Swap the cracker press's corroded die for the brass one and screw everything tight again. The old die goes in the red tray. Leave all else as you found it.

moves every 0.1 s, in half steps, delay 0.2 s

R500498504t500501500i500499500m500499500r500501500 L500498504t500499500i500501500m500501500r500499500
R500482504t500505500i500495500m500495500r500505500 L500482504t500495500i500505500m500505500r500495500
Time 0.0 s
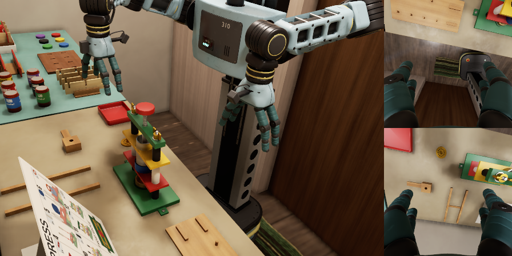C533 R443601471500600500568500426112t519434631i519566631m481566631r481434631e454555546 L541601417500600500432500573112t519566631i519434631m481434631r481566631e606539458

R500456504 L501454503
R500434504t500504500i500496500m500496500r500504500 L501432503t500495500i500505500m500505500r500495500
R502426505t500504500i500496500m500496500r500504500 L500424504t500495500i500505500m500505500r500495500
R502440505t500504500i500496500m500496500r500504500 L500440504t500495500i500505500m500505500r500495500
R502464505t500504500i500496500m500496500r500504500 L500464504t500495500i500504500m500504500r500496500
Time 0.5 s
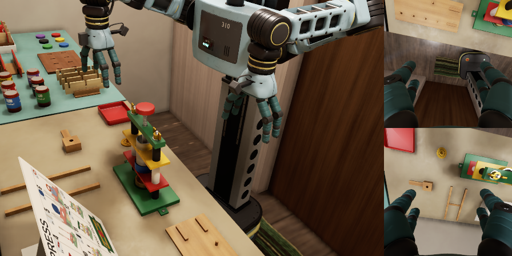C533 R442592471500600500568500426103t519440631i519560631m481560631r481440631e458552545 L541592417500600500432500573103t519559631i519440631m481440631r481560631e606536459

Rt500504500i500496500m500496500r500504500 Lt500496500i500504500m500504500r500496500
Rt500504500i500496500m500496500r500504500 Lt500496500i500504500m500504500r500496500
Rt500504500i500496500m500496500r500504500 Lt500496500i500504500m500504500r500496500
Rt500504500i500496500m500496500r500504500 Lt500496500i500504500m500504500r500496500
Rt500504500i500496500m500496500r500504500 Lt500496500i500504500m500504500r500496500
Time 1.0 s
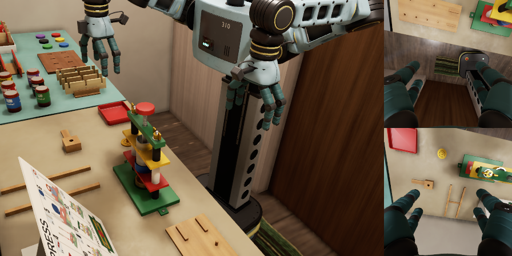C533 R442588471500600500568500426089t519448631i519553632m481553632r481447632e460551543 L541588417500600500432500573088t519551631i519447631m481447631r481553631e605535460

Rt500504500i500496500m500496500r500504500 Lt500495500i500504500m500504500r500496500
R502500507t500504500i500496500m500496500r500504500 L500498504t500495500i500504500m500504500r500496500
R501500509t500504500i500496500m500496500r500504500 L502498505t500495500i500504500m500504500r500496500
Rt500504500i500496500m500496500r500504500 Lt500495500i500504500m500504500r500496500
Rt500504500i500496500m500496500r500504500 Lt500495500i500504500m500504500r500496500
Rt500504500i500496500m500496500r500504500 L500498504t500495500i500505500m500505500r500495500
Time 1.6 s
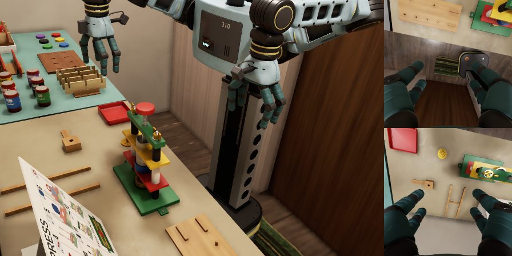C533 R443588471500600500568500426076t519455631i519547631m481547631r481453631e459551544 L541588417500600500432500573073t519543631i519454631m481454631r481546631e605535460

Rt500504500i500496500m500496500r500504500 Lt500495500
Rt500504500i500496500m500496500r500504500 Lt500495500i500505500m500505500r500495500
Rt500504500i500496500m500496500r500504500 Lt500495500i500505500m500505500r500495500
Rt500505500i500496500m500496500r500504500 Lt500495500i500505500m500505500r500495500
Rt500505500i500496500m500496500r500504500 Lt500495500i500505500m500505500r500495500
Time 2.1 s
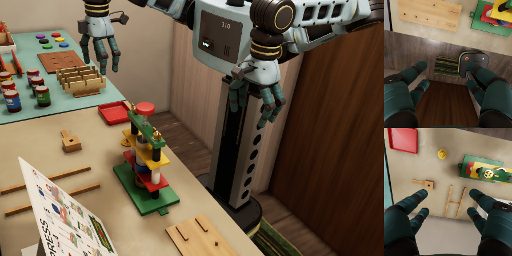C533 R443588471500600500568500426065t519460631i519542631m481542631r481458631e459551544 L541588417500600500432500573060t519536631i519459631m481459631r481541631e605535460

Rt500505500i500496500m500496500r500504500 Lt500495500i500505500m500505500r500495500
Rt500505500i500496500m500496500r500504500 Lt500495500i500505500m500505500r500495500 B500502499
Rt500505500i500495500m500495500r500505500 Lt500495500i500505500m500505500r500495500 B500508497
Rt500505500i500495500m500495500r500505500 L501498503t500495500i500505500m500505500r500495500 B500518493
Rt500505500i500495500m500495500r500505500 Lt500495500i500505500m500505500r500495500 B500528489
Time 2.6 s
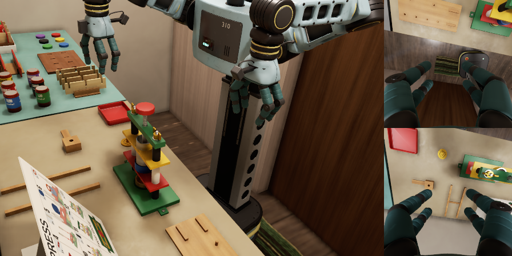C533 R443588471500600500567500426052t519468631i519536631m481536631r481464631e460551544 L541588417500600500432500574046t519528631i519466631m481466631r481534631e606535459

Rt500505500i500495500m500495500r500505500 Lt500495500i500505500m500505500r500495500 B500537485
Rt500506500i500495500m500495500r500505500 Lt500495500i500505500m500505500r500495500 B500545482
Rt500506500i500494500m500494500r500506500 Lt500495500i500505500m500505500r500495500 B500551479
Rt500506500i500494500m500494500r500506500 Lt500494500i500506500m500506500r500494500 B500555477
Rt500506500i500494500m500494500r500506500 Lt500495500i500506500m500506500r500494500 B500557476
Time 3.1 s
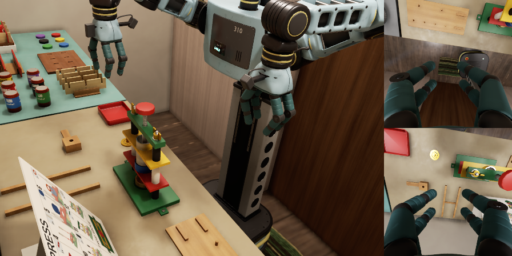C533 R453588461500600500562500422035t519477631i519528632m481528632r481472632e473551534 L548588400500600500437500578030t519520631i519474631m481474631r481526631e613535441

Rt500506500i500494500m500494500r500506500 Lt500494500i500506500m500506500r500494500 B501558476
Rt500506500i500494500m500494500r500506500 Lt500494500i500506500m500506500r500494500 B501557477
Rt500506500i500494500m500494500r500506500 Lt500494500i500506500m500506500r500494500 B500554479
Rt500506500i500494500m500494500r500506500 Lt500494500i500506500m500506500r500494500 B500549481
Rt500506500i500494500m500494500r500506500 Lt500494500i500506500m500506500r500494500 B500542483
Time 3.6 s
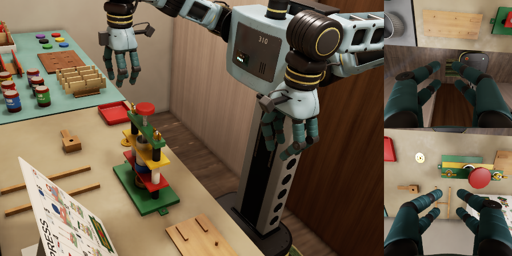C533 R464588446500600500556500417017t519486631i519520632m481520632r481480632e490551518 L553588378500600501444499583012t519511631i519482631m481482631r481518631e622535413

Rt500506500i500494500m500494500r500506500 Lt500494500i500506500m500506500r500494500 B500534486
Rt500506500i500494500m500494500r500506500 Li500506500m500506500r500494500 B500525489
Rt500505500i500494500m500494500r500506500 Li500506500m500506500r500494500 B500515494
Ri500494500m500494500r500506500 Li500506500m500506500r500494500
Ri500494500m500494500r500506500 Li500506500m500506500r500494500
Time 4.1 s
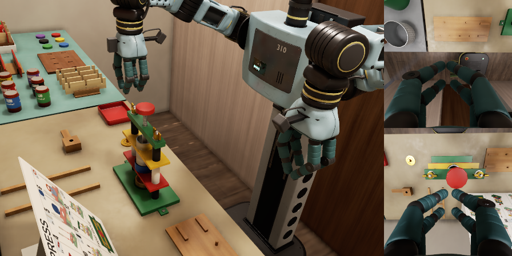C533 R469588440500600500552500415001t519494632i519512632m481512632r481488632e498550509 L555588368500600501447499585000t519504631i519490632m481490631r481510631e626535398

Ri500494499m500494499r500506499 Lt500497498i500506497m500505498r500495498
Rt500504498i500494497m500495497r500505497 Li500505497
Rt500504498i500494497m500496498r500504498
Rm500496498r500504498 Lt500496499i500506498m500505498r500495498
Rm500496498r500504498 Lt500496499i500506498
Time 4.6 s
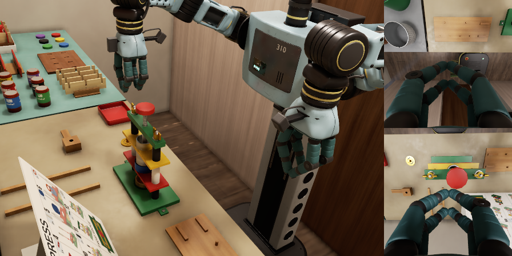C533 R469588440500600500552500415000t519496631i519508631m481507631r481493631e499551508 L555588368500600500447500585000t519504631i519492631m481493631r481507631e626535398

hold
hold
Lt500497498m500504498r500496498
hold
hold
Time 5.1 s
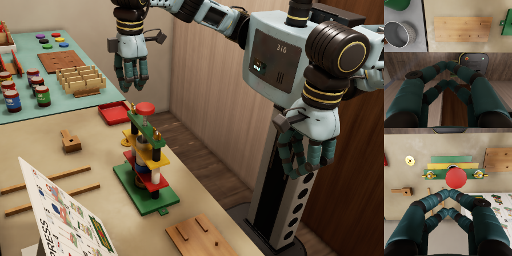C533 R469588440500600500552500415000t519496631i519508631m481506630r481494630e499550509 L555588368500600500447500585000t519504631i519492632m481494631r481506631e626535398

Ri500495498 Li500505498
Rt500502499 Lt500498499
L504496501499498502500
L511494498501492503500
L521492491502486507500
Ri500496498 L529492485505478510500
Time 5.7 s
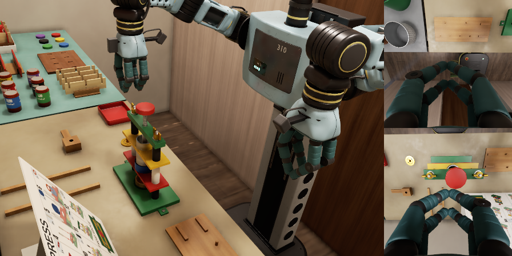C533 R469588440500600500552500415000t519495631i519508631m481506630r481494630e499551509 L556588368499600500446499584000t519505631i519492631m481494631r481506631e627535398

L537492482508470514500
L544494480511464517500
L546496481514460518500
L542502484517458522500e555564491
Ri500496498 L537510488524456522500e550576487
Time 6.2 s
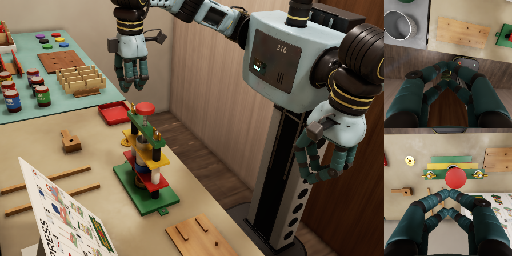C533 R469588440500600500552500415000t519495631i519508631m481506630r481494630e499551509 L563586364488599505430488571000t519505631i519492631m481494631r481506631e637542397

L523518496528458523500r500497498e541590481
Rm500497499r500503499 L504522506532460523500m500503498e526598476
Rt500502498 L480524518535466522500i500504497e507600471
L456520532536474518500e486600465
L433516547537482514500i500504498e461594457
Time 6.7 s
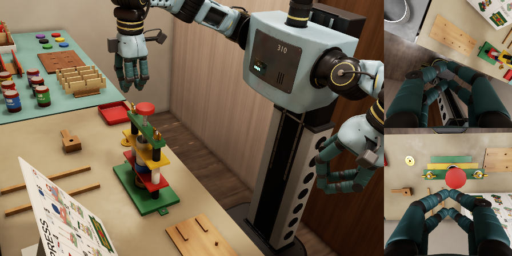C533 R469588440500600500552500415000t519495631i519508631m481507631r481493631e499551508 L566590363468593518417463542000t519505631i519492631m481494630r481507630e645560394

Rt500502499 L411510560534492511500t500498499e435590456
Re504502495 L393506573532502506500e415572455
L380504589526512499500e395552456
Re503498497 L375498602520520493500i500504498e379522463
Rt500502499e505498498 L376494613509526486500e372494471
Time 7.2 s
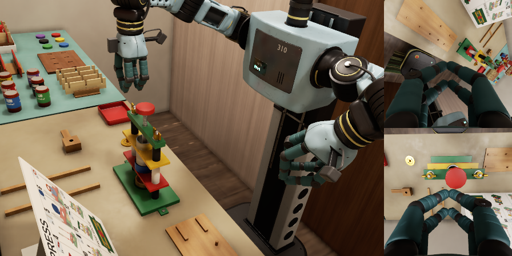C533 R469588440500600500552500415000t519495630i519508631m481507631r481493631e499550509 L545593377461583540418449527000t519505631i519492631m481493630r481507630e633577385

Re506500496 L388488616498526482500e372466481
L402484612486524480500e381442493
L421480601476520478500e389424505
L438478585468516477500e402414516
L454476566464510478500t500499499e415408526
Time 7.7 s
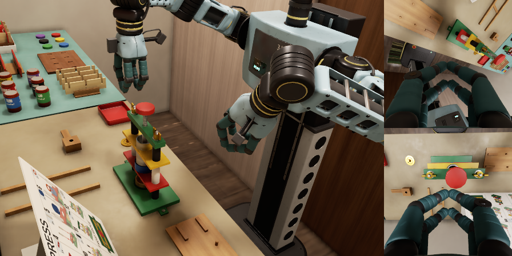C533 R468588440500600500552500415000t519495630i519508631m481507631r481493631e499550509 L523591399482590541418463544000t519505631i519492631m481493630r481507630e607570381

L465476547461502479500e434406533
Ri500497498 L475476531460498482500e449408538
Rm500496498 L485476518461494485500t500498499e459416540
Rr500504498 L491476507464492488500e472426539
L496476500469492490500e480440535
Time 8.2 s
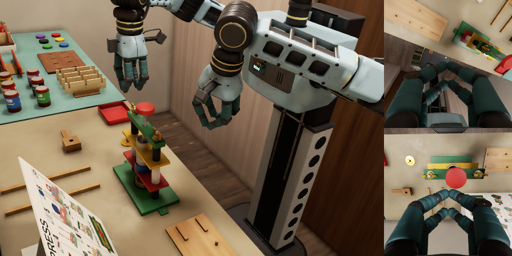C533 R469588440500600500552500415000t519495630i519508630m481507631r481493631e499550509 L517587406495598517415487551000t519505630i519492630m481493630r481507630e593551387

L499480497474492494500e485454528
L501484498482494495500e490470520
Le493482512
hold
hold
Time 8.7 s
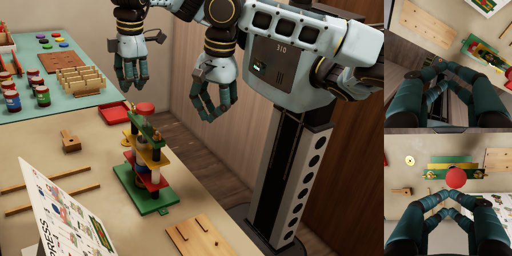C533 R469588440500600500552500415000t519495630i519508630m481506630r481494630e499550509 L516583405500600501412500548000t519505630i519492630m481493630r481507630e591542393

hold
R501500513498498499500m500497499r500503499 L490502509499504502500
R500502523496494499500e473502531 L478506517501508503500
R497504531494492498500 L470508523503510503500
R495504535494492498500 L464510527503512503500
R497504537494490498500 L459512529503516503500
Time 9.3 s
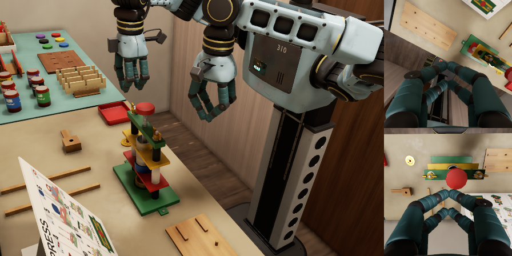C533 R468588442501600499554499416000t519495630i519508630m481507630r481493630e496549513 L514584407499600501414499551000t519505630i519492630m481493630r481507630e589542394

R498504538494490498500 L450514535504518506500
R500506540493488495500 L445516539506520507500
R499508542493488495500 L442516540506520507500
R498510544493486495500 L443518538506520507500
R496510544493488495500 L448518536504520506500
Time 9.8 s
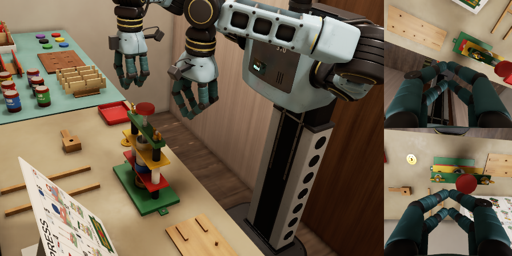C533 R468590449502600495560494420000t519495630i519508630m481507630r481493630e489549525 L504587412497600504420495560000t519505630i519492630m481493630r481507630e579543397

R499514536495490496500 L451518533504518506500
R501518526495492496500 L454518532504516506500
R504522517496494499500 L462520526505514504500
R504524512496494499500 L472524524503510503500
R505522510 L478528519503506503500
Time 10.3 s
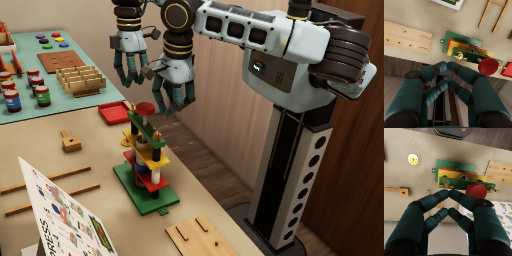C533 R467593456505599491566489425000t519495630i519508630m481507630r481493630e485551534 L493590419495600508429490570000t519505630i519492630m481493630r481507630e570546401

R503520508 L483528517501506503500
R504518506 L488526515501504503500
R504518501m500496499r500504499 L493524512
R504518500 L496524509
R505516498 L497522507
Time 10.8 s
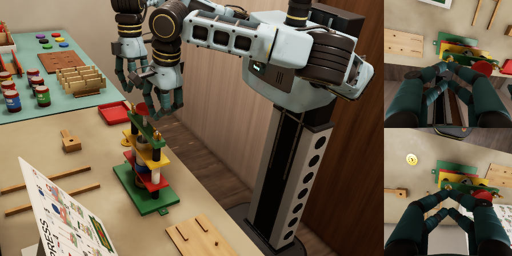C533 R467598457506599489567488427000t519495630i519508630m481507631r481493631e484553537 L488597423494599510433488573000t519505630i519492630m481493630r481507630e567549403

Rm500496498r500504498 L499516504
hold
hold
hold
hold
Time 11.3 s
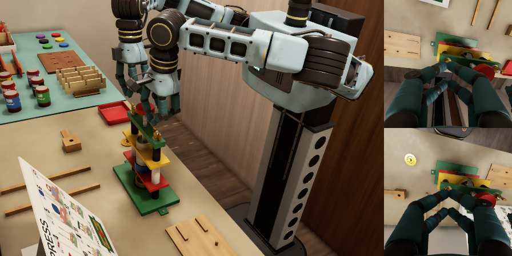C533 R468600457506599489567488427000t519495630i519508630m481506631r481494631e484553536 L487600424494599510433488573000t519505630i519492630m481493630r481507630e566550402

R502500501
R503500499
hold
R503500499m500497498
Rr500503498 L504498500
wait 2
Rr500503499
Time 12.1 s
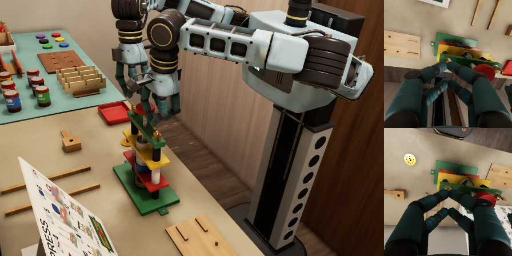C533 R468600456506599490567488427000t519495630i519508630m481507630r481494630e484554536 L487600424494599510433488573000t519505630i519492630m481493630r481507630e566550402

R502502501500498500500m500497499 L501504503
R504522500 L500524504500498500500
R505544498500494500500 L499546508500494500500e494512500
R506560496499482502500 L499560508501482498500
R504560495497462503500 L499562508503462497500
R504544495495426507500 L500544506505426493500
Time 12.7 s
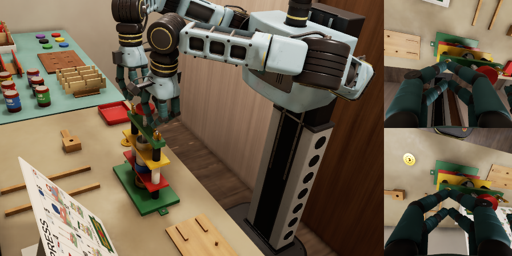C533 R468604456506599490569488428000t519495630i519508630m481507630r481493630e483556536 L487604424493599510431488572000t519505630i519492630m481493630r481507630e566551402

R504522500493394512500 L500522504506394489500
R504506501491370514500 L501504503508370486500
R504500501490362515500t500503499i500494498m500494498r500506498 L504500501509362486500e497478514
R501500503490358515500t500507497i500488495m500489495r500512495 L502500501510358485500
R501500503490358515500t500510496i500484493m500486493r500515493 L502500501509358486500
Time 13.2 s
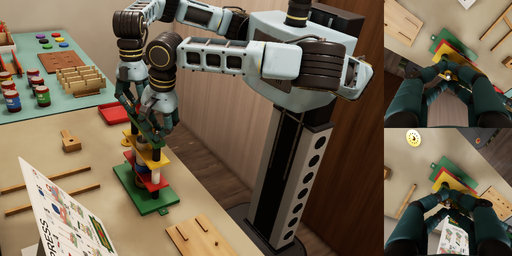C533 R468611455507599490598492484000t519495630i519508630m481506630r481493630e482561536 L487611425494599510402492516000t519505630i519492630m481493630r481506630e565551403

R501500503492358516500m500486493 L502498501508356484500
R501500503492358516500 L502500501508358484500
R501502503492358516500 L502500501508358484500
R501502503490358515500t500510495e499506497 L502500501510358485500
R502500501490358515500i500484492 L502500501510356485500
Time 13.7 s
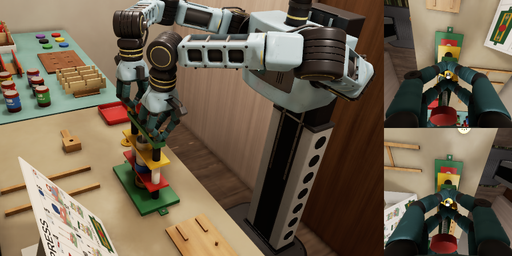C533 R468611455507599490557505582000t519496630i519507630m481505630r481494630e481563535 L487611425493599510443505418000t519505630i519492630m481493630r481506630e565546406

R502500501490358515500r500515492 L502500501510356485500
R502500501490356515500 L502500501508358484500e495490513
R499496502492366514500 L502496501508368486500r500498499
R499478504495418509500 L505478498505420491500
R499462504499484502500 L506462496503484499500
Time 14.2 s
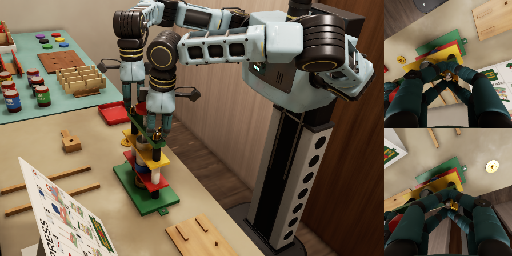C533 R468611455507599490459512590000t519496630i519507630m481505630r481494630e481565535 L487611425494599510541512409000t519505630i519492630m481493630r481506630e565543409

R500462504502554494500m500486493 L505462498498554506500i500503499r500498499
R503476503506602489500 L504476500494602511500
R501490503507630488500 L503492499491628514500
R502498501509640486500 L502498501490640515500
R502500501510642485500 L502500501490642515500
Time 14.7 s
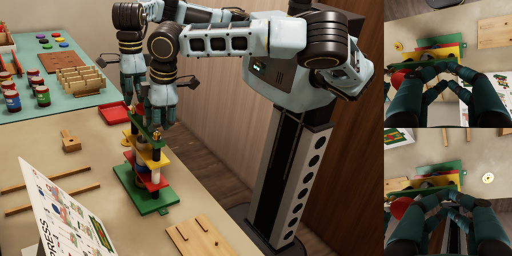C533 R468606456507599489489511599000t519496630i519507630m481505630r481494630e481562536 L487606425494599510511511401000t519505630i519492630m481493630r481507630e566543407

R504500501510644485500t500507497i500488495m500490495r500511495 L502500501492644516500
R504498501510644485500t500502499i500496499m500498499r500503499e505484498 L504500501490644515500e495522490
R501498503510644485500r500502499 L502498501492644516500
R502498501508644484500t500501499i500496498m500498499 L504498501490642515500
R501498503509644486500t500502499 L502498501490642515500
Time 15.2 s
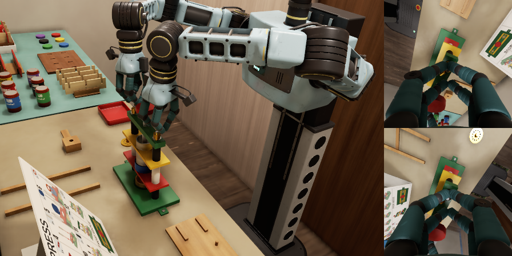C533 R468606456507599490573502568000t519496631i519508631m481506630r481494631e482560536 L487606424493599510426502432000t519505630i519492630m481493630r481507630e566548404

R502498501509644486500 L502500501490644515500
R502500501510642485500 L502500501490644515500r500497499e493518495
R504498501508642484500t500502499 L502500501492644516500
R504498501508642484500 L504498501490642515500
R503498503510644485500 L504498501490642515500
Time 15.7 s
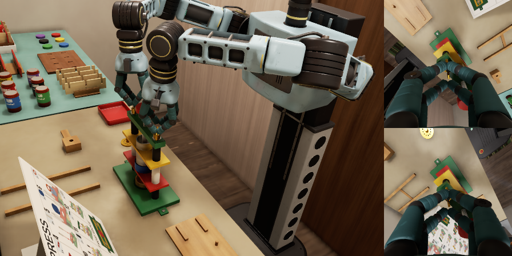C533 R468606456506599490595491471000t519495631i519508631m481506630r481493631e483557536 L487606424493599510405491529000t519505630i519492630m481493630r481507630e566552402

R502502501509634486500 L503502503491632514500
R503520499505582491500i500497499 L501522503495582509500
R503538497501516498500 L499538504499518502500
R505536498496446505500e495516496 L499536504504446495500e495506502
R504522500492398510500 L500520504506398489500e495492507
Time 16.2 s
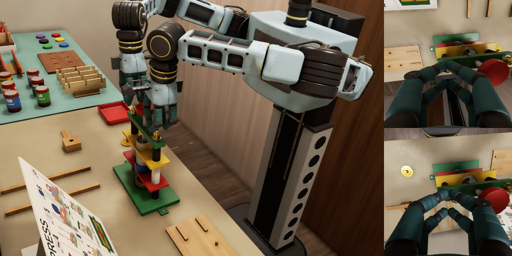C533 R468608455507599490540488409000t519495631i519508631m481506630r481493631e483556536 L487608425493599510460488591000t519505630i519492630m481493630r481507630e565556401

R504506501491370514500 L503506503509370486500e499484508
R503502503490360515500 L503500503509360486500
R501500503490358515500t500506498i500491496m500492497r500509496 L501500503510358485500
R501500503492356516500t500510495i500485492m500486493r500515492 L501498503508356484500
R502500501492356516500i500484492 L501498503510356485500
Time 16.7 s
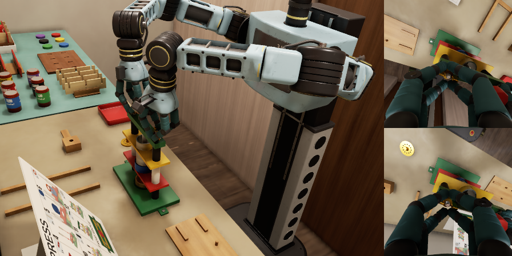C533 R468611455507599489595490472000t519495630i519508631m481506630r481493631e482559536 L487611425493599510405491528000t519505630i519492630m481493630r481506630e565553402

R501500503492356516500 L502498501508356484500
R501500503490356515500t500509496 L502498501508356484500e496478516
R501500503490356515500 L502500501508356484500
R501500503490356515500t500510496i500484493m500486494r500515493 L502500501508356486500
R501500503490358515500 L502500501509356486500
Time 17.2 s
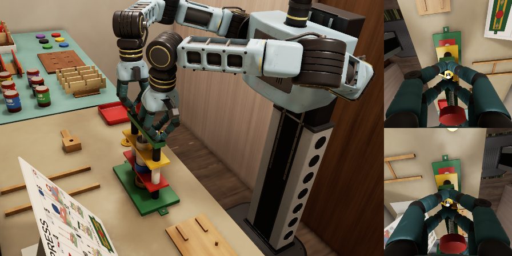C533 R468611455507599490580501561000t519496630i519507630m481505630r481494630e481562535 L487611425494599510420501440000t519505630i519492631m481493630r481506630e565549404

R501502503490358515500 L502500501510356485500
R502500501490356515500m500487493 L502500501510356485500
R501502503490356515500m500487493e499506497 L502500501510358485500i500504498
R501498503490366515500 L502498501508368486500
R499480504494418511500 L505480498505418491500
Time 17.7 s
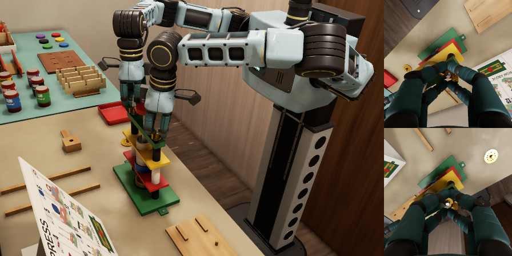C533 R468611455507599490478511597000t519497631i519507631m481504630r481493631e481565535 L487611425493599510522511403000t519505630i519492630m481493630r481506630e565545407

R499462504499484504500 L506462496501482498500m500503499
R499462504504554495500 L505462498498554506500r500498499e504496500
R503476503506602489500 L504474500494602511500
R503490503508630486500 L502490501492630514500
R502496501508640484500 L502498501491640514500
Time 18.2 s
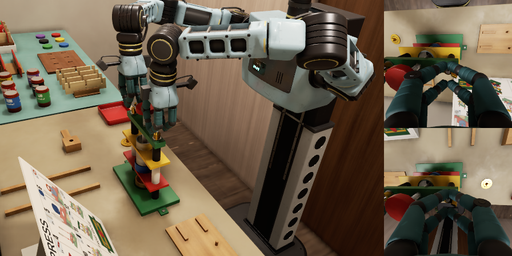C533 R468606456506599490462512592000t519497631i519507631m481505630r481494631e481562536 L487606425493599510538512408000t519505630i519492630m481493630r481506630e566542407

R502498501508642484500 L502500501490642515500
R502498501510644485500 L502500501490644515500
R504498501510644485500t500504498i500492497m500495498r500507497e505484498 L504500501490644515500
R504498501510644485500t500502499i500496498m500499499r500503498 L502498501490644515500
R502500501510642485500 L502498501490644515500
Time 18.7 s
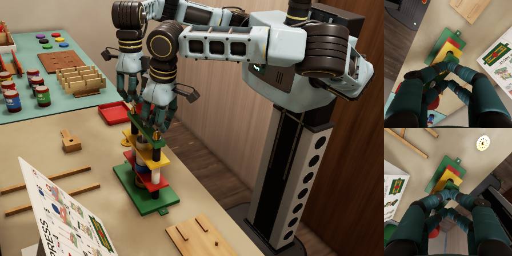C533 R468606456507599489558505581000t519497631i519507631m481505630r481494631e482560536 L487606425493599510442505419000t519505630i519492630m481493630r481506630e566547404

R502498501510642485500t500502499i500496498 L502500501492642514500e493518495
R501500503510644485500 L502500501492642514500r500497499
R502498501509644486500r500503499 L504500501492642516500
R503500503509644486500 L504498501490644515500i500503499m500504499
R504498501509644486500i500496498 L504498501490644515500
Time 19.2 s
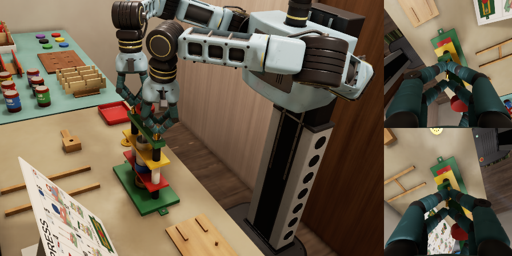C533 R468606456507599490598492481000t519495631i519508631m481506630r481493630e483557536 L487606424494599511402492518000t519505630i519492630m481493630r481506630e566551402

R502498501508644484500t500502499 L502500501490644515500
R502498501508636486500 L502500501492636516500
R501500503506596489500 L502500501494598511500
R504498501502552494500 Lm500503498
hold
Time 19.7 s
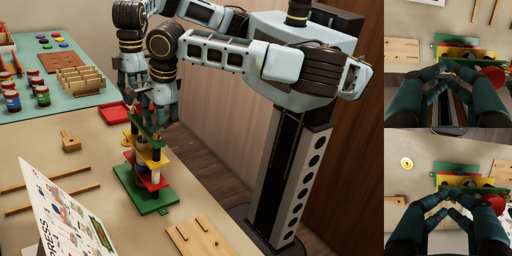C533 R468606456506599490539488409000t519495631i519508631m481506630r481493631e483554536 L487606424494599510461488591000t519505630i519492630m481494631r481507630e565555401

hold
hold
R502500501500500500500
R502512501500492500500 L501510503502492501500
R503532499499476502500e498510493 L500530504503476499500
R503538497498446506500t500501499 L500540506504446495500e497506501
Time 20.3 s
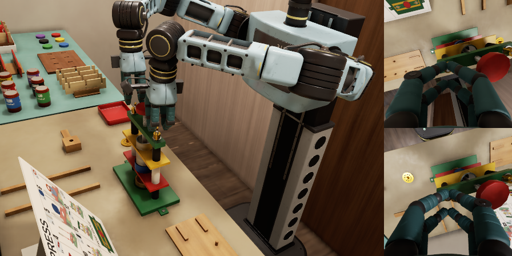C533 R468606456507599489532488406000t519495631i519508631m481506630r481493631e483554536 L487606424494599510468488594000t519505630i519492630m481493630r481507630e565556401

R503528497494410511500 L500530504506410489500e498496506
R503512499493380512500m500497499 L503512503509380488500
R504504501491364514500t500503498i500494497m500494497r500506497 L503502503509364486500
R501500503490358515500t500507496i500488494m500489494r500512494 L503500503510358485500
R501500503490358515500t500510495i500485492m500486492r500515492 L501500503510358485500
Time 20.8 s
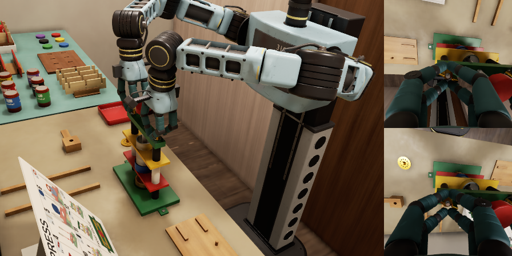C533 R468611455507599490576488436000t519495630i519508631m481506630r481493631e483557535 L487611425493599511424488564000t519505630i519492630m481493630r481506630e565555401

R501500503490356515500m500486493r500515493 L501498503510358485500
R504500501490356515500i500485493 L501498503508356484500e497480514
R504500501492356516500 L502498501508356484500
R504500501492356516500t499510496 L502498501508356484500
R501500503492356516500 L502500501510356485500
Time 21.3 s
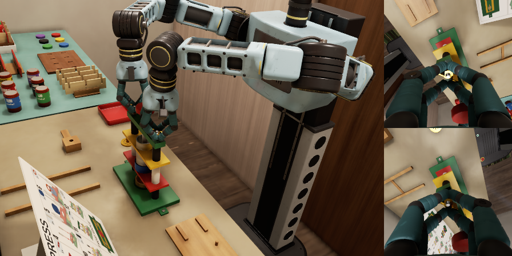C533 R468611455507599490594497533000t519496630i519507630m481505629r481494630e482561536 L487611425493599511406497467000t519505630i519492630m481493630r481506630e565551403

R501500503490356515500i500484493 L504500501510356485500
R501500503491358514500 L502500501510356485500e495478518
R501502503491358514500 L502500501510358485500
R501500503490358515500 L502500501510356485500
R501500503490356515500e499506497 L502500501510356485500
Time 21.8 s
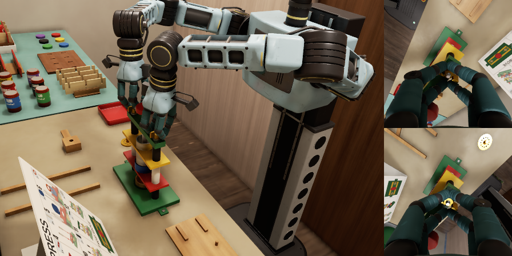C533 R468611455507599490520508598000t518496630i519507631m481504629r481494630e481564535 L487611425493599510480509402000t519505630i519492630m481493630r481506630e566546405

R499490502493390512500 L504488500508390486500
R499468504496448505500 L505468498505450493500
R498460506501520498500i500484492 L505460498499520502500
R500468504505580493500 L505468498494580511500
R503484503509618488500 L504484500492618514500i500504499
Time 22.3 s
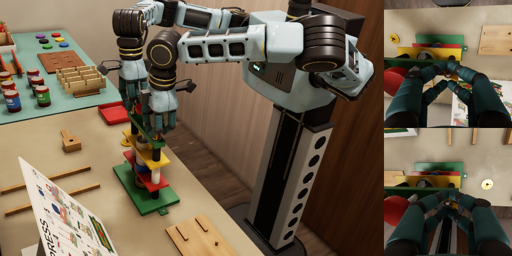C533 R468608455507599490450512586000t518496630i519507631m481505630r481494630e481563535 L487608425493599511550513414000t519505630i519492630m481493630r481506630e566542407

R502496501509636486500 L502494501492636514500
R502498501508642486500 L500500500490642515500
R502498501509644486500 L500500500490644515500e495522492
R503498503509644486500t500508497i500488494m500490496r500511495e505484498 L504500501489644517500
R504498501510644485500t500502499i500496498m500498499r500503499 L504498501490644515500
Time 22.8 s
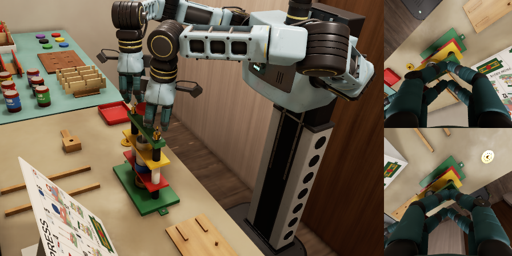C533 R468606456507599490530508595000t518496630i519507631m481505630r481494630e482560536 L487606425493599511470508405000t519505630i519492631m481493630r481506630e566546404

R502500501508644486500m500498499 L504498501490644515500
R502498501508644484500t500502499i500496498m500498499r500503499 L502498501490642515500
R502500501509644486500t500502499i500496498 L502500501490642515500
R502498501510644485500r500503498 L502500501492642516500
R504500501510642485500 L504500501492644516500e496516494
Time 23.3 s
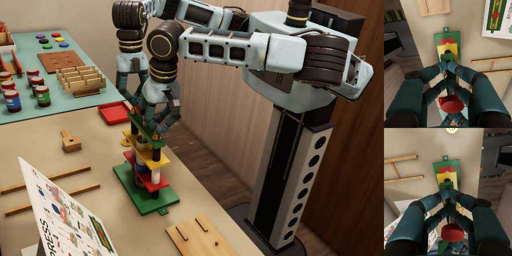C533 R468606456506599490597496522000t518495631i519508631m481506630r481493631e482557536 L487606425494599511403496478000t519505630i519492631m481493630r481506630e566551402

R504498501510642485500t500502499 L504500501492644516500
R501498503509642486500 L502498501489644517500
R501498503509644486500 L502498501489644517500
R502510501506610489500e504490495 L501510503493610512500
R505530498502552494500e500502494 L500530504498550506500
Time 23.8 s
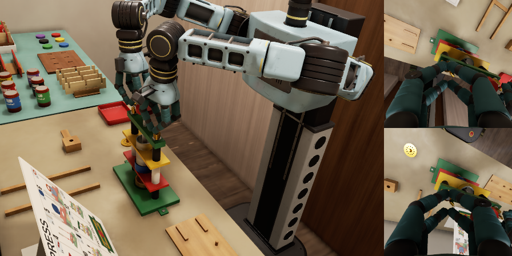C533 R468606456506599490560488421000t519495631i519508631m481506630r481493630e483554536 L487606425493599510440488579000t519505630i519492631m481493630r481506630e566554401

R505538498497480501500 L500538504503478499500i500503498
R504530500495420509500 L501530503505418491500
R503512499491382512500i500497498 L501514503507382488500e497490507
R502504501491364514500t500501499 L503504503508364484500e496486509
R502500501491358514500t500503498i500493497m500495497r500506497 L503500503510358485500
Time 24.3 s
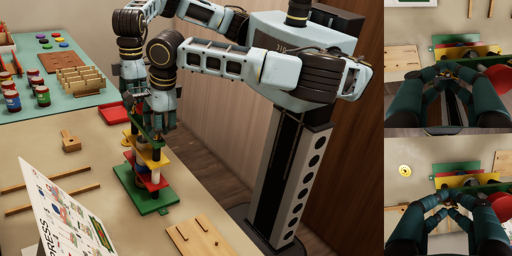C533 R468611455506599490568488428000t519496630i519508631m481506630r481493630e483556536 L487611425493599511431488571000t519505630i519492630m481493630r481506630e565556400

R502500501490356515500t500507497i500487495m500489495r500512495 L501498503510356485500
R504500501490356515500t500510496i500484493m500486493r500515493 L502498501510356485500e498482510
R504500501490356515500 L502498501508358484500
R504500501492356516500 L501498503508358484500
R501500503492356516500 L502498501508356484500
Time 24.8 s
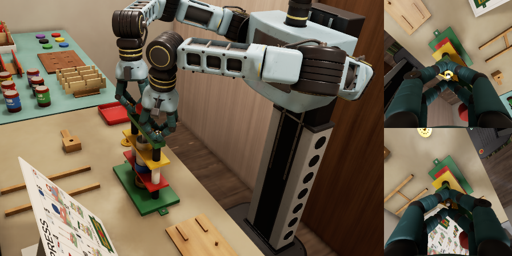C533 R468611455507599490599494512000t519496630i519507630m481505630r481494630e482560536 L487611425493599511401495487000t519505630i519492630m481493630r481506630e565552402

R501500503490356515500i500484492 L502500501510356485500
R501500503490356515500t500510495 L502500501510356485500e499478515
R501500503490356515500 L502500501510356485500
R501502503490356515500r500515492 L502500501510356485500
R501502503490356515500 L502500501510356485500
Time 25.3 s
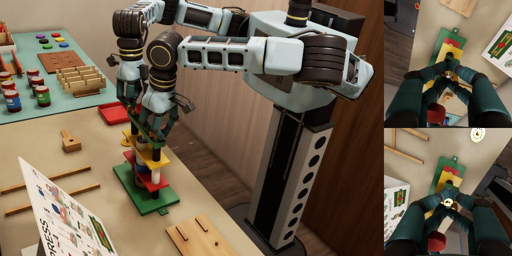C533 R468611455507599490540507592000t519497630i519507631m481505629r481494630e481563535 L487611425493599511460507408000t519505630i519492630m481493630r481506630e566548404

R501500503490356515500e499506497 L502500501511356483500
R499490502493390512500 L504488500508390486500
R499468504496450505500 L505468498505450493500
R498460506501522498500m500487493 L505460498499522504500r500498499
R500468504505582493500 L505468498494582511500
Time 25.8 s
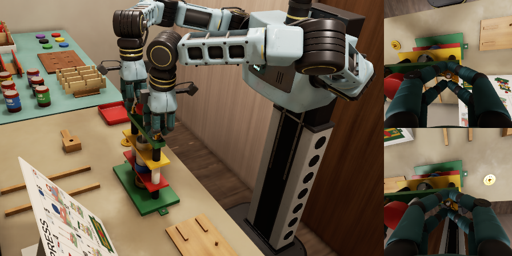C533 R468610455507599490448512585000t519497630i519507631m481505630r481494630e481563535 L487610425494599511552512415000t519505630i519492630m481493630r481506630e566543407

R503484503509618488500r500515493 L504484500491618514500
R502494501509636486500 L502496501491636514500
R502498501509642486500 L500498500490642515500e493522491
R502500501509644486500 L502500501490642515500
R503500503508644486500t500504498i500492497m500495498r500506497 L504498501492642516500
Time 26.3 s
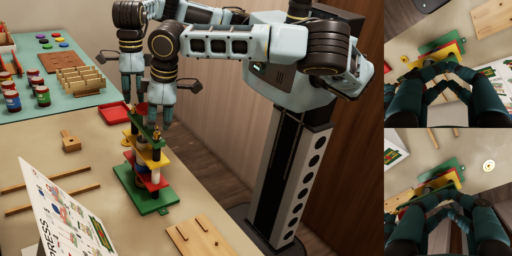C533 R468606456506599490520508598000t519497630i519507631m481505630r481494630e482560535 L487606425494599511480509403000t519505630i519492630m481493630r481506630e566546405

R503498503508644486500t500502499i500496498m500498499r500503498e503486497 L504500501490642515500
R502498501508642484500t500501499m500498499 L502498501490644515500
R502498501508642484500i500496498m500498499r500503499 L502500501490644515500
R502500501510644485500 L502498501492644516500
R502498501510644485500r500503499 L504500501492644516500e496518494
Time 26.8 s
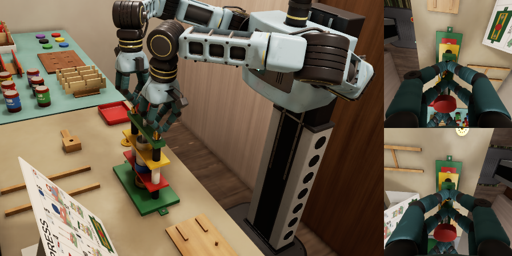C533 R468606456506599490591498542000t519495630i519508631m481506630r481493630e482558536 L487605425494599510409499458000t519505630i519492630m481493630r481506630e566550402

R502498501510644485500 L504500501492644516500
R502498501509644486500e507484494 L503500503489644517500
R504498501509644486500 L501498503489642517500
R503500503509642486500 L502500501490642515500
R503498503507618488500 L502498501493618512500
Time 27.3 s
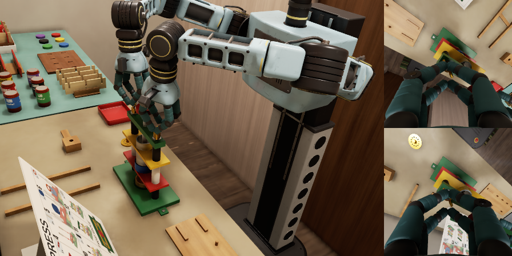C533 R468606456506599490575489435000t519495630i519508631m481506630r481493631e483554536 L487606425493599510425488565000t519505630i519492630m481493630r481506630e566554401

R501498503504574491500 L502498501496574509500
R502498501501534496500m500497499 L502500501499534504500r500497499
Ri500497498
Rt500502499
Lm500504499
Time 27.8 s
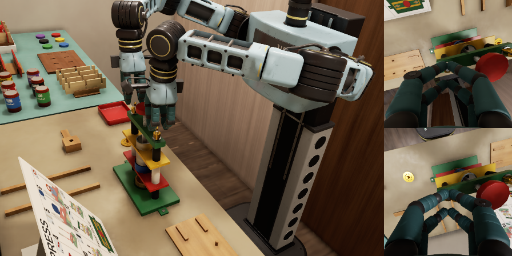C533 R468605456507599490531488406000t519495630i519508631m481506630r481493631e484553536 L487606425493599511469488594000t519505630i519492630m481493630r481506630e565556400

R502502501500498500500 L504502501500496500500
R503520499497484501500 L503520503500484500500
R505538498497464503500i500496499 L500536504501462498500
R505536498495426509500 L500534504503426493500
R504522500493392512500 L499520502506392489500e495494507
R502506501491370514500e497514497 L501508503509370486500e497484507
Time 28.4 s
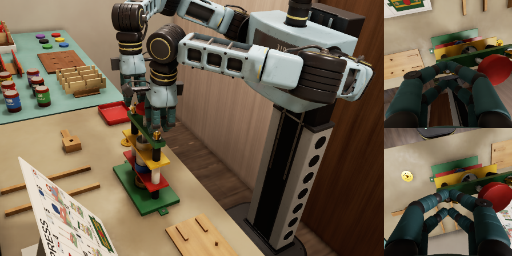C533 R468610455507599490547488413000t519495630i519508630m481506630r481493631e483555536 L487610425493599510452488587000t519505630i519492630m481493631r481506630e565557400

R504500501490360515500t500503499i500494498m500494498r500506498 L503502503509360486500
R502500501490358515500t500507497i500488494m500489495r500512494 L503500503510358485500
R502500501492356516500t500510495i500484492m500486492r500515492 L504498501510358485500
R502500501492356516500m500486493 L502498501510356485500
R502500501492356516500 L502498501510356485500
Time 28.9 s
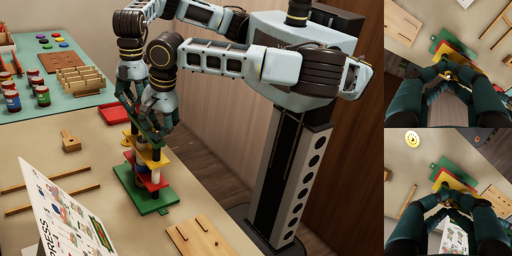C533 R468611455507599489598491481000t519496630i519507630m481505630r481494630e482558536 L487611425493599510402491518000t519505630i519492630m481493631r481506630e565554401

R504500501490356515500t499509496 L502498501510356485500e497480514
R503498503490356515500r500515493 L502498501510356485500
R503500503490356515500i500484493 L502500501508356484500
R501500503492356516500t500510496 L502500501508356484500
R501500503492358516500e500508496 L502500501508358484500
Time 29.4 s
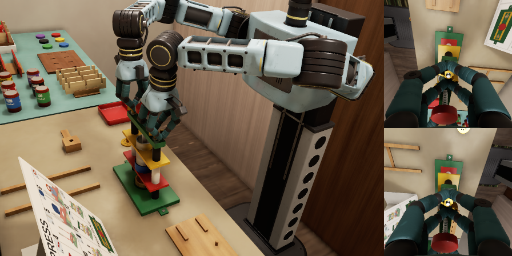C533 R468611455507599489558505582000t518496630i519507630m481504630r481494630e481562536 L487611425493599511443505418000t519505630i519492630m481493631r481506630e566550403

R502500501490358515500 L502500501510356485500
R502502501490356515500 L502500501510356485500m500503498r500498499
R501498503491366514500 L504496501509366486500e498476516
R499480504495418509500 L504478500505418491500
R498462506499484504500 L506462496501484498500
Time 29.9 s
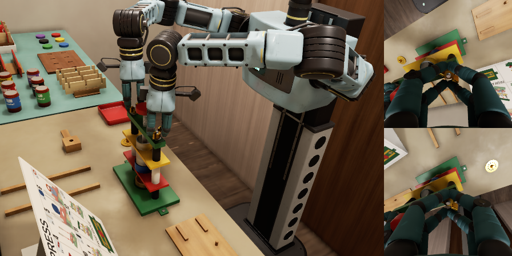C533 R468611455507599490469512594000t519497630i519508631m481504630r481494631e481563535 L487611425493599510532512406000t519505630i519492630m481493631r481506630e565545406

R500462506501554496500 L506462496497554507500
R503474503506602489500 L505476498493602512500
R504490501508630486500 L504492500491630514500
R500498500510640485500 L502498501491640514500
R500500500510642485500 L502500501491642514500
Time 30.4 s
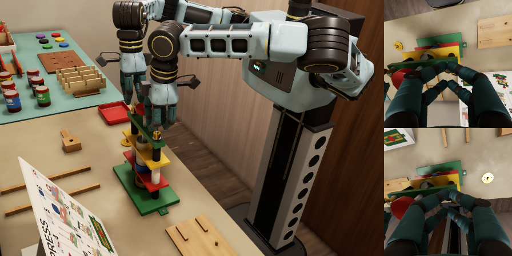C533 R468605456506599489480512597000t519497630i519508631m481505630r481494631e481561536 L487605425493599510521511403000t519505630i519492630m481493630r481506630e567545405

R501500503510644485500e505486498 L502498501490644515500
R504498501508644486500t500504498i500492497m500495498r500506497 L504500501490644515500
R503498503509644486500t500502499i500496498m500498499r500503498 L504498501490644515500e496518494
R504498501510642485500t500501499m500498499 L502500501490642515500
R502498501508642484500m500498499 L502500501490642515500
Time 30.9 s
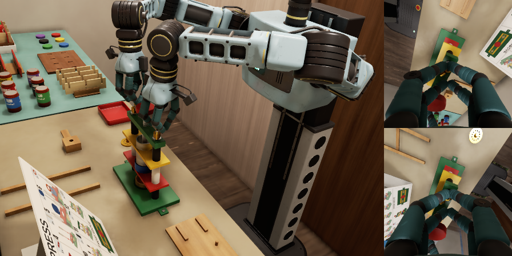C533 R468605456506599489574503567000t519496630i519508631m481505630r481494631e482558536 L487605425493599510426502432000t519505630i519492630m481493630r481506630e566550403

R502498501508644484500r500503499 L502500501490644515500
R502500501510644485500i500496498 L502498501490644515500
R502500501510644485500e508482495 L501498503490644515500
R502498501510644485500 L501498503490644515500
R501498503509644486500t500502499 L504500501490644515500e494514498
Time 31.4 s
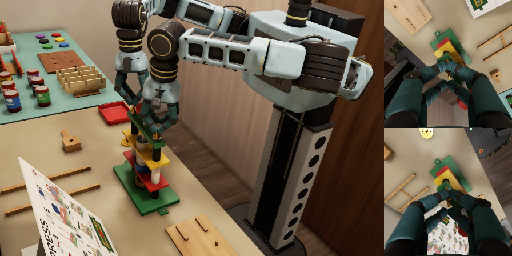C533 R468605456507599490592490461000t519495630i519508631m481506630r481493631e483555536 L487605425493599510408490539000t519505630i519492630m481493630r481506630e566553401

R502502501508632486500 L504502501492632514500
R504520500504580491500 L501520503495580509500m500504499
R505536498501516498500 L499538504499516502500r500497499
R505536498496446505500r500504498 L499536504504446495500
R503520499494398511500 L500522504508398490500
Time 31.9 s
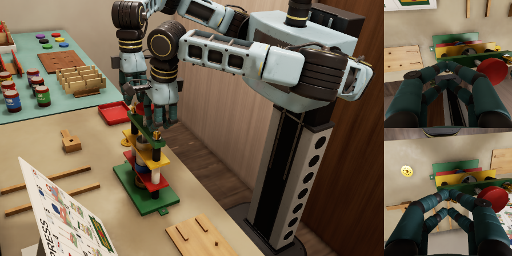C533 R468607455507599489539488409000t519495630i519508631m481506630r481493631e484553536 L487607425493599510460488591000t519505630i519492630m481493630r481506630e565557400

R502506501492370514500 L503506503509370486500
R501500503490360515500i500496498 L503500503510360485500e499484508
R502502501490358515500t500505498i500490496m500492496r500509496 L503500503510358485500
R502500501490356515500t500509496i500484493m500486493r500515493 L501498503508356484500
R504500501490356515500t500510495i500484492 L501498503508356484500
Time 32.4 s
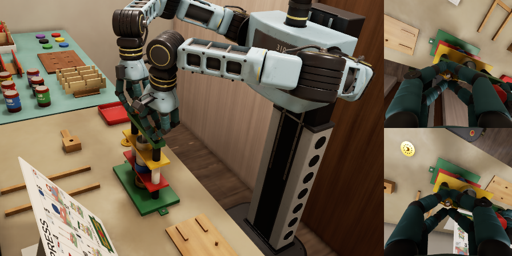C533 R468611455507599490592490462000t519496630i519508631m481506630r481493630e482557536 L487611425493599511408490538000t519505630i519492630m481493630r481506630e565555401

R502500501492356516500m500486493 L502498501510356485500
R504500501490356515500 L502500501509356486500e498480512
R501500503492358516500e499510497 L502500501509356486500
R501500503490358515500i500484492 L502500501508356484500
R501500503490356515500r500515492 L502498501510358485500
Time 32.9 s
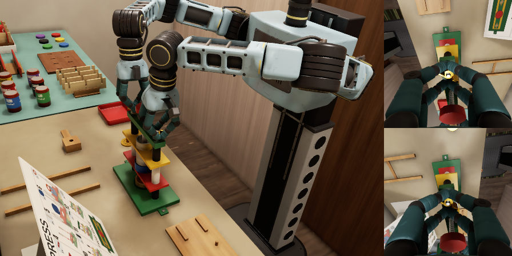C533 R468611455507599490580501560000t519496630i519507630m481505630r481494630e482561535 L487611425493599510420501440000t519505630i519492630m481493631r481506630e566551402

R501502503490356515500 L502500501510358485500
R501502503490356515500 L502500501510356485500m500503498r500498499
R502500501490356515500 L502500501510356485500
R501498503492366516500 L503496499509366486500
R499478504494418511500 L505480498505418491500
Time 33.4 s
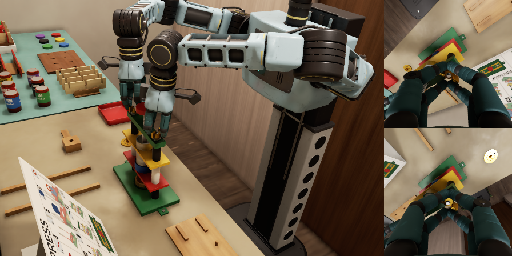C533 R468611455507599490478512597000t519496630i519507630m481505630r481494630e481563535 L487611425493599510522511403000t519505630i519492630m481493630r481505630e565547405

R498462506499484504500 L506462496501484498500
R498462506502554494500e505476498 L507462498496554505500
R503476503506602489500 L504476500494602511500
R503490503508630486500t500510496r500515493 L504490501492630514500e497516492
R502496501508640484500 L502498501491640514500
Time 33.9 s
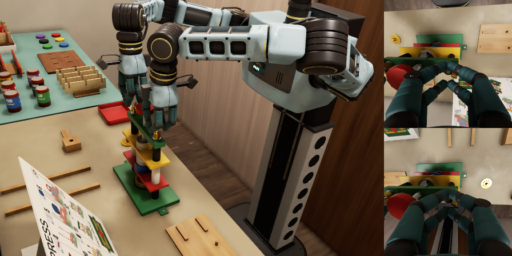C533 R468606456506599489462512592000t519496630i519507630m481505630r481494630e482561536 L487606425493599510538512408000t519505630i519492630m481493630r481506630e567545405

R502500501508644484500 L500500500490642515500
R502500501510644485500 L502498501490644515500
R504498501510644485500t500507497i500488495m500490496r500511495 L504500501490644515500
R504498501510644485500t500502499i500496498m500498499r500503498 L504498501490644515500
R502498501510644485500t500501499m500498499r500502498e506482496 L502500501490642515500
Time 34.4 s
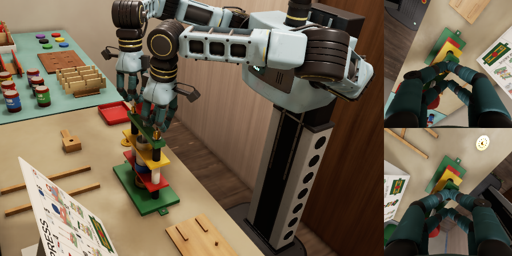C533 R468605456507599489566504575000t519496630i519507631m481505630r481494631e482558536 L487605425493599510434503425000t519505630i519492630m481493630r481506630e566549403

R502498501510642485500i500496498 L502498501490642515500
R501500503510642485500 L502500501490644515500
R501500503510642485500m500498499r500503499 L504500501490644515500
R502498501508644486500 L502500501490644515500
R502498501508644486500i500496498 L502500501490642515500m500504499e494516498
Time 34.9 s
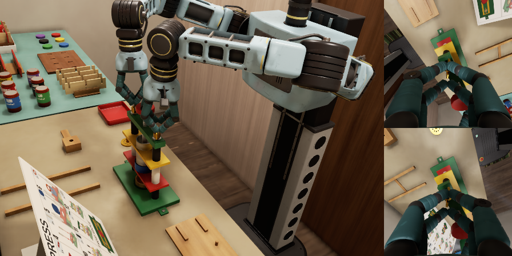C533 R468605456507599490598492481000t519495630i519508631m481506630r481493630e483555536 L487605425493599510402491519000t519505630i519492630m481493630r481506630e566553401

R504498501509644486500 L502498501490642515500
R504500501510636485500 L504498501491636514500
R504500501506598489500 L504498501494598511500
L502498501498554506500r500497499
R501498503 L502500501
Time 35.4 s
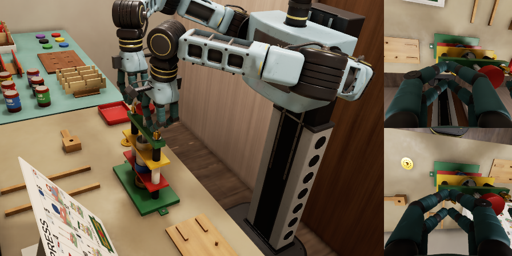C533 R468605456506599490538488408000t519495630i519508631m481506630r481493630e484552536 L487605425493599510461488591000t519505630i519492630m481493630r481506630e565556400

Rt500502499
hold
Ri500497498m500497498r500504498
R502500501500500500500
R502504501500498500500m500497499r500504499 L502502501500496500500
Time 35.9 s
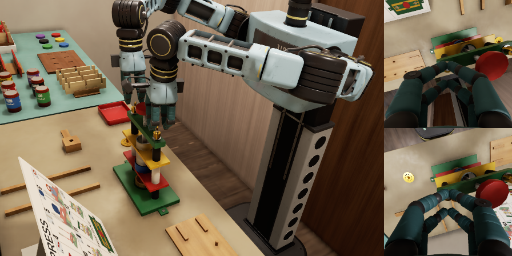C533 R468605456506599490531488406000t519495630i519509630m481506630r481493630e484552536 L487605425493599510469488594000t519505630i519492630m481493630r481507630e565557400

R504520500500484500500t500501499 L501520503501484498500
R505536498497464503500i500496499 L499538504501464496500
R505534498495428507500 L499536504503426493500i500504499
R503520499491394512500e495518496 L500520504506392489500e496492505
R502506501491370514500 L501506503509370486500e499484508
R504500501490360515500t500506498i500491496m500491496r500509496 L503500503509360486500
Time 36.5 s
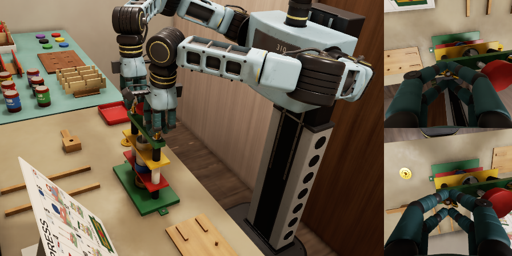C533 R468610455507599490561488422000t519495630i519508630m481506630r481493631e483555536 L487611425493599510438488578000t519505630i519492630m481493630r481506630e565558400

R502500501492358516500t500510496i500485493m500486493r500515493 L503500503510358485500
R502500501492356516500i500484492m500485492r500515492 L503498503508356484500
R502500501490356515500m500486493 L501498503510356485500
R504500501490356515500t499509496 L502498501508356486500
R504500501490356515500 L502498501509356486500
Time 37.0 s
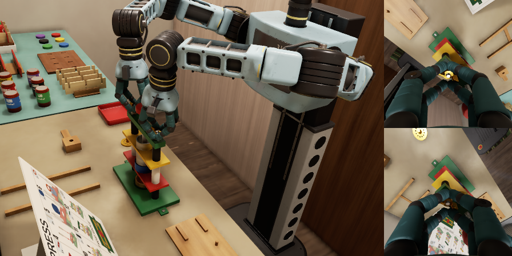C533 R468610455507599490599494512000t519496630i519507630m481505630r481494630e482558535 L487611425494599510401495487000t519505630i519492630m481493630r481506630e565554401

R503500503490356515500 L502500501508356484500e497480514
R501500503490356515500t500510496i500484493 L502500501510356485500
R501500503490358515500 L502500501510356485500
R501502503490358515500 L502500501510356485500
R501502503490358515500i500483492e499508497 L502500501510358485500r500498499
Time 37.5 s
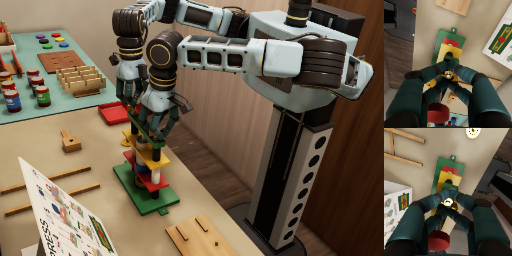C533 R468610455507599490549506587000t519497630i519508631m481505630r481494630e481561535 L487610425493599510452506413000t519505630i519492630m481493631r481506630e565550403

R502502501490356515500 L502500501510358485500
R499496502490366515500 L503496499508366486500
R499478502494418511500 L505478498505418491500
R499460504499484504500 L506462496501482498500m500503498
R500462504504554495500t500510495 L505462498498554506500i500503498
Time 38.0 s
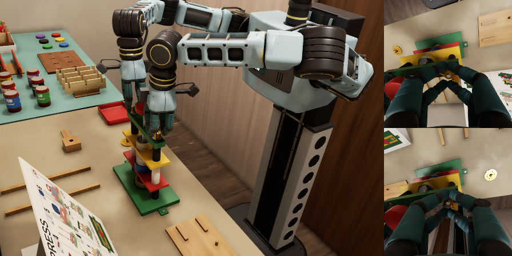C533 R468610455507599490449512585000t519497631i519508631m481505630r481494630e481563535 L487610425494599510552512415000t519505630i519492630m481493631r481506630e565546406

R503476503506602489500 L504476500494602511500e500506496
R501490503508630486500 L503492499491630514500m500503499
R501498503508640484500 L502498501490640515500i500503499
R501500503510642485500 L502500501490644515500
R502500501510642485500t500507496i500488494m500490495r500511495 L504500501491644514500
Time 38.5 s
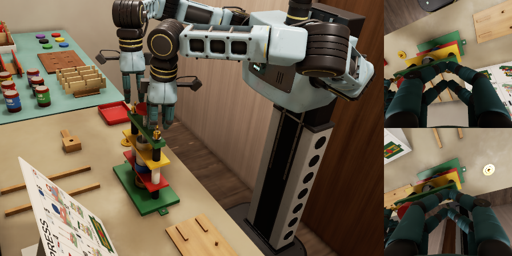C533 R468605456507599490500511599000t519497631i519508631m481505630r481494630e482560536 L487605424493599510501510401000t519505630i519492630m481493630r481506630e566546404

R504498501510644485500t500501499i500496498m500498499r500503499e506482496 L502498501490644515500
R504498501510644485500m500499499r500502499 L502498501490642515500
R502498501510644485500i500496498 L502498501490642515500
R502498501510644485500 L504500501491644514500
R502498501510644485500t500502499 L502500501491644514500e497518497
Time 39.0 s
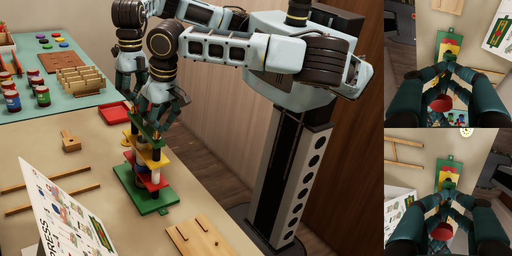C533 R468605456507599489591498541000t519495631i519508631m481507630r481493631e483556536 L487605424493599510410498457000t519505630i519492630m481493630r481506630e566551402

R502500501509642486500 L502500501490644515500
R504500501509642486500i500496498 L502500501492644516500
R504498501510642485500 L504498501492644516500
R501498503510644485500m500497499 L504498501490644515500i500504499r500497499
R502502501508634486500e508482495 L504502501491632514500m500504499
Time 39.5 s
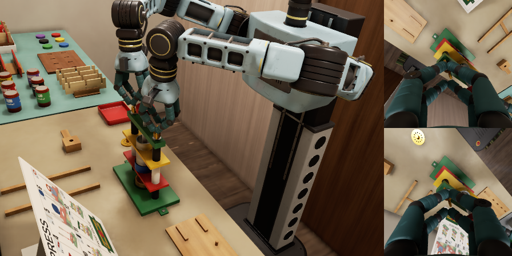C533 R468605456506599490587489452000t519495631i519508631m481507630r481493631e484553536 L487605424494599510413490548000t519505630i519492630m481493630r481506630e565555401

R503520499505582491500 L500520504495580509500
R505536498501518498500 L498538506499516502500e496512500
R504534500496450505500 L500536506504452495500
R502522501494408511500 L500520504505408491500
R502508501491384512500r500503498 L501506503509384488500
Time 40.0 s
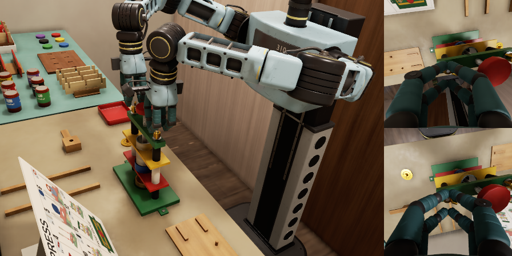C533 R468609455507599490542488410000t519495631i519508631m481507630r481493631e484553535 L487609425493599510457488589000t519505630i519492631m481493631r481507630e565558400

R504502501491374514500t500503498i500493497m500494497r500506497 L504500501509374488500
R502500501491372514500t500507496i500487494m500488494r500512494 L502500501509372486500
R502500501492372514500t500510495i500484492m500486493r500515493 L502500501508372486500
R504498501492372514500m500486493 L502498501508372486500
R504500501492372514500 L502500501508372486500e498482510
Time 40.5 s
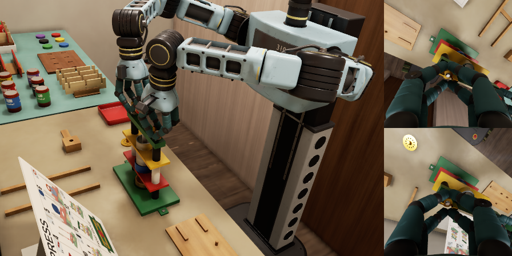C533 R468610455507599489595490472000t519496630i519508630m481505630r481494630e483557536 L487611425493599510404491527000t519505630i519492631m481493631r481506630e565556401

R504500501491372514500 L502500501507372488500i500503498
R501500503491372514500i500484493 L502500501507372488500
R501500503491372514500t499510496 L504500501508372486500
R501500503492372514500 L502498501509372486500i500503499
R502500501492372514500i500484492 L502500501509370486500m500503498
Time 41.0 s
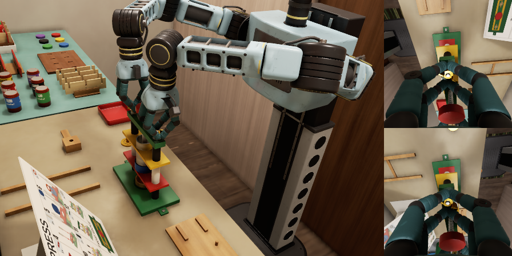C533 R468610455507599489574502567000t519496630i519507631m481505629r481494630e482560536 L487610425493599510426502433000t519505630i519492630m481493631r481506630e565552402

R502500501491372514500 L502500501509370486500
R501502503491372514500e499508497 L502500501508372486500r500498499e499480515
R501500503491372514500 L502500501509372486500
R501500503490372515500 L502500501509372486500
R501496503491380514500 L503496499509382488500
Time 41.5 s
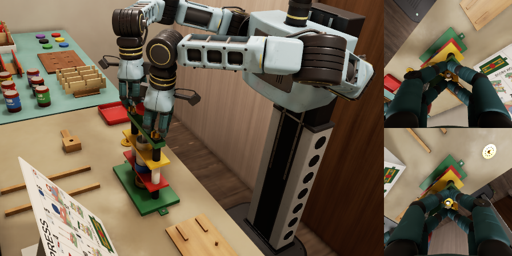C533 R468610455507599490500510599000t518497630i519508631m481505629r481494630e481562535 L487610425494599510501510401000t519505630i519492630m481493630r481506630e565548404

R499480504495428509500 L505478498505430493500
R499462504499488502500 L506462496501488498500
R500462504504556495500 L505462498496556505500
R503476503506602489500 L504476500494602511500
R501490503508630486500 L504492501491628514500
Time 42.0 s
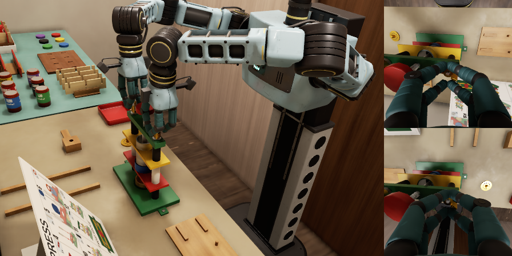C533 R468607455507599490449512585000t518497630i519508631m481505630r481494630e481561535 L487607425494599510552512415000t519505630i519492630m481493630r481506630e566545405

R502498501508640484500e505484498 L502498501490638515500
R502500501510642485500 L502500501490642515500
R502498501510642485500 L502498501490642515500e496518494
R504498501510642485500t500504498i500492496m500495498r500506497 L504498501491642514500
R504498501509642486500t500502499i500496498m500498499r500503499 L502498501491642514500
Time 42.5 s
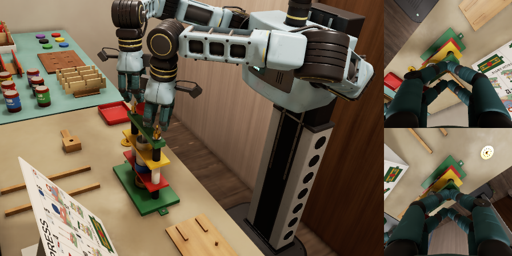C533 R468605456507599489538507592000t518497630i519508631m481505630r481494630e482558536 L487605425493599510463507407000t519505630i519492630m481493630r481506630e566549403

R501500503509642486500t500501499m500498499 L502500501490642515500
R502498501511634487500m500498499r500503499 L502500501491636514500
R503498497516598498500 L500498504484598502500
R507496494522554509500i500496498 L499498508478554491500i500504499
R506498496521520512500 L499498508478518490500
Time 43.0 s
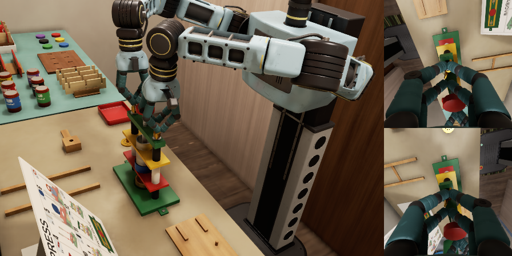C533 R468605456506599490598495517000t518495630i519508631m481506630r481493631e483555535 L487605424494599510402496482000t519505630i519492630m481493630r481506630e565553402

hold
hold
L501498503498500499500m500504499
Rt500502499 Lr500497499
hold
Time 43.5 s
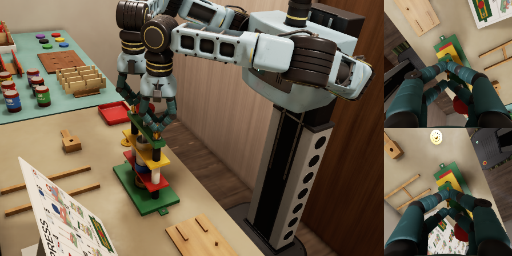C533 R468605455500600500600500502000t518495630i519508631m481507630r481493631e485553530 L487605425500600500400500496000t519505630i519492631m481493630r481506630e561551406

Rm500497499
L504500501
Li500503498r500497499
Rt500498500i500500499m500500499r500500499 Lt500502500i500500499m500500499r500500499
Rt500492500i500505500m500506500r500494500 Lt500508500i500494500m500494500r500506500
Rt500488501i500509501m500509501r500491501 Lt500512501i500491501m500491501r500510501
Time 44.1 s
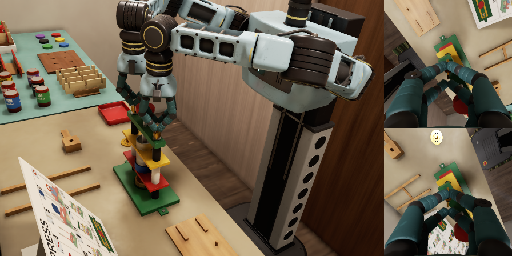C533 R468605455500600500600500502000t518495630i519508631m481507630r481493631e486553530 L487605425500600499400500497000t519506630i519492630m481493630r481507630e561551406

Ri500508501r500492501 Lm500492501
hold
R504500501t500499500i500502500 L502500501t500501500r500502500
R504510501 L502510501
R504522501i500499500 L502522501t500499500
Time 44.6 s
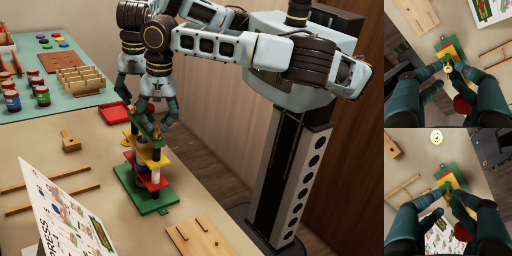C533 R468605455500600500600500502017t518483631i519517631m481515631r481484631e485553530 L487605425500600499400500497018t519517631i519483631m481484631r481516631e561551406

R502530501500498500500 L504530501502500501500i500501500
R502530501t500501500 L504530501
R501520503 L504520501t500499500
hold
hold
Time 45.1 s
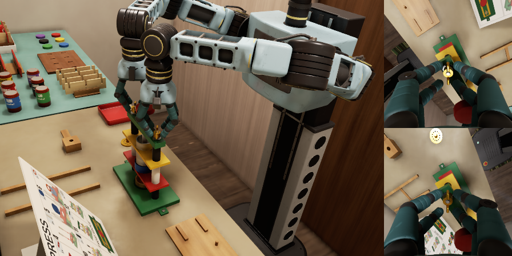C533 R468610455500600500600500503016t518484631i519516631m481515631r481484631e485555530 L487610425500600500400500497016t519516631i519484631m481484631r481516631e561554405

L502500501
L502500501
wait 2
Rt500505500i500494500m500495500r500506500 Lt500494500i500505500m500506500r500496500
hold
Rt500505500i500494500m500495500r500506500 Lt500494500i500506500r500496501
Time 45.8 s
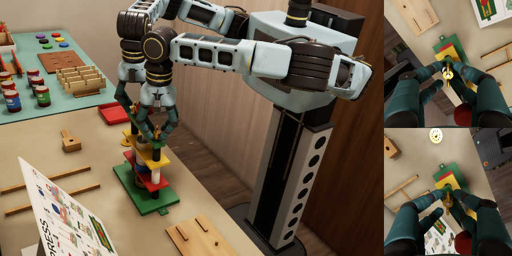C533 R468610455500600500600500503013t518485631i519515631m481515631r481485631e485555530 L487611425500600500400500497013t519514631i519485631m481485631r481515631e561554405

Rt500505500i500494500m500495500r500506500 Lt500494500i500506500m500506500r500496501
Rt500505500i500494500m500495500r500506500 Lt500494500i500506500m500506500r500495500
Rt500503500i500499500m500495500r500501500 Lt500500499i500501500m500506500r500494500
Rt500503498i500495497m500496498r500505497 Lt500500499m500501499r500496499
Rt500507496i500488494m500490495r500512494 Lt500493497i500508496m500507496r500493497
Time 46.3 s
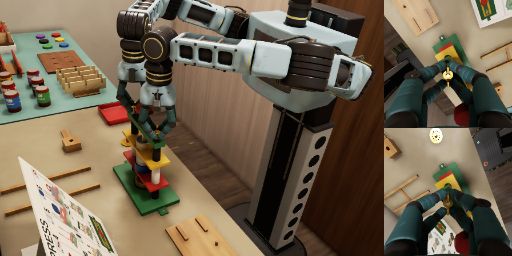C533 R468610455500600500600500503002t518491632i519510632m481509632r481490632e485555530 L487610425500600500400500497003t519509632i519490632m481492632r481510632e561554405

Rt500510495i500483491m500485492r500518491 Lt500488495i500515493m500513493r500487493
Rt500511495i500482491m500484492r500518491 Lt500486494i500519491m500518491r500483491
R504498501500494500500 L504498501500494500500
R504498501500464500500 L504498501500464500500
R504498500499428502500 L502498501500428500500e496486511
R504498500499400502500 L502498501500400500500
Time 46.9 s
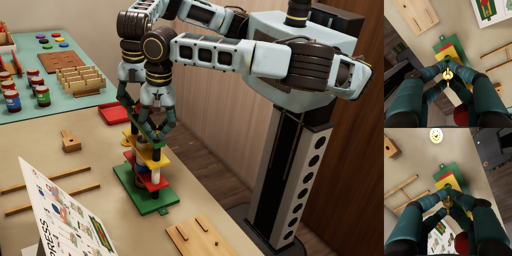C533 R468610455500600500600500508000t518492631i519508631m481508631r481492631e485556530 L486611425500600500400500491000t519507631i519492631m481493631r481508631e561554405

R504498501499388502500 L504498501500388500500
R504498501500384500500 L504498501500384500500
R504498500500384500500 L504498501500384500500
R504498500500384500500 L504498501500384500500
R504496501500390500500e500504494 L502496501500390500500
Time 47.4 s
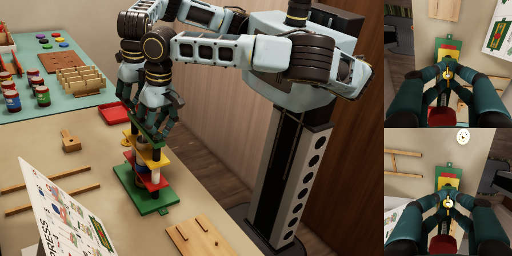C533 R468610455500600500566500575000t518492631i519508631m481508631r481492631e484558530 L487611425500600500434500425000t519507631i519491631m481493631r481508631e561550407

R504490501500420500500 L502490501500422500500
R504482501 L504482501500458500500
R504474501 L504474501500484500500
R504468506 L508468501500496500500
R517464523499502502500 L527464497500502500500
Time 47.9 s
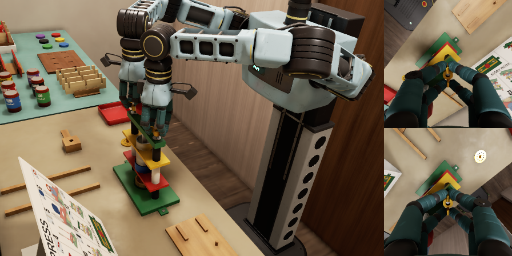C533 R468608455500600500520500598000t518492631i519508631m481508631r481492631e484557530 L487608425500600500480500402000t519507631i519491631m481493631r481508631e562548408

R533466549499506502500 L553464495500504500500
R551486579500510500500 L587478490500508500500
R563512599500512500500 L615496486500510500500
R562550601501512498500 L628520484501512498500
R555582587503510499500 L626540484501512498500
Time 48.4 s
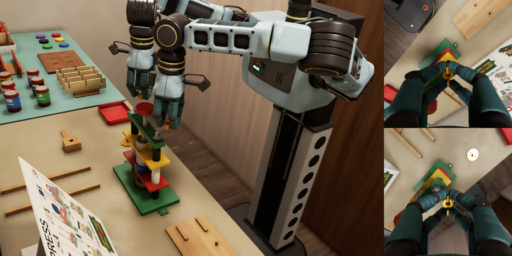C533 R475604466499600499524501597000t518492631i519508631m481508631r481492631e482555542 L498603424499600499477499403000t519507631i519491631m481493631r481508631e572543402

R540610564 L606570487e577516450
R527628542 L583596489
R519638529 L560618493
R516642525501500498500e492550505 L544628496
R515638523 L535630498
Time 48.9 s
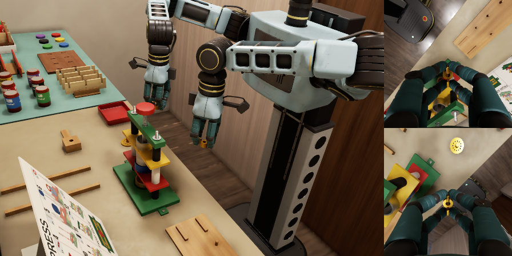C533 R482626478499600500529500596000t518492631i519508631m481508631r481492631e479563555 L519618421499600500472499404000t519507631i519491631m481493631r481508631e588547391

R515632523 L532630499t500489495
R513616518 L530626499e490564481
R510598512 L527620497e490574481
R505582508 L522606498e494576483
R504572506 L515590499
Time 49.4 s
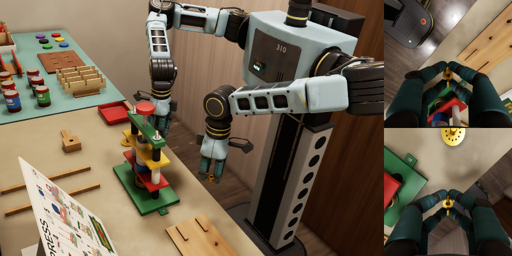C533 R485654482500600500528500596000t518492631i519508631m481508631r481492631e478573554 L525648420500600500472500404000t519507631i519491631m481493631r481508631e586559387

R503564503 L511576500
R503554503 L506568502
R501534503 L504558501e490540498
R502516501 L504548501e494544498
L502532501
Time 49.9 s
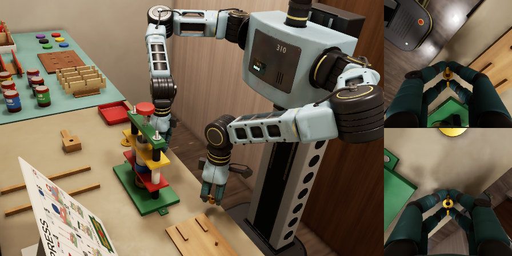C533 R485666483500600500528500596000t518492631i519508631m481508631r481492631e478579552 L527662420501600500472500404000t519507631i519491631m481493631r481508631e584569386

hold
hold
hold
hold
Rt500505498i500492496m500492496r500509496 Lt500494498i500510496m500509496r500492497
Rt501500500i500499500m500501500r500501500 Lt500499500i500500499m500499500r500499500
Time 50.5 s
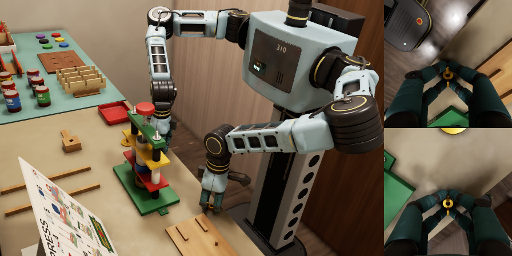C533 R485666483500600500529500596000t518492631i519508631m481508631r481492631e478579552 L527667420500600500472500404000t519507631i519491631m481493631r481508631e584573386

Rt500498500i500502500m500502500r500498500 Lt500502500i500498500m500498500r500502500
Rt500496500i500504500m500504500r500496500 Lt500504500i500496500m500496500r500504500
Rt500490500i500510500m500510500r500489500 Lt500511499i500491499m500490499r500510499
Rt500489500i500511500m500511500r500489500 Lt500522499i500479499m500479499r500522499
Rt500493500i500508500m500508500r500492500 Lt500523500i500478500m500477500r500522500
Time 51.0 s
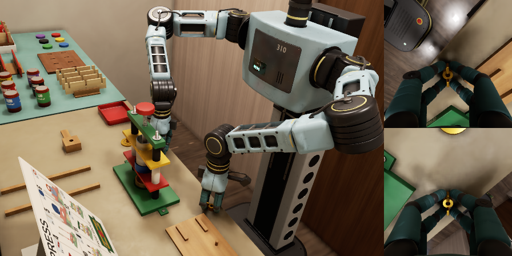C533 R485666483500600500529500596010t519487631i519513631m481513631r481487632e478579552 L527667420500600500472500404010t519512631i519487632m481488631r481513631e584573386

Ri500503500m500503500 Lt500516500
Rr500499500 Lr500512501
Lr500513501
Lr500514501
Lr500516500
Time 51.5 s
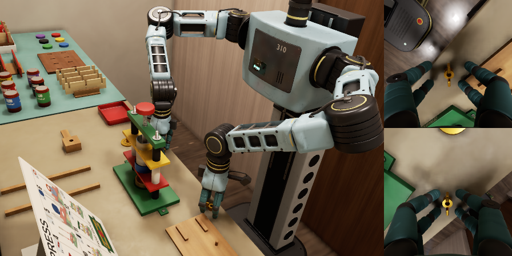C533 R485666483500600500529500596024t519480631i519520631m481520631r481480632e478579552 L527666421500600500472500404054t519535631i519465632m481465631r481527630e584573386

R502482501 L501484498r500517500
R502450501 L501454496r500519500
R500414500 L499412497500502500500r500519500
R496384499 L495374502500506500500r500502501
R490374503500494500500e505442521 L488348508500514500500r500494501
R481378504501484498500 L478336513501524498500r500491501
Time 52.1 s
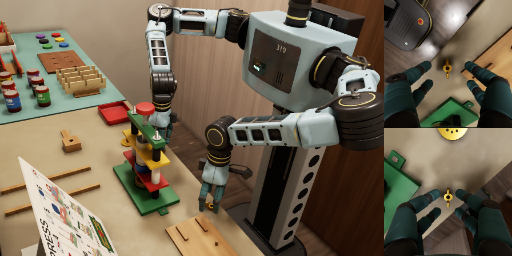C533 R485652483499600500528501596024t519480631i519520631m481520631r481480632e478575555 L526652420499600500470500405054t519535631i519465632m481465631r481543631e587568385

R473390505501472498500 L469334514501532498500r500494500e496436516
R464402504503462499500 L464332516501536498500e488434521
R460412504502456501500 L461334519501538498500
R456416504500454500500 L458334520500540500500
R453418506500452500500 L443346527500542500500
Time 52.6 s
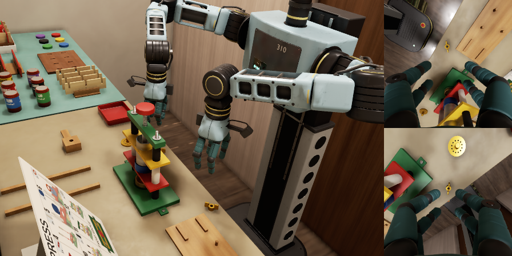C533 R478631483500600500506500600024t519480631i519520631m481520631r481480632e480565559 L519617423500600500449500414054t519535631i519465632m481465631r481536631e588555388

R449418504500452500500 L417366539500544500500
R449420504500450500500 L388400552500542500500
R448420506500450500500 L365434562500542500500
R448422506500452500500 L357462566500540500500
R453424506500454500500 L361480563499536502500
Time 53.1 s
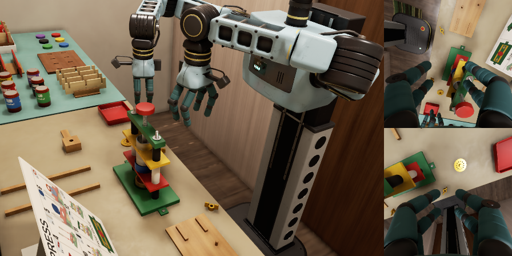C533 R468616484500600500474500597024t519480631i519520631m481520631r481480632e480561560 L502595430501600500428501431054t519535631i519465632m481465631r481536631e571547400

R460434504499460502500 L383500554499530504500
R471446502499468502500 L416526541499522504500
R482464502499478502500 L450550526499514504500
R492480499 L476570512
L492580503
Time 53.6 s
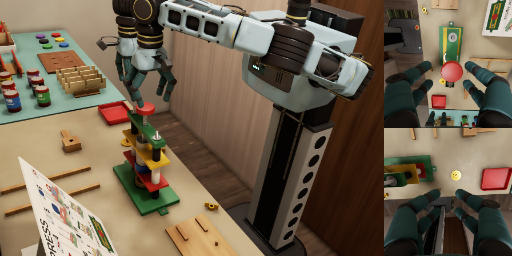C533 R459603485500600499448501586024t519480631i519520631m481520631r481480632e481558558 L478598440502600500415501447054t519535631i519465632m481465631r481536631e552552419

R501496498502500501500 L500582500
L502578501
L504568501
L504550501
hold
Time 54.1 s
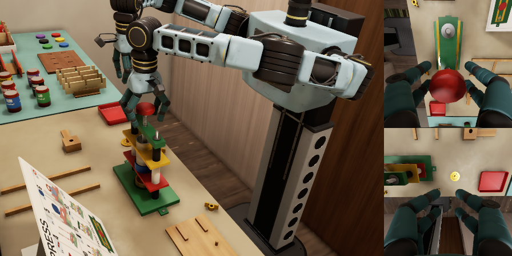C533 R459602485500600500448500585024t519480631i519520631m481520631r481480632e481557557 L477614440501600500415500447054t519535631i519465632m481465631r481536631e550558417

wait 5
R504498500
hold
hold
L503500499t500495500i500505500m500505500r500495500
hold
Lt500495500i500505500m500505500r500495500
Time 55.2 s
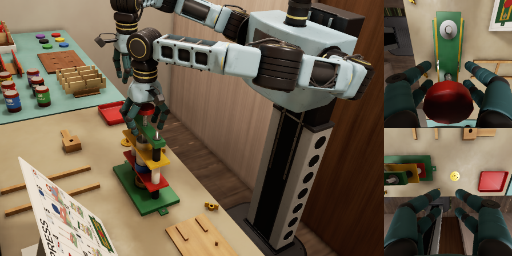C533 R459602485500600500448500585024t519480631i519520631m481520631r481480632e481557557 L477617440500600500415500447054t519535631i519465632m481465631r481536631e550560417

L504500500t500495500i500506500m500505500r500495500
Lt500495500i500506500m500505500r500495500
Lt500495500i500506500m500505500r500494500
Lt500495500i500506500m500506500r500494500
Lt500495500i500506500m500506500r500494500
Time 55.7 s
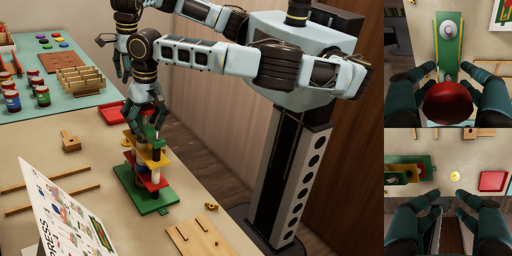C533 R459602485500600500448500585024t519480631i519520631m481520631r481480632e481557557 L477617440500600500415500447038t519527631i519473632m481472631r481528631e550560417

Lt500495500i500506500m500506500r500494500
Lt500495500i500506500m500506500r500494500
Lt500499499i500502499m500501499r500499499
Lt500489496i500519493m500517494r500483494
Lt500478490i500534482m500533483r500468483
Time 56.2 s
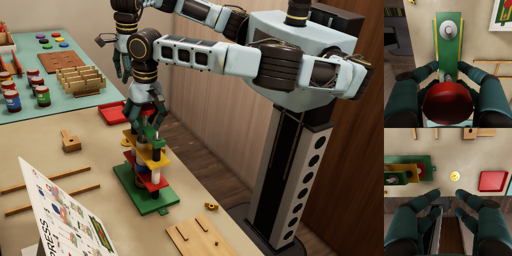C533 R459602485500600500448500585024t519480631i519520631m481520631r481480632e481557557 L477617440500600500415500447027t519522631i519479632m481478631r481522631e551560417

Lt500471485i500543472m500542474r500458474
L503492499t500472486i500542473
L503482499
L504470501r500460476
L504464501
L504458501
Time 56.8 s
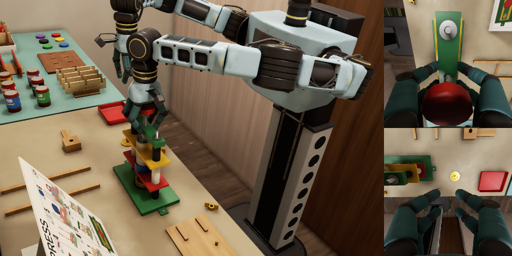C533 R459602485500600500448500585024t519480631i519520631m481520631r481480632e481557557 L477615440500600500415500447023t519519630i519480631m481480631r481520631e551559417

L504458500
L504460500
L504460500
L510462502
L522466504e510480495
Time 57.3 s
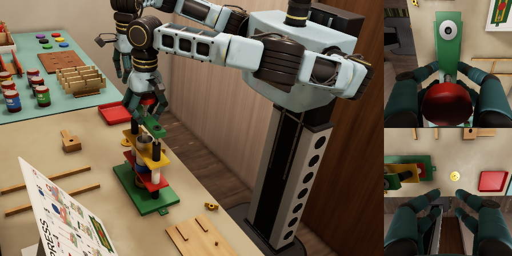C533 R459602485500600500448500585024t519480631i519520631m481520631r481480632e481557557 L477608440500600500415500447023t519519630i519480631m481480631r481520631e551556418

L542476507e524476477
L564484512
L584494515
L595496519
L599500521
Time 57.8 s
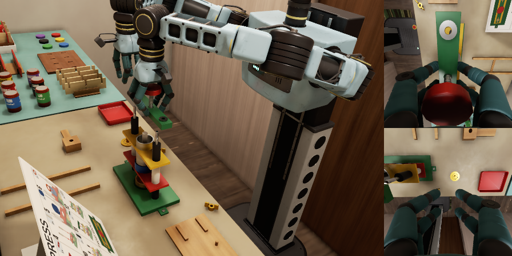C533 R459602485500600500448500585024t519480631i519520631m481520631r481480632e481557557 L484603442500600499415500447023t519519630i519480631m481480631r481520631e557551412

L599502521
L589514519
L575530516
L553548512
L530562505
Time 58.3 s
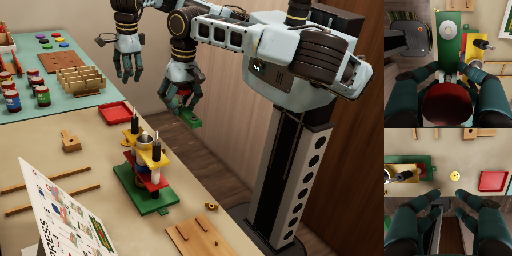C533 R459602485500600500448500585024t519480631i519520631m481520631r481480632e481557557 L504605446499600499415499447023t519519630i519480631m481480631r481520631e567549402

L515570501
L506572500
L504572501
L504572501e487526499
R513498483 L504574501e487526499
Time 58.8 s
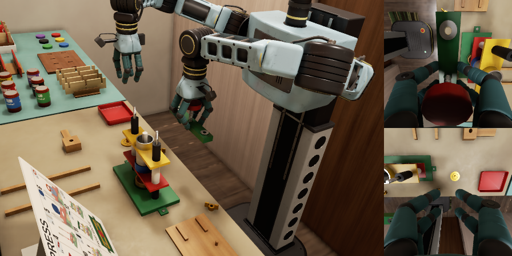C533 R459602484500600500448500585024t519480631i519520631m481520631r481480632e481557557 L507618447500600500415500447023t519519630i519480631m481480631r481520631e567554400

R525498456 L504572501
R543498422 L504572500
R557500395 L504572500
R568500378e512488391 L503572499
R572500371e521488382 L503572499
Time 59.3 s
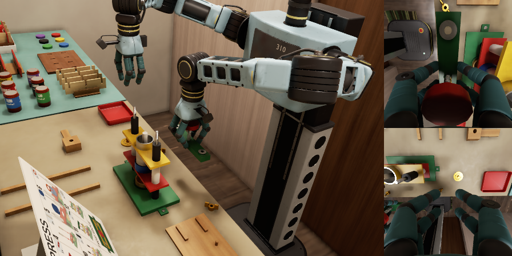C533 R463602477500600500448500585024t519480631i519520631m481520631r481480632e481556548 L508634447501600500415500447023t519519630i519480631m481480631r481520631e564560400

R570500373 L502572501
R567502380 L504572501
R558512398 L504572501
R544530423 L504572501
R529548451 L502568501
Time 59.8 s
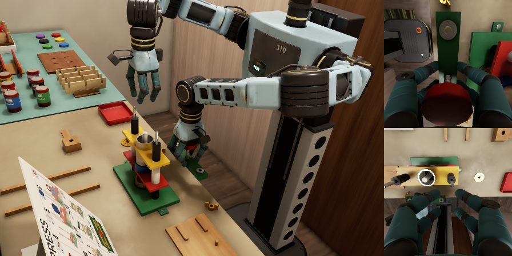C533 R478603449500600501448499585024t519480631i519520631m481520631r481480632e487555524 L508652447501600500415500447023t519519630i519480631m481480631r481520631e561568401

R516560476 L501562503500500500500
R507566492 L501552503
R502570501 L503540503
R501568503 L502526501t500474488
R501562503 L502512501
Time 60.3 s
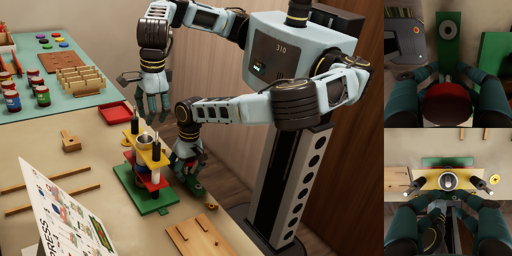C533 R482613442500600501448499585024t519480631i519520631m481520631r481480632e488560518 L508664447501600500415501447023t519519630i519480631m481480631r481520631e559575402

R504546501
R503528503
hold
hold
hold
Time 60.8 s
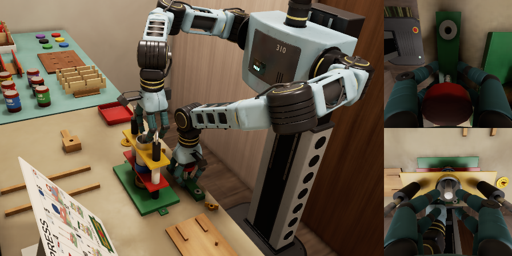C533 R482624442500600500448500585024t519480631i519520631m481520631r481480632e487564519 L508667447501600500415501447023t519519630i519480631m481480631r481520631e559576402

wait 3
R501498503
hold
hold
R501498503t500505500i500494500m500494500r500506500 L501498503t500486495i500524490m500523490r500478491
Lt501500500i500499500m500501500r500501500
R500498504t500505500i500494500m500494500r500506500 Lt500502500i500498500m500498500r500502500
Rt500505500i500494500m500494500r500506500 Lt500504500i500496500m500496500r500504500
Rt500505500i500494500m500494500r500506500 Lt499510500i500489500m500489500r500510500
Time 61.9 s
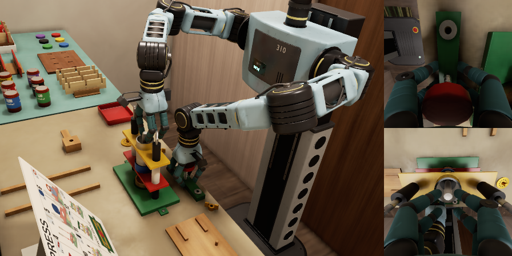C533 R481624442500600500448500585015t519484631i519515631m481515631r481484632e487564519 L508667447501600500415501447026t519521630i519479631m481479631r481521631e558576402

Rt500499500i500499500m500494500r500506500 Lt500523500i500477499m500478499r500523499
Rt500499500i500499499m500494500r500506500 Lt500518501i500481500m500481500r500519500
Rm500494500r500506500 Li500488499m500488500r500512500
Rt500509497i500488496m500492496r500509496
Rt500514494i500480491m500485491r500516490 Li500499500
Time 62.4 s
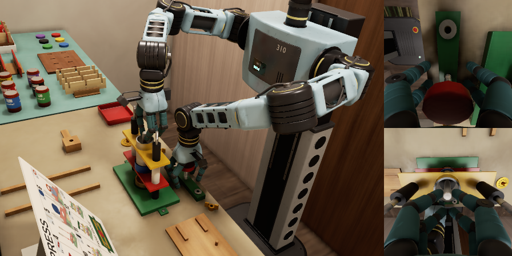C533 R481624443500600500448500585012t519485632i519514632m481507631r481492632e487564519 L508667447501600500415500447067t519542631i519459631m481460631r481541631e558576403

Rt500518492i500474487m500479486r500522486
hold
R502484501r500520488 L502486501e499486502
R502460501 L502462501e507474494
R502426501i500474486 L502436501e509464493
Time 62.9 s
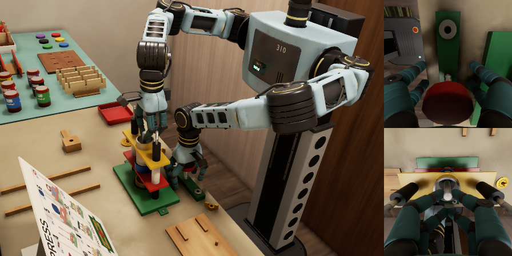C533 R481624443500600500448500585008t519488631i519512631m481505630r481495630e487564519 L508667447501600500415501447070t519543631i519457631m481457631r481543631e558576403

R504392501 L502420501
R503372503 L504414501
R500360504 L503414499
R488370519 L507410494
R468388545 L509404486
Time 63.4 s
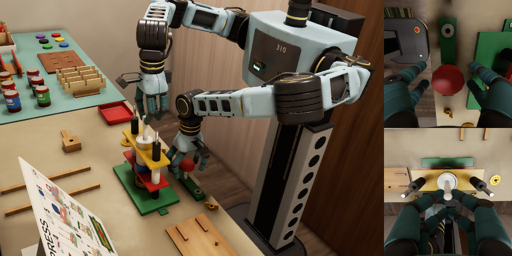C533 R481605443500600500448500585008t519488631i519512631m481505630r481495630e490555519 L508653447500600500415500447070t519543631i519457631m481457631r481543631e561567400

R446418574 L515398478
R429452597 L519394473
R420480609e471494583 L522392470
R416494614 L522390470
R415498615 L520390469
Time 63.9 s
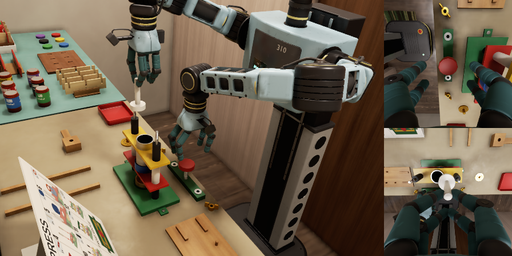C533 R472587454500600500448500585008t519488631i519512631m481505630r481495630e487550529 L510632443500600500415500447070t519543631i519457631m481457631r481543631e569558396

R415500615 L516390470e537458493
R415500615 L498396476
R414500613 L469408486
R418510610 L435430501
R419528606 L411456515500500500500
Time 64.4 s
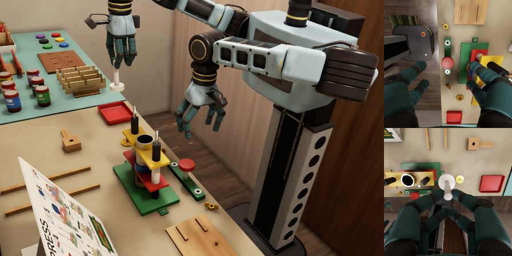C533 R452586480500600500448501585008t519488631i519512631m481505630r481495630e483552547 L512608437500600500415500447070t519543631i519457631m481457631r481543631e576550395

R434560588 L396480525
R456594560 L392492532
R479618533502500501500 L392496532
R495632513e491546522 L392498532
R502636505 L401508529
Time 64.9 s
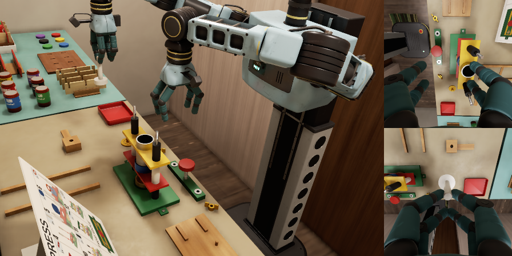C533 R438600496501600500448500585008t519488631i519512631m481505630r481495630e481559558 L491602441502600500415502447070t519543631i519457631m481457631r481543631e560550409

R504638501 L418528524
R504640500 L444550517
R504640500 L471570508
R505630498 L489580500
R504614500 L501586498
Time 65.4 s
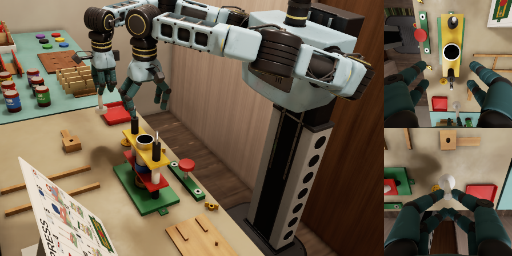C533 R438627497501600501448500585008t519488631i519512631m481505630r481495630e479569561 L475607445502600501415502447070t519543631i519457631m481457631r481543631e548557423

R504594500 L503586499
R504572500 L504586500
R504548500 L504580500
R503526499 L504570500
R503508499 L504550500
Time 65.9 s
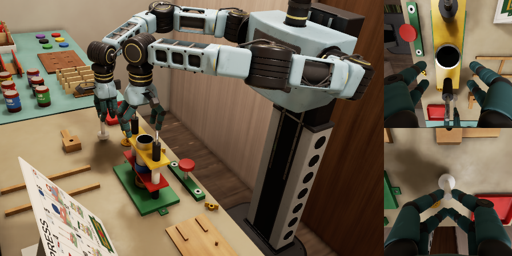C533 R438648497501600501448500585008t519488631i519512631m481505630r481495630e479577559 L474625445501600500415501447070t519543631i519457631m481457631r481543631e547564422

L504528500
hold
hold
hold
hold
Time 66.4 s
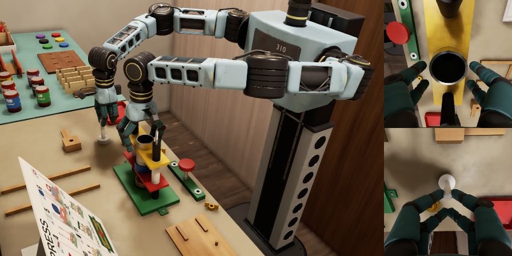C533 R438650497500600500448500585008t519488631i519512631m481505630r481495630e479577559 L474633445500600500415500447070t519543631i519457631m481457631r481543631e546568421

hold
hold
L503498497
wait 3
Rt500512495i500480490m500485491r500515491 Lt500496500i500505500m500505500r500495500
Rt500504499i500493498m500495498r500505498 L504500500
Rt500499500i500501500m500501500r500499500 Lt500496500r500495500
Rt500497500i500503500m500503500r500497500 Lt500495500i500505500m500505500r500495500
Rt500495500i500505500m500505500r500495500 Lt500495500i500505500m500505500r500495500
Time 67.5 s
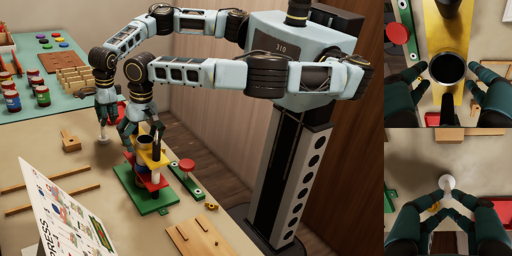C533 R438650497500600500448500585010t519487631i519513632m481506630r481493631e479577559 L474633445500600500415500447062t519539631i519461631m481461631r481539631e547568421

Rt500483500i500517499m500519500r500481500 Lt500495500i500505500m500505500r500495500
Rt500479500i500519499m500524501r500476501 Lt500499500i500505500m500500499r500499500
Rt500486499i500515499 Lt500495499i500509499m500509499r500491499
Rt500496500m500512500 Lt500484496i500525494m500525494r500475494
Lt500474493i500538487m500539487r500461487
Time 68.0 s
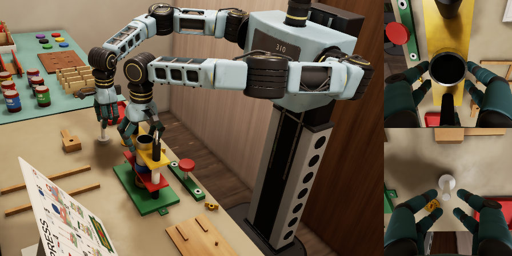C533 R438650497500600500448500585044t519468631i519529631m481525631r481475631e479577559 L474633445500600500415500447055t519536631i519464631m481464631r481536631e547568421

Ri500501500 L504496500t500473492i500541484m500541484r500459484
L504486500m500541484
L504472500i500541484
L503456499
L504444500
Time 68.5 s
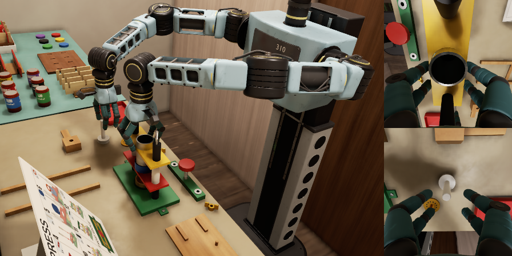C533 R438650497500600500448500585050t519467631i519533631m481533631r481468631e479577559 L474632445500600500415500447051t519533630i519466631m481466631r481533631e547567421

L503436499
L504436500
L504436500
R502494501 L504438500
R504468501 L503438499
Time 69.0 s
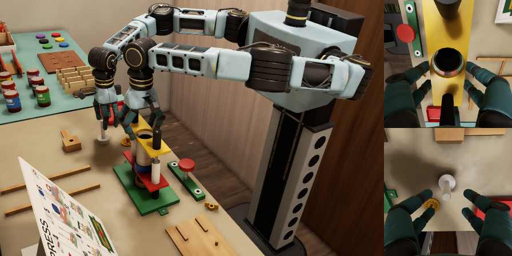C533 R438650497500600500448500585050t519467631i519533631m481533631r481468631e479577559 L474621445500600500415500447051t519533630i519466631m481466631r481533631e548562421

R504436501 L504438501
R504402501e502456505 L504444500
R502380501e502452501 L505448498
R502366501e503446497 L510458491
R503362499e505450493 L516464480
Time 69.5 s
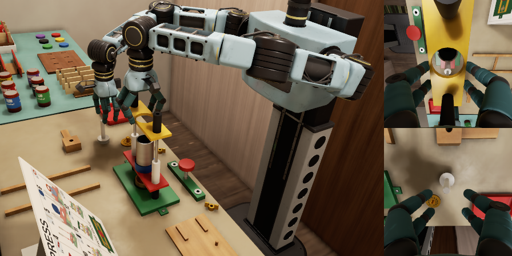C533 R438640497500600500448500585050t519467631i519533631m481533631r481468631e479572561 L474609445500600500415500447051t519533630i519466631m481466631r481533631e548557423

R505360498 L528478459
R507364494 L540486440e533484448
R521376474 L551494421e545484432
R538396450 L558496409
R558430421 L563498402
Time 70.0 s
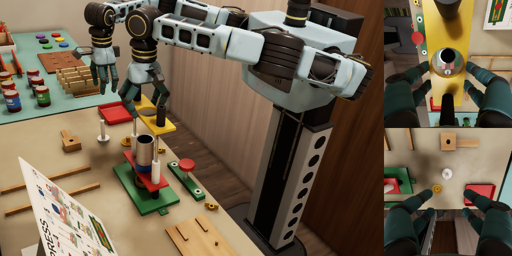C533 R438609496500600500448500585050t519467631i519533631m481533631r481468631e480561560 L479604437500600500415500447051t519533630i519466631m481466631r481533631e554553415

R569462402 L564498400
R575486392 L563498402
R579496389 L562498406
R581500389 L556498414
R581500389 L551496423
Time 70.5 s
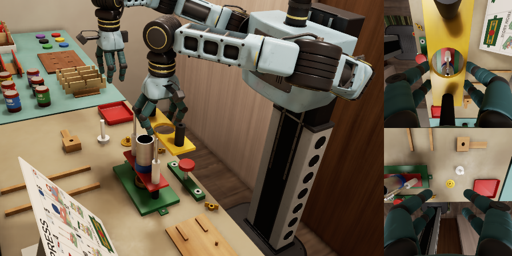C533 R450600479500600501448499585050t519467631i519533631m481533631r481468631e481557547 L491604418500600500415500447051t519533630i519466631m481466631r481533631e568553400

R581498389 L542496435
R579500389 L536496445
R578504391 L528498459
R577514394 L522498470
R565544413497500501500 L515498484
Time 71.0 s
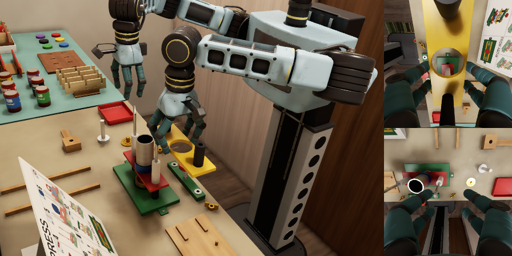C533 R466601456500600501448499585050t519467631i519533631m481533631r481468631e485556527 L500604403500600501415500447051t519533630i519466631m481466631r481533631e577554393

R548576435
R528606466
R511622487
R504618501e490550498
R500604504e493544497
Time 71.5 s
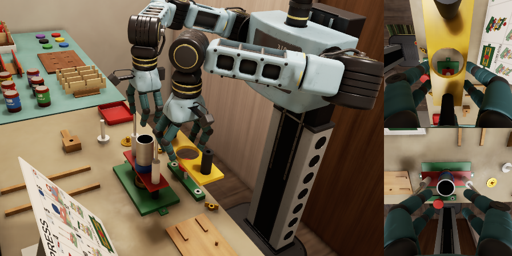C533 R478616440500600501448499585050t519467631i519533631m481533631r481468631e489563516 L502604400500600500415500447051t519533630i519466631m481466631r481533631e579554392

R500582504e496532499
R500562504
R500538504
hold
hold
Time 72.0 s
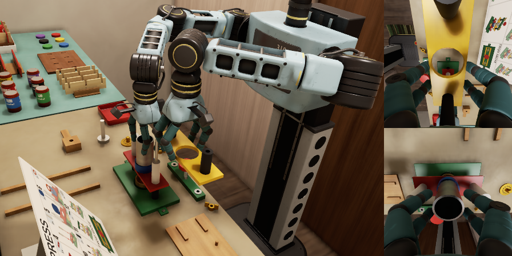C533 R478633440500600500448500585050t519467631i519533631m481533631r481468631e488569516 L502604400500600500415500447051t519533630i519466631m481466631r481533631e579554392

hold
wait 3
L500498506
hold
hold
hold
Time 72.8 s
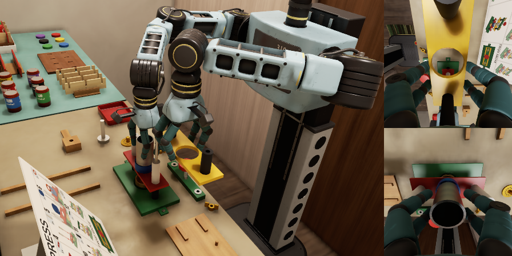C533 R477634440500600500448500585050t519467631i519533631m481533631r481468631e488570516 L502604400500600500415500447051t519533630i519466631m481466631r481533631e578554392

hold
Rt500505500i500495500m500495500r500505500
R502500501
Rt500505500i500495500m500495500r500506500
Rt500505500i500495500m500495500r500506500
R501498503t500505500i500495500m500495500r500506500
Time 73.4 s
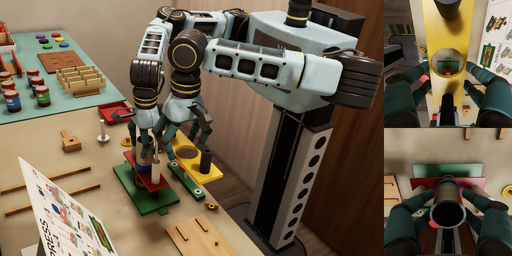C533 R478634440500600500448500585041t519472631i519529631m481529631r481472632e488570516 L502604401500600500415500447051t519533630i519466631m481466631r481533631e578554392

Rt500505500i500495500m500495500r500506500
Rt500505500i500495500m500499500r500501500
Rt500505499i500493499m500493499r500508498
Rt500512496i500481494m500480494r500520493
Rt500515494i500476491m500475491r500525490
R500484504
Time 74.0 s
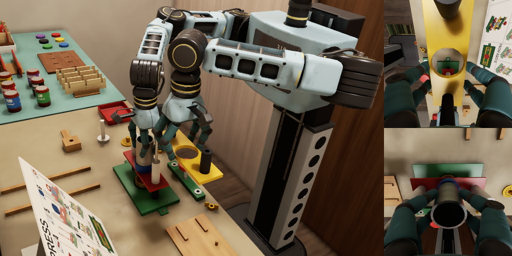C533 R477634440500600500448500585030t519478631i519524631m481524631r481478631e488570515 L502604400500600500415500447051t519533630i519466631m481466631r481533631e578554392

R500460504
R501426503
R503394503
R503372503t499515494i500474489m500474489r500526489
R503362503t499517493i500471487m500471487r500528487
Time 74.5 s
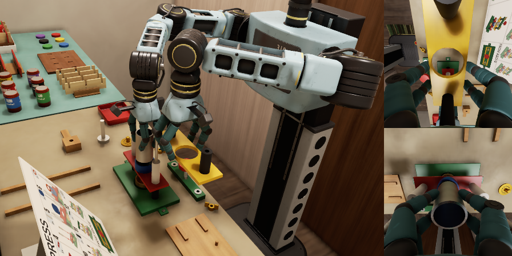C533 R477625440500600500448500585029t519479630i519524631m481524631r481478631e488565516 L502604400500600500415500447051t519533630i519466631m481466631r481533631e578554392

R497360507t499519493i500469486m500468486r500531485
R491360514
R475382533
R449416560
R427452586
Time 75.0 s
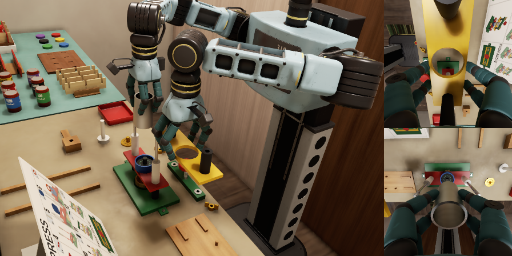C533 R476597441500600500448500585028t519479630i519523631m481524631r481478631e492554516 L502604400500600500415500447051t519533630i519466631m481466631r481533631e578554392

R410478601
R406492607
R406498607
R412512601502500501500
R420536592
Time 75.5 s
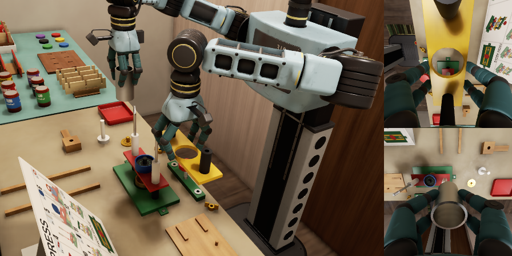C533 R456591462500600500448500585028t519479630i519523631m481524631r481478631e486553530 L502604401500600500415500447051t519533630i519466631m481466631r481533631e578554392

R439570571
R464602544
R485624522e484548526
R499634508e486548514
R503636503
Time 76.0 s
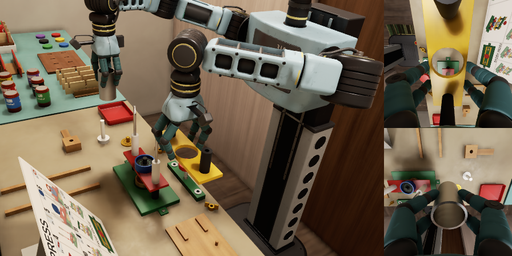C533 R445606473500600500448500585028t519479630i519523631m481524631r481478631e481560541 L502604401500600500415500447051t519533630i519466631m481466631r481533631e578554392

R506638502
R503638503
R503638503
R504628501
R504614501
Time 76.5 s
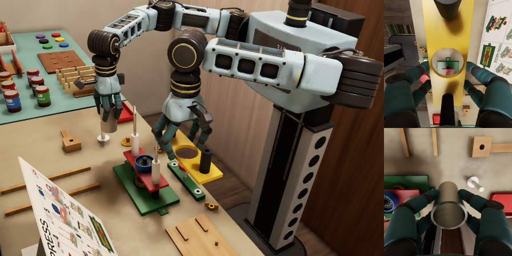C533 R445638473500600501448499585028t519479630i519523631m481524631r481478631e479571542 L502604401500600500415500447051t519533630i519466631m481466631r481533631e578554392

R504592501
R502570501
R502546501
R504526501
R504510501
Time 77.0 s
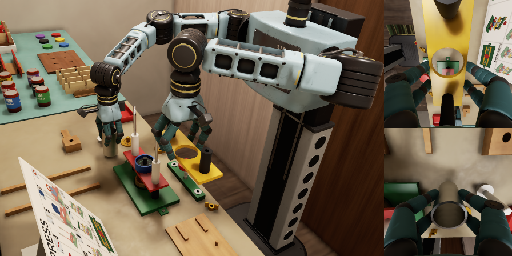C533 R445654473500600501448499585028t519479630i519523631m481524631r481478631e479580540 L502604401500600500415500447051t519533630i519466631m481466631r481533631e578554392

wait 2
Rt500514495i500476490m500475490r500524490
Rt500505499i500492498m500491498r500509498
Rt500499500i500501500m500501500r500499500
Rt500497500i500503500m500503500r500497500
Rt500495500i500504500m500505500r500495500
Rt499492500i500507500m500507500r500491500
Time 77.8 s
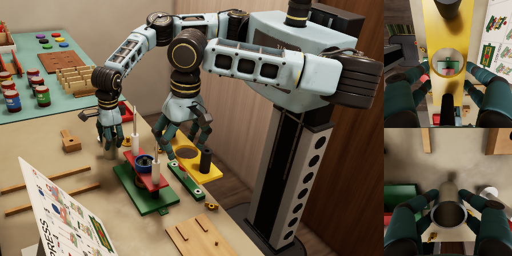C533 R446656473500600501448499585032t519477630i519525631m481525631r481476631e479581540 L502604401500600500415500447051t519533630i519466631m481466631r481533631e578554392

Rt499493501m500505500
Ri500503500r500496500 Lt500475494i500541483
Rm500501500
hold
R501494503
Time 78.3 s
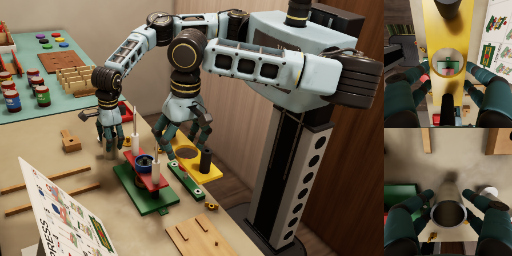C533 R446656473500600501448499585047t518468631i519532631m481532631r481468631e479581540 L502604401500600500415500447051t519533631i519466631m481466631r481533631e578554392

R501470503
R501438503
R504396501
R504364501
R504344501
R504336501
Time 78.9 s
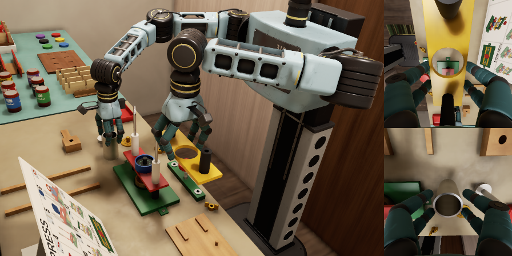C533 R445642473499600500448500585047t518468631i519532631m481532631r481468631e479574542 L502604401500600500415500447051t519533631i519466631m481466631r481533631e578554392

R504334501e511428489
R508338497
R534360472
R566390446
R597432419
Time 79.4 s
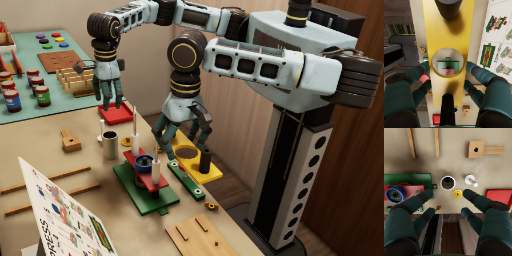C533 R446612473499600500448500585047t518468631i519532631m481532631r481468631e481560541 L502604401500600500415500447051t519533631i519466631m481466631r481533631e578554392

R614466404
R623488397
R623502397
R613530406
R596560421
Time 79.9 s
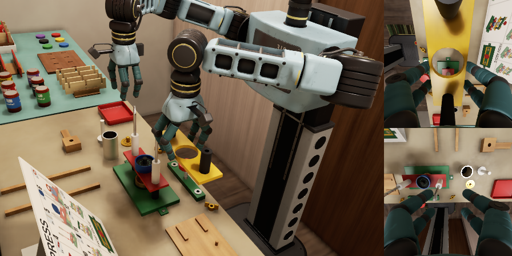C533 R469601453499600501448499585047t518468631i519532631m481532631r481468631e486556527 L502604401500600500415500447051t519533631i519466631m481466631r481533631e578554392

R564588450
R533602476496500499500
R510596495
R503576503
R500546506
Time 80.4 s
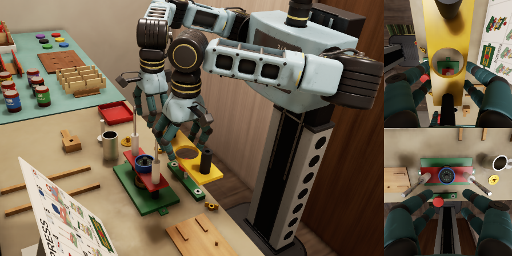C533 R482615442500600501448499585047t518468631i519532631m481532631r481468631e487562519 L502604400500600500415500447051t519533631i519466631m481466631r481533631e578554392

hold
hold
R501500503
hold
hold
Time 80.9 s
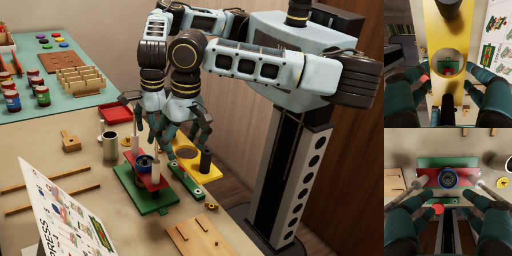C533 R481623442500600500448500585047t518468631i519532631m481532631r481468631e487565519 L502604400500600500415500447051t519533631i519466631m481466631r481533631e578554392

R501520503t500512500i500488500m500488500r500512500
R501540503
R499560502t500511500i500489500m500489500r500511500e500522494
R499568502t500506498i500491498m500491498r500509498
R499572502t500502500i500497500m500497500r500503500
R501570503
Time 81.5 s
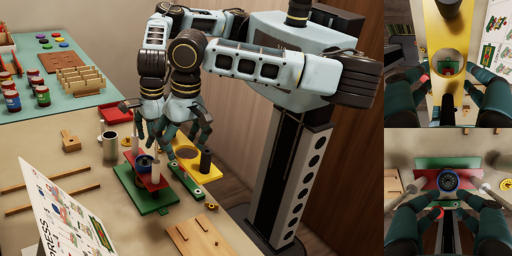C533 R481633442500600500448500585020t518482631i519518630m481518630r481482631e486568519 L502604400500600500415500447051t519533631i519466631m481466631r481533631e578554392

R501562503
R500550504
R501530503
hold
hold
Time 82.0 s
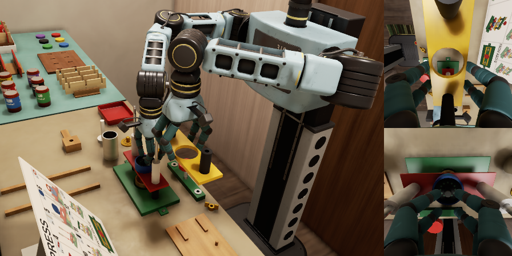C533 R481644442500600500448500585021t518481631i519518631m481518631r481482631e487574518 L502604400500600500415500447051t519533631i519466631m481466631r481533631e578554392

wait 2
R500500504t500506500i500495500m500495500r500506500
hold
Rt500506500m500495500r500506500
Rt500506500i500495500m500495500r500506500
Rt500500499i500495500m500495500r500506500
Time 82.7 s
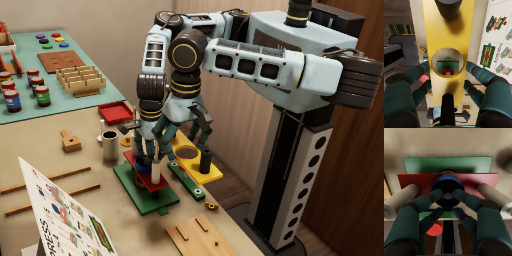C533 R481644442500600500448500585012t518486632i519515631m481515631r481486631e486574518 L502604400500600500415500447051t519533631i519466631m481466631r481533631e578554392

Ri500501500m500495500r500506500
Ri500501500m500495500r500506500
Rm500495500
Rt500503499i500494498m500496498r500504498
Rt500509497i500485494m500488494r500513493
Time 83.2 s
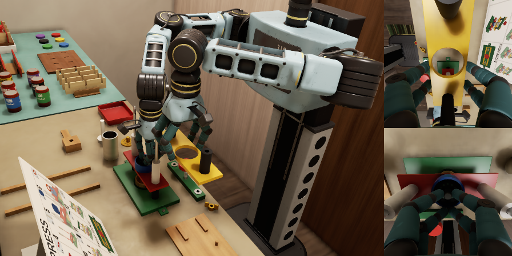C533 R481644442500600500448500585012t518486631i519514631m481508631r481494632e486574518 L502604400500600500415500447051t519533631i519466631m481466631r481533631e578554392

Rt500514494i500477489m500480488r500521487
Rt500515493i500477488m500478487r500522486
R503484503t500515493i500477488
R503460503
R501426503
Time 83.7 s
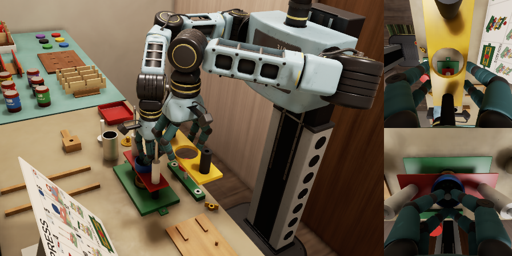C533 R481644442500600500448500585006t518489630i519511631m481506630r481496630e486574518 L502604400500600500415500447051t519533631i519466631m481466631r481533631e578554392

R501392503
R501370503
R501360503
R500358504
R498358510
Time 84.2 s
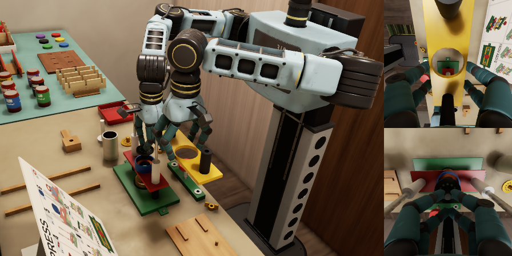C533 R481626442500600499448500585006t518489630i519511631m481506630r481496630e487565519 L502604401500600500415500447051t519533631i519466631m481466631r481533631e578554392

R489376534
R474406569
R459442602
R449470624
R445488633503500499500e473498612 L500496504
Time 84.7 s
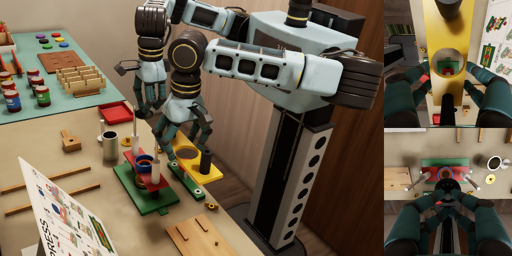C533 R478601448500600499448500585006t518489630i519511631m481506630r481496630e486555527 L502604400500600501415500447051t519533631i519466631m481466631r481533631e578554392

R445496633e480504614
R447500634e487508613
R448502632e495512609
R447508634
R448518632
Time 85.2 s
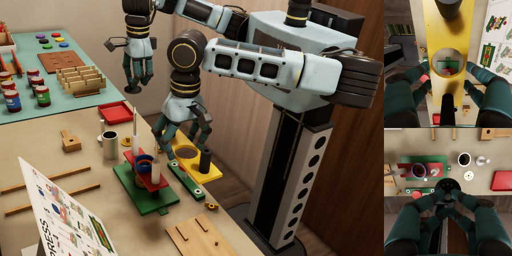C533 R465599477500600499448500585006t518489630i519511631m481506630r481496630e481556552 L502604401500600500415500447051t519533631i519466631m481466631r481533631e578554392

R446532629
R449546624
R453560617
R456574610
R461586603
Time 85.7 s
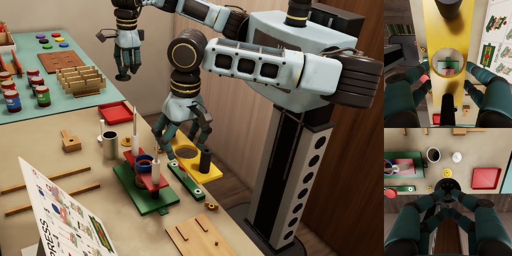C533 R455605501500600500448501585006t518489630i519511631m481506630r481496630e484562573 L502604401500600500415500447051t519533631i519466631m481466631r481533631e578554392

R463594597
R465600592
R466602590
R467600588
R467598586e519520529
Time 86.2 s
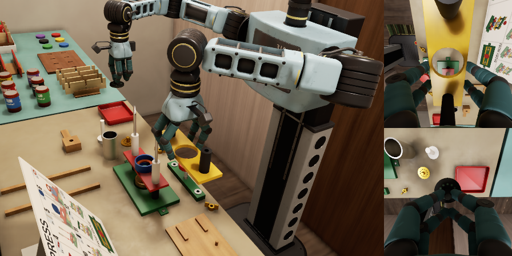C533 R446624521501600500448500585006t518489630i519511631m481506630r481496630e488571586 L502604401500600500415500447051t519533631i519466631m481466631r481533631e578554392

R470590579e515518523
R474574567
R482552549
R492528527
hold
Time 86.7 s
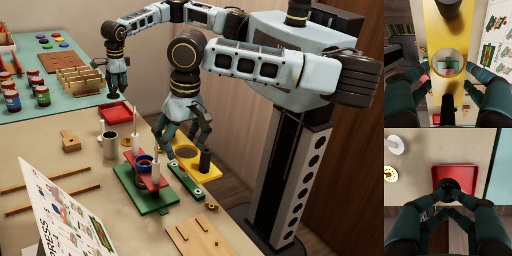C533 R439643538501600500448500585006t518489630i519511631m481506630r481496630e492575592 L502604401500600500415500447051t519533631i519466631m481466631r481533631e578554392

hold
hold
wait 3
R503496499
hold
hold
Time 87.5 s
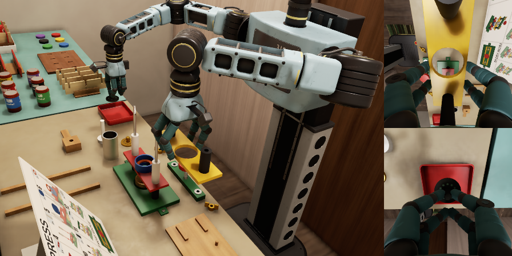C533 R438645540500600500448500585006t518489630i519511631m481506630r481496630e492576592 L502604401500600500415500447051t519533631i519466631m481466631r481533631e578554392

R503518497
R503538497
R503554497
R503556499
R503556499
R502554501
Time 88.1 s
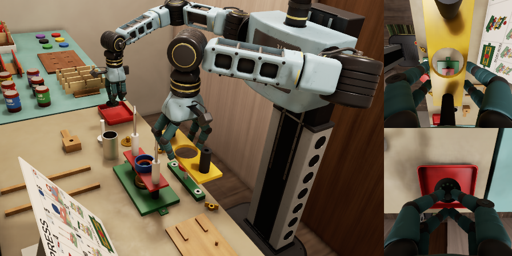C533 R438653539501600501448500585006t518489630i519511631m481506630r481496630e491577590 L502604401500600500415500447051t519533631i519466631m481466631r481533631e578554392

R503548499
R503538499
R504524501
hold
hold
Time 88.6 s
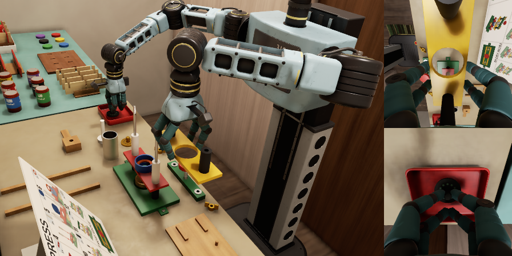C533 R438663539501600501448500585006t518489630i519511631m481506630r481496630e489580588 L502604401500600500415500447051t519533631i519466631m481466631r481533631e578554392

hold
R503498499t500511496i500482492m500483491r500517491
Rt500504499i500494498m500494498r500506498
Rt500499500i500501500m500501500r500499500
Rt500497500i500503500m500503500r500497500
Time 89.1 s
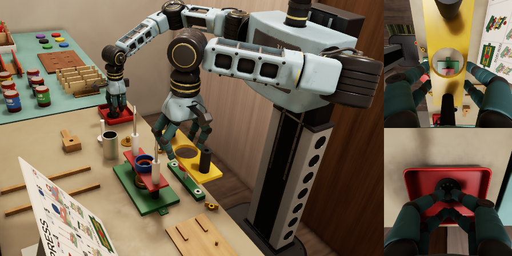C533 R438663539500600500448500585007t518488630i519512631m481507631r481495631e490580588 L502604401500600500415500447051t519533631i519466631m481466631r481533631e578554392

Rt500495499i500505499m500505499r500495499
Rt500492500i500506500m500509500r500489500
Rt500496500i500504500m500509500r500489500
Rt500499501
R504494501
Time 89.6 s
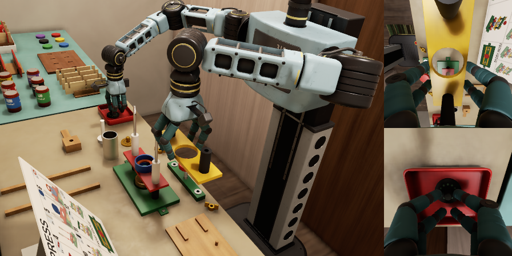C533 R438663539500600500448500585021t518481630i519518631m481516631r481484631e489580588 L502604401500600500415500447051t519533631i519466631m481466631r481533631e578554392

R502466501
R503432499
R506390489
R514368475
R535386436e493470489
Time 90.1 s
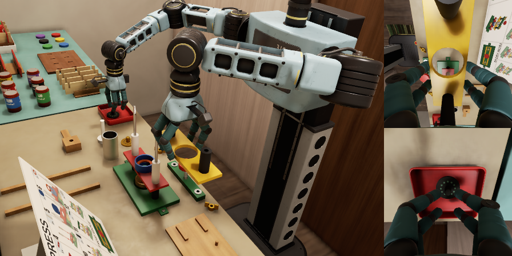C533 R438655539500600500448500585020t518482631i519518631m481518631r481482631e491578590 L502604401500600500415500447051t519533631i519466631m481466631r481533631e578554392

R554424397e476472463
R571462364
R576486351
R578498350
R575508359498500499500
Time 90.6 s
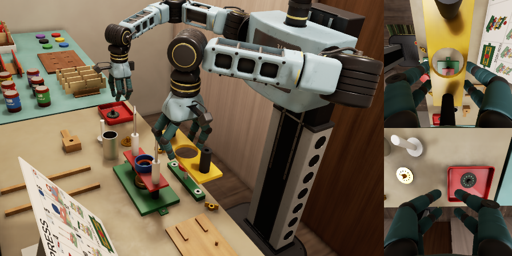C533 R449639515500600501448499585020t518482631i519518631m481518631r481482631e487573584 L502604401500600500415500447051t519533631i519466631m481466631r481533631e578554392

R562534387
R546558419
R528572455e485520454
R513566482
R506544496
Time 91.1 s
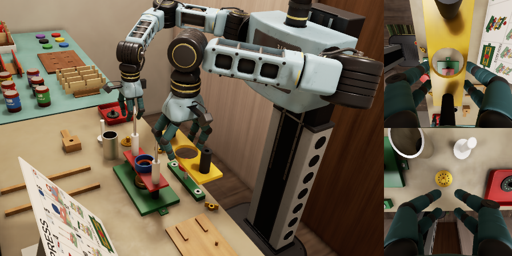C533 R460647496500600501448499585020t518482631i519518631m481518631r481482631e480575568 L502604401500600500415500447051t519533631i519466631m481466631r481533631e578554392

hold
hold
hold
R502500501
hold
hold
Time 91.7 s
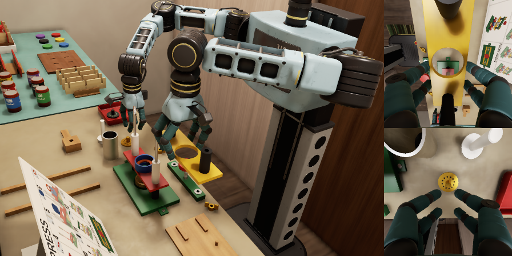C533 R460653496500600500448500585020t518482631i519518631m481518631r481482631e480576567 L502604401500600500415500447051t519533631i519466631m481466631r481533631e578554392

hold
R501500503
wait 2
R499524502
R499548502
R500562500
R500558500
R502540501
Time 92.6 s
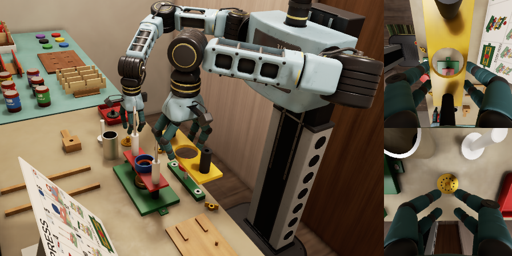C533 R460658496500600500448500585020t518482631i519518631m481518631r481482631e480579566 L502604401500600500415500447051t519533631i519466631m481466631r481533631e578554392

hold
hold
hold
hold
Rt500505500i500495500m500496500r500504500
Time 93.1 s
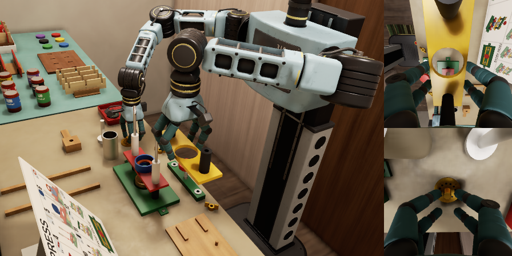C533 R460664496500600500448500585020t518482631i519518631m481518631r481482631e480581565 L502604401500600500415500447051t519533631i519466631m481466631r481533631e578554392

hold
Rt500505500r500504500
R502496501t500505500i500495500m500496500r500504500
Rt500499500i500495500m500496500r500504500
Rt500499500i500500499r500504500
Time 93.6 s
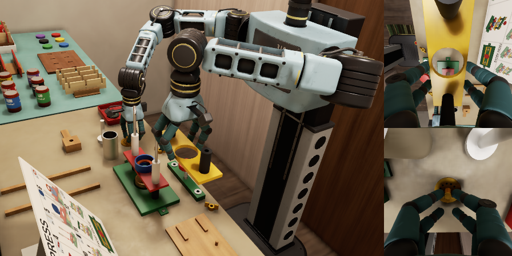C533 R460664496500600500448500585011t518487631i519514631m481514631r481486631e480581565 L502604401500600500415500447051t519533631i519466631m481466631r481533631e578554392

Ri500500499m500496500r500504500
Rm500496501r500504501
Rr500504500
Ri500501500m500496500r500505500
Rt500504499i500497499m500496498r500504498
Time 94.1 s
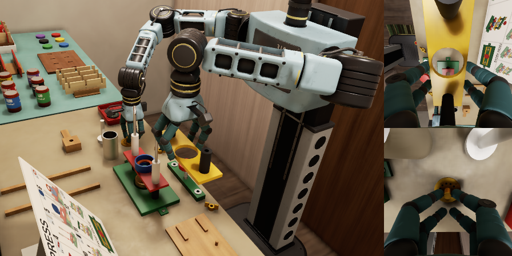C533 R460664496500600500448500585012t518485631i519514631m481508631r481492631e480581565 L502604401500600500415500447051t519533631i519466631m481466631r481533631e578554392

Rt500510496i500487495m500488494r500512494
Rt500515494i500479491m500480489r500519489
Rt500515492i500477488m500478487r500522487
R502494501t500515493
R504472501
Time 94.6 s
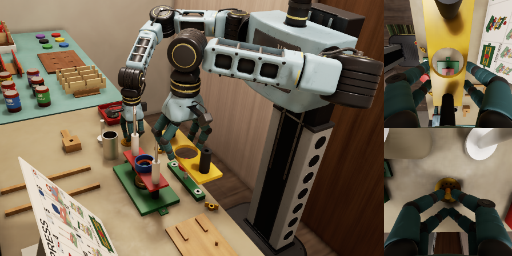C533 R460664496500600500448500585007t518489630i519512630m481506630r481495630e480581565 L502604401500600500415500447051t519533631i519466631m481466631r481533631e578554392

R504444501
R502406501
R504378501
R502360501e505448515
R502354501e504446506
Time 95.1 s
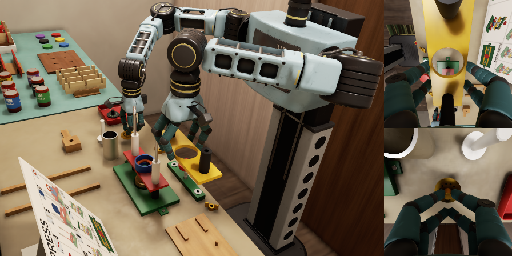C533 R460649496500600499448500585006t518489630i519512630m481506630r481495630e480577568 L502604401500600500415500447051t519533631i519466631m481466631r481533631e578554392

R502352501e504446500
R502352501
R504350501
R505352498
R513362477503500499500
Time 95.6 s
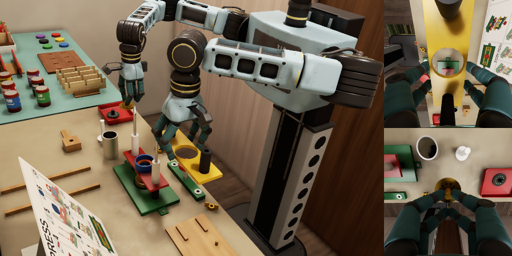C533 R459618496500600499448500585006t518489630i519512630m481506630r481495630e482566570 L502604401500600500415500447051t519533631i519466631m481466631r481533631e578554392

R523382451
R537418414
R547456387e494464393
R554482371e499472380
R556494365
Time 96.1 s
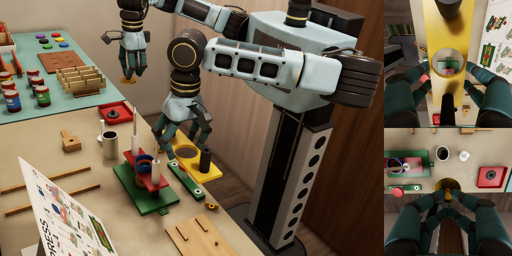C533 R465599481500600501448499585006t518489630i519512630m481506630r481495630e481557558 L502604401500600500415500447051t519533631i519466631m481466631r481533631e578554392

R556498365
R556502365
R555508367
R552524374
R541560402
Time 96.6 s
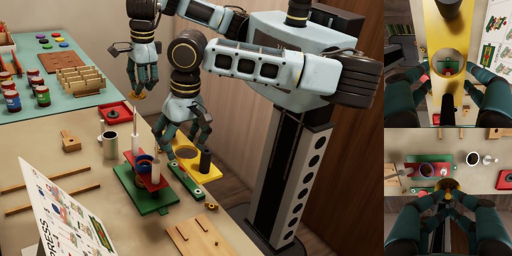C533 R475599456501600502448499585006t518489630i519512630m481506630r481495630e485554531 L502604401500600500415500447051t519533631i519466631m481466631r481533631e578554392

R528598438
R513628471
R505638493
R501632503
R502618505
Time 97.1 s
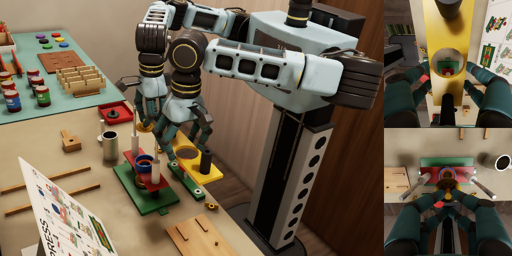C533 R481622442500600501448499585006t518489630i519512630m481506630r481495630e488563518 L502604400500600500415500447051t519533631i519466631m481466631r481533631e578554392

R502594505
R503570503e500526496
R500542504t500513495i500477488e500516494
hold
R500506504
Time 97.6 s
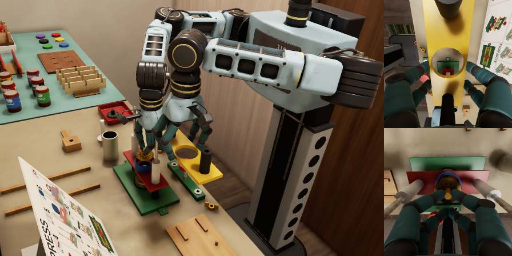C533 R481638442500600501448499585006t518489630i519512630m481506630r481495630e487571518 L502604400500600500415500447051t519533631i519466631m481466631r481533631e578554392

hold
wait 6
R500498504
R500500504498500499500
R500502504
R502506505
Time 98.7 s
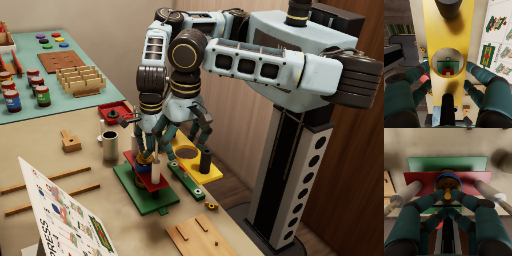C533 R481639442500600500448500585007t518488631i519511630m481506630r481495630e486571518 L502604400500600500415500447051t519533631i519466631m481466631r481533631e578554392

R500508504
R501510503
R501510503
R501510503
R501510503
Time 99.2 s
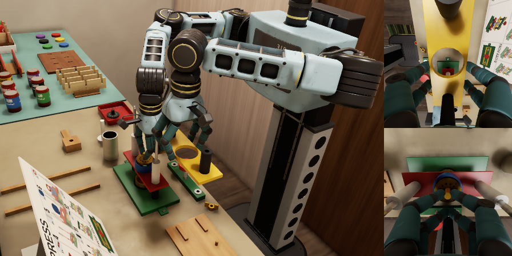C533 R481641442501600500448500585007t518488631i519511630m481506630r481495630e486573518 L502604400500600500415500447051t519533631i519466631m481466631r481533631e578554392

R501510503
R503510503
R503510503
hold
R501504503
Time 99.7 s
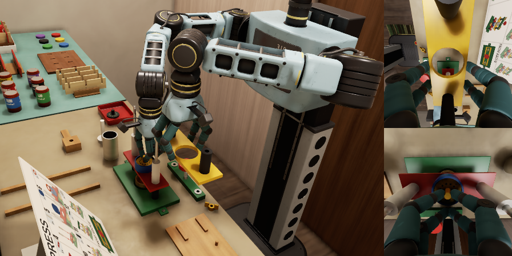C533 R481644442501600500448500585007t518488631i519511630m481506630r481495630e486574518 L502604400500600500415500447051t519533631i519466631m481466631r481533631e578554392

R501500503
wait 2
Rt500507497i500488495m500489495r500511495
Rt500499500i500499500m500501500r500501500
Rt500498500i500502500m500502500r500498500
Rt500496500i500504500m500504500r500496500 Li500541482r500460483
Rt500494500i500507500m500509500r500489500
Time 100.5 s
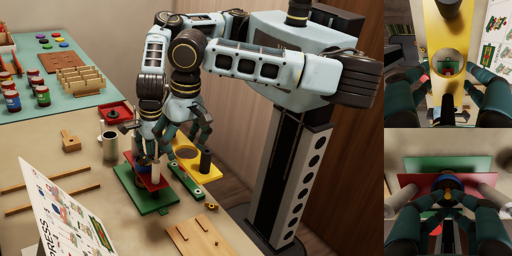C533 R481644442501600500448500585010t518486631i519513631m481508631r481494631e486574518 L502604400500600500415500447051t519533631i519466631m481466631r481533631e578554392

Rt500494500i500507500m500509500
Rt500498500i500503500r500492500
Rm500504500r500495500
R501484503
R501456503
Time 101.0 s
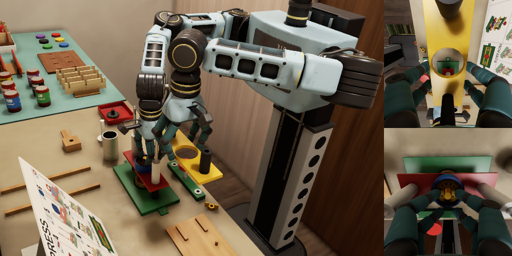C533 R481644442501600500448500585022t518481631i519519631m481517631r481483631e486574518 L502604400500600500415500447051t519533631i519466631m481466631r481533631e578554392

R501418503
R501382503
R500356504
R500342504
R490346515
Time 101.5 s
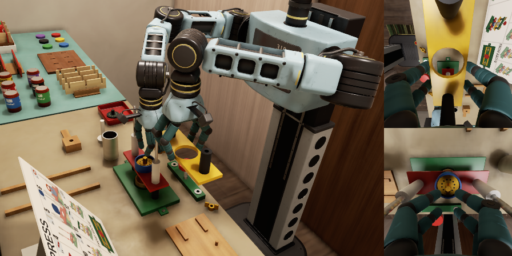C533 R481630442500600499448501585021t518482631i519519631m481518631r481481631e486566519 L502604400500600500415500447051t519533631i519466631m481466631r481533631e578554392

R468362533
R439396560
R410438585
R391472602
R381490609502500501500
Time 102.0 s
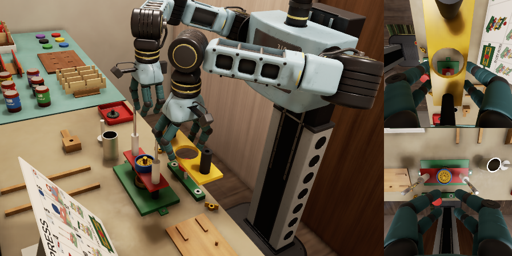C533 R472602450500600499448501585021t518482631i519519631m481518631r481481631e486556525 L502604400500600500415500447051t519533631i519466631m481466631r481533631e578554392

R384508608
R390530604
R413564582e486526548
R445604554e487538534
R475628527e488550519
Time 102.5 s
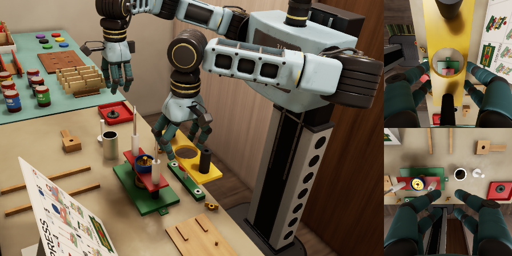C533 R449605470501600500448501585021t518482631i519519631m481518631r481481631e481559540 L502604401500600500415500447051t519533631i519466631m481466631r481533631e578554392

R492630510
R500612504499500502500
R503586503
R503558503
R504530501
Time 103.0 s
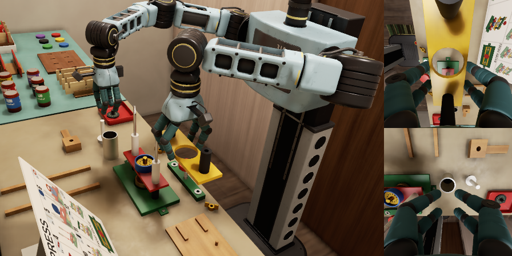C533 R445628473500600500448500585021t518482631i519519631m481518631r481481631e479569542 L502604401500600500415500447051t519533631i519466631m481466631r481533631e578554392

hold
hold
hold
hold
hold
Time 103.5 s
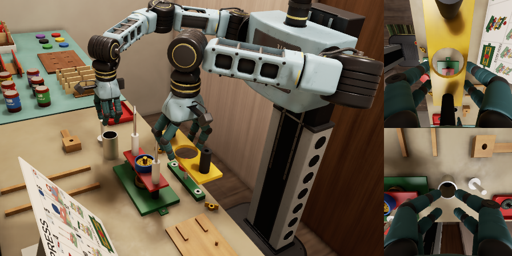C533 R445633473500600500448500585021t518482631i519519631m481518631r481481631e479571543 L502604401500600500415500447051t519533631i519466631m481466631r481533631e578554392

R501520503t500487500i500512500m500513500r500487500
R501544503t500485500i500514500m500515500r500486500
R502564501t500488500r500488500
R504572501i500507500
R504574501
R503574503
R501566503
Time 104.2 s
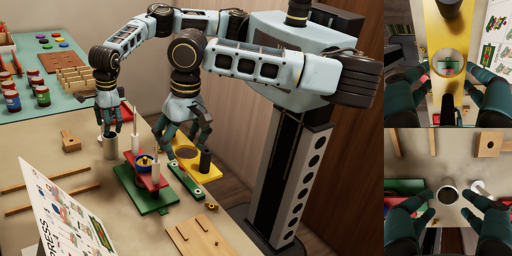C533 R445644473500600500448500585049t518467631i519532631m481532631r481468631e479576541 L502604401500600500415500447051t519533631i519466631m481466631r481533631e578554392

R501552503
R504534501
hold
hold
hold
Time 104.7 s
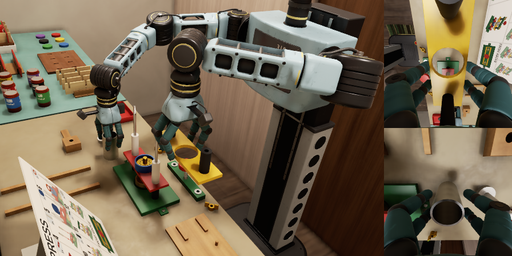C533 R445656473500600500448500585050t518467631i519533631m481533631r481468631e479581540 L502604401500600500415500447051t519533631i519466631m481466631r481533631e578554392

hold
Rt500505500i500495500m500495500r500505500
hold
R502496501t500505500i500495500
Rt500505500i500495500m500495500r500505500
Rt500505500i500495500m500495500r500505500
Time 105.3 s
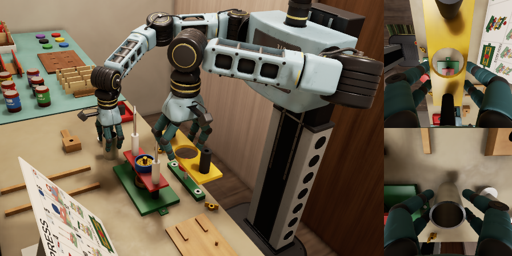C533 R445656473500600500448500585041t518472631i519529631m481529631r481472631e479581540 L502604401500600500415500447051t519533631i519466631m481466631r481533631e578554392

Rt500505500i500495500m500495500
Rt500505500i500495500m500499500r500499500
Rt500501500i500499500m500499500r500501500
Rt500508497i500488496m500487496r500514496
Rt500515494i500478492m500477492r500523492
R501486503t500515494i500477491m500476491r500523492
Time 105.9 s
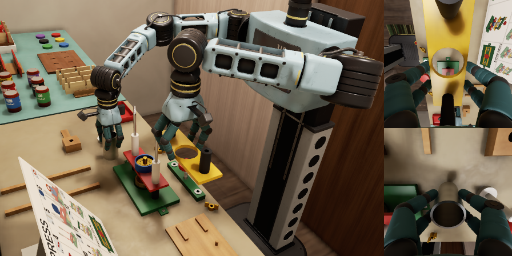C533 R445656473500600500448500585032t518476631i519525631m481526631r481474631e479581540 L502604401500600500415500447051t519533631i519466631m481466631r481533631e578554392

R501464503
R503430503i500477491m500476491
R504400501t500514496i500476491m500475491r500522492
R504376501t500515495i500475490m500474490r500524491
R504366501t500517494i500472488m500471488r500527489
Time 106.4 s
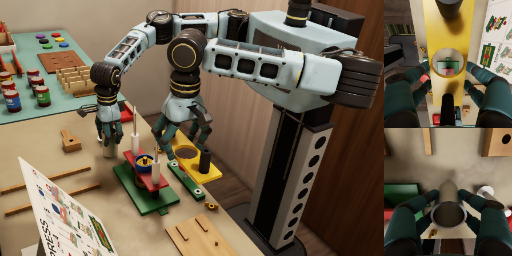C533 R445649473500600500448500585028t519479630i519523630m481524630r481477630e479577542 L502604401500600500415500447051t519533631i519466631m481466631r481533631e578554392

R502362501t499519493i500469486m500469486r500530487e506438496
R502360501
R501360503
R504360501
R507362498
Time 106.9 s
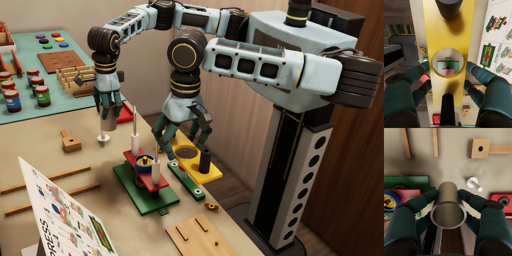C533 R445619473500600500448500585027t519479630i519522630m481524630r481477630e480564543 L502604401500600500415500447051t519533631i519466631m481466631r481533631e578554392

R514364492503500499500
R531384473
R557414447
R577450422
R591476408
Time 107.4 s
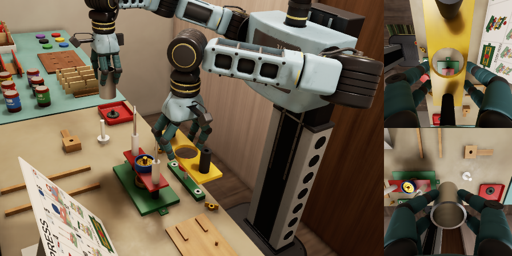C533 R449594470500600500448500585027t519479630i519522630m481524630r481477630e483554536 L502604401500600500415500447051t519533631i519466631m481466631r481533631e578554392

R595490403
R597496402
R593510407
R588530414
R571560433
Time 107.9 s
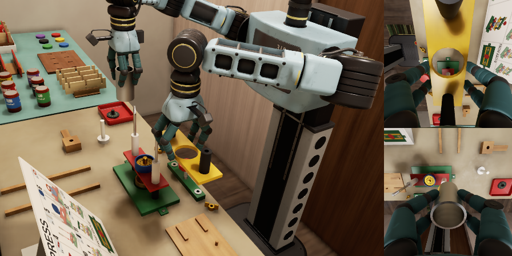C533 R468591450500600501448499585027t519479630i519522630m481524630r481477630e490552521 L502604400500600500415500447051t519533631i519466631m481466631r481533631e578554392

R546592458
R522616483
R507630498e481550504
R500626504
R502612505
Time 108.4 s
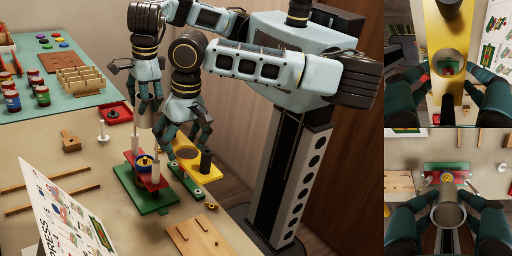C533 R477610440500600501448499585027t519479630i519522630m481524630r481477630e490560515 L502604400500600500415500447051t519533631i519466631m481466631r481533631e578554392

R502592505
R503572503
R501550503
hold
hold
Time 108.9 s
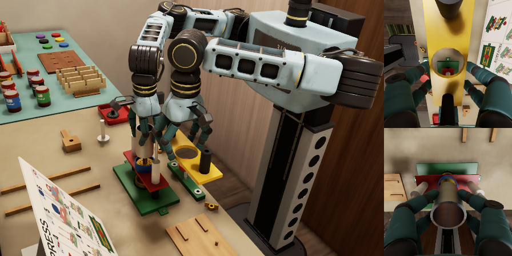C533 R477629440500600501448499585027t519479630i519522630m481524630r481477630e488568516 L502604400500600500415500447051t519533631i519466631m481466631r481533631e578554392

R502500505
R502498505
hold
hold
R501500503
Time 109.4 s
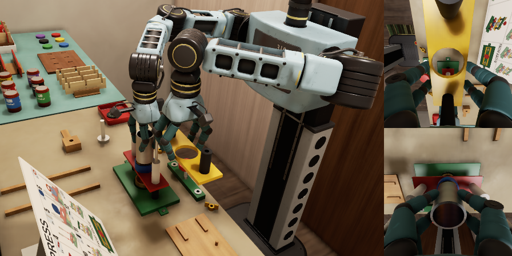C533 R477630440500600501448499585027t519479630i519522630m481524630r481477630e488568516 L502604400500600500415500447051t519533631i519466631m481466631r481533631e578554392

R501502503501500498500
R501506503
R501506503
R501508503
R503508503
R503510503
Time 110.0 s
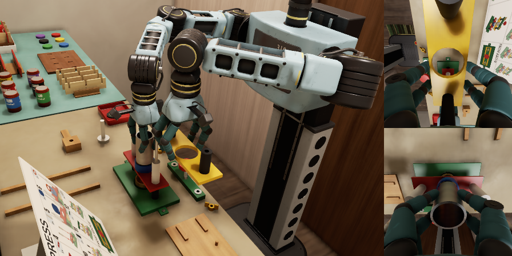C533 R477632440501600501448499585027t519479630i519522630m481524630r481477630e488569515 L502604400500600500415500447051t519533631i519466631m481466631r481533631e578554392

R503510503
R501508503
R502508501
hold
hold
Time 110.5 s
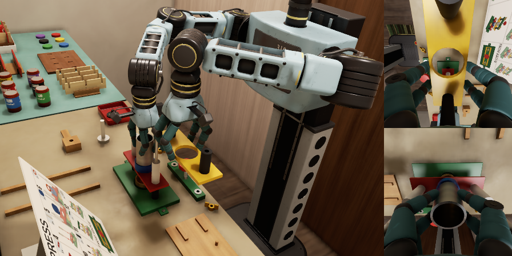C533 R477634440501600501448499585027t519479630i519522630m481524630r481477630e488570515 L502604400500600500415500447051t519533631i519466631m481466631r481533631e578554392

hold
Rt499514496i501476491m501476491r501523492
Rt500505499i500492498m500491498r500508498
Rt500499500i500501500m500501500r500499500
Rt500497500i500503500m500503500r500497500
Rt500495500i500505500m500505500r500495500
Rt500492500i500507500m500507500r500493500
Ri500506500
Rm500503500r500497500
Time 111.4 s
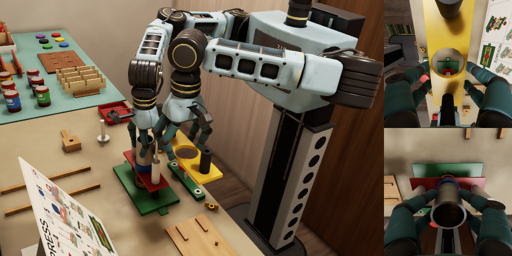C533 R477634440501600501448499585037t519474630i519527631m481528631r481473631e488570515 L502604400500600500415500447051t519533631i519466631m481466631r481533631e578554392

R503494503
R501468503
R501434503
R500392504
R499364508
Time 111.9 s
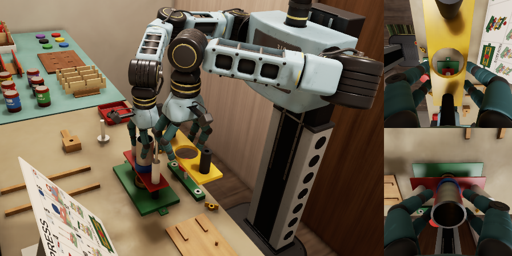C533 R477632440501600501448500585047t519469630i519532631m481532631r481469631e488568515 L502604400500600500415500447051t519533631i519466631m481466631r481533631e578554392

R490352522
R475360544
R450400580
R429444612
R415478634500500500500
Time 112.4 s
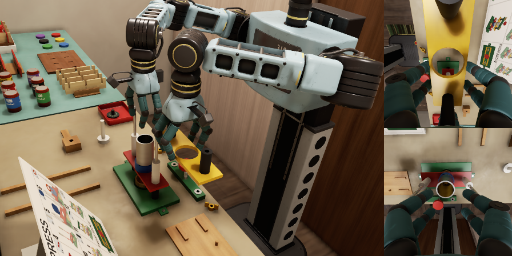C533 R473603445501600501448500585047t519469630i519532631m481532631r481469631e488557520 L502604400500600500415500447051t519533631i519466631m481466631r481533631e578554392

R407494642
R407498644
R408500645e485504606
R409502643502500501500
R411510639 L501498503
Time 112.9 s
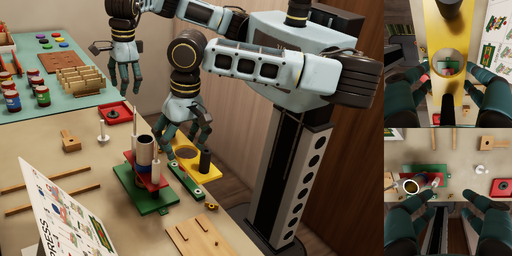C533 R456600470501600500448501585047t519469630i519532631m481532631r481469631e481557544 L502604401500600500415500447051t519533631i519466631m481466631r481533631e578554392

R424544621 L495498513
R440584595 L487500527
R465624559 L475500548
R484646530 L465502564e453492533
R496646511499500502500 L456502577
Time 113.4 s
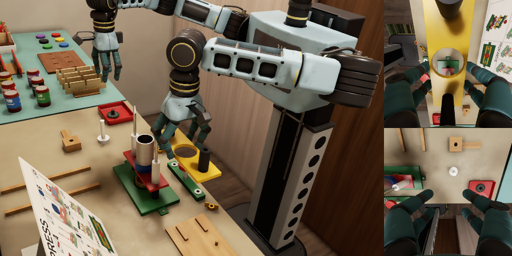C533 R440609494501600500448500585047t519469630i519532631m481532631r481469631e480563560 L500604403500600500415500447051t519533631i519466631m481466631r481533631e576554394

R502632505 L450502586
R504604501 L448504592500500500500
R504578501 L447504593
R504546501 L449504594
L450504592500500500500
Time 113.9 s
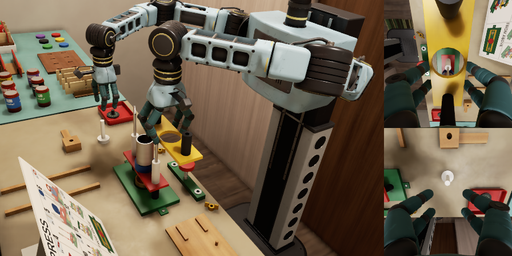C533 R438637496500600500448500585047t519469630i519532631m481532631r481469631e479573561 L489605421501600500415501447051t519533631i519466631m481466631r481533631e563553404

L452504587
L454502581
L460502570
L469502559
L477504543
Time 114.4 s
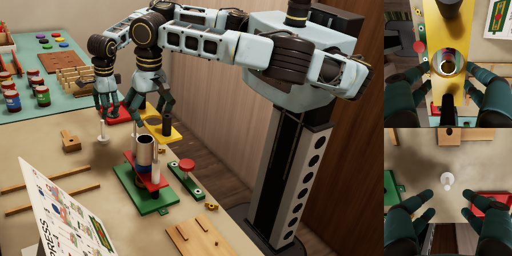C533 R438640497500600500448500585047t519469630i519532631m481532631r481469631e479574561 L479606438502600500415502447051t519533631i519466631m481466631r481533631e551555418

L487506529
L494506517
hold
hold
hold
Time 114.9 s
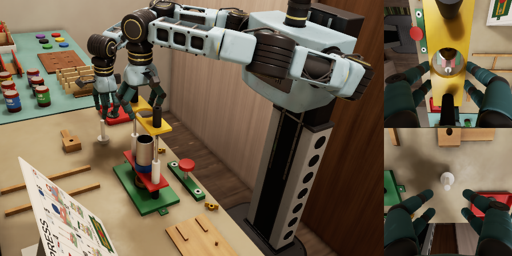C533 R438640497500600500448500585047t519469630i519532631m481532631r481469631e479574561 L474608445501600500415501447051t519533631i519466631m481466631r481533631e548557425

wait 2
R503498497 L505498498
L506498496
hold
R505498498 L506496496
R504498500
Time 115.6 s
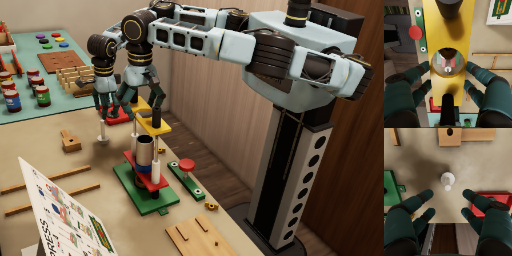C533 R438640496500600500448500585047t519469630i519532631m481532631r481469631e479574561 L474608445501600500415501447051t519533631i519466631m481466631r481533631e548557424

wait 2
L504498500
L506500500
L506502500497500501500
L506504500
L504506500
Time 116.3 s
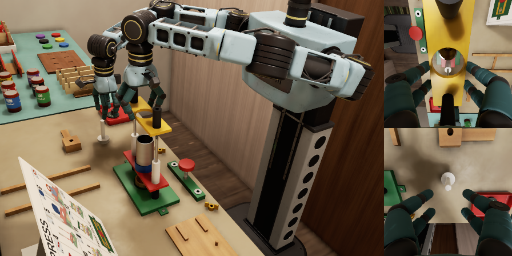C533 R438640496500600500448500585047t519469630i519532631m481532631r481469631e479574561 L474608445501600500415501447051t519533631i519466631m481466631r481533631e548557424

L504510500
L504512500
L504512500
L504510500
L504510500
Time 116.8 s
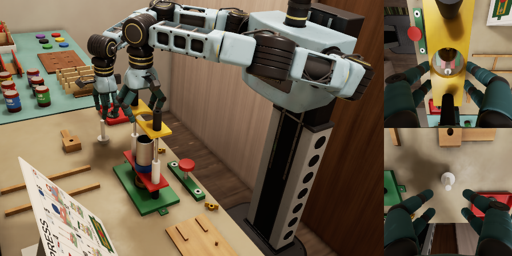C533 R438640496500600500448500585047t519469630i519532631m481532631r481469631e479574561 L474611445501600499415500447051t519533631i519466631m481466631r481533631e548558423

L504510500
L504510500
L504510500
L504510500
L504510500
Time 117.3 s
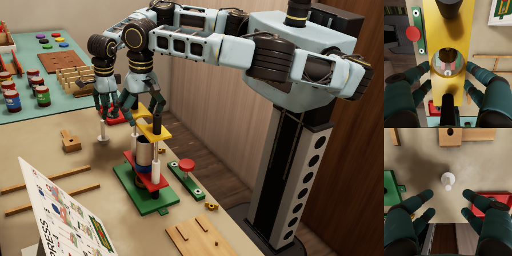C533 R438640496500600500448500585047t519469630i519532631m481532631r481469631e479574561 L474613445501600499415500447051t519533631i519466631m481466631r481533631e548559423

L504510500
L504510500
L504510500
L504510500
L504510500
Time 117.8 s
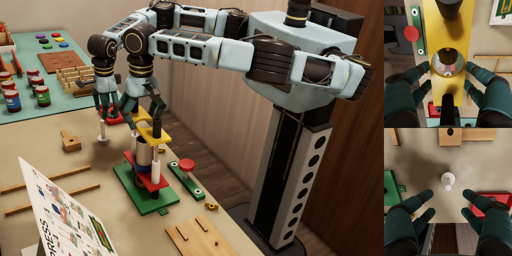C533 R438640496500600500448500585047t519469630i519532631m481532631r481469631e479574561 L474616445501600499415500447051t519533631i519466631m481466631r481533631e548560422

L504510500
L503508499
hold
hold
L504498500
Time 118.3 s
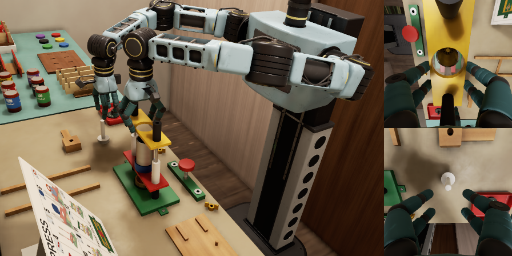C533 R438640496500600500448500585047t519469630i519532631m481532631r481469631e479574561 L474618445501600499415500447051t519533631i519466631m481466631r481533631e547561422

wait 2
R504500500t500509500i500491500m500491500r500509500 L504498500
R504504500t500503500i500494500m500494500r500505500 L504502500
R503508499t500505500i500495500m500494500r500505500 L506506500
R502512501t500504500i500496500m500495500r500504500 L506508500
R502512501i500496500r500504500 L504510500
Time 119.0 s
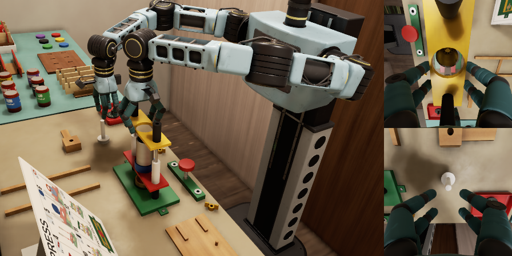C533 R438641496500600500448500585037t519473631i519526631m481526631r481474631e479574561 L474619445501600499415500447051t519533631i519466631m481466631r481533631e547561422

R504514501t500504500i500496500m500495500r500504500 L504510500
R504514501t500501500m500497499 L504512500
R504512500t500509497i500485495m500485495r500515495 L504510500
R503512499t500502500i500498500m500499500r500502500 L504512500
R503510499t500506498i500490497m500491497r500510497 L504512500
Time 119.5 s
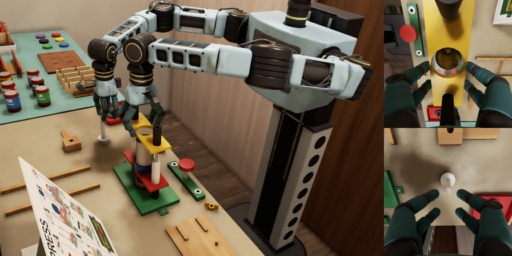C533 R438644496500600500448500585023t519480630i519519630m481518630r481481630e479575560 L474622445501600499415500447051t519533631i519466631m481466631r481533631e547562422

R502510501t500497502i500505502m500506502r500495502 L504512500
R504510501m500505502r500495502 L504512500
R504512500 L504510500
R504510500 L504510500
R503510499e498500493 L504510500
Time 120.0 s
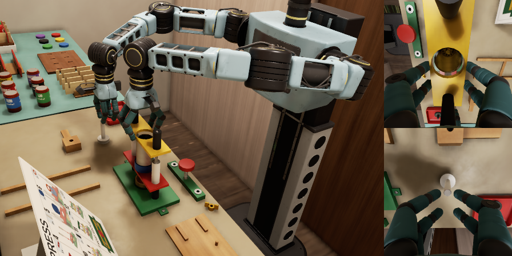C533 R438647496500600500448500585023t519480631i519519630m481519631r481481631e479576560 L474625445501600499415500447051t519534631i519466631m481466631r481533631e547564421

R503508499e499500491 L503512499
R503508499e499500491 L503512499
R504508500 L504512500
R504508500 L504512500
L504512500
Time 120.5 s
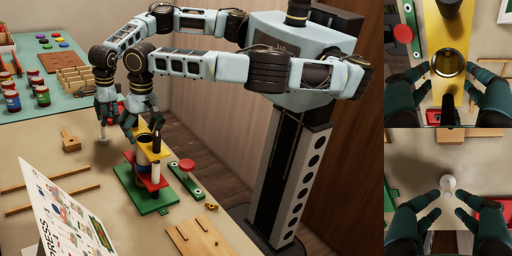C533 R438649496500600500448500585023t519480631i519520631m481520631r481480631e479576559 L474628445501600499415500447051t519533631i519466631m481466631r481533631e547565421

L504512500
R502500501 L504510500
L504510500
L504510500
L504512500
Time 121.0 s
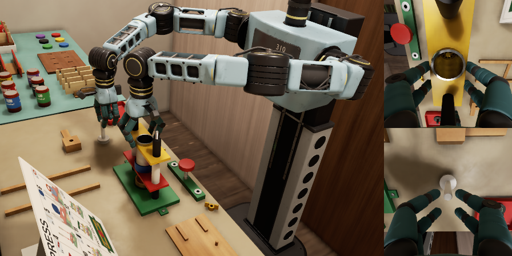C533 R438650496500600500448500585023t519480631i519520631m481520631r481480631e479577559 L474631445501600499415500447051t519534631i519466631m481466631r481533631e547566421

L504512500
L503510499
L504506500
hold
L504500500
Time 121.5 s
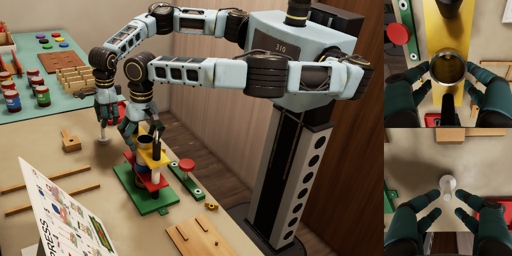C533 R438650496500600500448500585023t519480631i519520631m481520631r481480631e479577559 L474634445501600499415500447051t519534631i519466631m481466631r481533631e547567421

Lr500459482
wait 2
Rt500505500i500496500m500495500r500505500 Lt500487498i500522494m500522495r500478494
R504498500 Lt500501500i500501500m500501500r500500501
Rt500505500m500495500r500505500 Lt500502500i500498500m500498500r500502500
Rt500505500i500496500m500495500r500505500 Lt500504500i500496500m500496500r500504500
R503496499t500505500i500496500m500495500r500505500 Lt500506500i500493500m500493500r500507500
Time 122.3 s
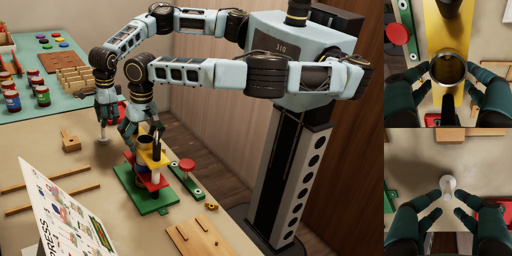C533 R438650496500600500448500585016t519484631i519517631m481516631r481484631e479577559 L474634445501600499415500447054t519535631i519465631m481465631r481535631e547567421

Rt500505500i500496500m500495500r500505500 Lt500507500i500493500m500493500r500507500
Rt499500500i500501500m500495500r500505500 Lt500504500i500496500m500496500r500504500
Rm500495500r500505500
Rm500495500r500505500
Rt500502500i500498500m500499500r500501500
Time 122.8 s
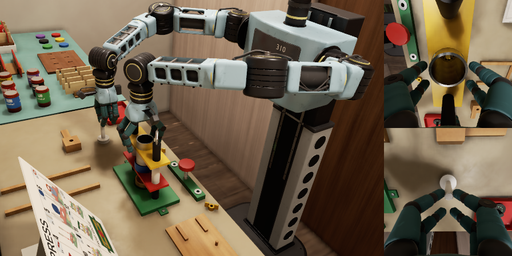C533 R438650496500600500448500585012t519487632i519516631m481509631r481491631e479577559 L474634445501600499415500447068t519542631i519458631m481458631r481542631e546568421

Rt500508497i500489497m500492496r500508496
Rt500514494i500480492m500483490r500517490
Rt500517492i500475488m500478487r500522487
hold
R504486500 L504482500
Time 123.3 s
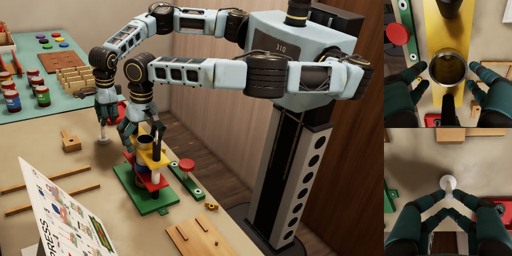C533 R438650496500600500448500585008t518490631i519514631m481505630r481495630e479577559 L474634445501600499415500447068t519542631i519458631m481458631r481542631e546568421

R504464500t500515493 L504448500
R503432499 L522422500
R502400501 L551412502
R502376501 L587430503502500501500e552440436
R504364500 L618456504
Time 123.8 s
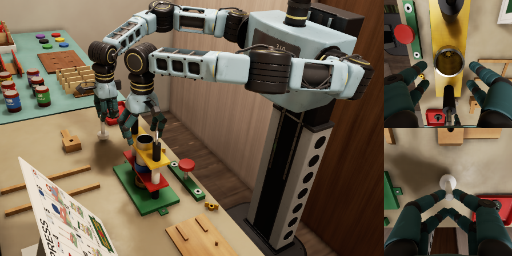C533 R438641496500600500448500585008t518490631i519514631m481505630r481495630e479573561 L477624445500600499415500447068t519542631i519458631m481458631r481542631e549562419

R504360500 L638484503
R504360500 L646502504
R503360499 L626534505
R503362499e507446475 L588576504
R503362499e510444469 L549608501
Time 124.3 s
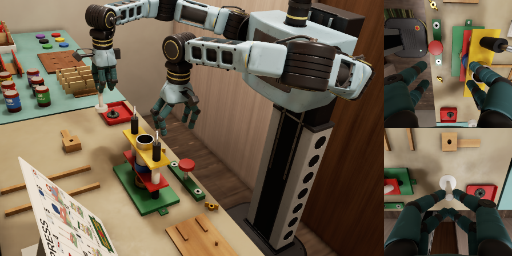C533 R438613496500600499448500585008t518490631i519514631m481505630r481495630e480564561 L502620446498600499415498447068t519542631i519458631m481458631r481542631e564553402

R503362497e512442464 L522616500
R515374482 L509604499
R538396457 L506584500
R561426429 L506558502
R576458407 L504532501
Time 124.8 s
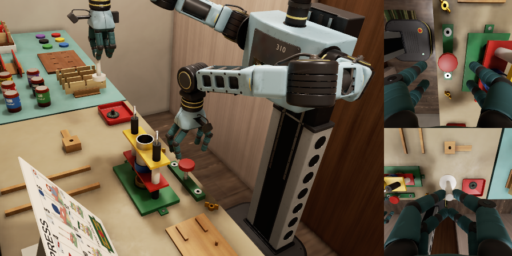C533 R440586494500600499448501585008t518490631i519514631m481505630r481495630e482553555 L508641447501600500415500447068t519542631i519458631m481458631r481542631e563562400

R584482397
R585496393
R586500392
R588500392
R588500392
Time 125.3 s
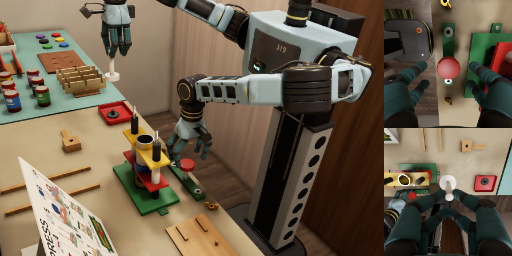C533 R456581473500600500448500585008t518490631i519514631m481505630r481495630e485549541 L508646447500600500415500447068t519542631i519458631m481458631r481542631e563564400

R588498392
R585504393
R585512395
R574538413
R554574437t500514493i500475487e513524454
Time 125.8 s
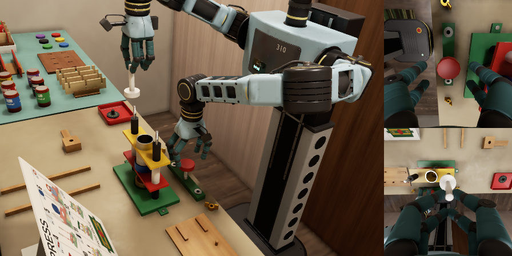C533 R474582451500600501448499585008t518490631i519514631m481505630r481495630e491548522 L508645447500600500415500447068t519542631i519458631m481458631r481542631e563563400

R532598465
R514604486
R504590500
R501572503
R500550504
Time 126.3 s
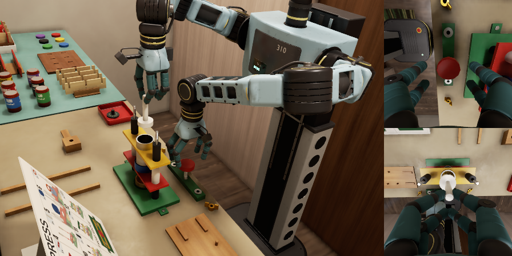C533 R481601442500600500448500585007t518490630i519514631m481505630r481495630e491554517 L508645447500600500415500447068t519542631i519458631m481458631r481542631e563564400

hold
R501510503
hold
hold
hold
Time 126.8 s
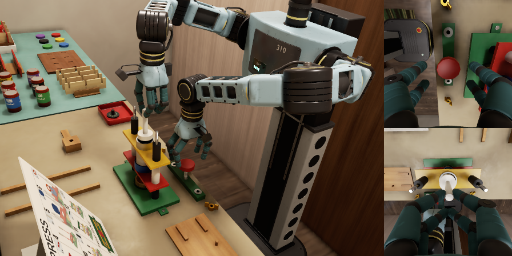C533 R481606442500600500448500585007t518490630i519514631m481505630r481495630e489557518 L508645447500600500415500447068t519542631i519458631m481458631r481542631e563564400

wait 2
L499500502
R500498504
hold
L501498503
hold
R504500501
hold
R504500500502500501500
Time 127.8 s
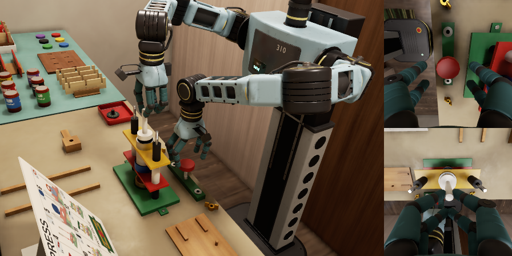C533 R481606442500600500448500585007t518490630i519514631m481505630r481495630e489557519 L508645447500600500415500447068t519542631i519458631m481458631r481542631e562564400

R505500498506500502500
R505502498507500505500
R504506500
R504510500
R502512501
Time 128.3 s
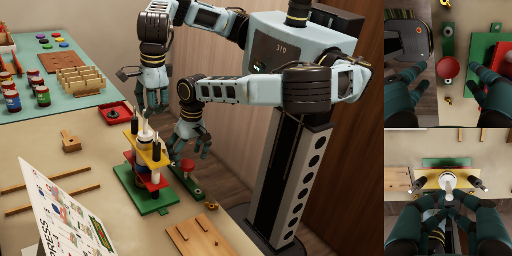C533 R481607442498600503448496585007t518490630i519514631m481505630r481495630e491557516 L508645447500600500415500447068t519542631i519458631m481458631r481542631e562564400

R501510503t500513494i500475486
R501510503
R501508503
hold
hold
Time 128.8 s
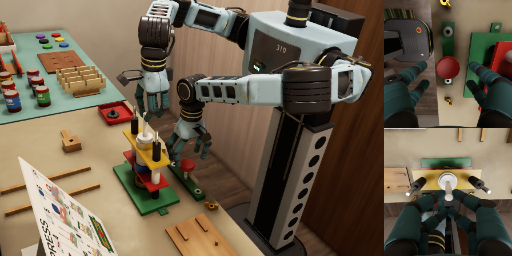C533 R481609442498600503448496585007t518490631i519513630m481505630r481495630e490558516 L508645447500600500415500447068t519542631i519458631m481458631r481542631e562564400

hold
R501514503 L501520503t500495500i500505500m500505500r500495500
R501528503 L501542503499498502500
R501540503 L502562501t500495500i500505500m500505500r500495500
R501544503 L502568501t500498500
R501546503 L502570501t500493499i500511499m500511499r500489499
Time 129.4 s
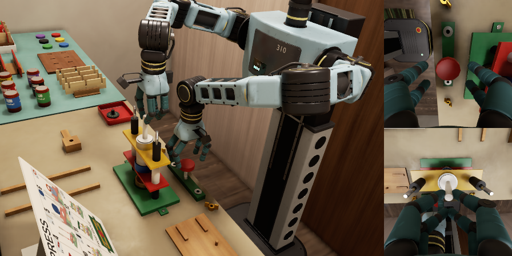C533 R481613442498600503448496585007t518490631i519513630m481505630r481495630e490559516 L508651447500600500415500447060t519538631i519462631m481462631r481538631e561566401

R503546503500500500500 L501568503t500497500i500505500m500505500r500495500e485530511
R503542503 L504562501t500490499i500514498m500514498r500486498
R504536501 L501550503t500502501i500497501m500497501r500503501
R502524501 L502532501
L502514501
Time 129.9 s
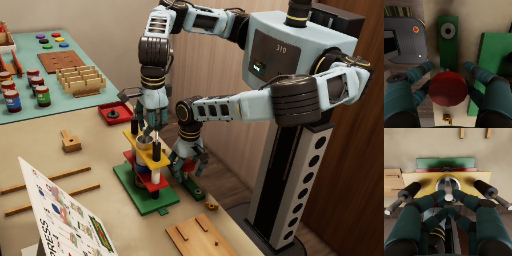C533 R481622442498600503448496585007t518490631i519513630m481505630r481495630e488563517 L508665447500600500415500447041t519530630i519472630m481473630r481528630e558573403

Li500496500m500496500r500504500
hold
hold
hold
Rt500507498i500487495m500489495r500511495 Lt500495500i500505500m500505500r500495500
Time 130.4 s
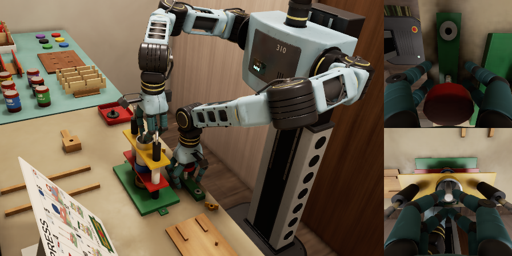C533 R481624442498600503448496585007t518490631i519513630m481505630r481495630e488564516 L508667447499600500415499447054t519535631i519465631m481465631r481535631e558574403

Rt500499500i500500501m500499500r500499500
Rt500498500i500502500m500502500r500498500 Lt500495500i500505500m500505500r500495500
Rt500496500i500504500m500504500r500496500 L500498500t500495500i500505500m500505500r500495500
Rt500494500i500506499m500509500r500491500 Lt500494500i500505500m500505500r500495500
Rt500494500i500506500m500509501 Lt500494500i500505500m500505500r500494500
Rt500497500i500502500m500508501r500493501 Lt500494500i500505500m500505500r500494500
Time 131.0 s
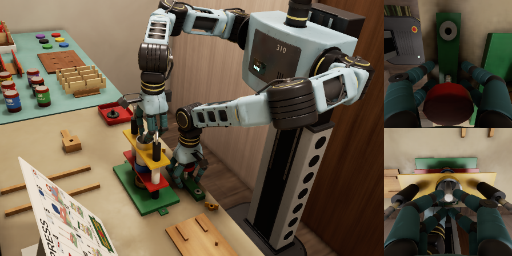C533 R481624442498600503448496585019t518484631i519519631m481511630r481488630e488564516 L508667447500600500416499447038t519526631i519473631m481473631r481527631e558574403

Ri500498500 Lt500494500i500505500m500505500r500494500
Rr500497500 Lt500494500i500505500m500505500r500494500
Ri500498500 Lt500494500i500505500m500505500r500494500
Rr500499500 Lt500500499i500501500m500501500r500497500
Lt500488495i500517494m500517494r500483494
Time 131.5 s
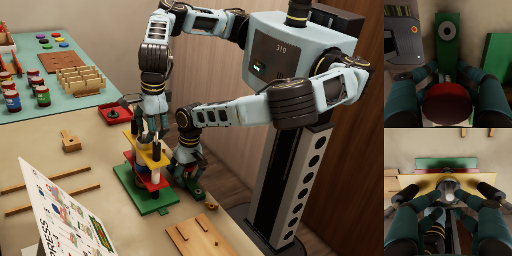C533 R481624442498600503448496585020t518482631i519518631m481517631r481482631e488564516 L508666447499600500415499447027t519520632i519477632m481477632r481521632e558574403

Lt500478490i500533484m500533484r500468484
Lt500471485i500543474m500542474r500459473
R503484503 L503492503r500460474
R503456503 L503480503
R503422503 L501462503
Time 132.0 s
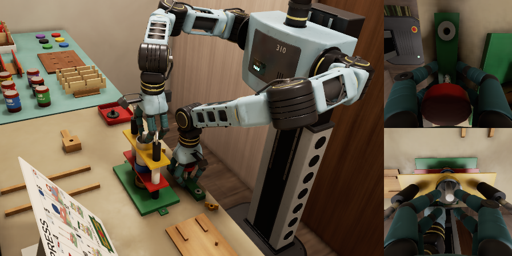C533 R481624442498600503448496585020t518482631i519518631m481517631r481482631e488564516 L508667447500600500415499447023t519518630i519479631m481479631r481518631e558574403

R500396504 L502442501
R493394523 L502424501
R479414554 L502414501
R467442586 L501410503
R457470608e466484594 L501408503
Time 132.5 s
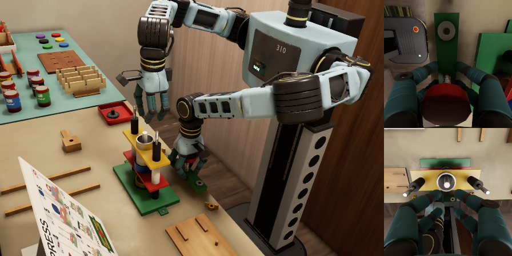C533 R480606445498600503448496585020t518482631i519518631m481517631r481482631e489556520 L508655447499600500416499447023t519518630i519479631m481479631r481518631e561568401

R451488618e468490606 L500408504501500498500
R449496622 L501408503
R453500619 L502408501
R455500613 L502408501
R460500598 L502410501
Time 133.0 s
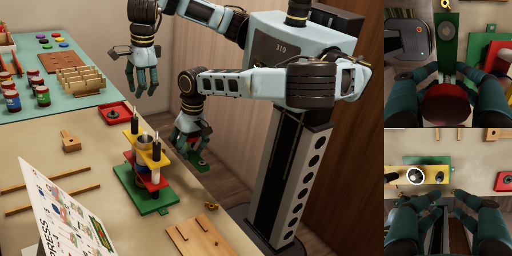C533 R470602467498600502448497585020t518482631i519518631m481517631r481482631e482554542 L508637447499600500416499446023t519518630i519479631m481479631r481518631e564559400

R470500579 L502410501
R480502552 L502408501
R491500529 L502410501
R498500512 L496412499
L486414497
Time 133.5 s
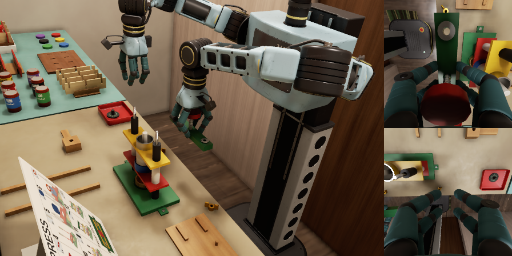C533 R463602483498600503448497585020t518482631i519518631m481517631r481482631e481556555 L508616447500600500416500446023t519518630i519479631m481479631r481518631e568552400

L469428492
L445450488
L425472484e459500540
L415488482500502500500e450508547
L413494482
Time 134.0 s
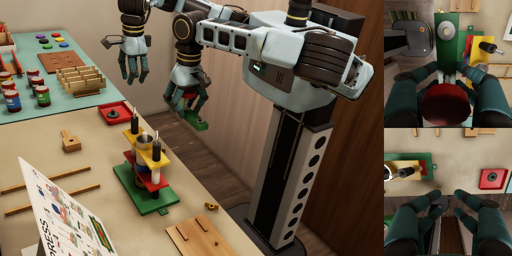C533 R463602483498600503448496585020t518482631i519518631m481517631r481482631e481556555 L500605445500600500416500446023t519518630i519479631m481479631r481518631e565549404

L417496483
L425498484
L437500487t500473487i500542474
L451502488
L465504491
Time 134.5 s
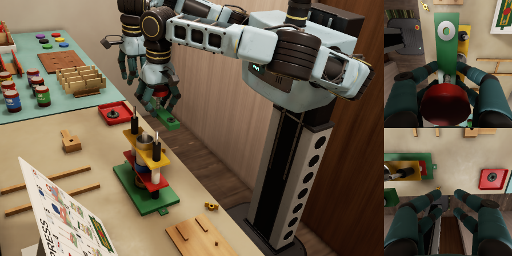C533 R463602483498600503448496585020t518482631i519518631m481517631r481482631e481556555 L482604441501600501415501447023t519518630i519479631m481479631r481518631e554552415

L479506494
hold
hold
hold
L504498500499500502500
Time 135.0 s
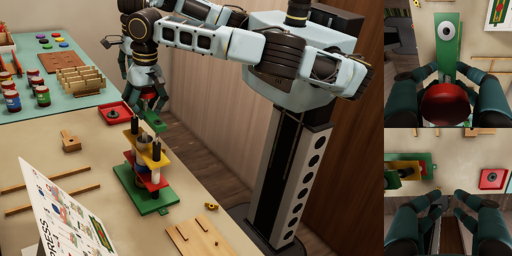C533 R463602483498600503448496585020t518482631i519518631m481517631r481482631e481556555 L477606440500600500415500447023t519518630i519479631m481479631r481518631e551554419

hold
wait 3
R504498500 L504496500
R505498498 L505496498
hold
hold
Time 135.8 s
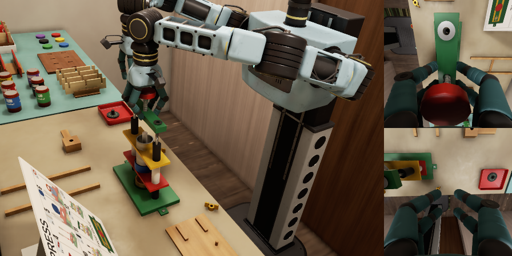C533 R463602483498600503448496585020t518482631i519518631m481517631r481482631e481556555 L477606440500600500415500447023t519518630i519479631m481479631r481518631e551554419

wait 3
L503500499500502500500
L503502499
L503506499t500474488m500541474
L504510500
L504512500
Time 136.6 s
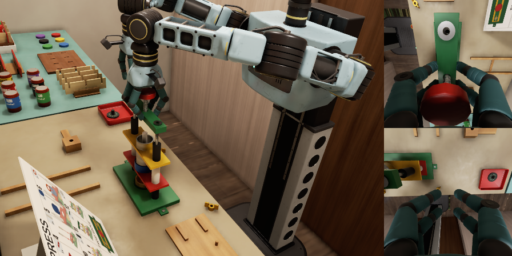C533 R463602483498600503448496585020t518482631i519518631m481517631r481482631e481556555 L477606440500600500415500448023t519518630i519479631m481479631r481518631e551554418

L504512500
L504510500
L504510501
L504510501
L504512501
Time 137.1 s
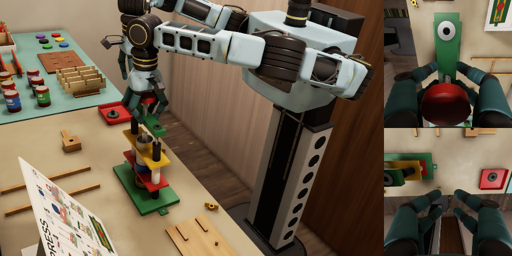C533 R463602483498600503448496585020t518482631i519518631m481517631r481482631e481556555 L477609440500600500415500448023t519518630i519479631m481479631r481518631e551556418

L504512500
L504512500
L504510500
L504510500
L503510499
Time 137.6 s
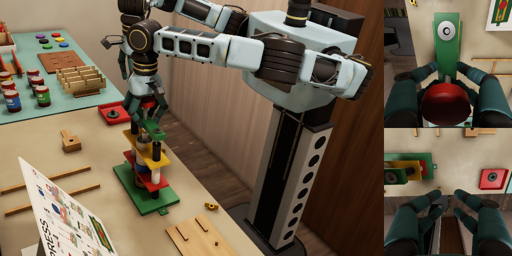C533 R463602483498600503448496585020t518482631i519518631m481517631r481482631e481556555 L477612440500600500415500448023t519518630i519479631m481479631r481518631e551557417

L503510499
L503510499
L504512501
L504512500
L504510500
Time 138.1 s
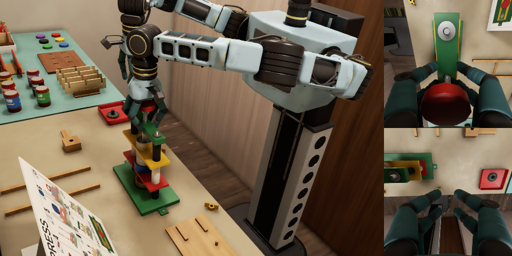C533 R463602483498600503448496585020t518482631i519518631m481517631r481482631e481556555 L477615440500600500415500448023t519518630i519479631m481479631r481518631e551558417

L504504500
hold
hold
Lt500480492i500534482m500533482r500468483
Lt500493498i500513496m500512496r500488496
Lt500501500i500499500m500499500r500501500
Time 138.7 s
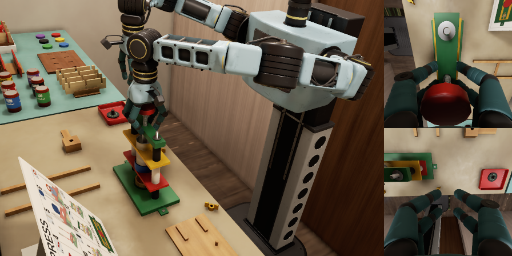C533 R463602483498600503448496585020t518482631i519518631m481517631r481482631e481556555 L477617440500600500415500448023t519518630i519479631m481479631r481518631e551559417

Lt500503500i500497500m500497500r500503500
L504500500t500504500i500495500m500495500r500505500
Lt500512500i500489500m500489500r500512500
Li500491500m500492500
Lt500507500i500495500r500507500
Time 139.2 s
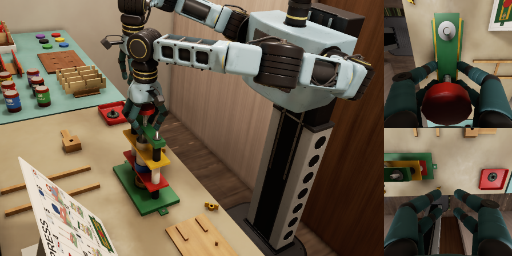C533 R463602483498600503448496585020t518482631i519518631m481517631r481482631e481556555 L477617440500600500415500448036t519525631i519473631m481473631r481525631e551559417

hold
L502498501
hold
hold
L504494500
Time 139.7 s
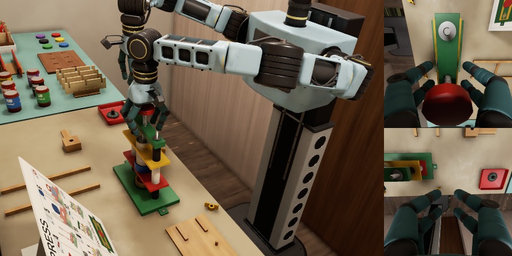C533 R463602483498600503448496585020t518482631i519518631m481517631r481482631e481556555 L477617440500600500415500448048t519532631i519468631m481468631r481532631e551559417

L504470500
L503438499
L503410499
R504500500500502500500 L507398498
R513514501500510500500 L529408492500494500500
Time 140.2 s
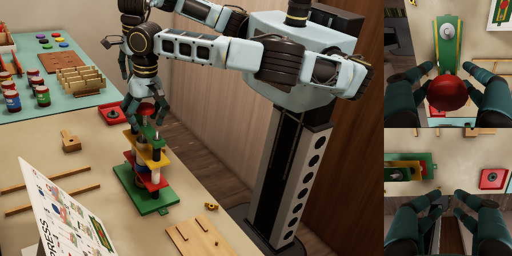C533 R463602482498600503448496585020t518482631i519518631m481517631r481482631e481556555 L477609440500600500415500448048t519532631i519468631m481468631r481532631e551556418

R523532500500522500500 L558430477500486500500
R534552500500534500500 L599462459501474498500
R544564497498542499500 L633490444501464498500e604470394
R548570499498548499500 L652516438501456498500
R549572500497548501500 L656534439501454498500
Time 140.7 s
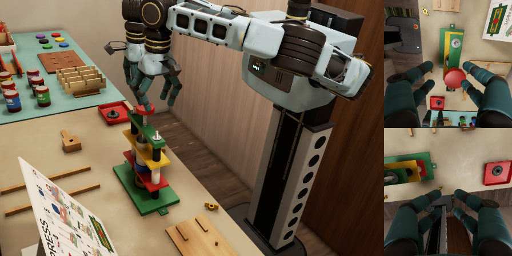C533 R467609483499600503463496593020t518482631i519518631m481517631r481482631e481558556 L490596435499600500422499438048t519532631i519468631m481468631r481532631e562548408

R547572501497550501500e497516503 L640564446501452496500
R547572501496548499500 L620596456501452496500
R547572501496550499500 L593628465501452496500
R544574502496548499500 L572648474501454496500
R544574502498548499500 L559656480501456498500e530552471
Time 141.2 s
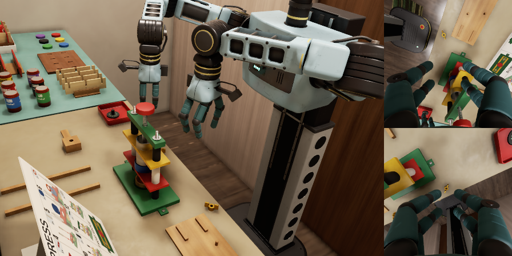C533 R477625482499600502497498600020t518482631i519518631m481517631r481482631e480562558 L517610424499600499447499415048t519532631i519468631m481468631r481532631e586551390

R540576502498546499500 L549652484501458498500e517550479
R533582502498536499500 L538638489500468500500e506546485
R525588501498524499500 L526622495e493542491
R516584502498512499500 L515600499500492500500
R508570501 L508576501
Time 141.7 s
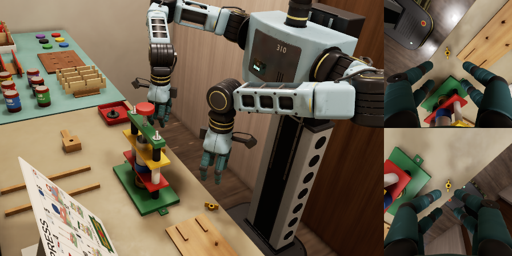C533 R485642483500600501527499596020t518482631i519518631m481517631r481482631e479568556 L526641420500600500471500404048t519532631i519468631m481468631r481532631e590561385

R504546501 L504546501
R503522503
hold
hold
hold
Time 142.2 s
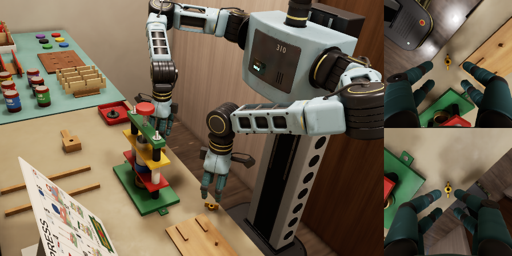C533 R486651483500600500528500596020t518482631i519518631m481517631r481482631e478572555 L527651420500600500472500404048t519532631i519468631m481468631r481532631e588565385

hold
hold
hold
R499500502 L499500502
hold
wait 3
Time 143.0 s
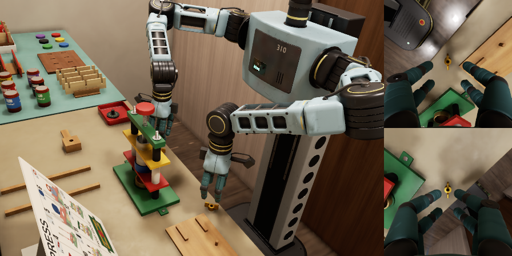C533 R485651483500600500528500596020t518482631i519518631m481517631r481482631e478572555 L527651420500600500472500404048t519532631i519468631m481468631r481532631e587565385

R501520503499502502500 L502514501500498500500t500489500i500512500m500512500r500488500
R501540503 L504530501499496502500
R501560503 L504544501499494502500t500489500i500512500m500512500r500488500
R500564500 L502548501t500493498i500511497m500511497r500489497
R501560503e499524485 L502548501t500497500i500504500m500504500r500497500
R502548501e500520483 L502546501t500492498i500513496m500513496r500487496
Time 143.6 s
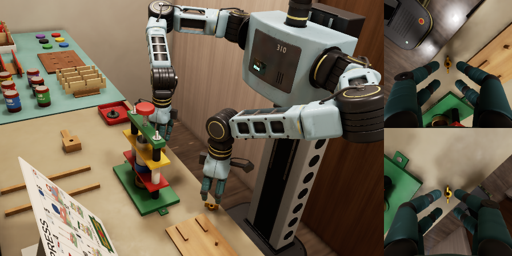C533 R485661483500600500529500596020t518482631i519518631m481517631r481482631e478576554 L527659420500600500474500403019t519518630i519483630m481483630r481517630e586568385

R502530501e500510489 L504542501t500500501i500499501m500499501r500502501
L503534503r500503501
L502522501m500494502
hold
hold
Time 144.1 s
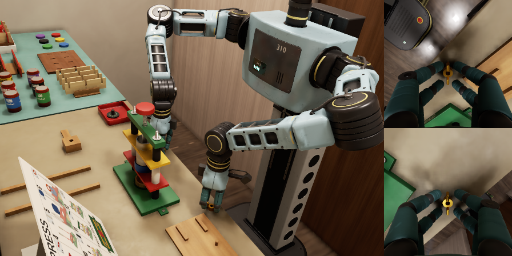C533 R485666483500600500529500596020t518482631i519518631m481517631r481482631e478578552 L527666420500600500475499403018t519517631i519484631m481484630r481517631e583572386

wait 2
Rt500505500i500496500m500495500r500505500 Lt500496500i500505500m500504500r500495500
L503500503
Rt500505500i500496500m500494500r500505500 Lt500496500m500505500r500495500
Rt500505500i500496500m500494500r500505500 Lt500496500i500505500m500505500r500495500
Rt500505500i500496500m500494500r500505500 L502498501t500496500i500505500m500505500r500495500
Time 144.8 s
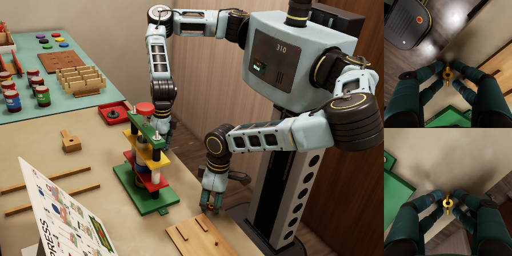C533 R485666483500600500529500596013t518486631i519515631m481514631r481486631e478578552 L527666420500600500475499403012t519514631i519486631m481485631r481514631e583572386

Rt500505500i500496500m500494500r500505500 Lt500496500i500505500m500505500r500495500
Rt500505500i500496500m500494500r500505500 Lt500496500i500505500m500505500r500495500
Rt500505500i500496500m500499499r500500499 Lt500498500i500501500m500500501r500499500
R499500502t500502499i500496499m500494498r500505498 Lt500497498i500506497m500506497r500494497
Rt500506496i500490495m500488494r500512494 Lt500493497i500512494m500512494r500488494
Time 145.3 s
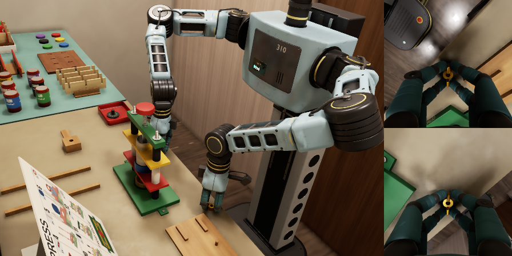C533 R485666483500600500529500596002t518492632i519511631m481508632r481490632e478578552 L527666420499600500475499403003t519510631i519491632m481490632r481509632e583572386

Rt500509495i500484492m500483491r500518492 Lt500490495i500517491m500517491r500484491
Rt500510495i500484492m500483491 Li500515492m500515492r500485492
R502484501i500485493r500517492 L502482501t500491496
R504456501i500486493 L502452501
R503422499 L499416502
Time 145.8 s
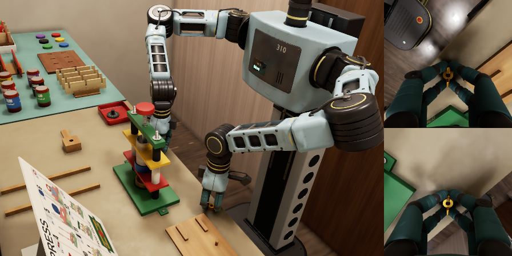C533 R485666483500600500529500596000t518493631i519509631m481507631r481491631e478578552 L527666420500600500475499403000t519508630i519493630m481492631r481508630e583572386

R501394498 L495386502e522450500
R498378495 L488370504e521444502
R495370490 L481362504501502498500e515444506
R492370486 L477362504e507450509
R491370484 L474362505e501450513
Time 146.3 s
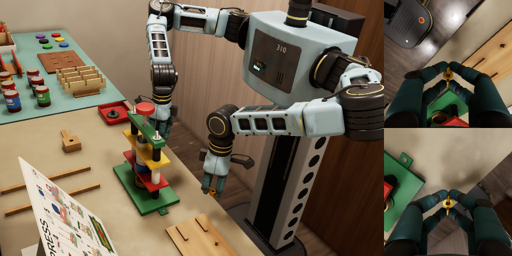C533 R485645482499600499529501596000t518493630i519509630m481507631r481491631e479569556 L525644420499600499474499403000t519508630i519493630m481492630r481508630e588562385

R489368483 L474360505e498450516
R492368482 L474360507e495450519
R489370479 L465364508500502500500e482452525
R487374473501498498500 L449374511
R473388458 L425398512
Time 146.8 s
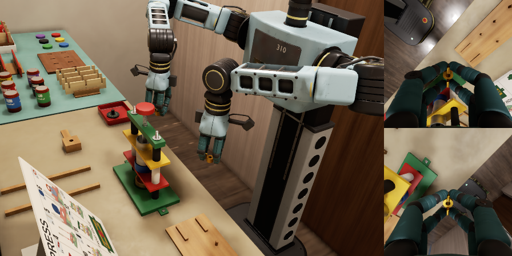C533 R482618478499600500529501596000t518493630i519509630m481507631r481491631e481559555 L519616421500600500474500404000t519508630i519493630m481492630r481508630e589552389

R458412435 L397430517
R448442416 L380460518
R444470406 L373482520500502500500
R449492414 L386496519
R461506434 L413508516
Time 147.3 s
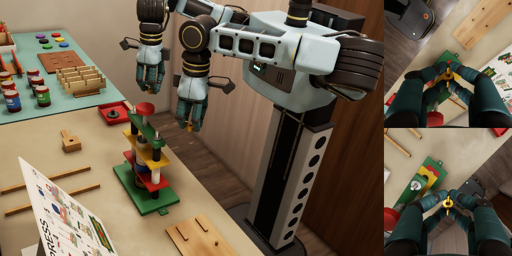C533 R474601465501600500528499596000t518493630i519509630m481507631r481491631e483553540 L499601423501600500473500404000t519508630i519493630m481492630r481508630e571548399

R476510457 L444510511
L474508507
hold
L499500502
hold
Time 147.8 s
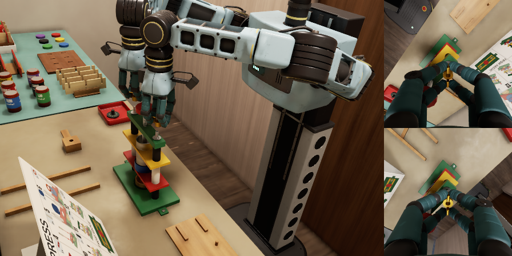C533 R468602455501600500529500596000t518493630i519509630m481507631r481491631e485555530 L487603425501600500472500404000t519508630i519493630m481492630r481508630e561550407

hold
hold
R501502503 L502502501
R499506502 L502504501
R499510502 L502508501
R501512503 L502512501
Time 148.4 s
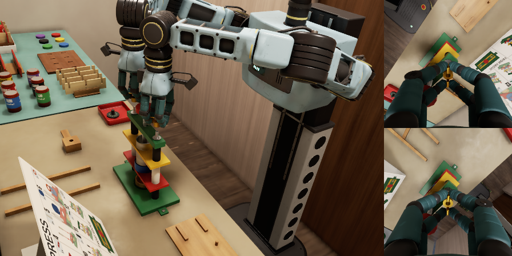C533 R468603455500600500529500596000t518493630i519509630m481507631r481491631e485555530 L486603425500600500472500404000t519508630i519493630m481492630r481508630e561550407

R502512501 L502514501
R504512501 L502514501
R502512501 L502512501
R501512503 L504512501
R501514503 L504512501
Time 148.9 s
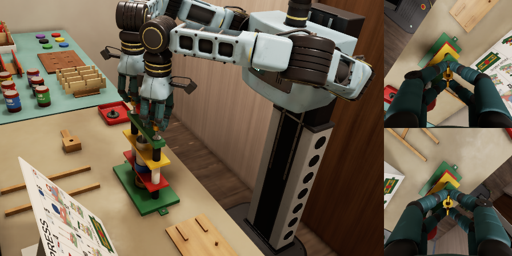C533 R468606455500600500528500596000t518493630i519509630m481507631r481491631e484556530 L486606425500600500472500404000t519508630i519493630m481492630r481508630e561551407

R501514503 L504514501
R504514501 L501514503
R502514501 L501514503
R502514501 L501512503
R501512503 L502512501
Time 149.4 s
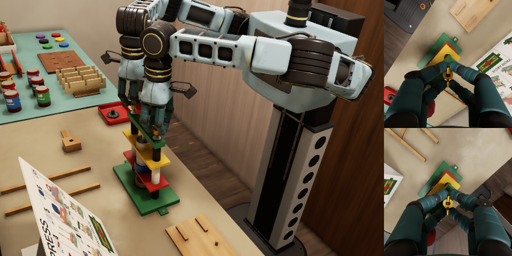C533 R468609455500600500529500596000t518493630i519509630m481507631r481491631e484558530 L486609425500600500472500404000t519508630i519493630m481492630r481508630e561553406

R501508503 L502508501
hold
hold
hold
R504502501500534500500e503492497 L502500501500536500500
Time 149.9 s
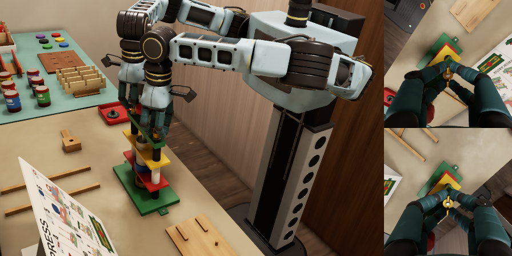C533 R468610455500600500529500596000t518493631i519509630m481507631r481491631e484558530 L486611425500600500472500404000t519508630i519492630m481492630r481508630e561553406

R504502501500570500500 L502500501500570500500
R504500501500596500500 L502500501500598500500
R504500501500606500500 L502500501500606500500
R504500501500608500500 L502500501500608500500
R504500501500610500500 L502500501499608502500
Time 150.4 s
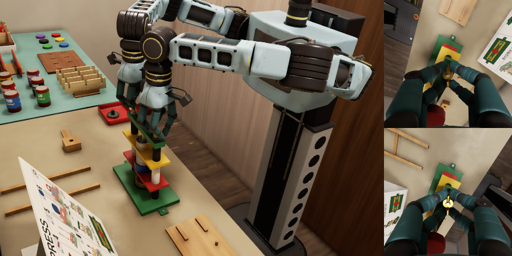C533 R468610455500600500568500574000t518493631i519509630m481507631r481491631e484556530 L486611425500600500432500426000t519508630i519492630m481492630r481508630e561555405

R504502501500608500500 L501500503499608502500
R502502501500604500500 L502500501500602500500e497506501
R502500501500574500500 L502500501500574500500
hold
hold
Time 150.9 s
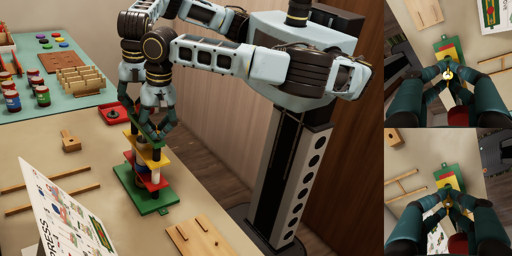C533 R468610455500600500600500509000t518493631i519509630m481507631r481491631e485555530 L487611425500600500400500490000t519508630i519492630m481492630r481508630e561556405

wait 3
Rt500504498i500493497m500491496r500508496 Lt500496498i500508497m500508497r500493497
Rt500499500i500499500m500501500r500501500 Lt500499500i500499500m500501500r500501500
Rt500498500i500502500m500502500r500498500 Lt500502500i500498500m500498500r500502500
R502502501t500496500i500504500m500504500r500496500 Lt500503500i500497500m500496500r500503500
Rt500496500i500504500m500504500r500496500
Li500498500
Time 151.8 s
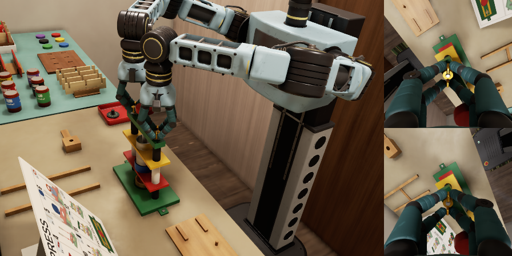C533 R468610455500600500600500503005t518490631i519511631m481510632r481489631e485555530 L486611425500600500400500497004t519510630i519490631m481489631r481510631e561556404

Rt500498500i500501500m500503500 Lt500501500i500498500r500502500
Lt500501500i500498500m500499500r500502500
Rt500499500 Lt500502500i500498500
Lm500499500r500502500
R501492503 L502492501
R501480503 L501482503
R500470504495500496500 L504470501505502504500
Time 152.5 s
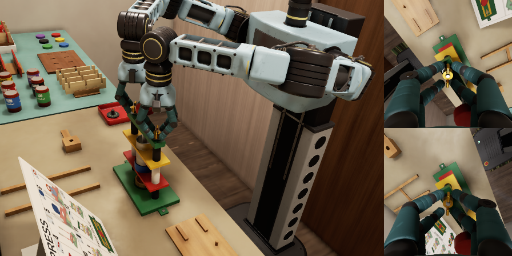C533 R468610455500600500600500503011t518486631i519514631m481514632r481486631e485555530 L486610425500600500400500496011t519514630i519486631m481487631r481514631e561556404

R500466506483500489500 L506466496517500511500
R499472508479500488500 L507470494520500514500
L506482496515500510500
hold
R501498503496500499500
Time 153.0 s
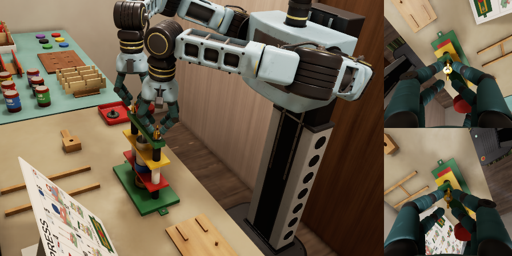C533 R468605456505599490600495503011t518486631i519514631m481514632r481486631e484554535 L487605425493599509400494496011t519514630i519486631m481486631r481514631e565556401

hold
hold
hold
hold
hold
hold
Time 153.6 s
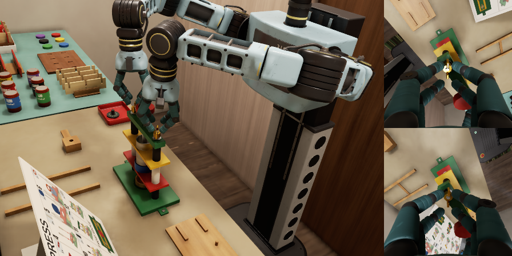C533 R468605456506599489600495504011t518486631i519514631m481514632r481486631e483554536 L487605425493599510400494497011t519514630i519486631m481486631r481514631e565556400

R504500501 L504500501
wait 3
R502498501499454504500t500504500i500496500m500494499r500506499 L502500501504454495500t500497500i500504500m500504500r500496500
R502498501497408507500 L502498501508408490500
R502498501493372512500t500504501m500494500r500505500e498510493 L502498501509372486500t500497500i500504500m500504500
R502498501491362514500t500504500i500496500m500495500r500504500 L502498501510360485500t500497500i500504500m500504500r500496500
R504498501490358515500t500505500i500496500m500496500r500504500 L504498501510358485500t500497500i500504500m500504500r500496500
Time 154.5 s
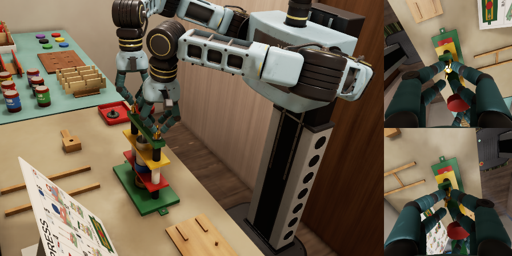C533 R468605456507599490586499551003t518490631i519510631m481508631r481491631e483556536 L487605424493599510414500449004t519511630i519490631m481490631r481511631e565555401

R504502501491366514500t500505500i500496500m500497500r500504500 L504502501509366486500t500497500i500504500m500504500r500496500
R504520500494406511500i500496500 L501520503506406489500t500497500i500504500m500504500r500496500
R503538497498460506500t500504498i500495498m500493497r500506497 L500538504502460494500t500496500r500496500e492508503
R503536497501532498500t500504498i500494498m500492497r500507497 L500536506499530504500t500500501i500501500m500501500r500499500e491514501
R503522499505588491500 L500522504494588511500t500497499i500506498m500506498r500494498e494516498
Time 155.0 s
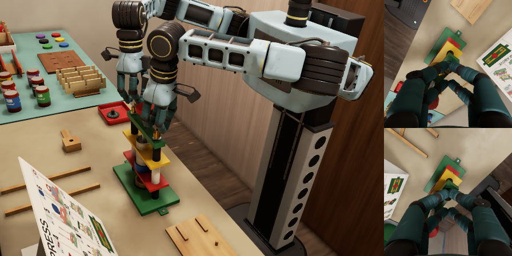C533 R468607455507599490533507594000t518495632i519508631m481506632r481493632e482559536 L487608425494599511467508406000t519507631i519494631m481493631r481507631e565554401

R504506501507624488500 L501506503492624514500i500507497m500507497e495520496
R504500501509638486500 L504500501490638515500t500493497i500512495m500512495r500488495
R504500501510642485500 L504500501490642515500t500489495i500517491m500517491r500483491
R502500501510644485500m500494497 L502500501490644515500
R502500501510644485500 L502500501492644516500r500483491
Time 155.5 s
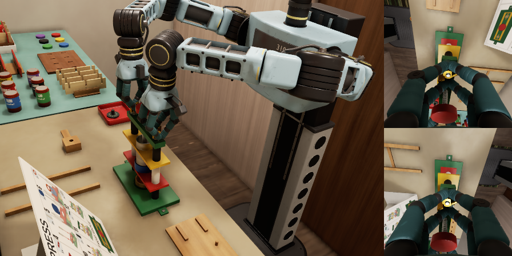C533 R468610455506599490590498543000t518495631i519507631m481506632r481494631e482558536 L487610425493599511410499457000t519506631i519495631m481495631r481506631e565557400

R501500503510644485500r500505497e507482494 L502500501492644516500
R501500503509644486500 L502502501492642516500
R501500503508644486500r500505498 L502500501489642517500
R501500503508644486500m500494497r500504498 L502500501489644517500
R501496503508634486500t500503498 L502496501492634516500e500504500
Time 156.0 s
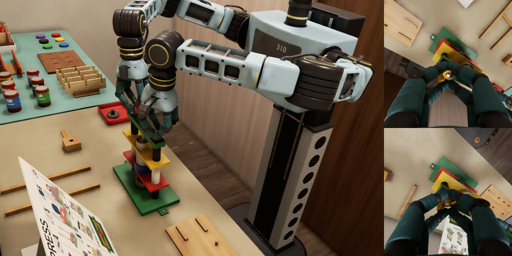C533 R469610455506599490582489444000t518495631i519507631m481506631r481494631e484554535 L487611425494599511418489555000t519506631i519495631m481495631r481506631e564561399

R500478504505582491500i500495497m500495497 L503478499495582509500
R500460506501516498500 L503462497499516502500
R500462506496446505500i500496498m500495498r500504498 L505462498504446495500
R500476504494398511500t500503499 L504476500506398489500
R501492503493370512500 L504490500508370486500
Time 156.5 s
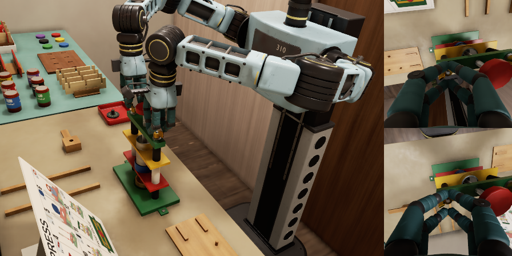C533 R468606456506599490549488413000t518495631i519507631m481506631r481494631e485551536 L487606425493599511451487586000t519506631i519495631m481495631r481506631e565559400

R500498500491360514500t500502499i500496498e495514496 L502498501508360484500
R502500501491356514500r500504498 L502500501510358485500
R502500501490356515500m500496498 L502498501510358485500
R504500501490356515500 L504498501510356485500t500496498i500508496m500508496r500492496
R504498501490356515500 L502498501508356484500t500498499i500504498m500504498r500495498
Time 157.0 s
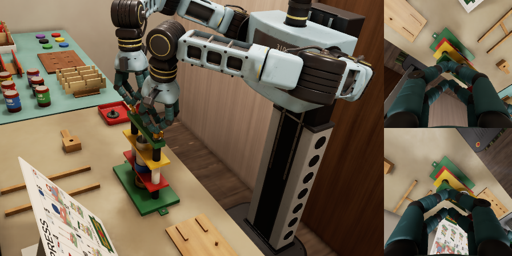C533 R468605456507599490600493503000t518494631i519507631m481506631r481493631e484554536 L487605424493599511400494497000t519506631i519495631m481495631r481506631e565556400

R502498501490356515500 L502500501508356484500t500499499
R502500501490358515500 L502500501508356484500m500504498r500495498e498482510
R501500503490358515500i500497498 L504500501510356485500
R503500503490358515500 L503498503510358485500i500504498
R504498501490356515500 L503498503510358485500r500496498
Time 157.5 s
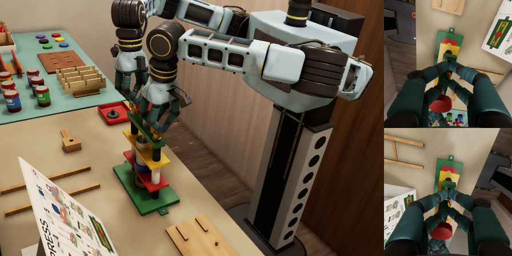C533 R468605456507599490557504582000t518494631i519507630m481506631r481493630e482558536 L487605424493599510444505418000t519508631i519495631m481494631r481507631e566553401

R504498501490356515500r500503498 L502498501510358485500
R502498501490356515500e500508496 L502500501510356485500
R502502501491366514500 L502502501508366484500
R503520499495418509500 L500520504505418491500t500498499m500504498
R505538498499484502500 L500536506501484498500e492508503
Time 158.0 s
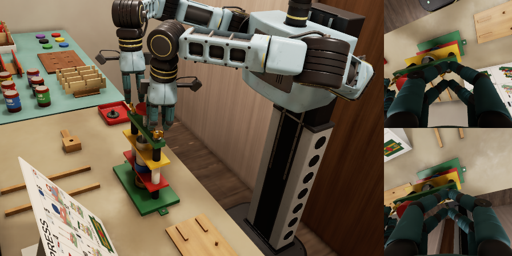C533 R468605456507599490459512590000t518494631i519507630m481506631r481493630e482560535 L487605424493599511541513410000t519508631i519495631m481494631r481507631e566550403

R505536498504554495500m500497498 L500536504498554506500
R503522499506602489500 L501522503494602511500r500496498
R502508501507630488500 L502506501492630514500
R504502501509640486500i500497499 L504500501490640515500t500496499i500506497m500507497r500493497
R503500503509644486500 L504500501489642517500t500492496i500513493m500513493r500487493
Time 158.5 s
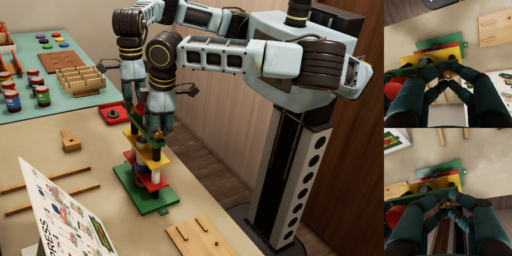C533 R468611455507599490488511599000t518494631i519507630m481506630r481493630e481562535 L487611425494599511512512401000t519508631i519495631m481494631r481507631e565552402

R503500503510644485500 L504500501489644517500t500490495i500516491m500516491r500484491
R504498501509644486500e505484498 L504500501492644516500m500516492r500484492
R502498501510644485500 L502500501492644516500t500490496i500515492r500484492
R502498501510644485500r500503499 L502500501490644515500
R502500501510644485500 L502500501489644517500e496512499
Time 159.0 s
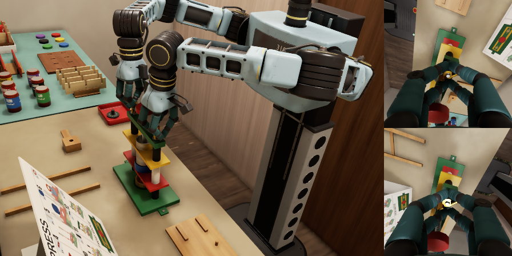C533 R468611455507599490586500552000t518494631i519507630m481506630r481493630e482559536 L487611425494599511415500448000t519506630i519496630m481496630r481506631e565557400

R502500501509644486500 L504500501490642515500i500516492m500516492r500483492
R501500503509644486500 L502500501490642515500
R501500503510644485500 L502500501492644516500
R501500503508644484500e507482494 L502502501492644516500
R502502501508644484500 L502500501491644518500
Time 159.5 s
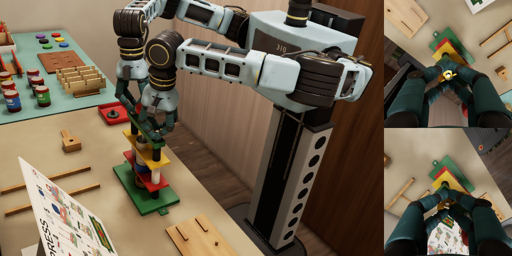C533 R468610455506599490592490462000t518494631i519508630m481507630r481494630e483556535 L487611425494599511408490537000t519506630i519495631m481496630r481507631e564559400

R501498503508632486500 L502498501492632516500
R500480504505580491500 L503478499494582511500
R500460506501516498500r500502499 L505462498499518502500
R500462506496446505500 L505462498504446495500
R502476505494398511500m500497499 L504476500506398489500e499476508
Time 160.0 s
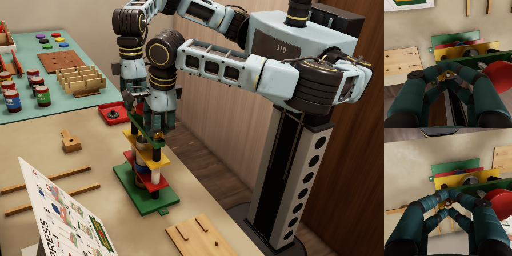C533 R468608455507599490541488410000t518494631i519508630m481507630r481493630e484552535 L487608425493599511459488590000t519506630i519496631m481496631r481506631e565561399

R501492503492372514500 L503492499508370486500
R502498501492360516500 L500496500508360484500
R502498501490358515500 L502498501510358485500
R502498501491356514500 L504498501510356485500
R502500501491356514500 L504498501510356485500t500496499i500507497m500507497r500492497
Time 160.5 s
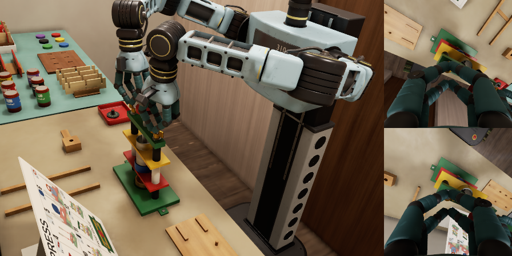C533 R468605456506599490596491472000t518494631i519508630m481507630r481493630e483554536 L487605424493599511404491527000t519506630i519496631m481496631r481506631e565557400

R504500501490356515500 L502500501508356484500t500498499i500504498m500504498r500495498
R504500501490356515500e497512497 L502500501508356484500t500498499i500504498m500504498e496482511
R503500503490356515500m500496499 L502500501508358484500t500498499i500504498m500504498
R501498503490358515500 L503498503510358485500r500495498
R502498501490358515500 L503498503510358485500
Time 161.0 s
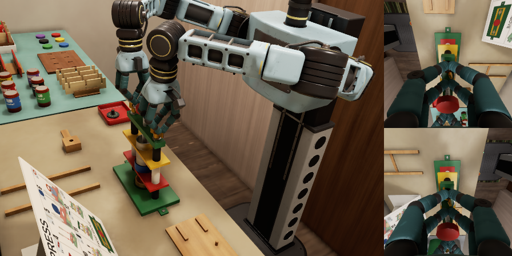C533 R468605456507599490573502569000t518494631i519508630m481506630r481493630e482557536 L487606424493599510428502431000t519507631i519495631m481494631r481507631e566553401

R502498501490358515500 L502498501510356485500
R502500501492364516500 L502498501510364485500t500498499i500504498m500504498
R502500501494402511500 L502500501506402489500
hold
R503498503497480501500 L504498501501480498500r500496497
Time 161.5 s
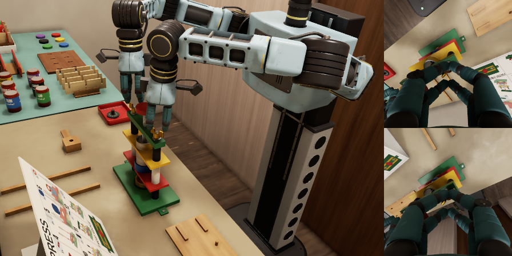C533 R468605456506599490480511597000t518494631i519508630m481506631r481493630e482560535 L487605424493599511520512403000t519508631i519495631m481494631r481507631e566550402

hold
L502498501
R502500501 Lt500498499r500496498
hold
R502500501499476504500 L502500501501476496500m500503498
R502498501497432507500 L504500501505432493500e496486509
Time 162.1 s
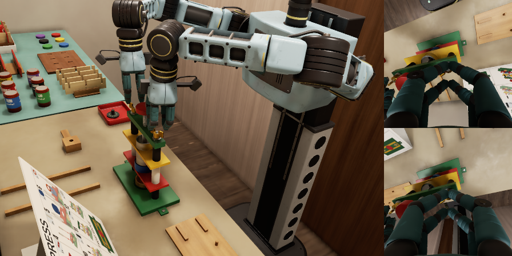C533 R468605456507599490476512596000t518494631i519508630m481506631r481493630e482561536 L487605424493599511525512404000t519508631i519495631m481495631r481507631e566550402

R504510501495424509500 L503510503505424491500i500503498
R504530500499460504500 L502530505503460497500
R505538498501524498500 L500538506499524504500
R503530497505582491500 L499530504495582509500t500499499
R503514499507618488500e503492499 L499514502492618514500
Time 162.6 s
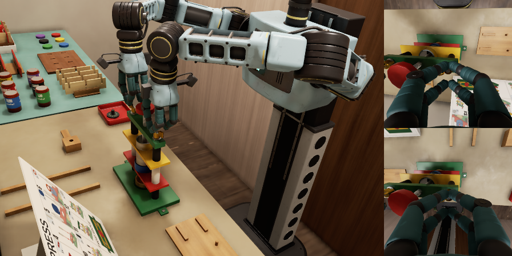C533 R468609455507599490450512586000t518494631i519508630m481506631r481493630e481563535 L487609425493599511551513415000t519508631i519494630m481494630r481507631e566549403

R504504501509636486500 L502502501490636515500
R504498501509642486500 L504500501490642515500t500494498i500509496m500509496r500490496
R504498501509644486500 L504500501490644515500t500490496i500515492m500515492r500484492
R502500501509644486500t500502499 L504500501490644515500i500515492m500516492r500484492
R504500501509644486500 L504500501492644516500
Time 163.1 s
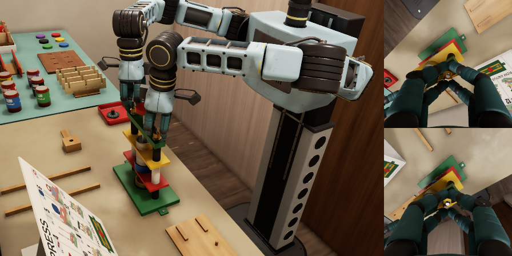C533 R468611455507599490529508595000t518494631i519507630m481506631r481493630e482561536 L487611425494599511471508405000t519507630i519495630m481495630r481507630e565554401

R502498501510644485500 L504500501492644516500t499491496i500515493r500484492
R502498501510644485500 L502500501492642516500e497516497
R502500501510644485500 L502500501489642517500t500490496
R501500503509644486500 L502500501489642517500t500490496i500516492m500516493r500483492
R501500503509644486500m500497498e506482496 L502500501489644517500
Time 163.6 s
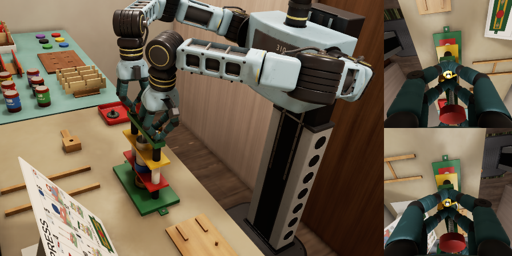C533 R468611455507599490597496523000t518494631i519507630m481506631r481493630e482558535 L487611425494599511403497476000t519507630i519496630m481496630r481506630e565558400

R501500503508644486500 L502500501490644515500
R501502503508644484500 L502502501490644515500
R502502501508642484500t500501499 L502500501492644516500
R501490503507610488500 L503490499493610512500
R500466504504550495500 L503468497498550506500
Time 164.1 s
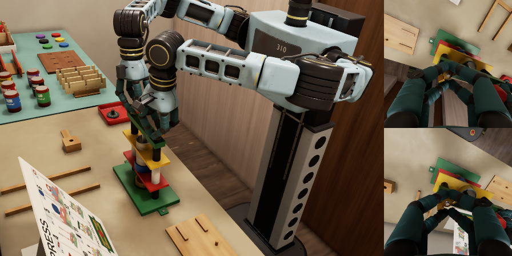C533 R468611455506599490568488428000t518494631i519507630m481507630r481494629e483555535 L487611425494599510431488571000t519506630i519496630m481496631r481507631e564561399

R500458506499480502500 L505460498501480498500
R502468507495420509500 L504468500505420491500e503474508
R500484504491382512500t500502499 L504484501507382488500e502478507
R501496503491364514500 L502494501508364486500e499480508
R500500500491358514500 L502498501508358484500
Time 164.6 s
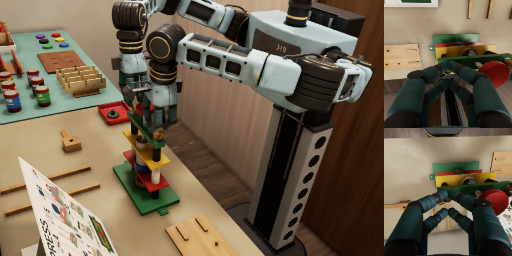C533 R468605456506599490569488429000t518494630i519507630m481507630r481493630e484553536 L487606425493599511430488571000t519506630i519496630m481496631r481507631e565558400

R502500501490356515500 L502500501510356485500
R504498501490356515500 L502498501510356485500t500493497i500512494m500512494r500487494
R504498501490356515500 L502498501510356485500t500498499i500504498m500504498r500495498
R504498501492356516500e498510493 L502498501508358484500t500499499m500503498
R502500501492358516500 L502500501508358484500i500504498r500495498
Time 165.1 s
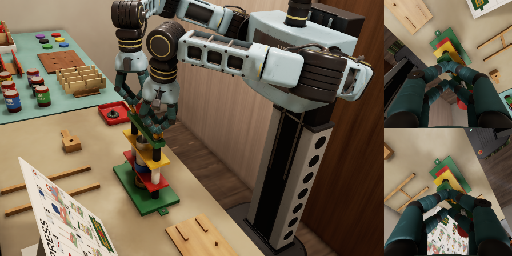C533 R468605456507599490599495514000t518494630i519507630m481507630r481493630e482557536 L487606424493599511401495486000t519507630i519495631m481496631r481507631e565555400

R502500501490358515500 L504500501508358484500i500504498
R502500501490356515500 L504498501510356485500e501480509
R501498503490356515500 L503498503510356485500m500504498
R503500503490356515500 L501498503510356485500r500496498
R502498501490356515500 L502500501508356484500
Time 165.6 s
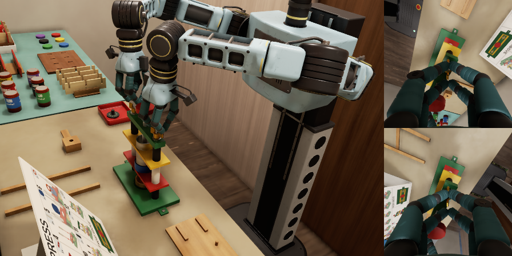C533 R468605456507599490539507592000t518494630i519507630m481507630r481493630e482559536 L487606424493599511462507408000t519508630i519495630m481494631r481507631e566551402

R502500501490356515500 L502498501510356485500i500503498
R502510501494390511500 L502510501507390488500t500498499
R504530500496450505500 L500530504504450495500r500496498
R505538498501522498500t500503500 L500538506499520502500
R503530497505582491500e501502498 L500530504495582509500
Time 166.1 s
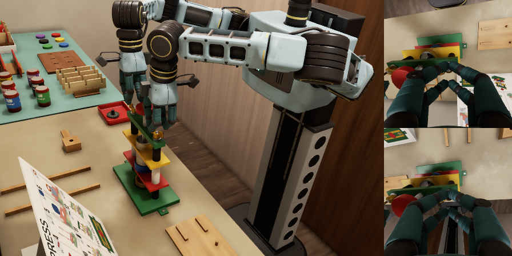C533 R468606456507599490448512584000t518494630i519507630m481507630r481493630e481563535 L487606424493599511553512416000t519508630i519495630m481494631r481507631e566549403

R503514499509618488500 L501514503492618514500
R504504501509636486500 L504504501492636516500m500503498
R504500501509642486500 L504500501490642515500t500495498i500509496m500509495r500490495
R504500501509644486500 L502500501490644515500t500490496i500515493m500515492r500484492
R504498501509644486500t500502499 L504500501490644515500i500515493r500484492e494516498
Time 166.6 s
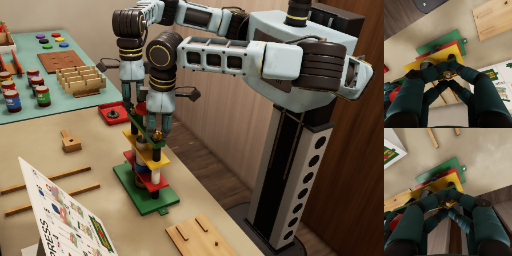C533 R468611455507599490509509599000t518494631i519507630m481507630r481493630e481562535 L487611425493599511492510401000t519508630i519495630m481494630r481507631e565554401

R504498501509644486500 L504500501492644516500i500515493m500515493r500484492
R502498501508644486500 L504500501492644516500
R502500501508644484500e505484498 L502500501490644515500t500490496m500515493
R501500503508644484500 L502500501489642517500i500515492
R501500503510644485500 L502500501489642517500i500516492m500516492r500483492
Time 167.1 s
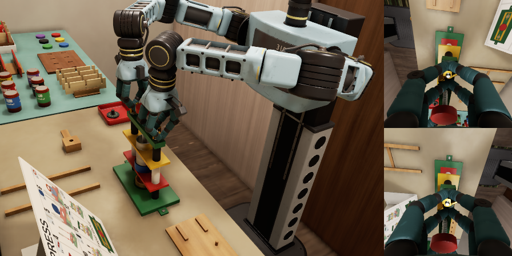C533 R468611455506599490590499543000t518494631i519507630m481507630r481494630e482559536 L487611425494599511410499457000t519507630i519496630m481496630r481506631e565557400

R501500503510644485500 L502500501491644518500
R501500503510644485500 L502500501492644516500
R502502501510642485500 L502502501492644516500e496512499
R502502501510642485500 L502500501490644515500
R501490503507610488500 L503490499493610512500
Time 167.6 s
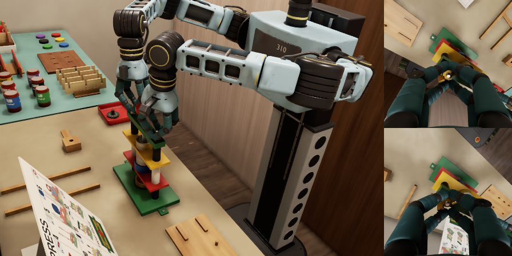C533 R468611455506599490582489444000t518494631i519507630m481507630r481494629e483556535 L487611425494599511418489556000t519507630i519496631m481496630r481507631e564560399

R500468506502552494500 L503468497495550507500
R500458506497480501500m500497499 L505458498501480498500
R502466505495420509500r500502499 L505466498505420491500
R503484503493382512500 L504484500509382488500
R501496503492364514500 L502496501509364486500
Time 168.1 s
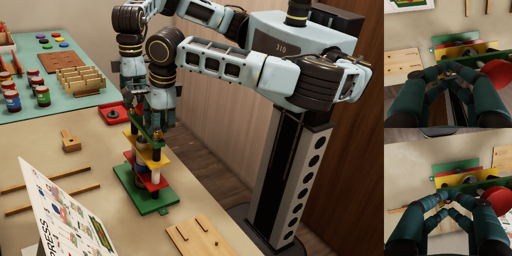C533 R468606456507599490555488417000t518494631i519507630m481507630r481493630e484553536 L487606425494599511445488582000t519507630i519496631m481496631r481507631e565559400

R500500500490358515500 L502500501508358484500
R502500501490356515500 L502500501508356484500e498480510
R502500501490356515500t500501499 L501498503508356484500
R503498503490356515500e498510495 L501498503510356485500t499496498i500507497m500507497r500492496
R501498503490356515500 L504498501510356485500t500498499i500504498m500504498r500495498
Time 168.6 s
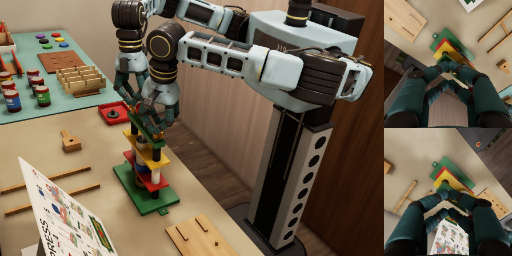C533 R468606456507599490600494503000t518494631i519507630m481507630r481493630e483557536 L487606424493599511400494496000t519507630i519496631m481496631r481507631e565555400

R502498501490356515500m500496499 L504498501510356485500t500498499i500504498m500504498
R502500501492356516500r500503499 L502498501508358484500t500498499i500504498m500504498r500495498
R504500501492358516500 L502498501508358484500i500504498m500504498
R503500503492358516500t500502499 L502500501510356485500
R504498501491356514500 L504500501510356485500
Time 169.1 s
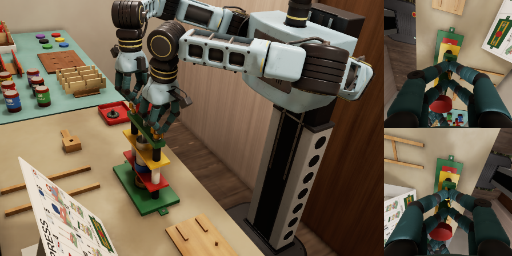C533 R468606456506599490548506588000t518494631i519507630m481506631r481493630e482559536 L487606424493599510452506412000t519508631i519495631m481495631r481507631e566552402

R502498501491380512500 L504500501509382486500m500504498e498482510
R502500501495424507500 L502498501505426491500i500503498
Lt500498499r500496498
hold
hold
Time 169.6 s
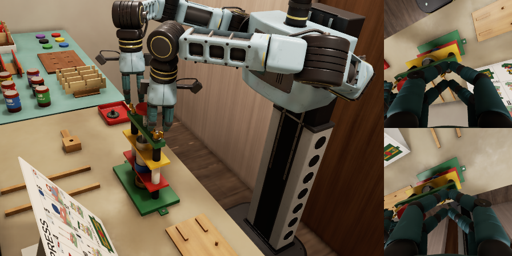C533 R468605456507599490478511597000t518494630i519507630m481506631r481493630e481561535 L487606424493599511522512403000t519508631i519495631m481494631r481507631e566549403

hold
R502498501496456505500 L504498501502454494500
R502502501495420509500 L503502503505418491500m500503498
R504520500495434507500 L502520505505434493500r500496498
R505538498499488502500 L500538506501488498500
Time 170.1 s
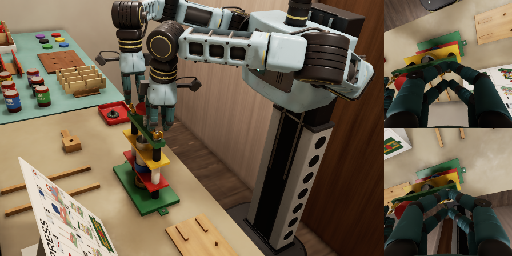C533 R468605456507599490464512593000t518494630i519507630m481506631r481493630e481562535 L487606424494599511536512408000t519508630i519495630m481495631r481507631e566548403

R505536498502554494500 L500536504496554505500
R503522499506602489500 L499522502493602512500
R502506501507630488500e503488499 L501506503492630516500
R504500501509640486500i500497499 L504502501492640516500t500496498i500506497m500506497r500493497
R503500503509642486500 L504500501490642515500t500492497i500512494m500512494r500487494
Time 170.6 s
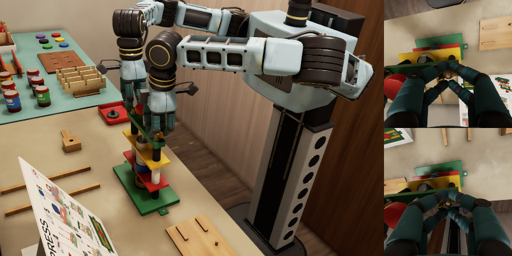C533 R468611455507599490479511597000t518494630i519507630m481506631r481493630e481564535 L487611425494599511522512403000t519508630i519495630m481494630r481507631e565552402

R504500501510644485500 L502500501490644515500t500490495i500516492m500516492r500484491
R504500501510644485500 L504500501490644515500t500490496r500484492
R502498501510644485500 L504500501490644515500
R502498501509644486500 L502500501492644516500e499514497
R502500501509644486500 L502500501492644516500r500484492
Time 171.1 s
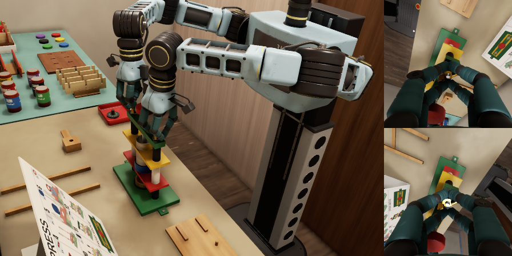C533 R468611455507599490573502568000t518494630i519507630m481506631r481493630e482561535 L487611425494599511427503431000t519507630i519496630m481495630r481506630e565556401

R502500501509644486500 L502500501491644518500t500490496m500516493r500483492
R501500503508644484500e504484495 L502500501489642517500
R501500503508644484500m500497498 L502500501489642517500
R501500503508644484500 L502500501490642515500i500516492
R501500503510644485500 L502502501492644516500
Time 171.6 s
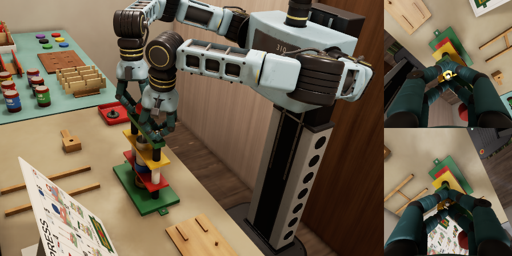C533 R468611455506599490592490462000t518494630i519507630m481506631r481494630e482558536 L487611425493599510408490537000t519506630i519495630m481496630r481507631e565559400

R501498503509632486500 L502498501492634514500
R500480504505582491500 L503480497495582509500
R500462506501516498500 L503462497499516504500
R500462506496446505500r500502499 L505460498504446495500
R503474503494398511500r500502499 L504476500506398489500e502478507
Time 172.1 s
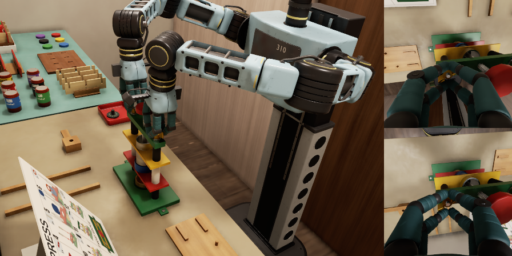C533 R468610455507599490540488409000t518494630i519507630m481507630r481494630e483554536 L487610425494599511459488591000t519506630i519495630m481496631r481507631e565560399

R502490501491370514500 L504490501508370486500e499480508
R502498501491360514500 L502498501508360484500e499482508
R502500501490358515500 L502498501510358485500
R502500501490356515500 L502498501510358485500
R504498501490356515500 L502498501510356485500t500493497i500512494m500511494r500487494
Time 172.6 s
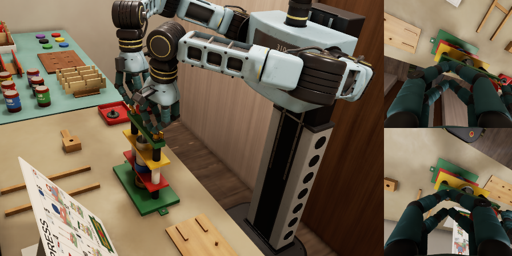C533 R468606456507599490596490472000t518494630i519507630m481507630r481493630e483556536 L487606424494599511404491527000t519506631i519495630m481496631r481507631e565556400

R503498503492356516500 L504498501508356484500t500498499i500504498m500503498r500495497
R501498503490358515500 L502500501508356484500t500499499
R501500503490358515500 L501500503508358484500i500504498r500495498e500482511
R502500501490356515500 L502500501510358485500i500504498m500504498r500495498
R502500501490356515500e500506496 L504498501510356485500
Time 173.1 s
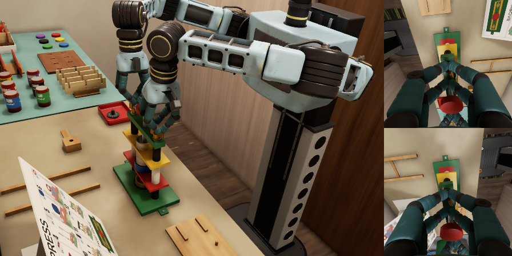C533 R468606456507599490579501561000t518494630i519507630m481507630r481493630e482560536 L487606424493599511421501439000t519508631i519495631m481495631r481507631e566553401

R504500501490356515500r500503499 L504498501510356485500
R504498501492358516500 L504498501508356484500r500495498
R502498501490358515500 L501498503510358485500
R502502501491366514500m500496499 L501502503510368485500
R503520499495418509500 L501520503505418491500m500503498
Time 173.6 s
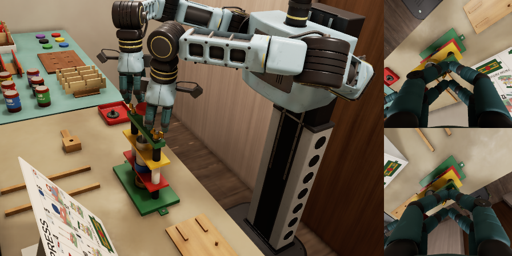C533 R468606456507599490478511597000t518494630i519507630m481507630r481493630e481561535 L487606424493599511523512403000t519508631i519495630m481495631r481507631e566549403

R505538498499482502500 L500538504501482498500t500498499
R505536498504554495500 L500536504496554505500i500503498r500496498
R503522499506602489500 L500522504494602511500r500496498e493522495
R502508501507630488500t500503499 L501506503492630514500e495518496
R503502503508640486500 L503500503492640516500t499496499i500506498m500506498r500493497
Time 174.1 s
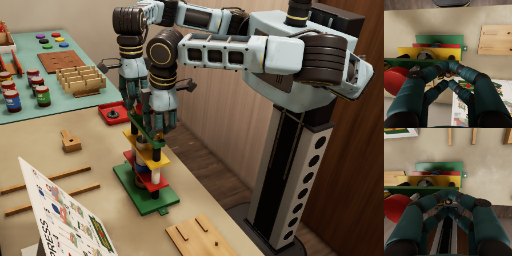C533 R468611455507599490461512591000t518494630i519507630m481506631r481493630e481564535 L487611425494599511539512409000t519508630i519495630m481494630r481507631e565551403

R503500503509644486500 L504500501489644517500t499492497i500512495m500512495r500487494
R503500503510644485500t500502499e504484495 L504500501489644517500t500490495i500516492m500516492r500483491
R504498501510644485500 L502500501490644515500
R502498501510644485500 L502500501490644515500r500483492
R502498501510644485500 L502500501490644515500
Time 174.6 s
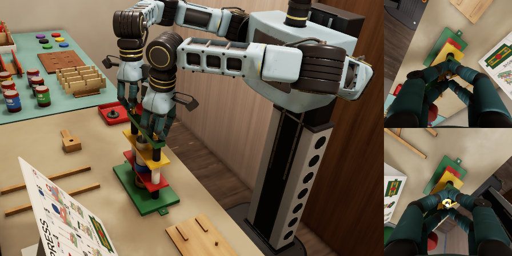C533 R468611455507599490557505582000t518494630i519507630m481506631r481493630e481562536 L487611425493599511443505418000t519507630i519496630m481496630r481507631e565554401

R502500501509644486500 L502500501492644516500t500490496
R502500501509644486500 L504500501492642516500i500516492m500516492
R501500503509644486500 L502500501492642516500
R501500503510644485500 L502500501489642517500e499512497
R501500503508644484500r500502499 L502500501489644517500r500482491
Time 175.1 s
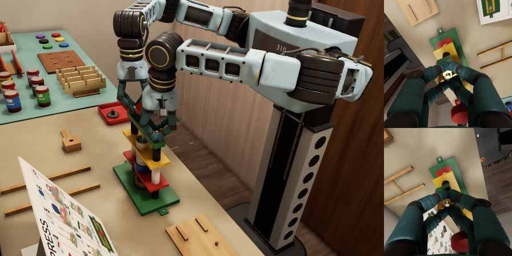C533 R469611455506599490598492482000t518494630i519507630m481507631r481494630e482559536 L487611425494599511402492517000t519506630i519496630m481496630r481507631e565559400

R501500503508644484500m500497498 L502502501489644517500
R501498503508632486500 L502498501492634514500
R500480504505580491500 L503478499495582509500
R500462506501516498500 L504462495499516502500
R500462504496446505500 L503462497504446495500
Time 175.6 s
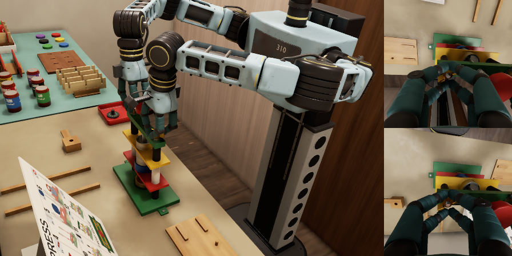C533 R468611455506599490546488412000t518494630i519507630m481507630r481494629e483557536 L487611425494599511454488588000t519506630i519496630m481496630r481507631e564561399

R503476503494398511500 L504476500506398489500m500516492e502478507
R502490501492370514500 L504490501509370486500e500480506
R502498501491360514500 L502496501508360484500e499482508
R502498501491358514500 L502500501510358485500
R501500503490358515500 L502500501508358484500
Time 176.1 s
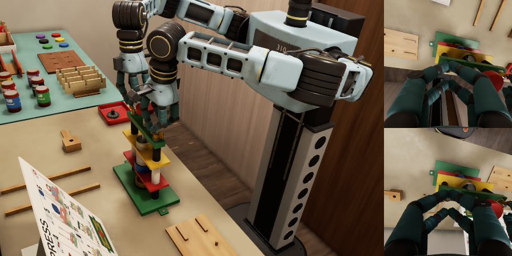C533 R468606456506599490582489445000t518494630i519507630m481507630r481494630e483557536 L487606425493599511417488555000t519506630i519496630m481496631r481506631e565557400

R501498503490356515500 L504498501510356485500t500493497i500512494m500512494r500487494
R504498501490356515500e499508497 L504498501508356484500t500498499i500504498m500504498r500495498
R504500501492356516500 L504498501510356485500m500503498
R502500501490358515500 L502500501508358484500t500498499i500503498e498480512
R502500501490356515500 L502498501510358485500r500495497
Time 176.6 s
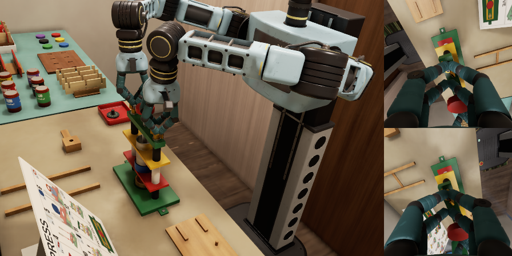C533 R468606456507599490590498543000t518494630i519507630m481507630r481494630e482559536 L487606424493599511410499456000t519507631i519495631m481495631r481507631e566554401

R501498503490356515500 L501500503510356485500t500498499
R501498503490356515500 L501498503510356485500r500496498
R501498503491364514500 L502498501508364484500m500504498
R502500501494404511500 L502498501506402489500
R504500501496448505500
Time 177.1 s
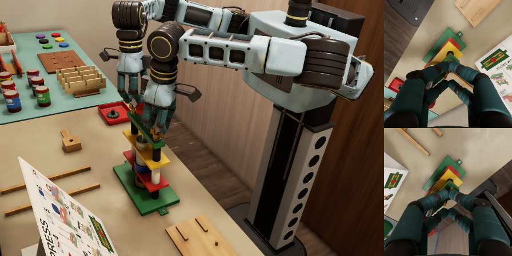C533 R468606456507599490508510599000t518494630i519507630m481507630r481494630e481562535 L487606425493599511492510401000t519508631i519495630m481495631r481507631e566550403

Rm500496499
hold
Lr500496498
L504498501500500500500m500503498
hold
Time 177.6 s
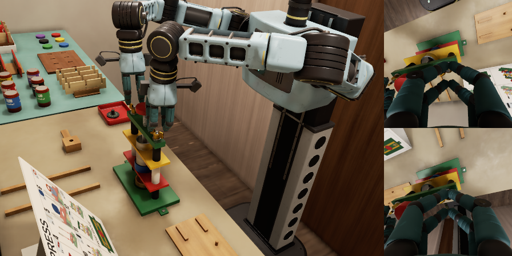C533 R468606456507599490476512596000t518494630i519507630m481506630r481493630e481562535 L487606424493599511525512404000t519508631i519495630m481494630r481507631e566549403

hold
R502498501498454506500i500498499 L502500501504454495500
R502502501495418509500 L502502501505418491500
R503520499495434507500 L500520504505434493500t500499499
R503538497499488502500 L500536506501488498500
R504536500504554495500i500497499 L500536506496556505500i500503499
R503522499506602489500 L500522504494602511500e493520497
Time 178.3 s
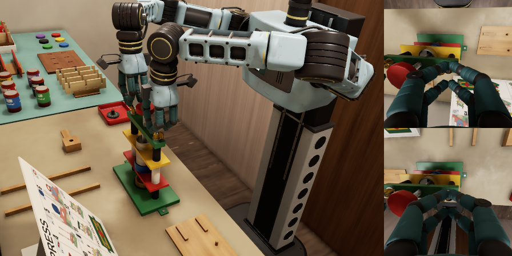C533 R468608455507599490447512584000t518494630i519507630m481506630r481493630e481564535 L487609425493599511554513417000t519508630i519495630m481494630r481507631e566549403

R504508501509630488500e503490499 L502508501492630514500m500503499
R504502501509640486500 L504502501492640516500t499496499i500506498m500506498r500494497
R504500501509642486500 L504500501490642515500t499492497i500512494m500512495r500487494
R504500501509644486500 L504500501489642517500t500489496i500515492m500516493r500484492
R504498501509644486500 L502500501490644515500i500515492r500484492
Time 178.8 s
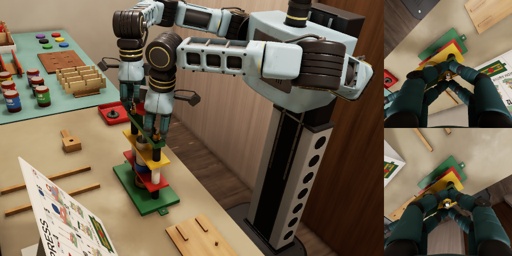C533 R468611455507599490539507592000t518494630i519507630m481506630r481493630e481563535 L487611425494599511461508408000t518507630i519496630m481495630r481507630e565553402

R502498501508644486500 L502500501492644516500r500484492
R502500501508644484500 L502500501492644516500
R502500501508644484500 L504500501492644516500r500483492
R502500501510644485500e505484493 L504500501489644517500m500515492e497514497
R501500503510644485500 L502500501489644517500t500490495i500516492
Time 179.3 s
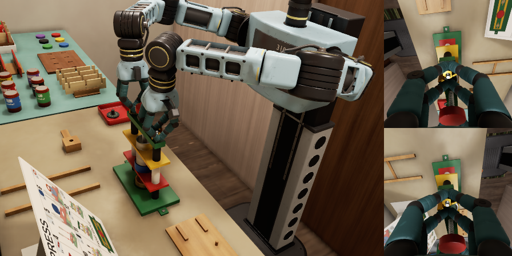C533 R469611455506599489597496523000t518494630i519507630m481506631r481493630e481562536 L487611425494599511403497476000t519507630i519496630m481496630r481507631e565557400

R501500503510644485500 L502500501491642518500
R501500503510644485500 L502500501492642516500
R501502503510642485500 L502502501490644515500
R501498503508632486500m500497498 L502498501490634515500
R500478504505582491500 L503478499494582511500
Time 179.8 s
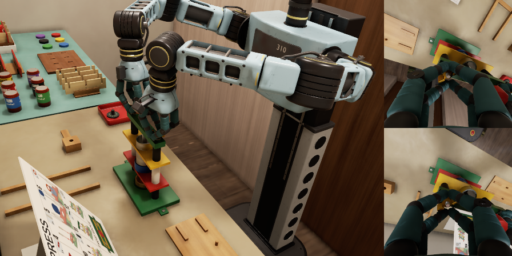C533 R468611455506599490561488421000t518494630i519507630m481507631r481494629e482558535 L487611425494599511439488578000t519506630i519496630m481496630r481507631e564560399

R500460506501518498500 L503462497499516502500
R500462504496446505500 L503462497504446495500e502476507
R503476503492398510500 L504476500506398489500i500516492e501474509
R501492503491370514500 L504490500509370486500
R502496501490360515500 L502498501510360485500
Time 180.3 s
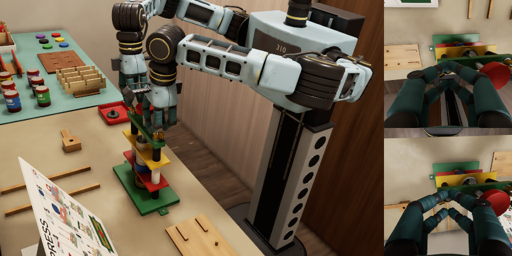C533 R468606456507599490569488429000t518494630i519507630m481507630r481494630e483556536 L487606425493599510430488571000t519506630i519496630m481496630r481507631e565558400

R502500501492358516500 L502498501510358485500
R502500501492356516500 L502500501508356484500
R502498501492356516500 L504498501508356484500t500493497i500512494m500511495r500487494
R501498503490356515500 L504498501508356484500t500498500i500504499m500503499r500495498
R504498501490356515500e499508497 L501498503510358485500t500499499i500504498e498482510
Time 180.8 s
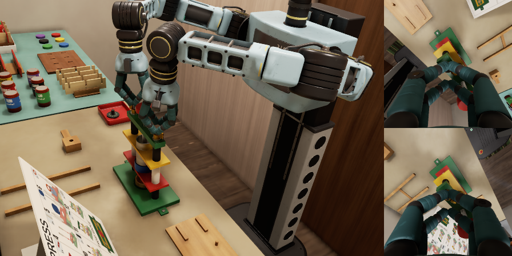C533 R468606456507599490597496524000t518494630i519507630m481507630r481494630e482559536 L487606424493599510403496476000t519507630i519496631m481496630r481507631e566555400

R501500503490356515500 L502498501510358485500i500504498r500495498
R504500501490356515500 L502498501510356485500i500504498m500504498
R502500501491358514500 L502498501510356485500
R502500501492358516500 L504500501510356485500m500504498r500495498
R502498501492358516500 L502500501510358485500i500503498
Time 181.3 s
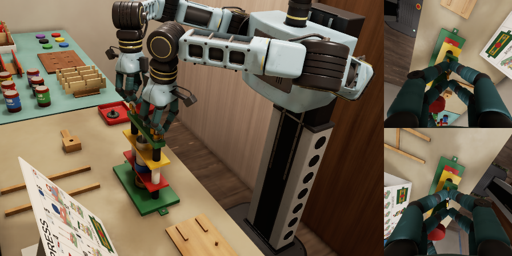C533 R468606456507599490539507592000t518494630i519507630m481507630r481494630e481561536 L487606424493599511462507408000t519508630i519495631m481495631r481507631e566551402

R504498501490356515500 L502500501508358484500r500496498
R504502501491366514500 L501502503508368484500e495480518
R504520501495418509500 L500518504505418491500m500503498
R504538500499482502500 L500536506501482498500
R503536499504552495500 L500534504498548506500
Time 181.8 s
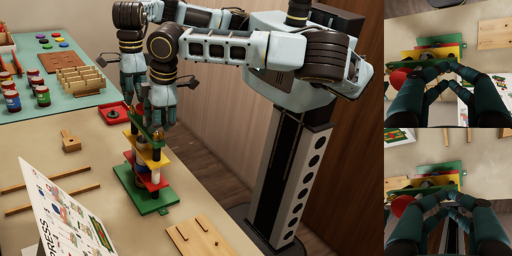C533 R468607455507599490448512584000t518494630i519507630m481507630r481494630e481564535 L487607425493599510553512416000t519508630i519495630m481495631r481507631e566547404

R503522499506598489500 L501522503495590509500
R503508499507622488500e502494501 L504508501493614512500
R504502501508632486500e503486499 L504502501492622514500t499496499i500506497m500506497r500493497
R504498501509634486500 L504500501492624514500t499492497i500512494m500513494r500487494
R504498501509634486500 L504500501492626514500t500490495i500516492m500516492r500483491
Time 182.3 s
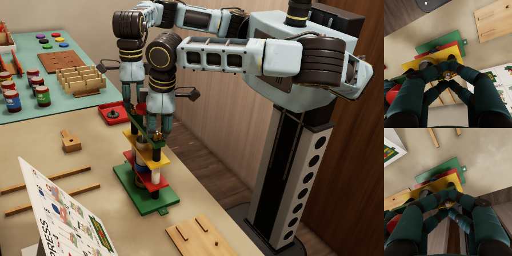C533 R468612455507599490505510599000t518494630i519507630m481507630r481494630e481565536 L487612425494599511499511401000t519508630i519495630m481495630r481507631e565551402

R504498501509634486500 L504500501492626514500t500490496
R502498501509636486500 L502500501491626514500
R502500501509636486500 L502500501491624514500
R502500501509636486500 L502500501490626515500r500483492
R502500501509634486500 L502500501492626514500t500490496m500516493
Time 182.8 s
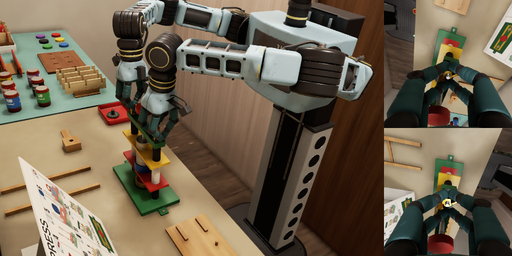C533 R468611455507599490586499551000t518494630i519507630m481507630r481494629e481562536 L487612425494599511421502439000t519507630i519496630m481496630r481506631e565555401

R502500501509634486500 L502500501492626514500e499512497
R501500503509634486500 L502500501492624514500i500516492
R501498503507626488500 L502500501492618514500
R500480504505576491500 L502502501494584511500r500482491
R500462506501514498500 L502500501496546505500
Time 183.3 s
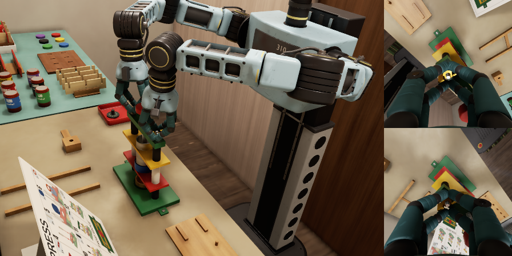C533 R468611455506599490591490459000t518494630i519507630m481507630r481494629e482560536 L487612425494599511403491524000t519506631i519495630m481497630r481507631e565558400

R500462506496446505500
R500476504494398511500
R502492501492370514500
R502498501491360514500
R502500501491358514500
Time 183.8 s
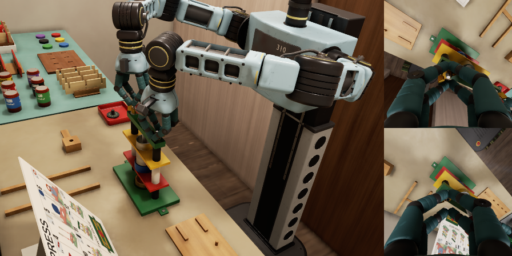C533 R468606456506599490599492490000t518494630i519507630m481507630r481494629e482559536 L487612425494599510410490543000t519506631i519495630m481497631r481507631e564559400

R502498501490356515500m500496499e499508497
R502500501490356515500
R502498501490356515500
R502500501490356515500 Lt500492496i500514493m500513493r500484492
R502498501490356515500 Lt500495498i500509496m500508496r500489495
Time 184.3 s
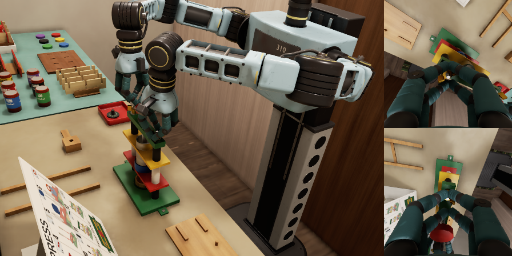C533 R468606456507599490551505586000t518494630i519507630m481507630r481493630e481561535 L487612425494599510410490543000t519506631i519495630m481497631r481507631e565559400

R504500501490356515500 Lt500496498i500508497m500507497r500491496
R504500501490358515500 Lt500495498i500509496m500508496r500489495
R502498501490358515500 Lt500493497i500511495m500510495r500487494
R502500501490356515500 Lt500492497i500513494m500512494r500485493
R502498501490356515500 Lt500491496i500515493m500513493r500484492
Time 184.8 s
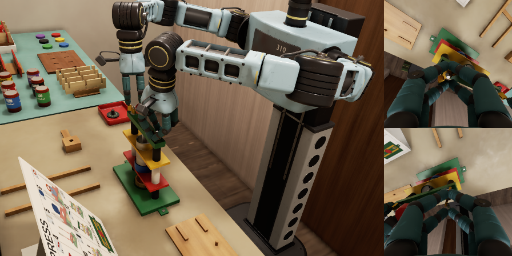C533 R468606456507599490452512587000t518494630i519507630m481506630r481493630e481564535 L487612425494599510410490543000t519506631i519495631m481496631r481507631e565559400

R502500501492364514500 Lt500495498i500510496m500508496r500489495
R502498501494402511500 Lt500496498i500508497m500507497r500491496
hold
Lt500494497i500510495m500508496r500489495
Lt500493497i500511494m500510495r500487494
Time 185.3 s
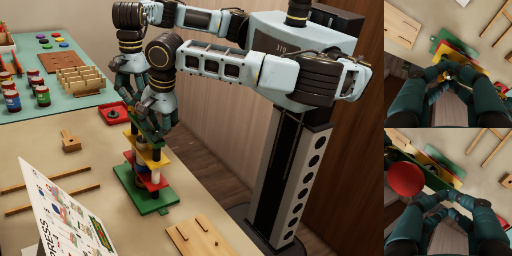C533 R468606456507599490406510532000t518494630i519507630m481506630r481493630e481566535 L487612425494599510410490543000t519507631i519495631m481496631r481508632e565559400

Lt500492496i500513493m500512494r500485493
Lt500495498i500508496m500507497r500490496
R504510501500508500500
R504532500501524498500e498506499
R505540498504544495500 L502500501499516502500i500509496m500508496
R503528497505560493500 L502500501498540506500t500494497i500510495m500509495r500488494
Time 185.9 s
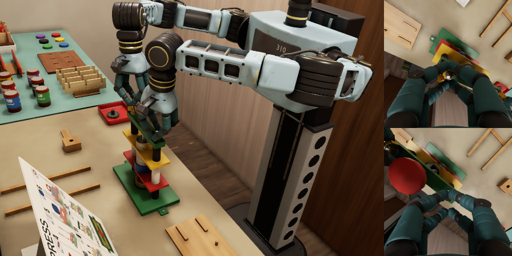C533 R468609455506599490408510537000t518494630i519507630m481506630r481493630e481566535 L487612425494599510410490543000t519507631i519495631m481496631r481508632e564559400

R503512499505570493500 L502500501497564507500t500495498i500509496m500508496r500489495
R502504501505576493500 L504500501496576509500
R503502503505578493500 L502500501495580509500t500494498i500510496m500509496r500488495
R503500503505580491500 L502500501494582511500t500493497i500512494m500511495r500486494
R503500503505578491500r500503499 L502500501494582511500t500491496i500514493m500512494r500485493
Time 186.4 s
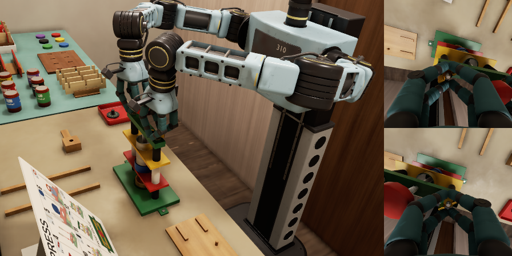C533 R468611455506599490439512578000t518494630i519506630m481506630r481493630e481566535 L487612425494599511440488579000t519507631i519495631m481496631r481508632e564560399

R503500503505578491500 L502500501495582509500i500515492m500514493r500483492
R503500503505578491500t500502499 L502500501495582509500t499490495i500516491m500515492r500482491
R503500503505580491500 L502500501495582509500m500515492e497504501
R504500501505580493500i500499499 L502500501496582509500
R504500501505578493500t500502499 L502500501496582509500
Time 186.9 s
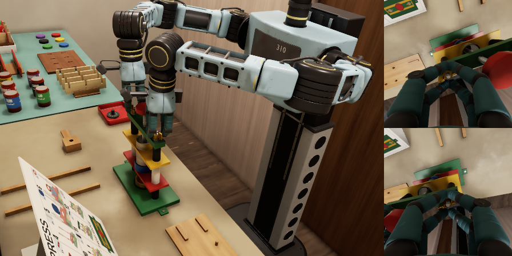C533 R468611455507599490491510599000t518493630i519506630m481506630r481493630e481566535 L487612425494599510495489599000t519506630i519496631m481497630r481507632e564562399

R504500501505578493500 L503502503496582509500
R504500501504578491500 L503502503494584511500
R503500503504580491500 L503502503494584511500
R503500503505580491500 L503500503495584509500
R503500503505570493500t500502499 L504500501495574507500
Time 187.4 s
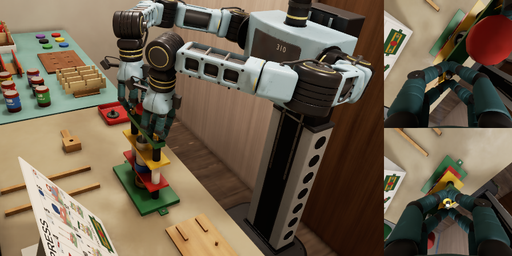C533 R468611455507599490541507591000t518493630i519506629m481507631r481494630e481565535 L487612425493599510547494588000t519506630i519495631m481497630r481507632e564563399

R504500501504554495500 L504500501496556505500
R503498503500500500500 L504498501500500500500
Ri500500499
Rr500502499
R502498501i500499499
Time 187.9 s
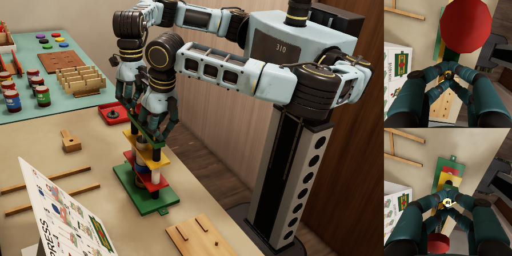C533 R468611455507599490562504579000t518493630i519507629m481507631r481494630e481565536 L487611425494599511568496574000t519506630i519495631m481497631r481507632e564564399

Ri500498500
hold
R502500501500508500500 L502500501499508502500
R504500501500518500500t500499501i500502501m500502500r500498501 L502502501497518501500t500498499i500506497m500505497r500492496
R504500501501538496500i500501501m500502501 L502502501496538505500t500499499i500504498m500503498r500495497
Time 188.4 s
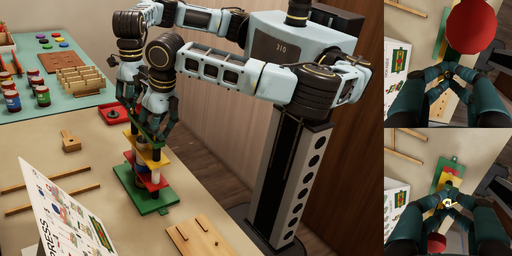C533 R468611455507599490560504580000t518494630i519507630m481507630r481493630e481565535 L487611425494599511566496575000t518506630i519495631m481497631r481507632e564564399

R504500501504560495500 L504502501495560507500t500500499i500504498m500503498
R502500501505560493500 L504502501495560507500t500496498i500511494m500509495r500488494
R502500501504542495500i500500501m500498500r500499501 L504502501497542503500t499492496i500517491m500514492r500482491
Rt500498500i500503500m500500499r500496501 Li500517491
Rt500502498i500497498m500494497r500502499 Lr500482491
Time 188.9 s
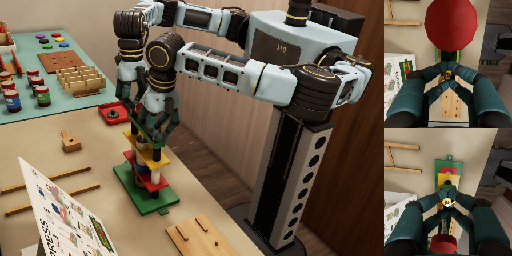C533 R468611455507599490582500557000t518492631i519507630m481509632r481494630e481564536 L487612425493599510586500551000t520505629i519494631m481497630r481508631e564565399

Rt500507496i500491494m500488493r500508495 Lm500514493
Rt500510495i500488493m500485492r500511494
R502500501500508500500t500505498i500493496m500491495r500505497
R502500501501530498500t500499500i500501500m500498499r500498501
R502500501504548495500m500499499
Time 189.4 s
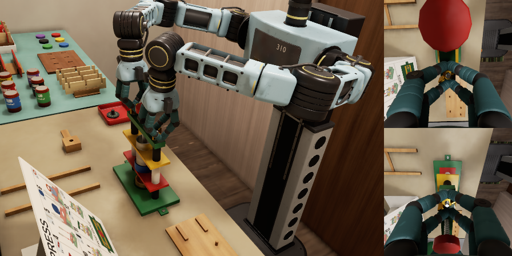C533 R468612455507599490585500553000t518494629i519506629m481507630r481495628e481564536 L487611425494599510587500549000t520504629i519494631m481497630r481508631e564565399

R500500500504544495500m500498499
Rr500497501
hold
Rm500497499
Ri500500501
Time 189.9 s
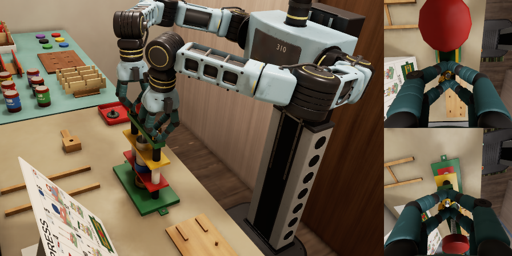C533 R468612455507599490594497535000t518492630i519506629m481509630r481496627e481564536 L487611425494599510587501549000t520504629i519494631m481497630r481508631e564565399

Rt500502500i500500501
R501482503499494502500i500499500 L504486501500494500500
R498458506499478504500 L505460498501478498500
R498448506499474504500 L506450496501474498500t499492497i500518491r500481491
R502460505499480502500 L507462498
L504482500501492498500m500515492
Rm500498499r500501500 Li500517492r500482491
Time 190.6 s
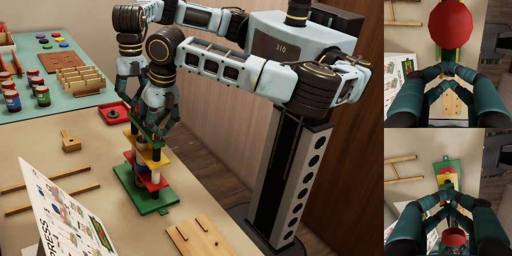C533 R468606456506599489590499544000t518493630i519506630m481507630r481493629e481561536 L487606424493599510582500558000t519506630i519495631m481497630r481507631e564562399

hold
Rt500502500
R500494504 L504492500500498500500t500492497i500516492m500514493r500483492
R496472516501494503500t500493501i500508501m500508501r500492501 L512470490498494499500t500502500i500503497m500502498r500495497
R492448533503490503500t500478501i500522502m500523502r500478502 L526448478496488499500t500521501i500481500m500479501r500517500
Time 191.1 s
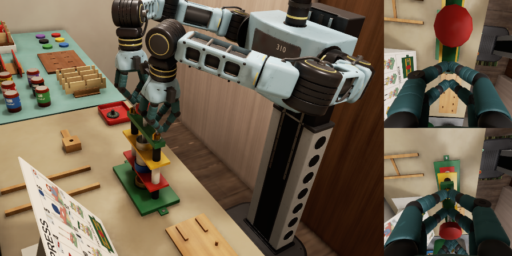C533 R468604456507599490588499547000t518493631i519507630m481507630r481492629e481561536 L487605424494599510580499559000t519506630i519495631m481497630r481507631e564562399

R490432560506484507500t500471500i500530501m500531501r500470501 L550434463493484495500t500527501i500467500m500466501r500531500
R495432586508480507500t500477499i500525500 L573432453492480493500t500528500i500468500m500468500r500530500
R500440607510476508500t500488499 L595440448492478493500m500480499e568470462
R504452619511476506500m500506500r500494500 L606452446492478493500i500491499r500508499
R506462618509478504500i500502500 L608462451492478493500t500502500i500497500
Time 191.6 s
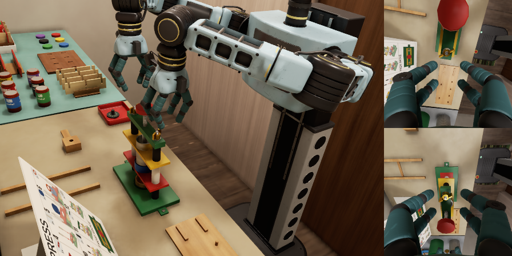C533 R466594466504600493584501555054t518464631i519535631m481535631r481465631e481556545 L495594418495600506574499567052t519535631i519466631m481467632r481534632e572556395

R507468610509480504500m500501500r500499500 L601468455492480493500
R506476590507484503500 L583474463494484493500t500499500
R504482568507488503500m500499500r500501500 L562480472496488494500i500501500
R503490542 L538488485m500501500
hold
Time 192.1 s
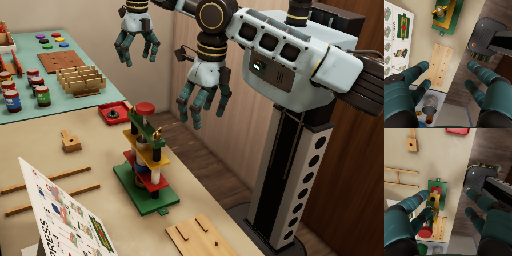C533 R466587488500600498575501566060t518462631i519538631m481539631r481461631e482556561 L515587408498600501564501577061t519538631i519461631m481461631r481538631e588554388

hold
L503500499
hold
hold
hold
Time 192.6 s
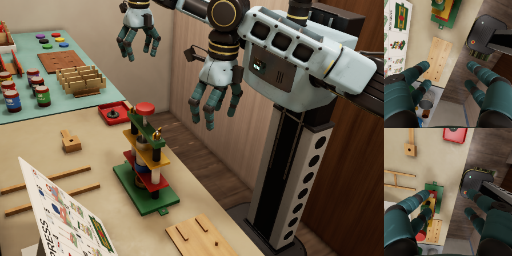C533 R466586492500600500574500568060t518462631i519538631m481538631r481462631e482556563 L518586407500600500562500578060t519538631i519462631m481462631r481538631e589554387

hold
hold
hold
hold
hold
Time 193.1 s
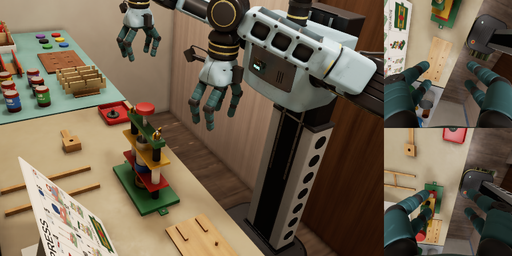C533 R466586492500600500574500568060t518462631i519538631m481538631r481462631e482556563 L519586407500600500562500578060t519538631i519462631m481462631r481538631e589554387

hold
hold
hold
hold
hold
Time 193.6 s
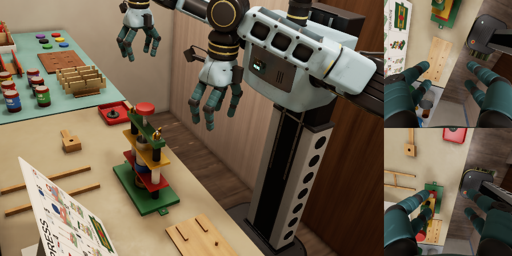C533 R466586492500600500574500568060t518462631i519538631m481538631r481462631e482556563 L519586407500600500562500578060t519538631i519462631m481462631r481538631e589554387

done
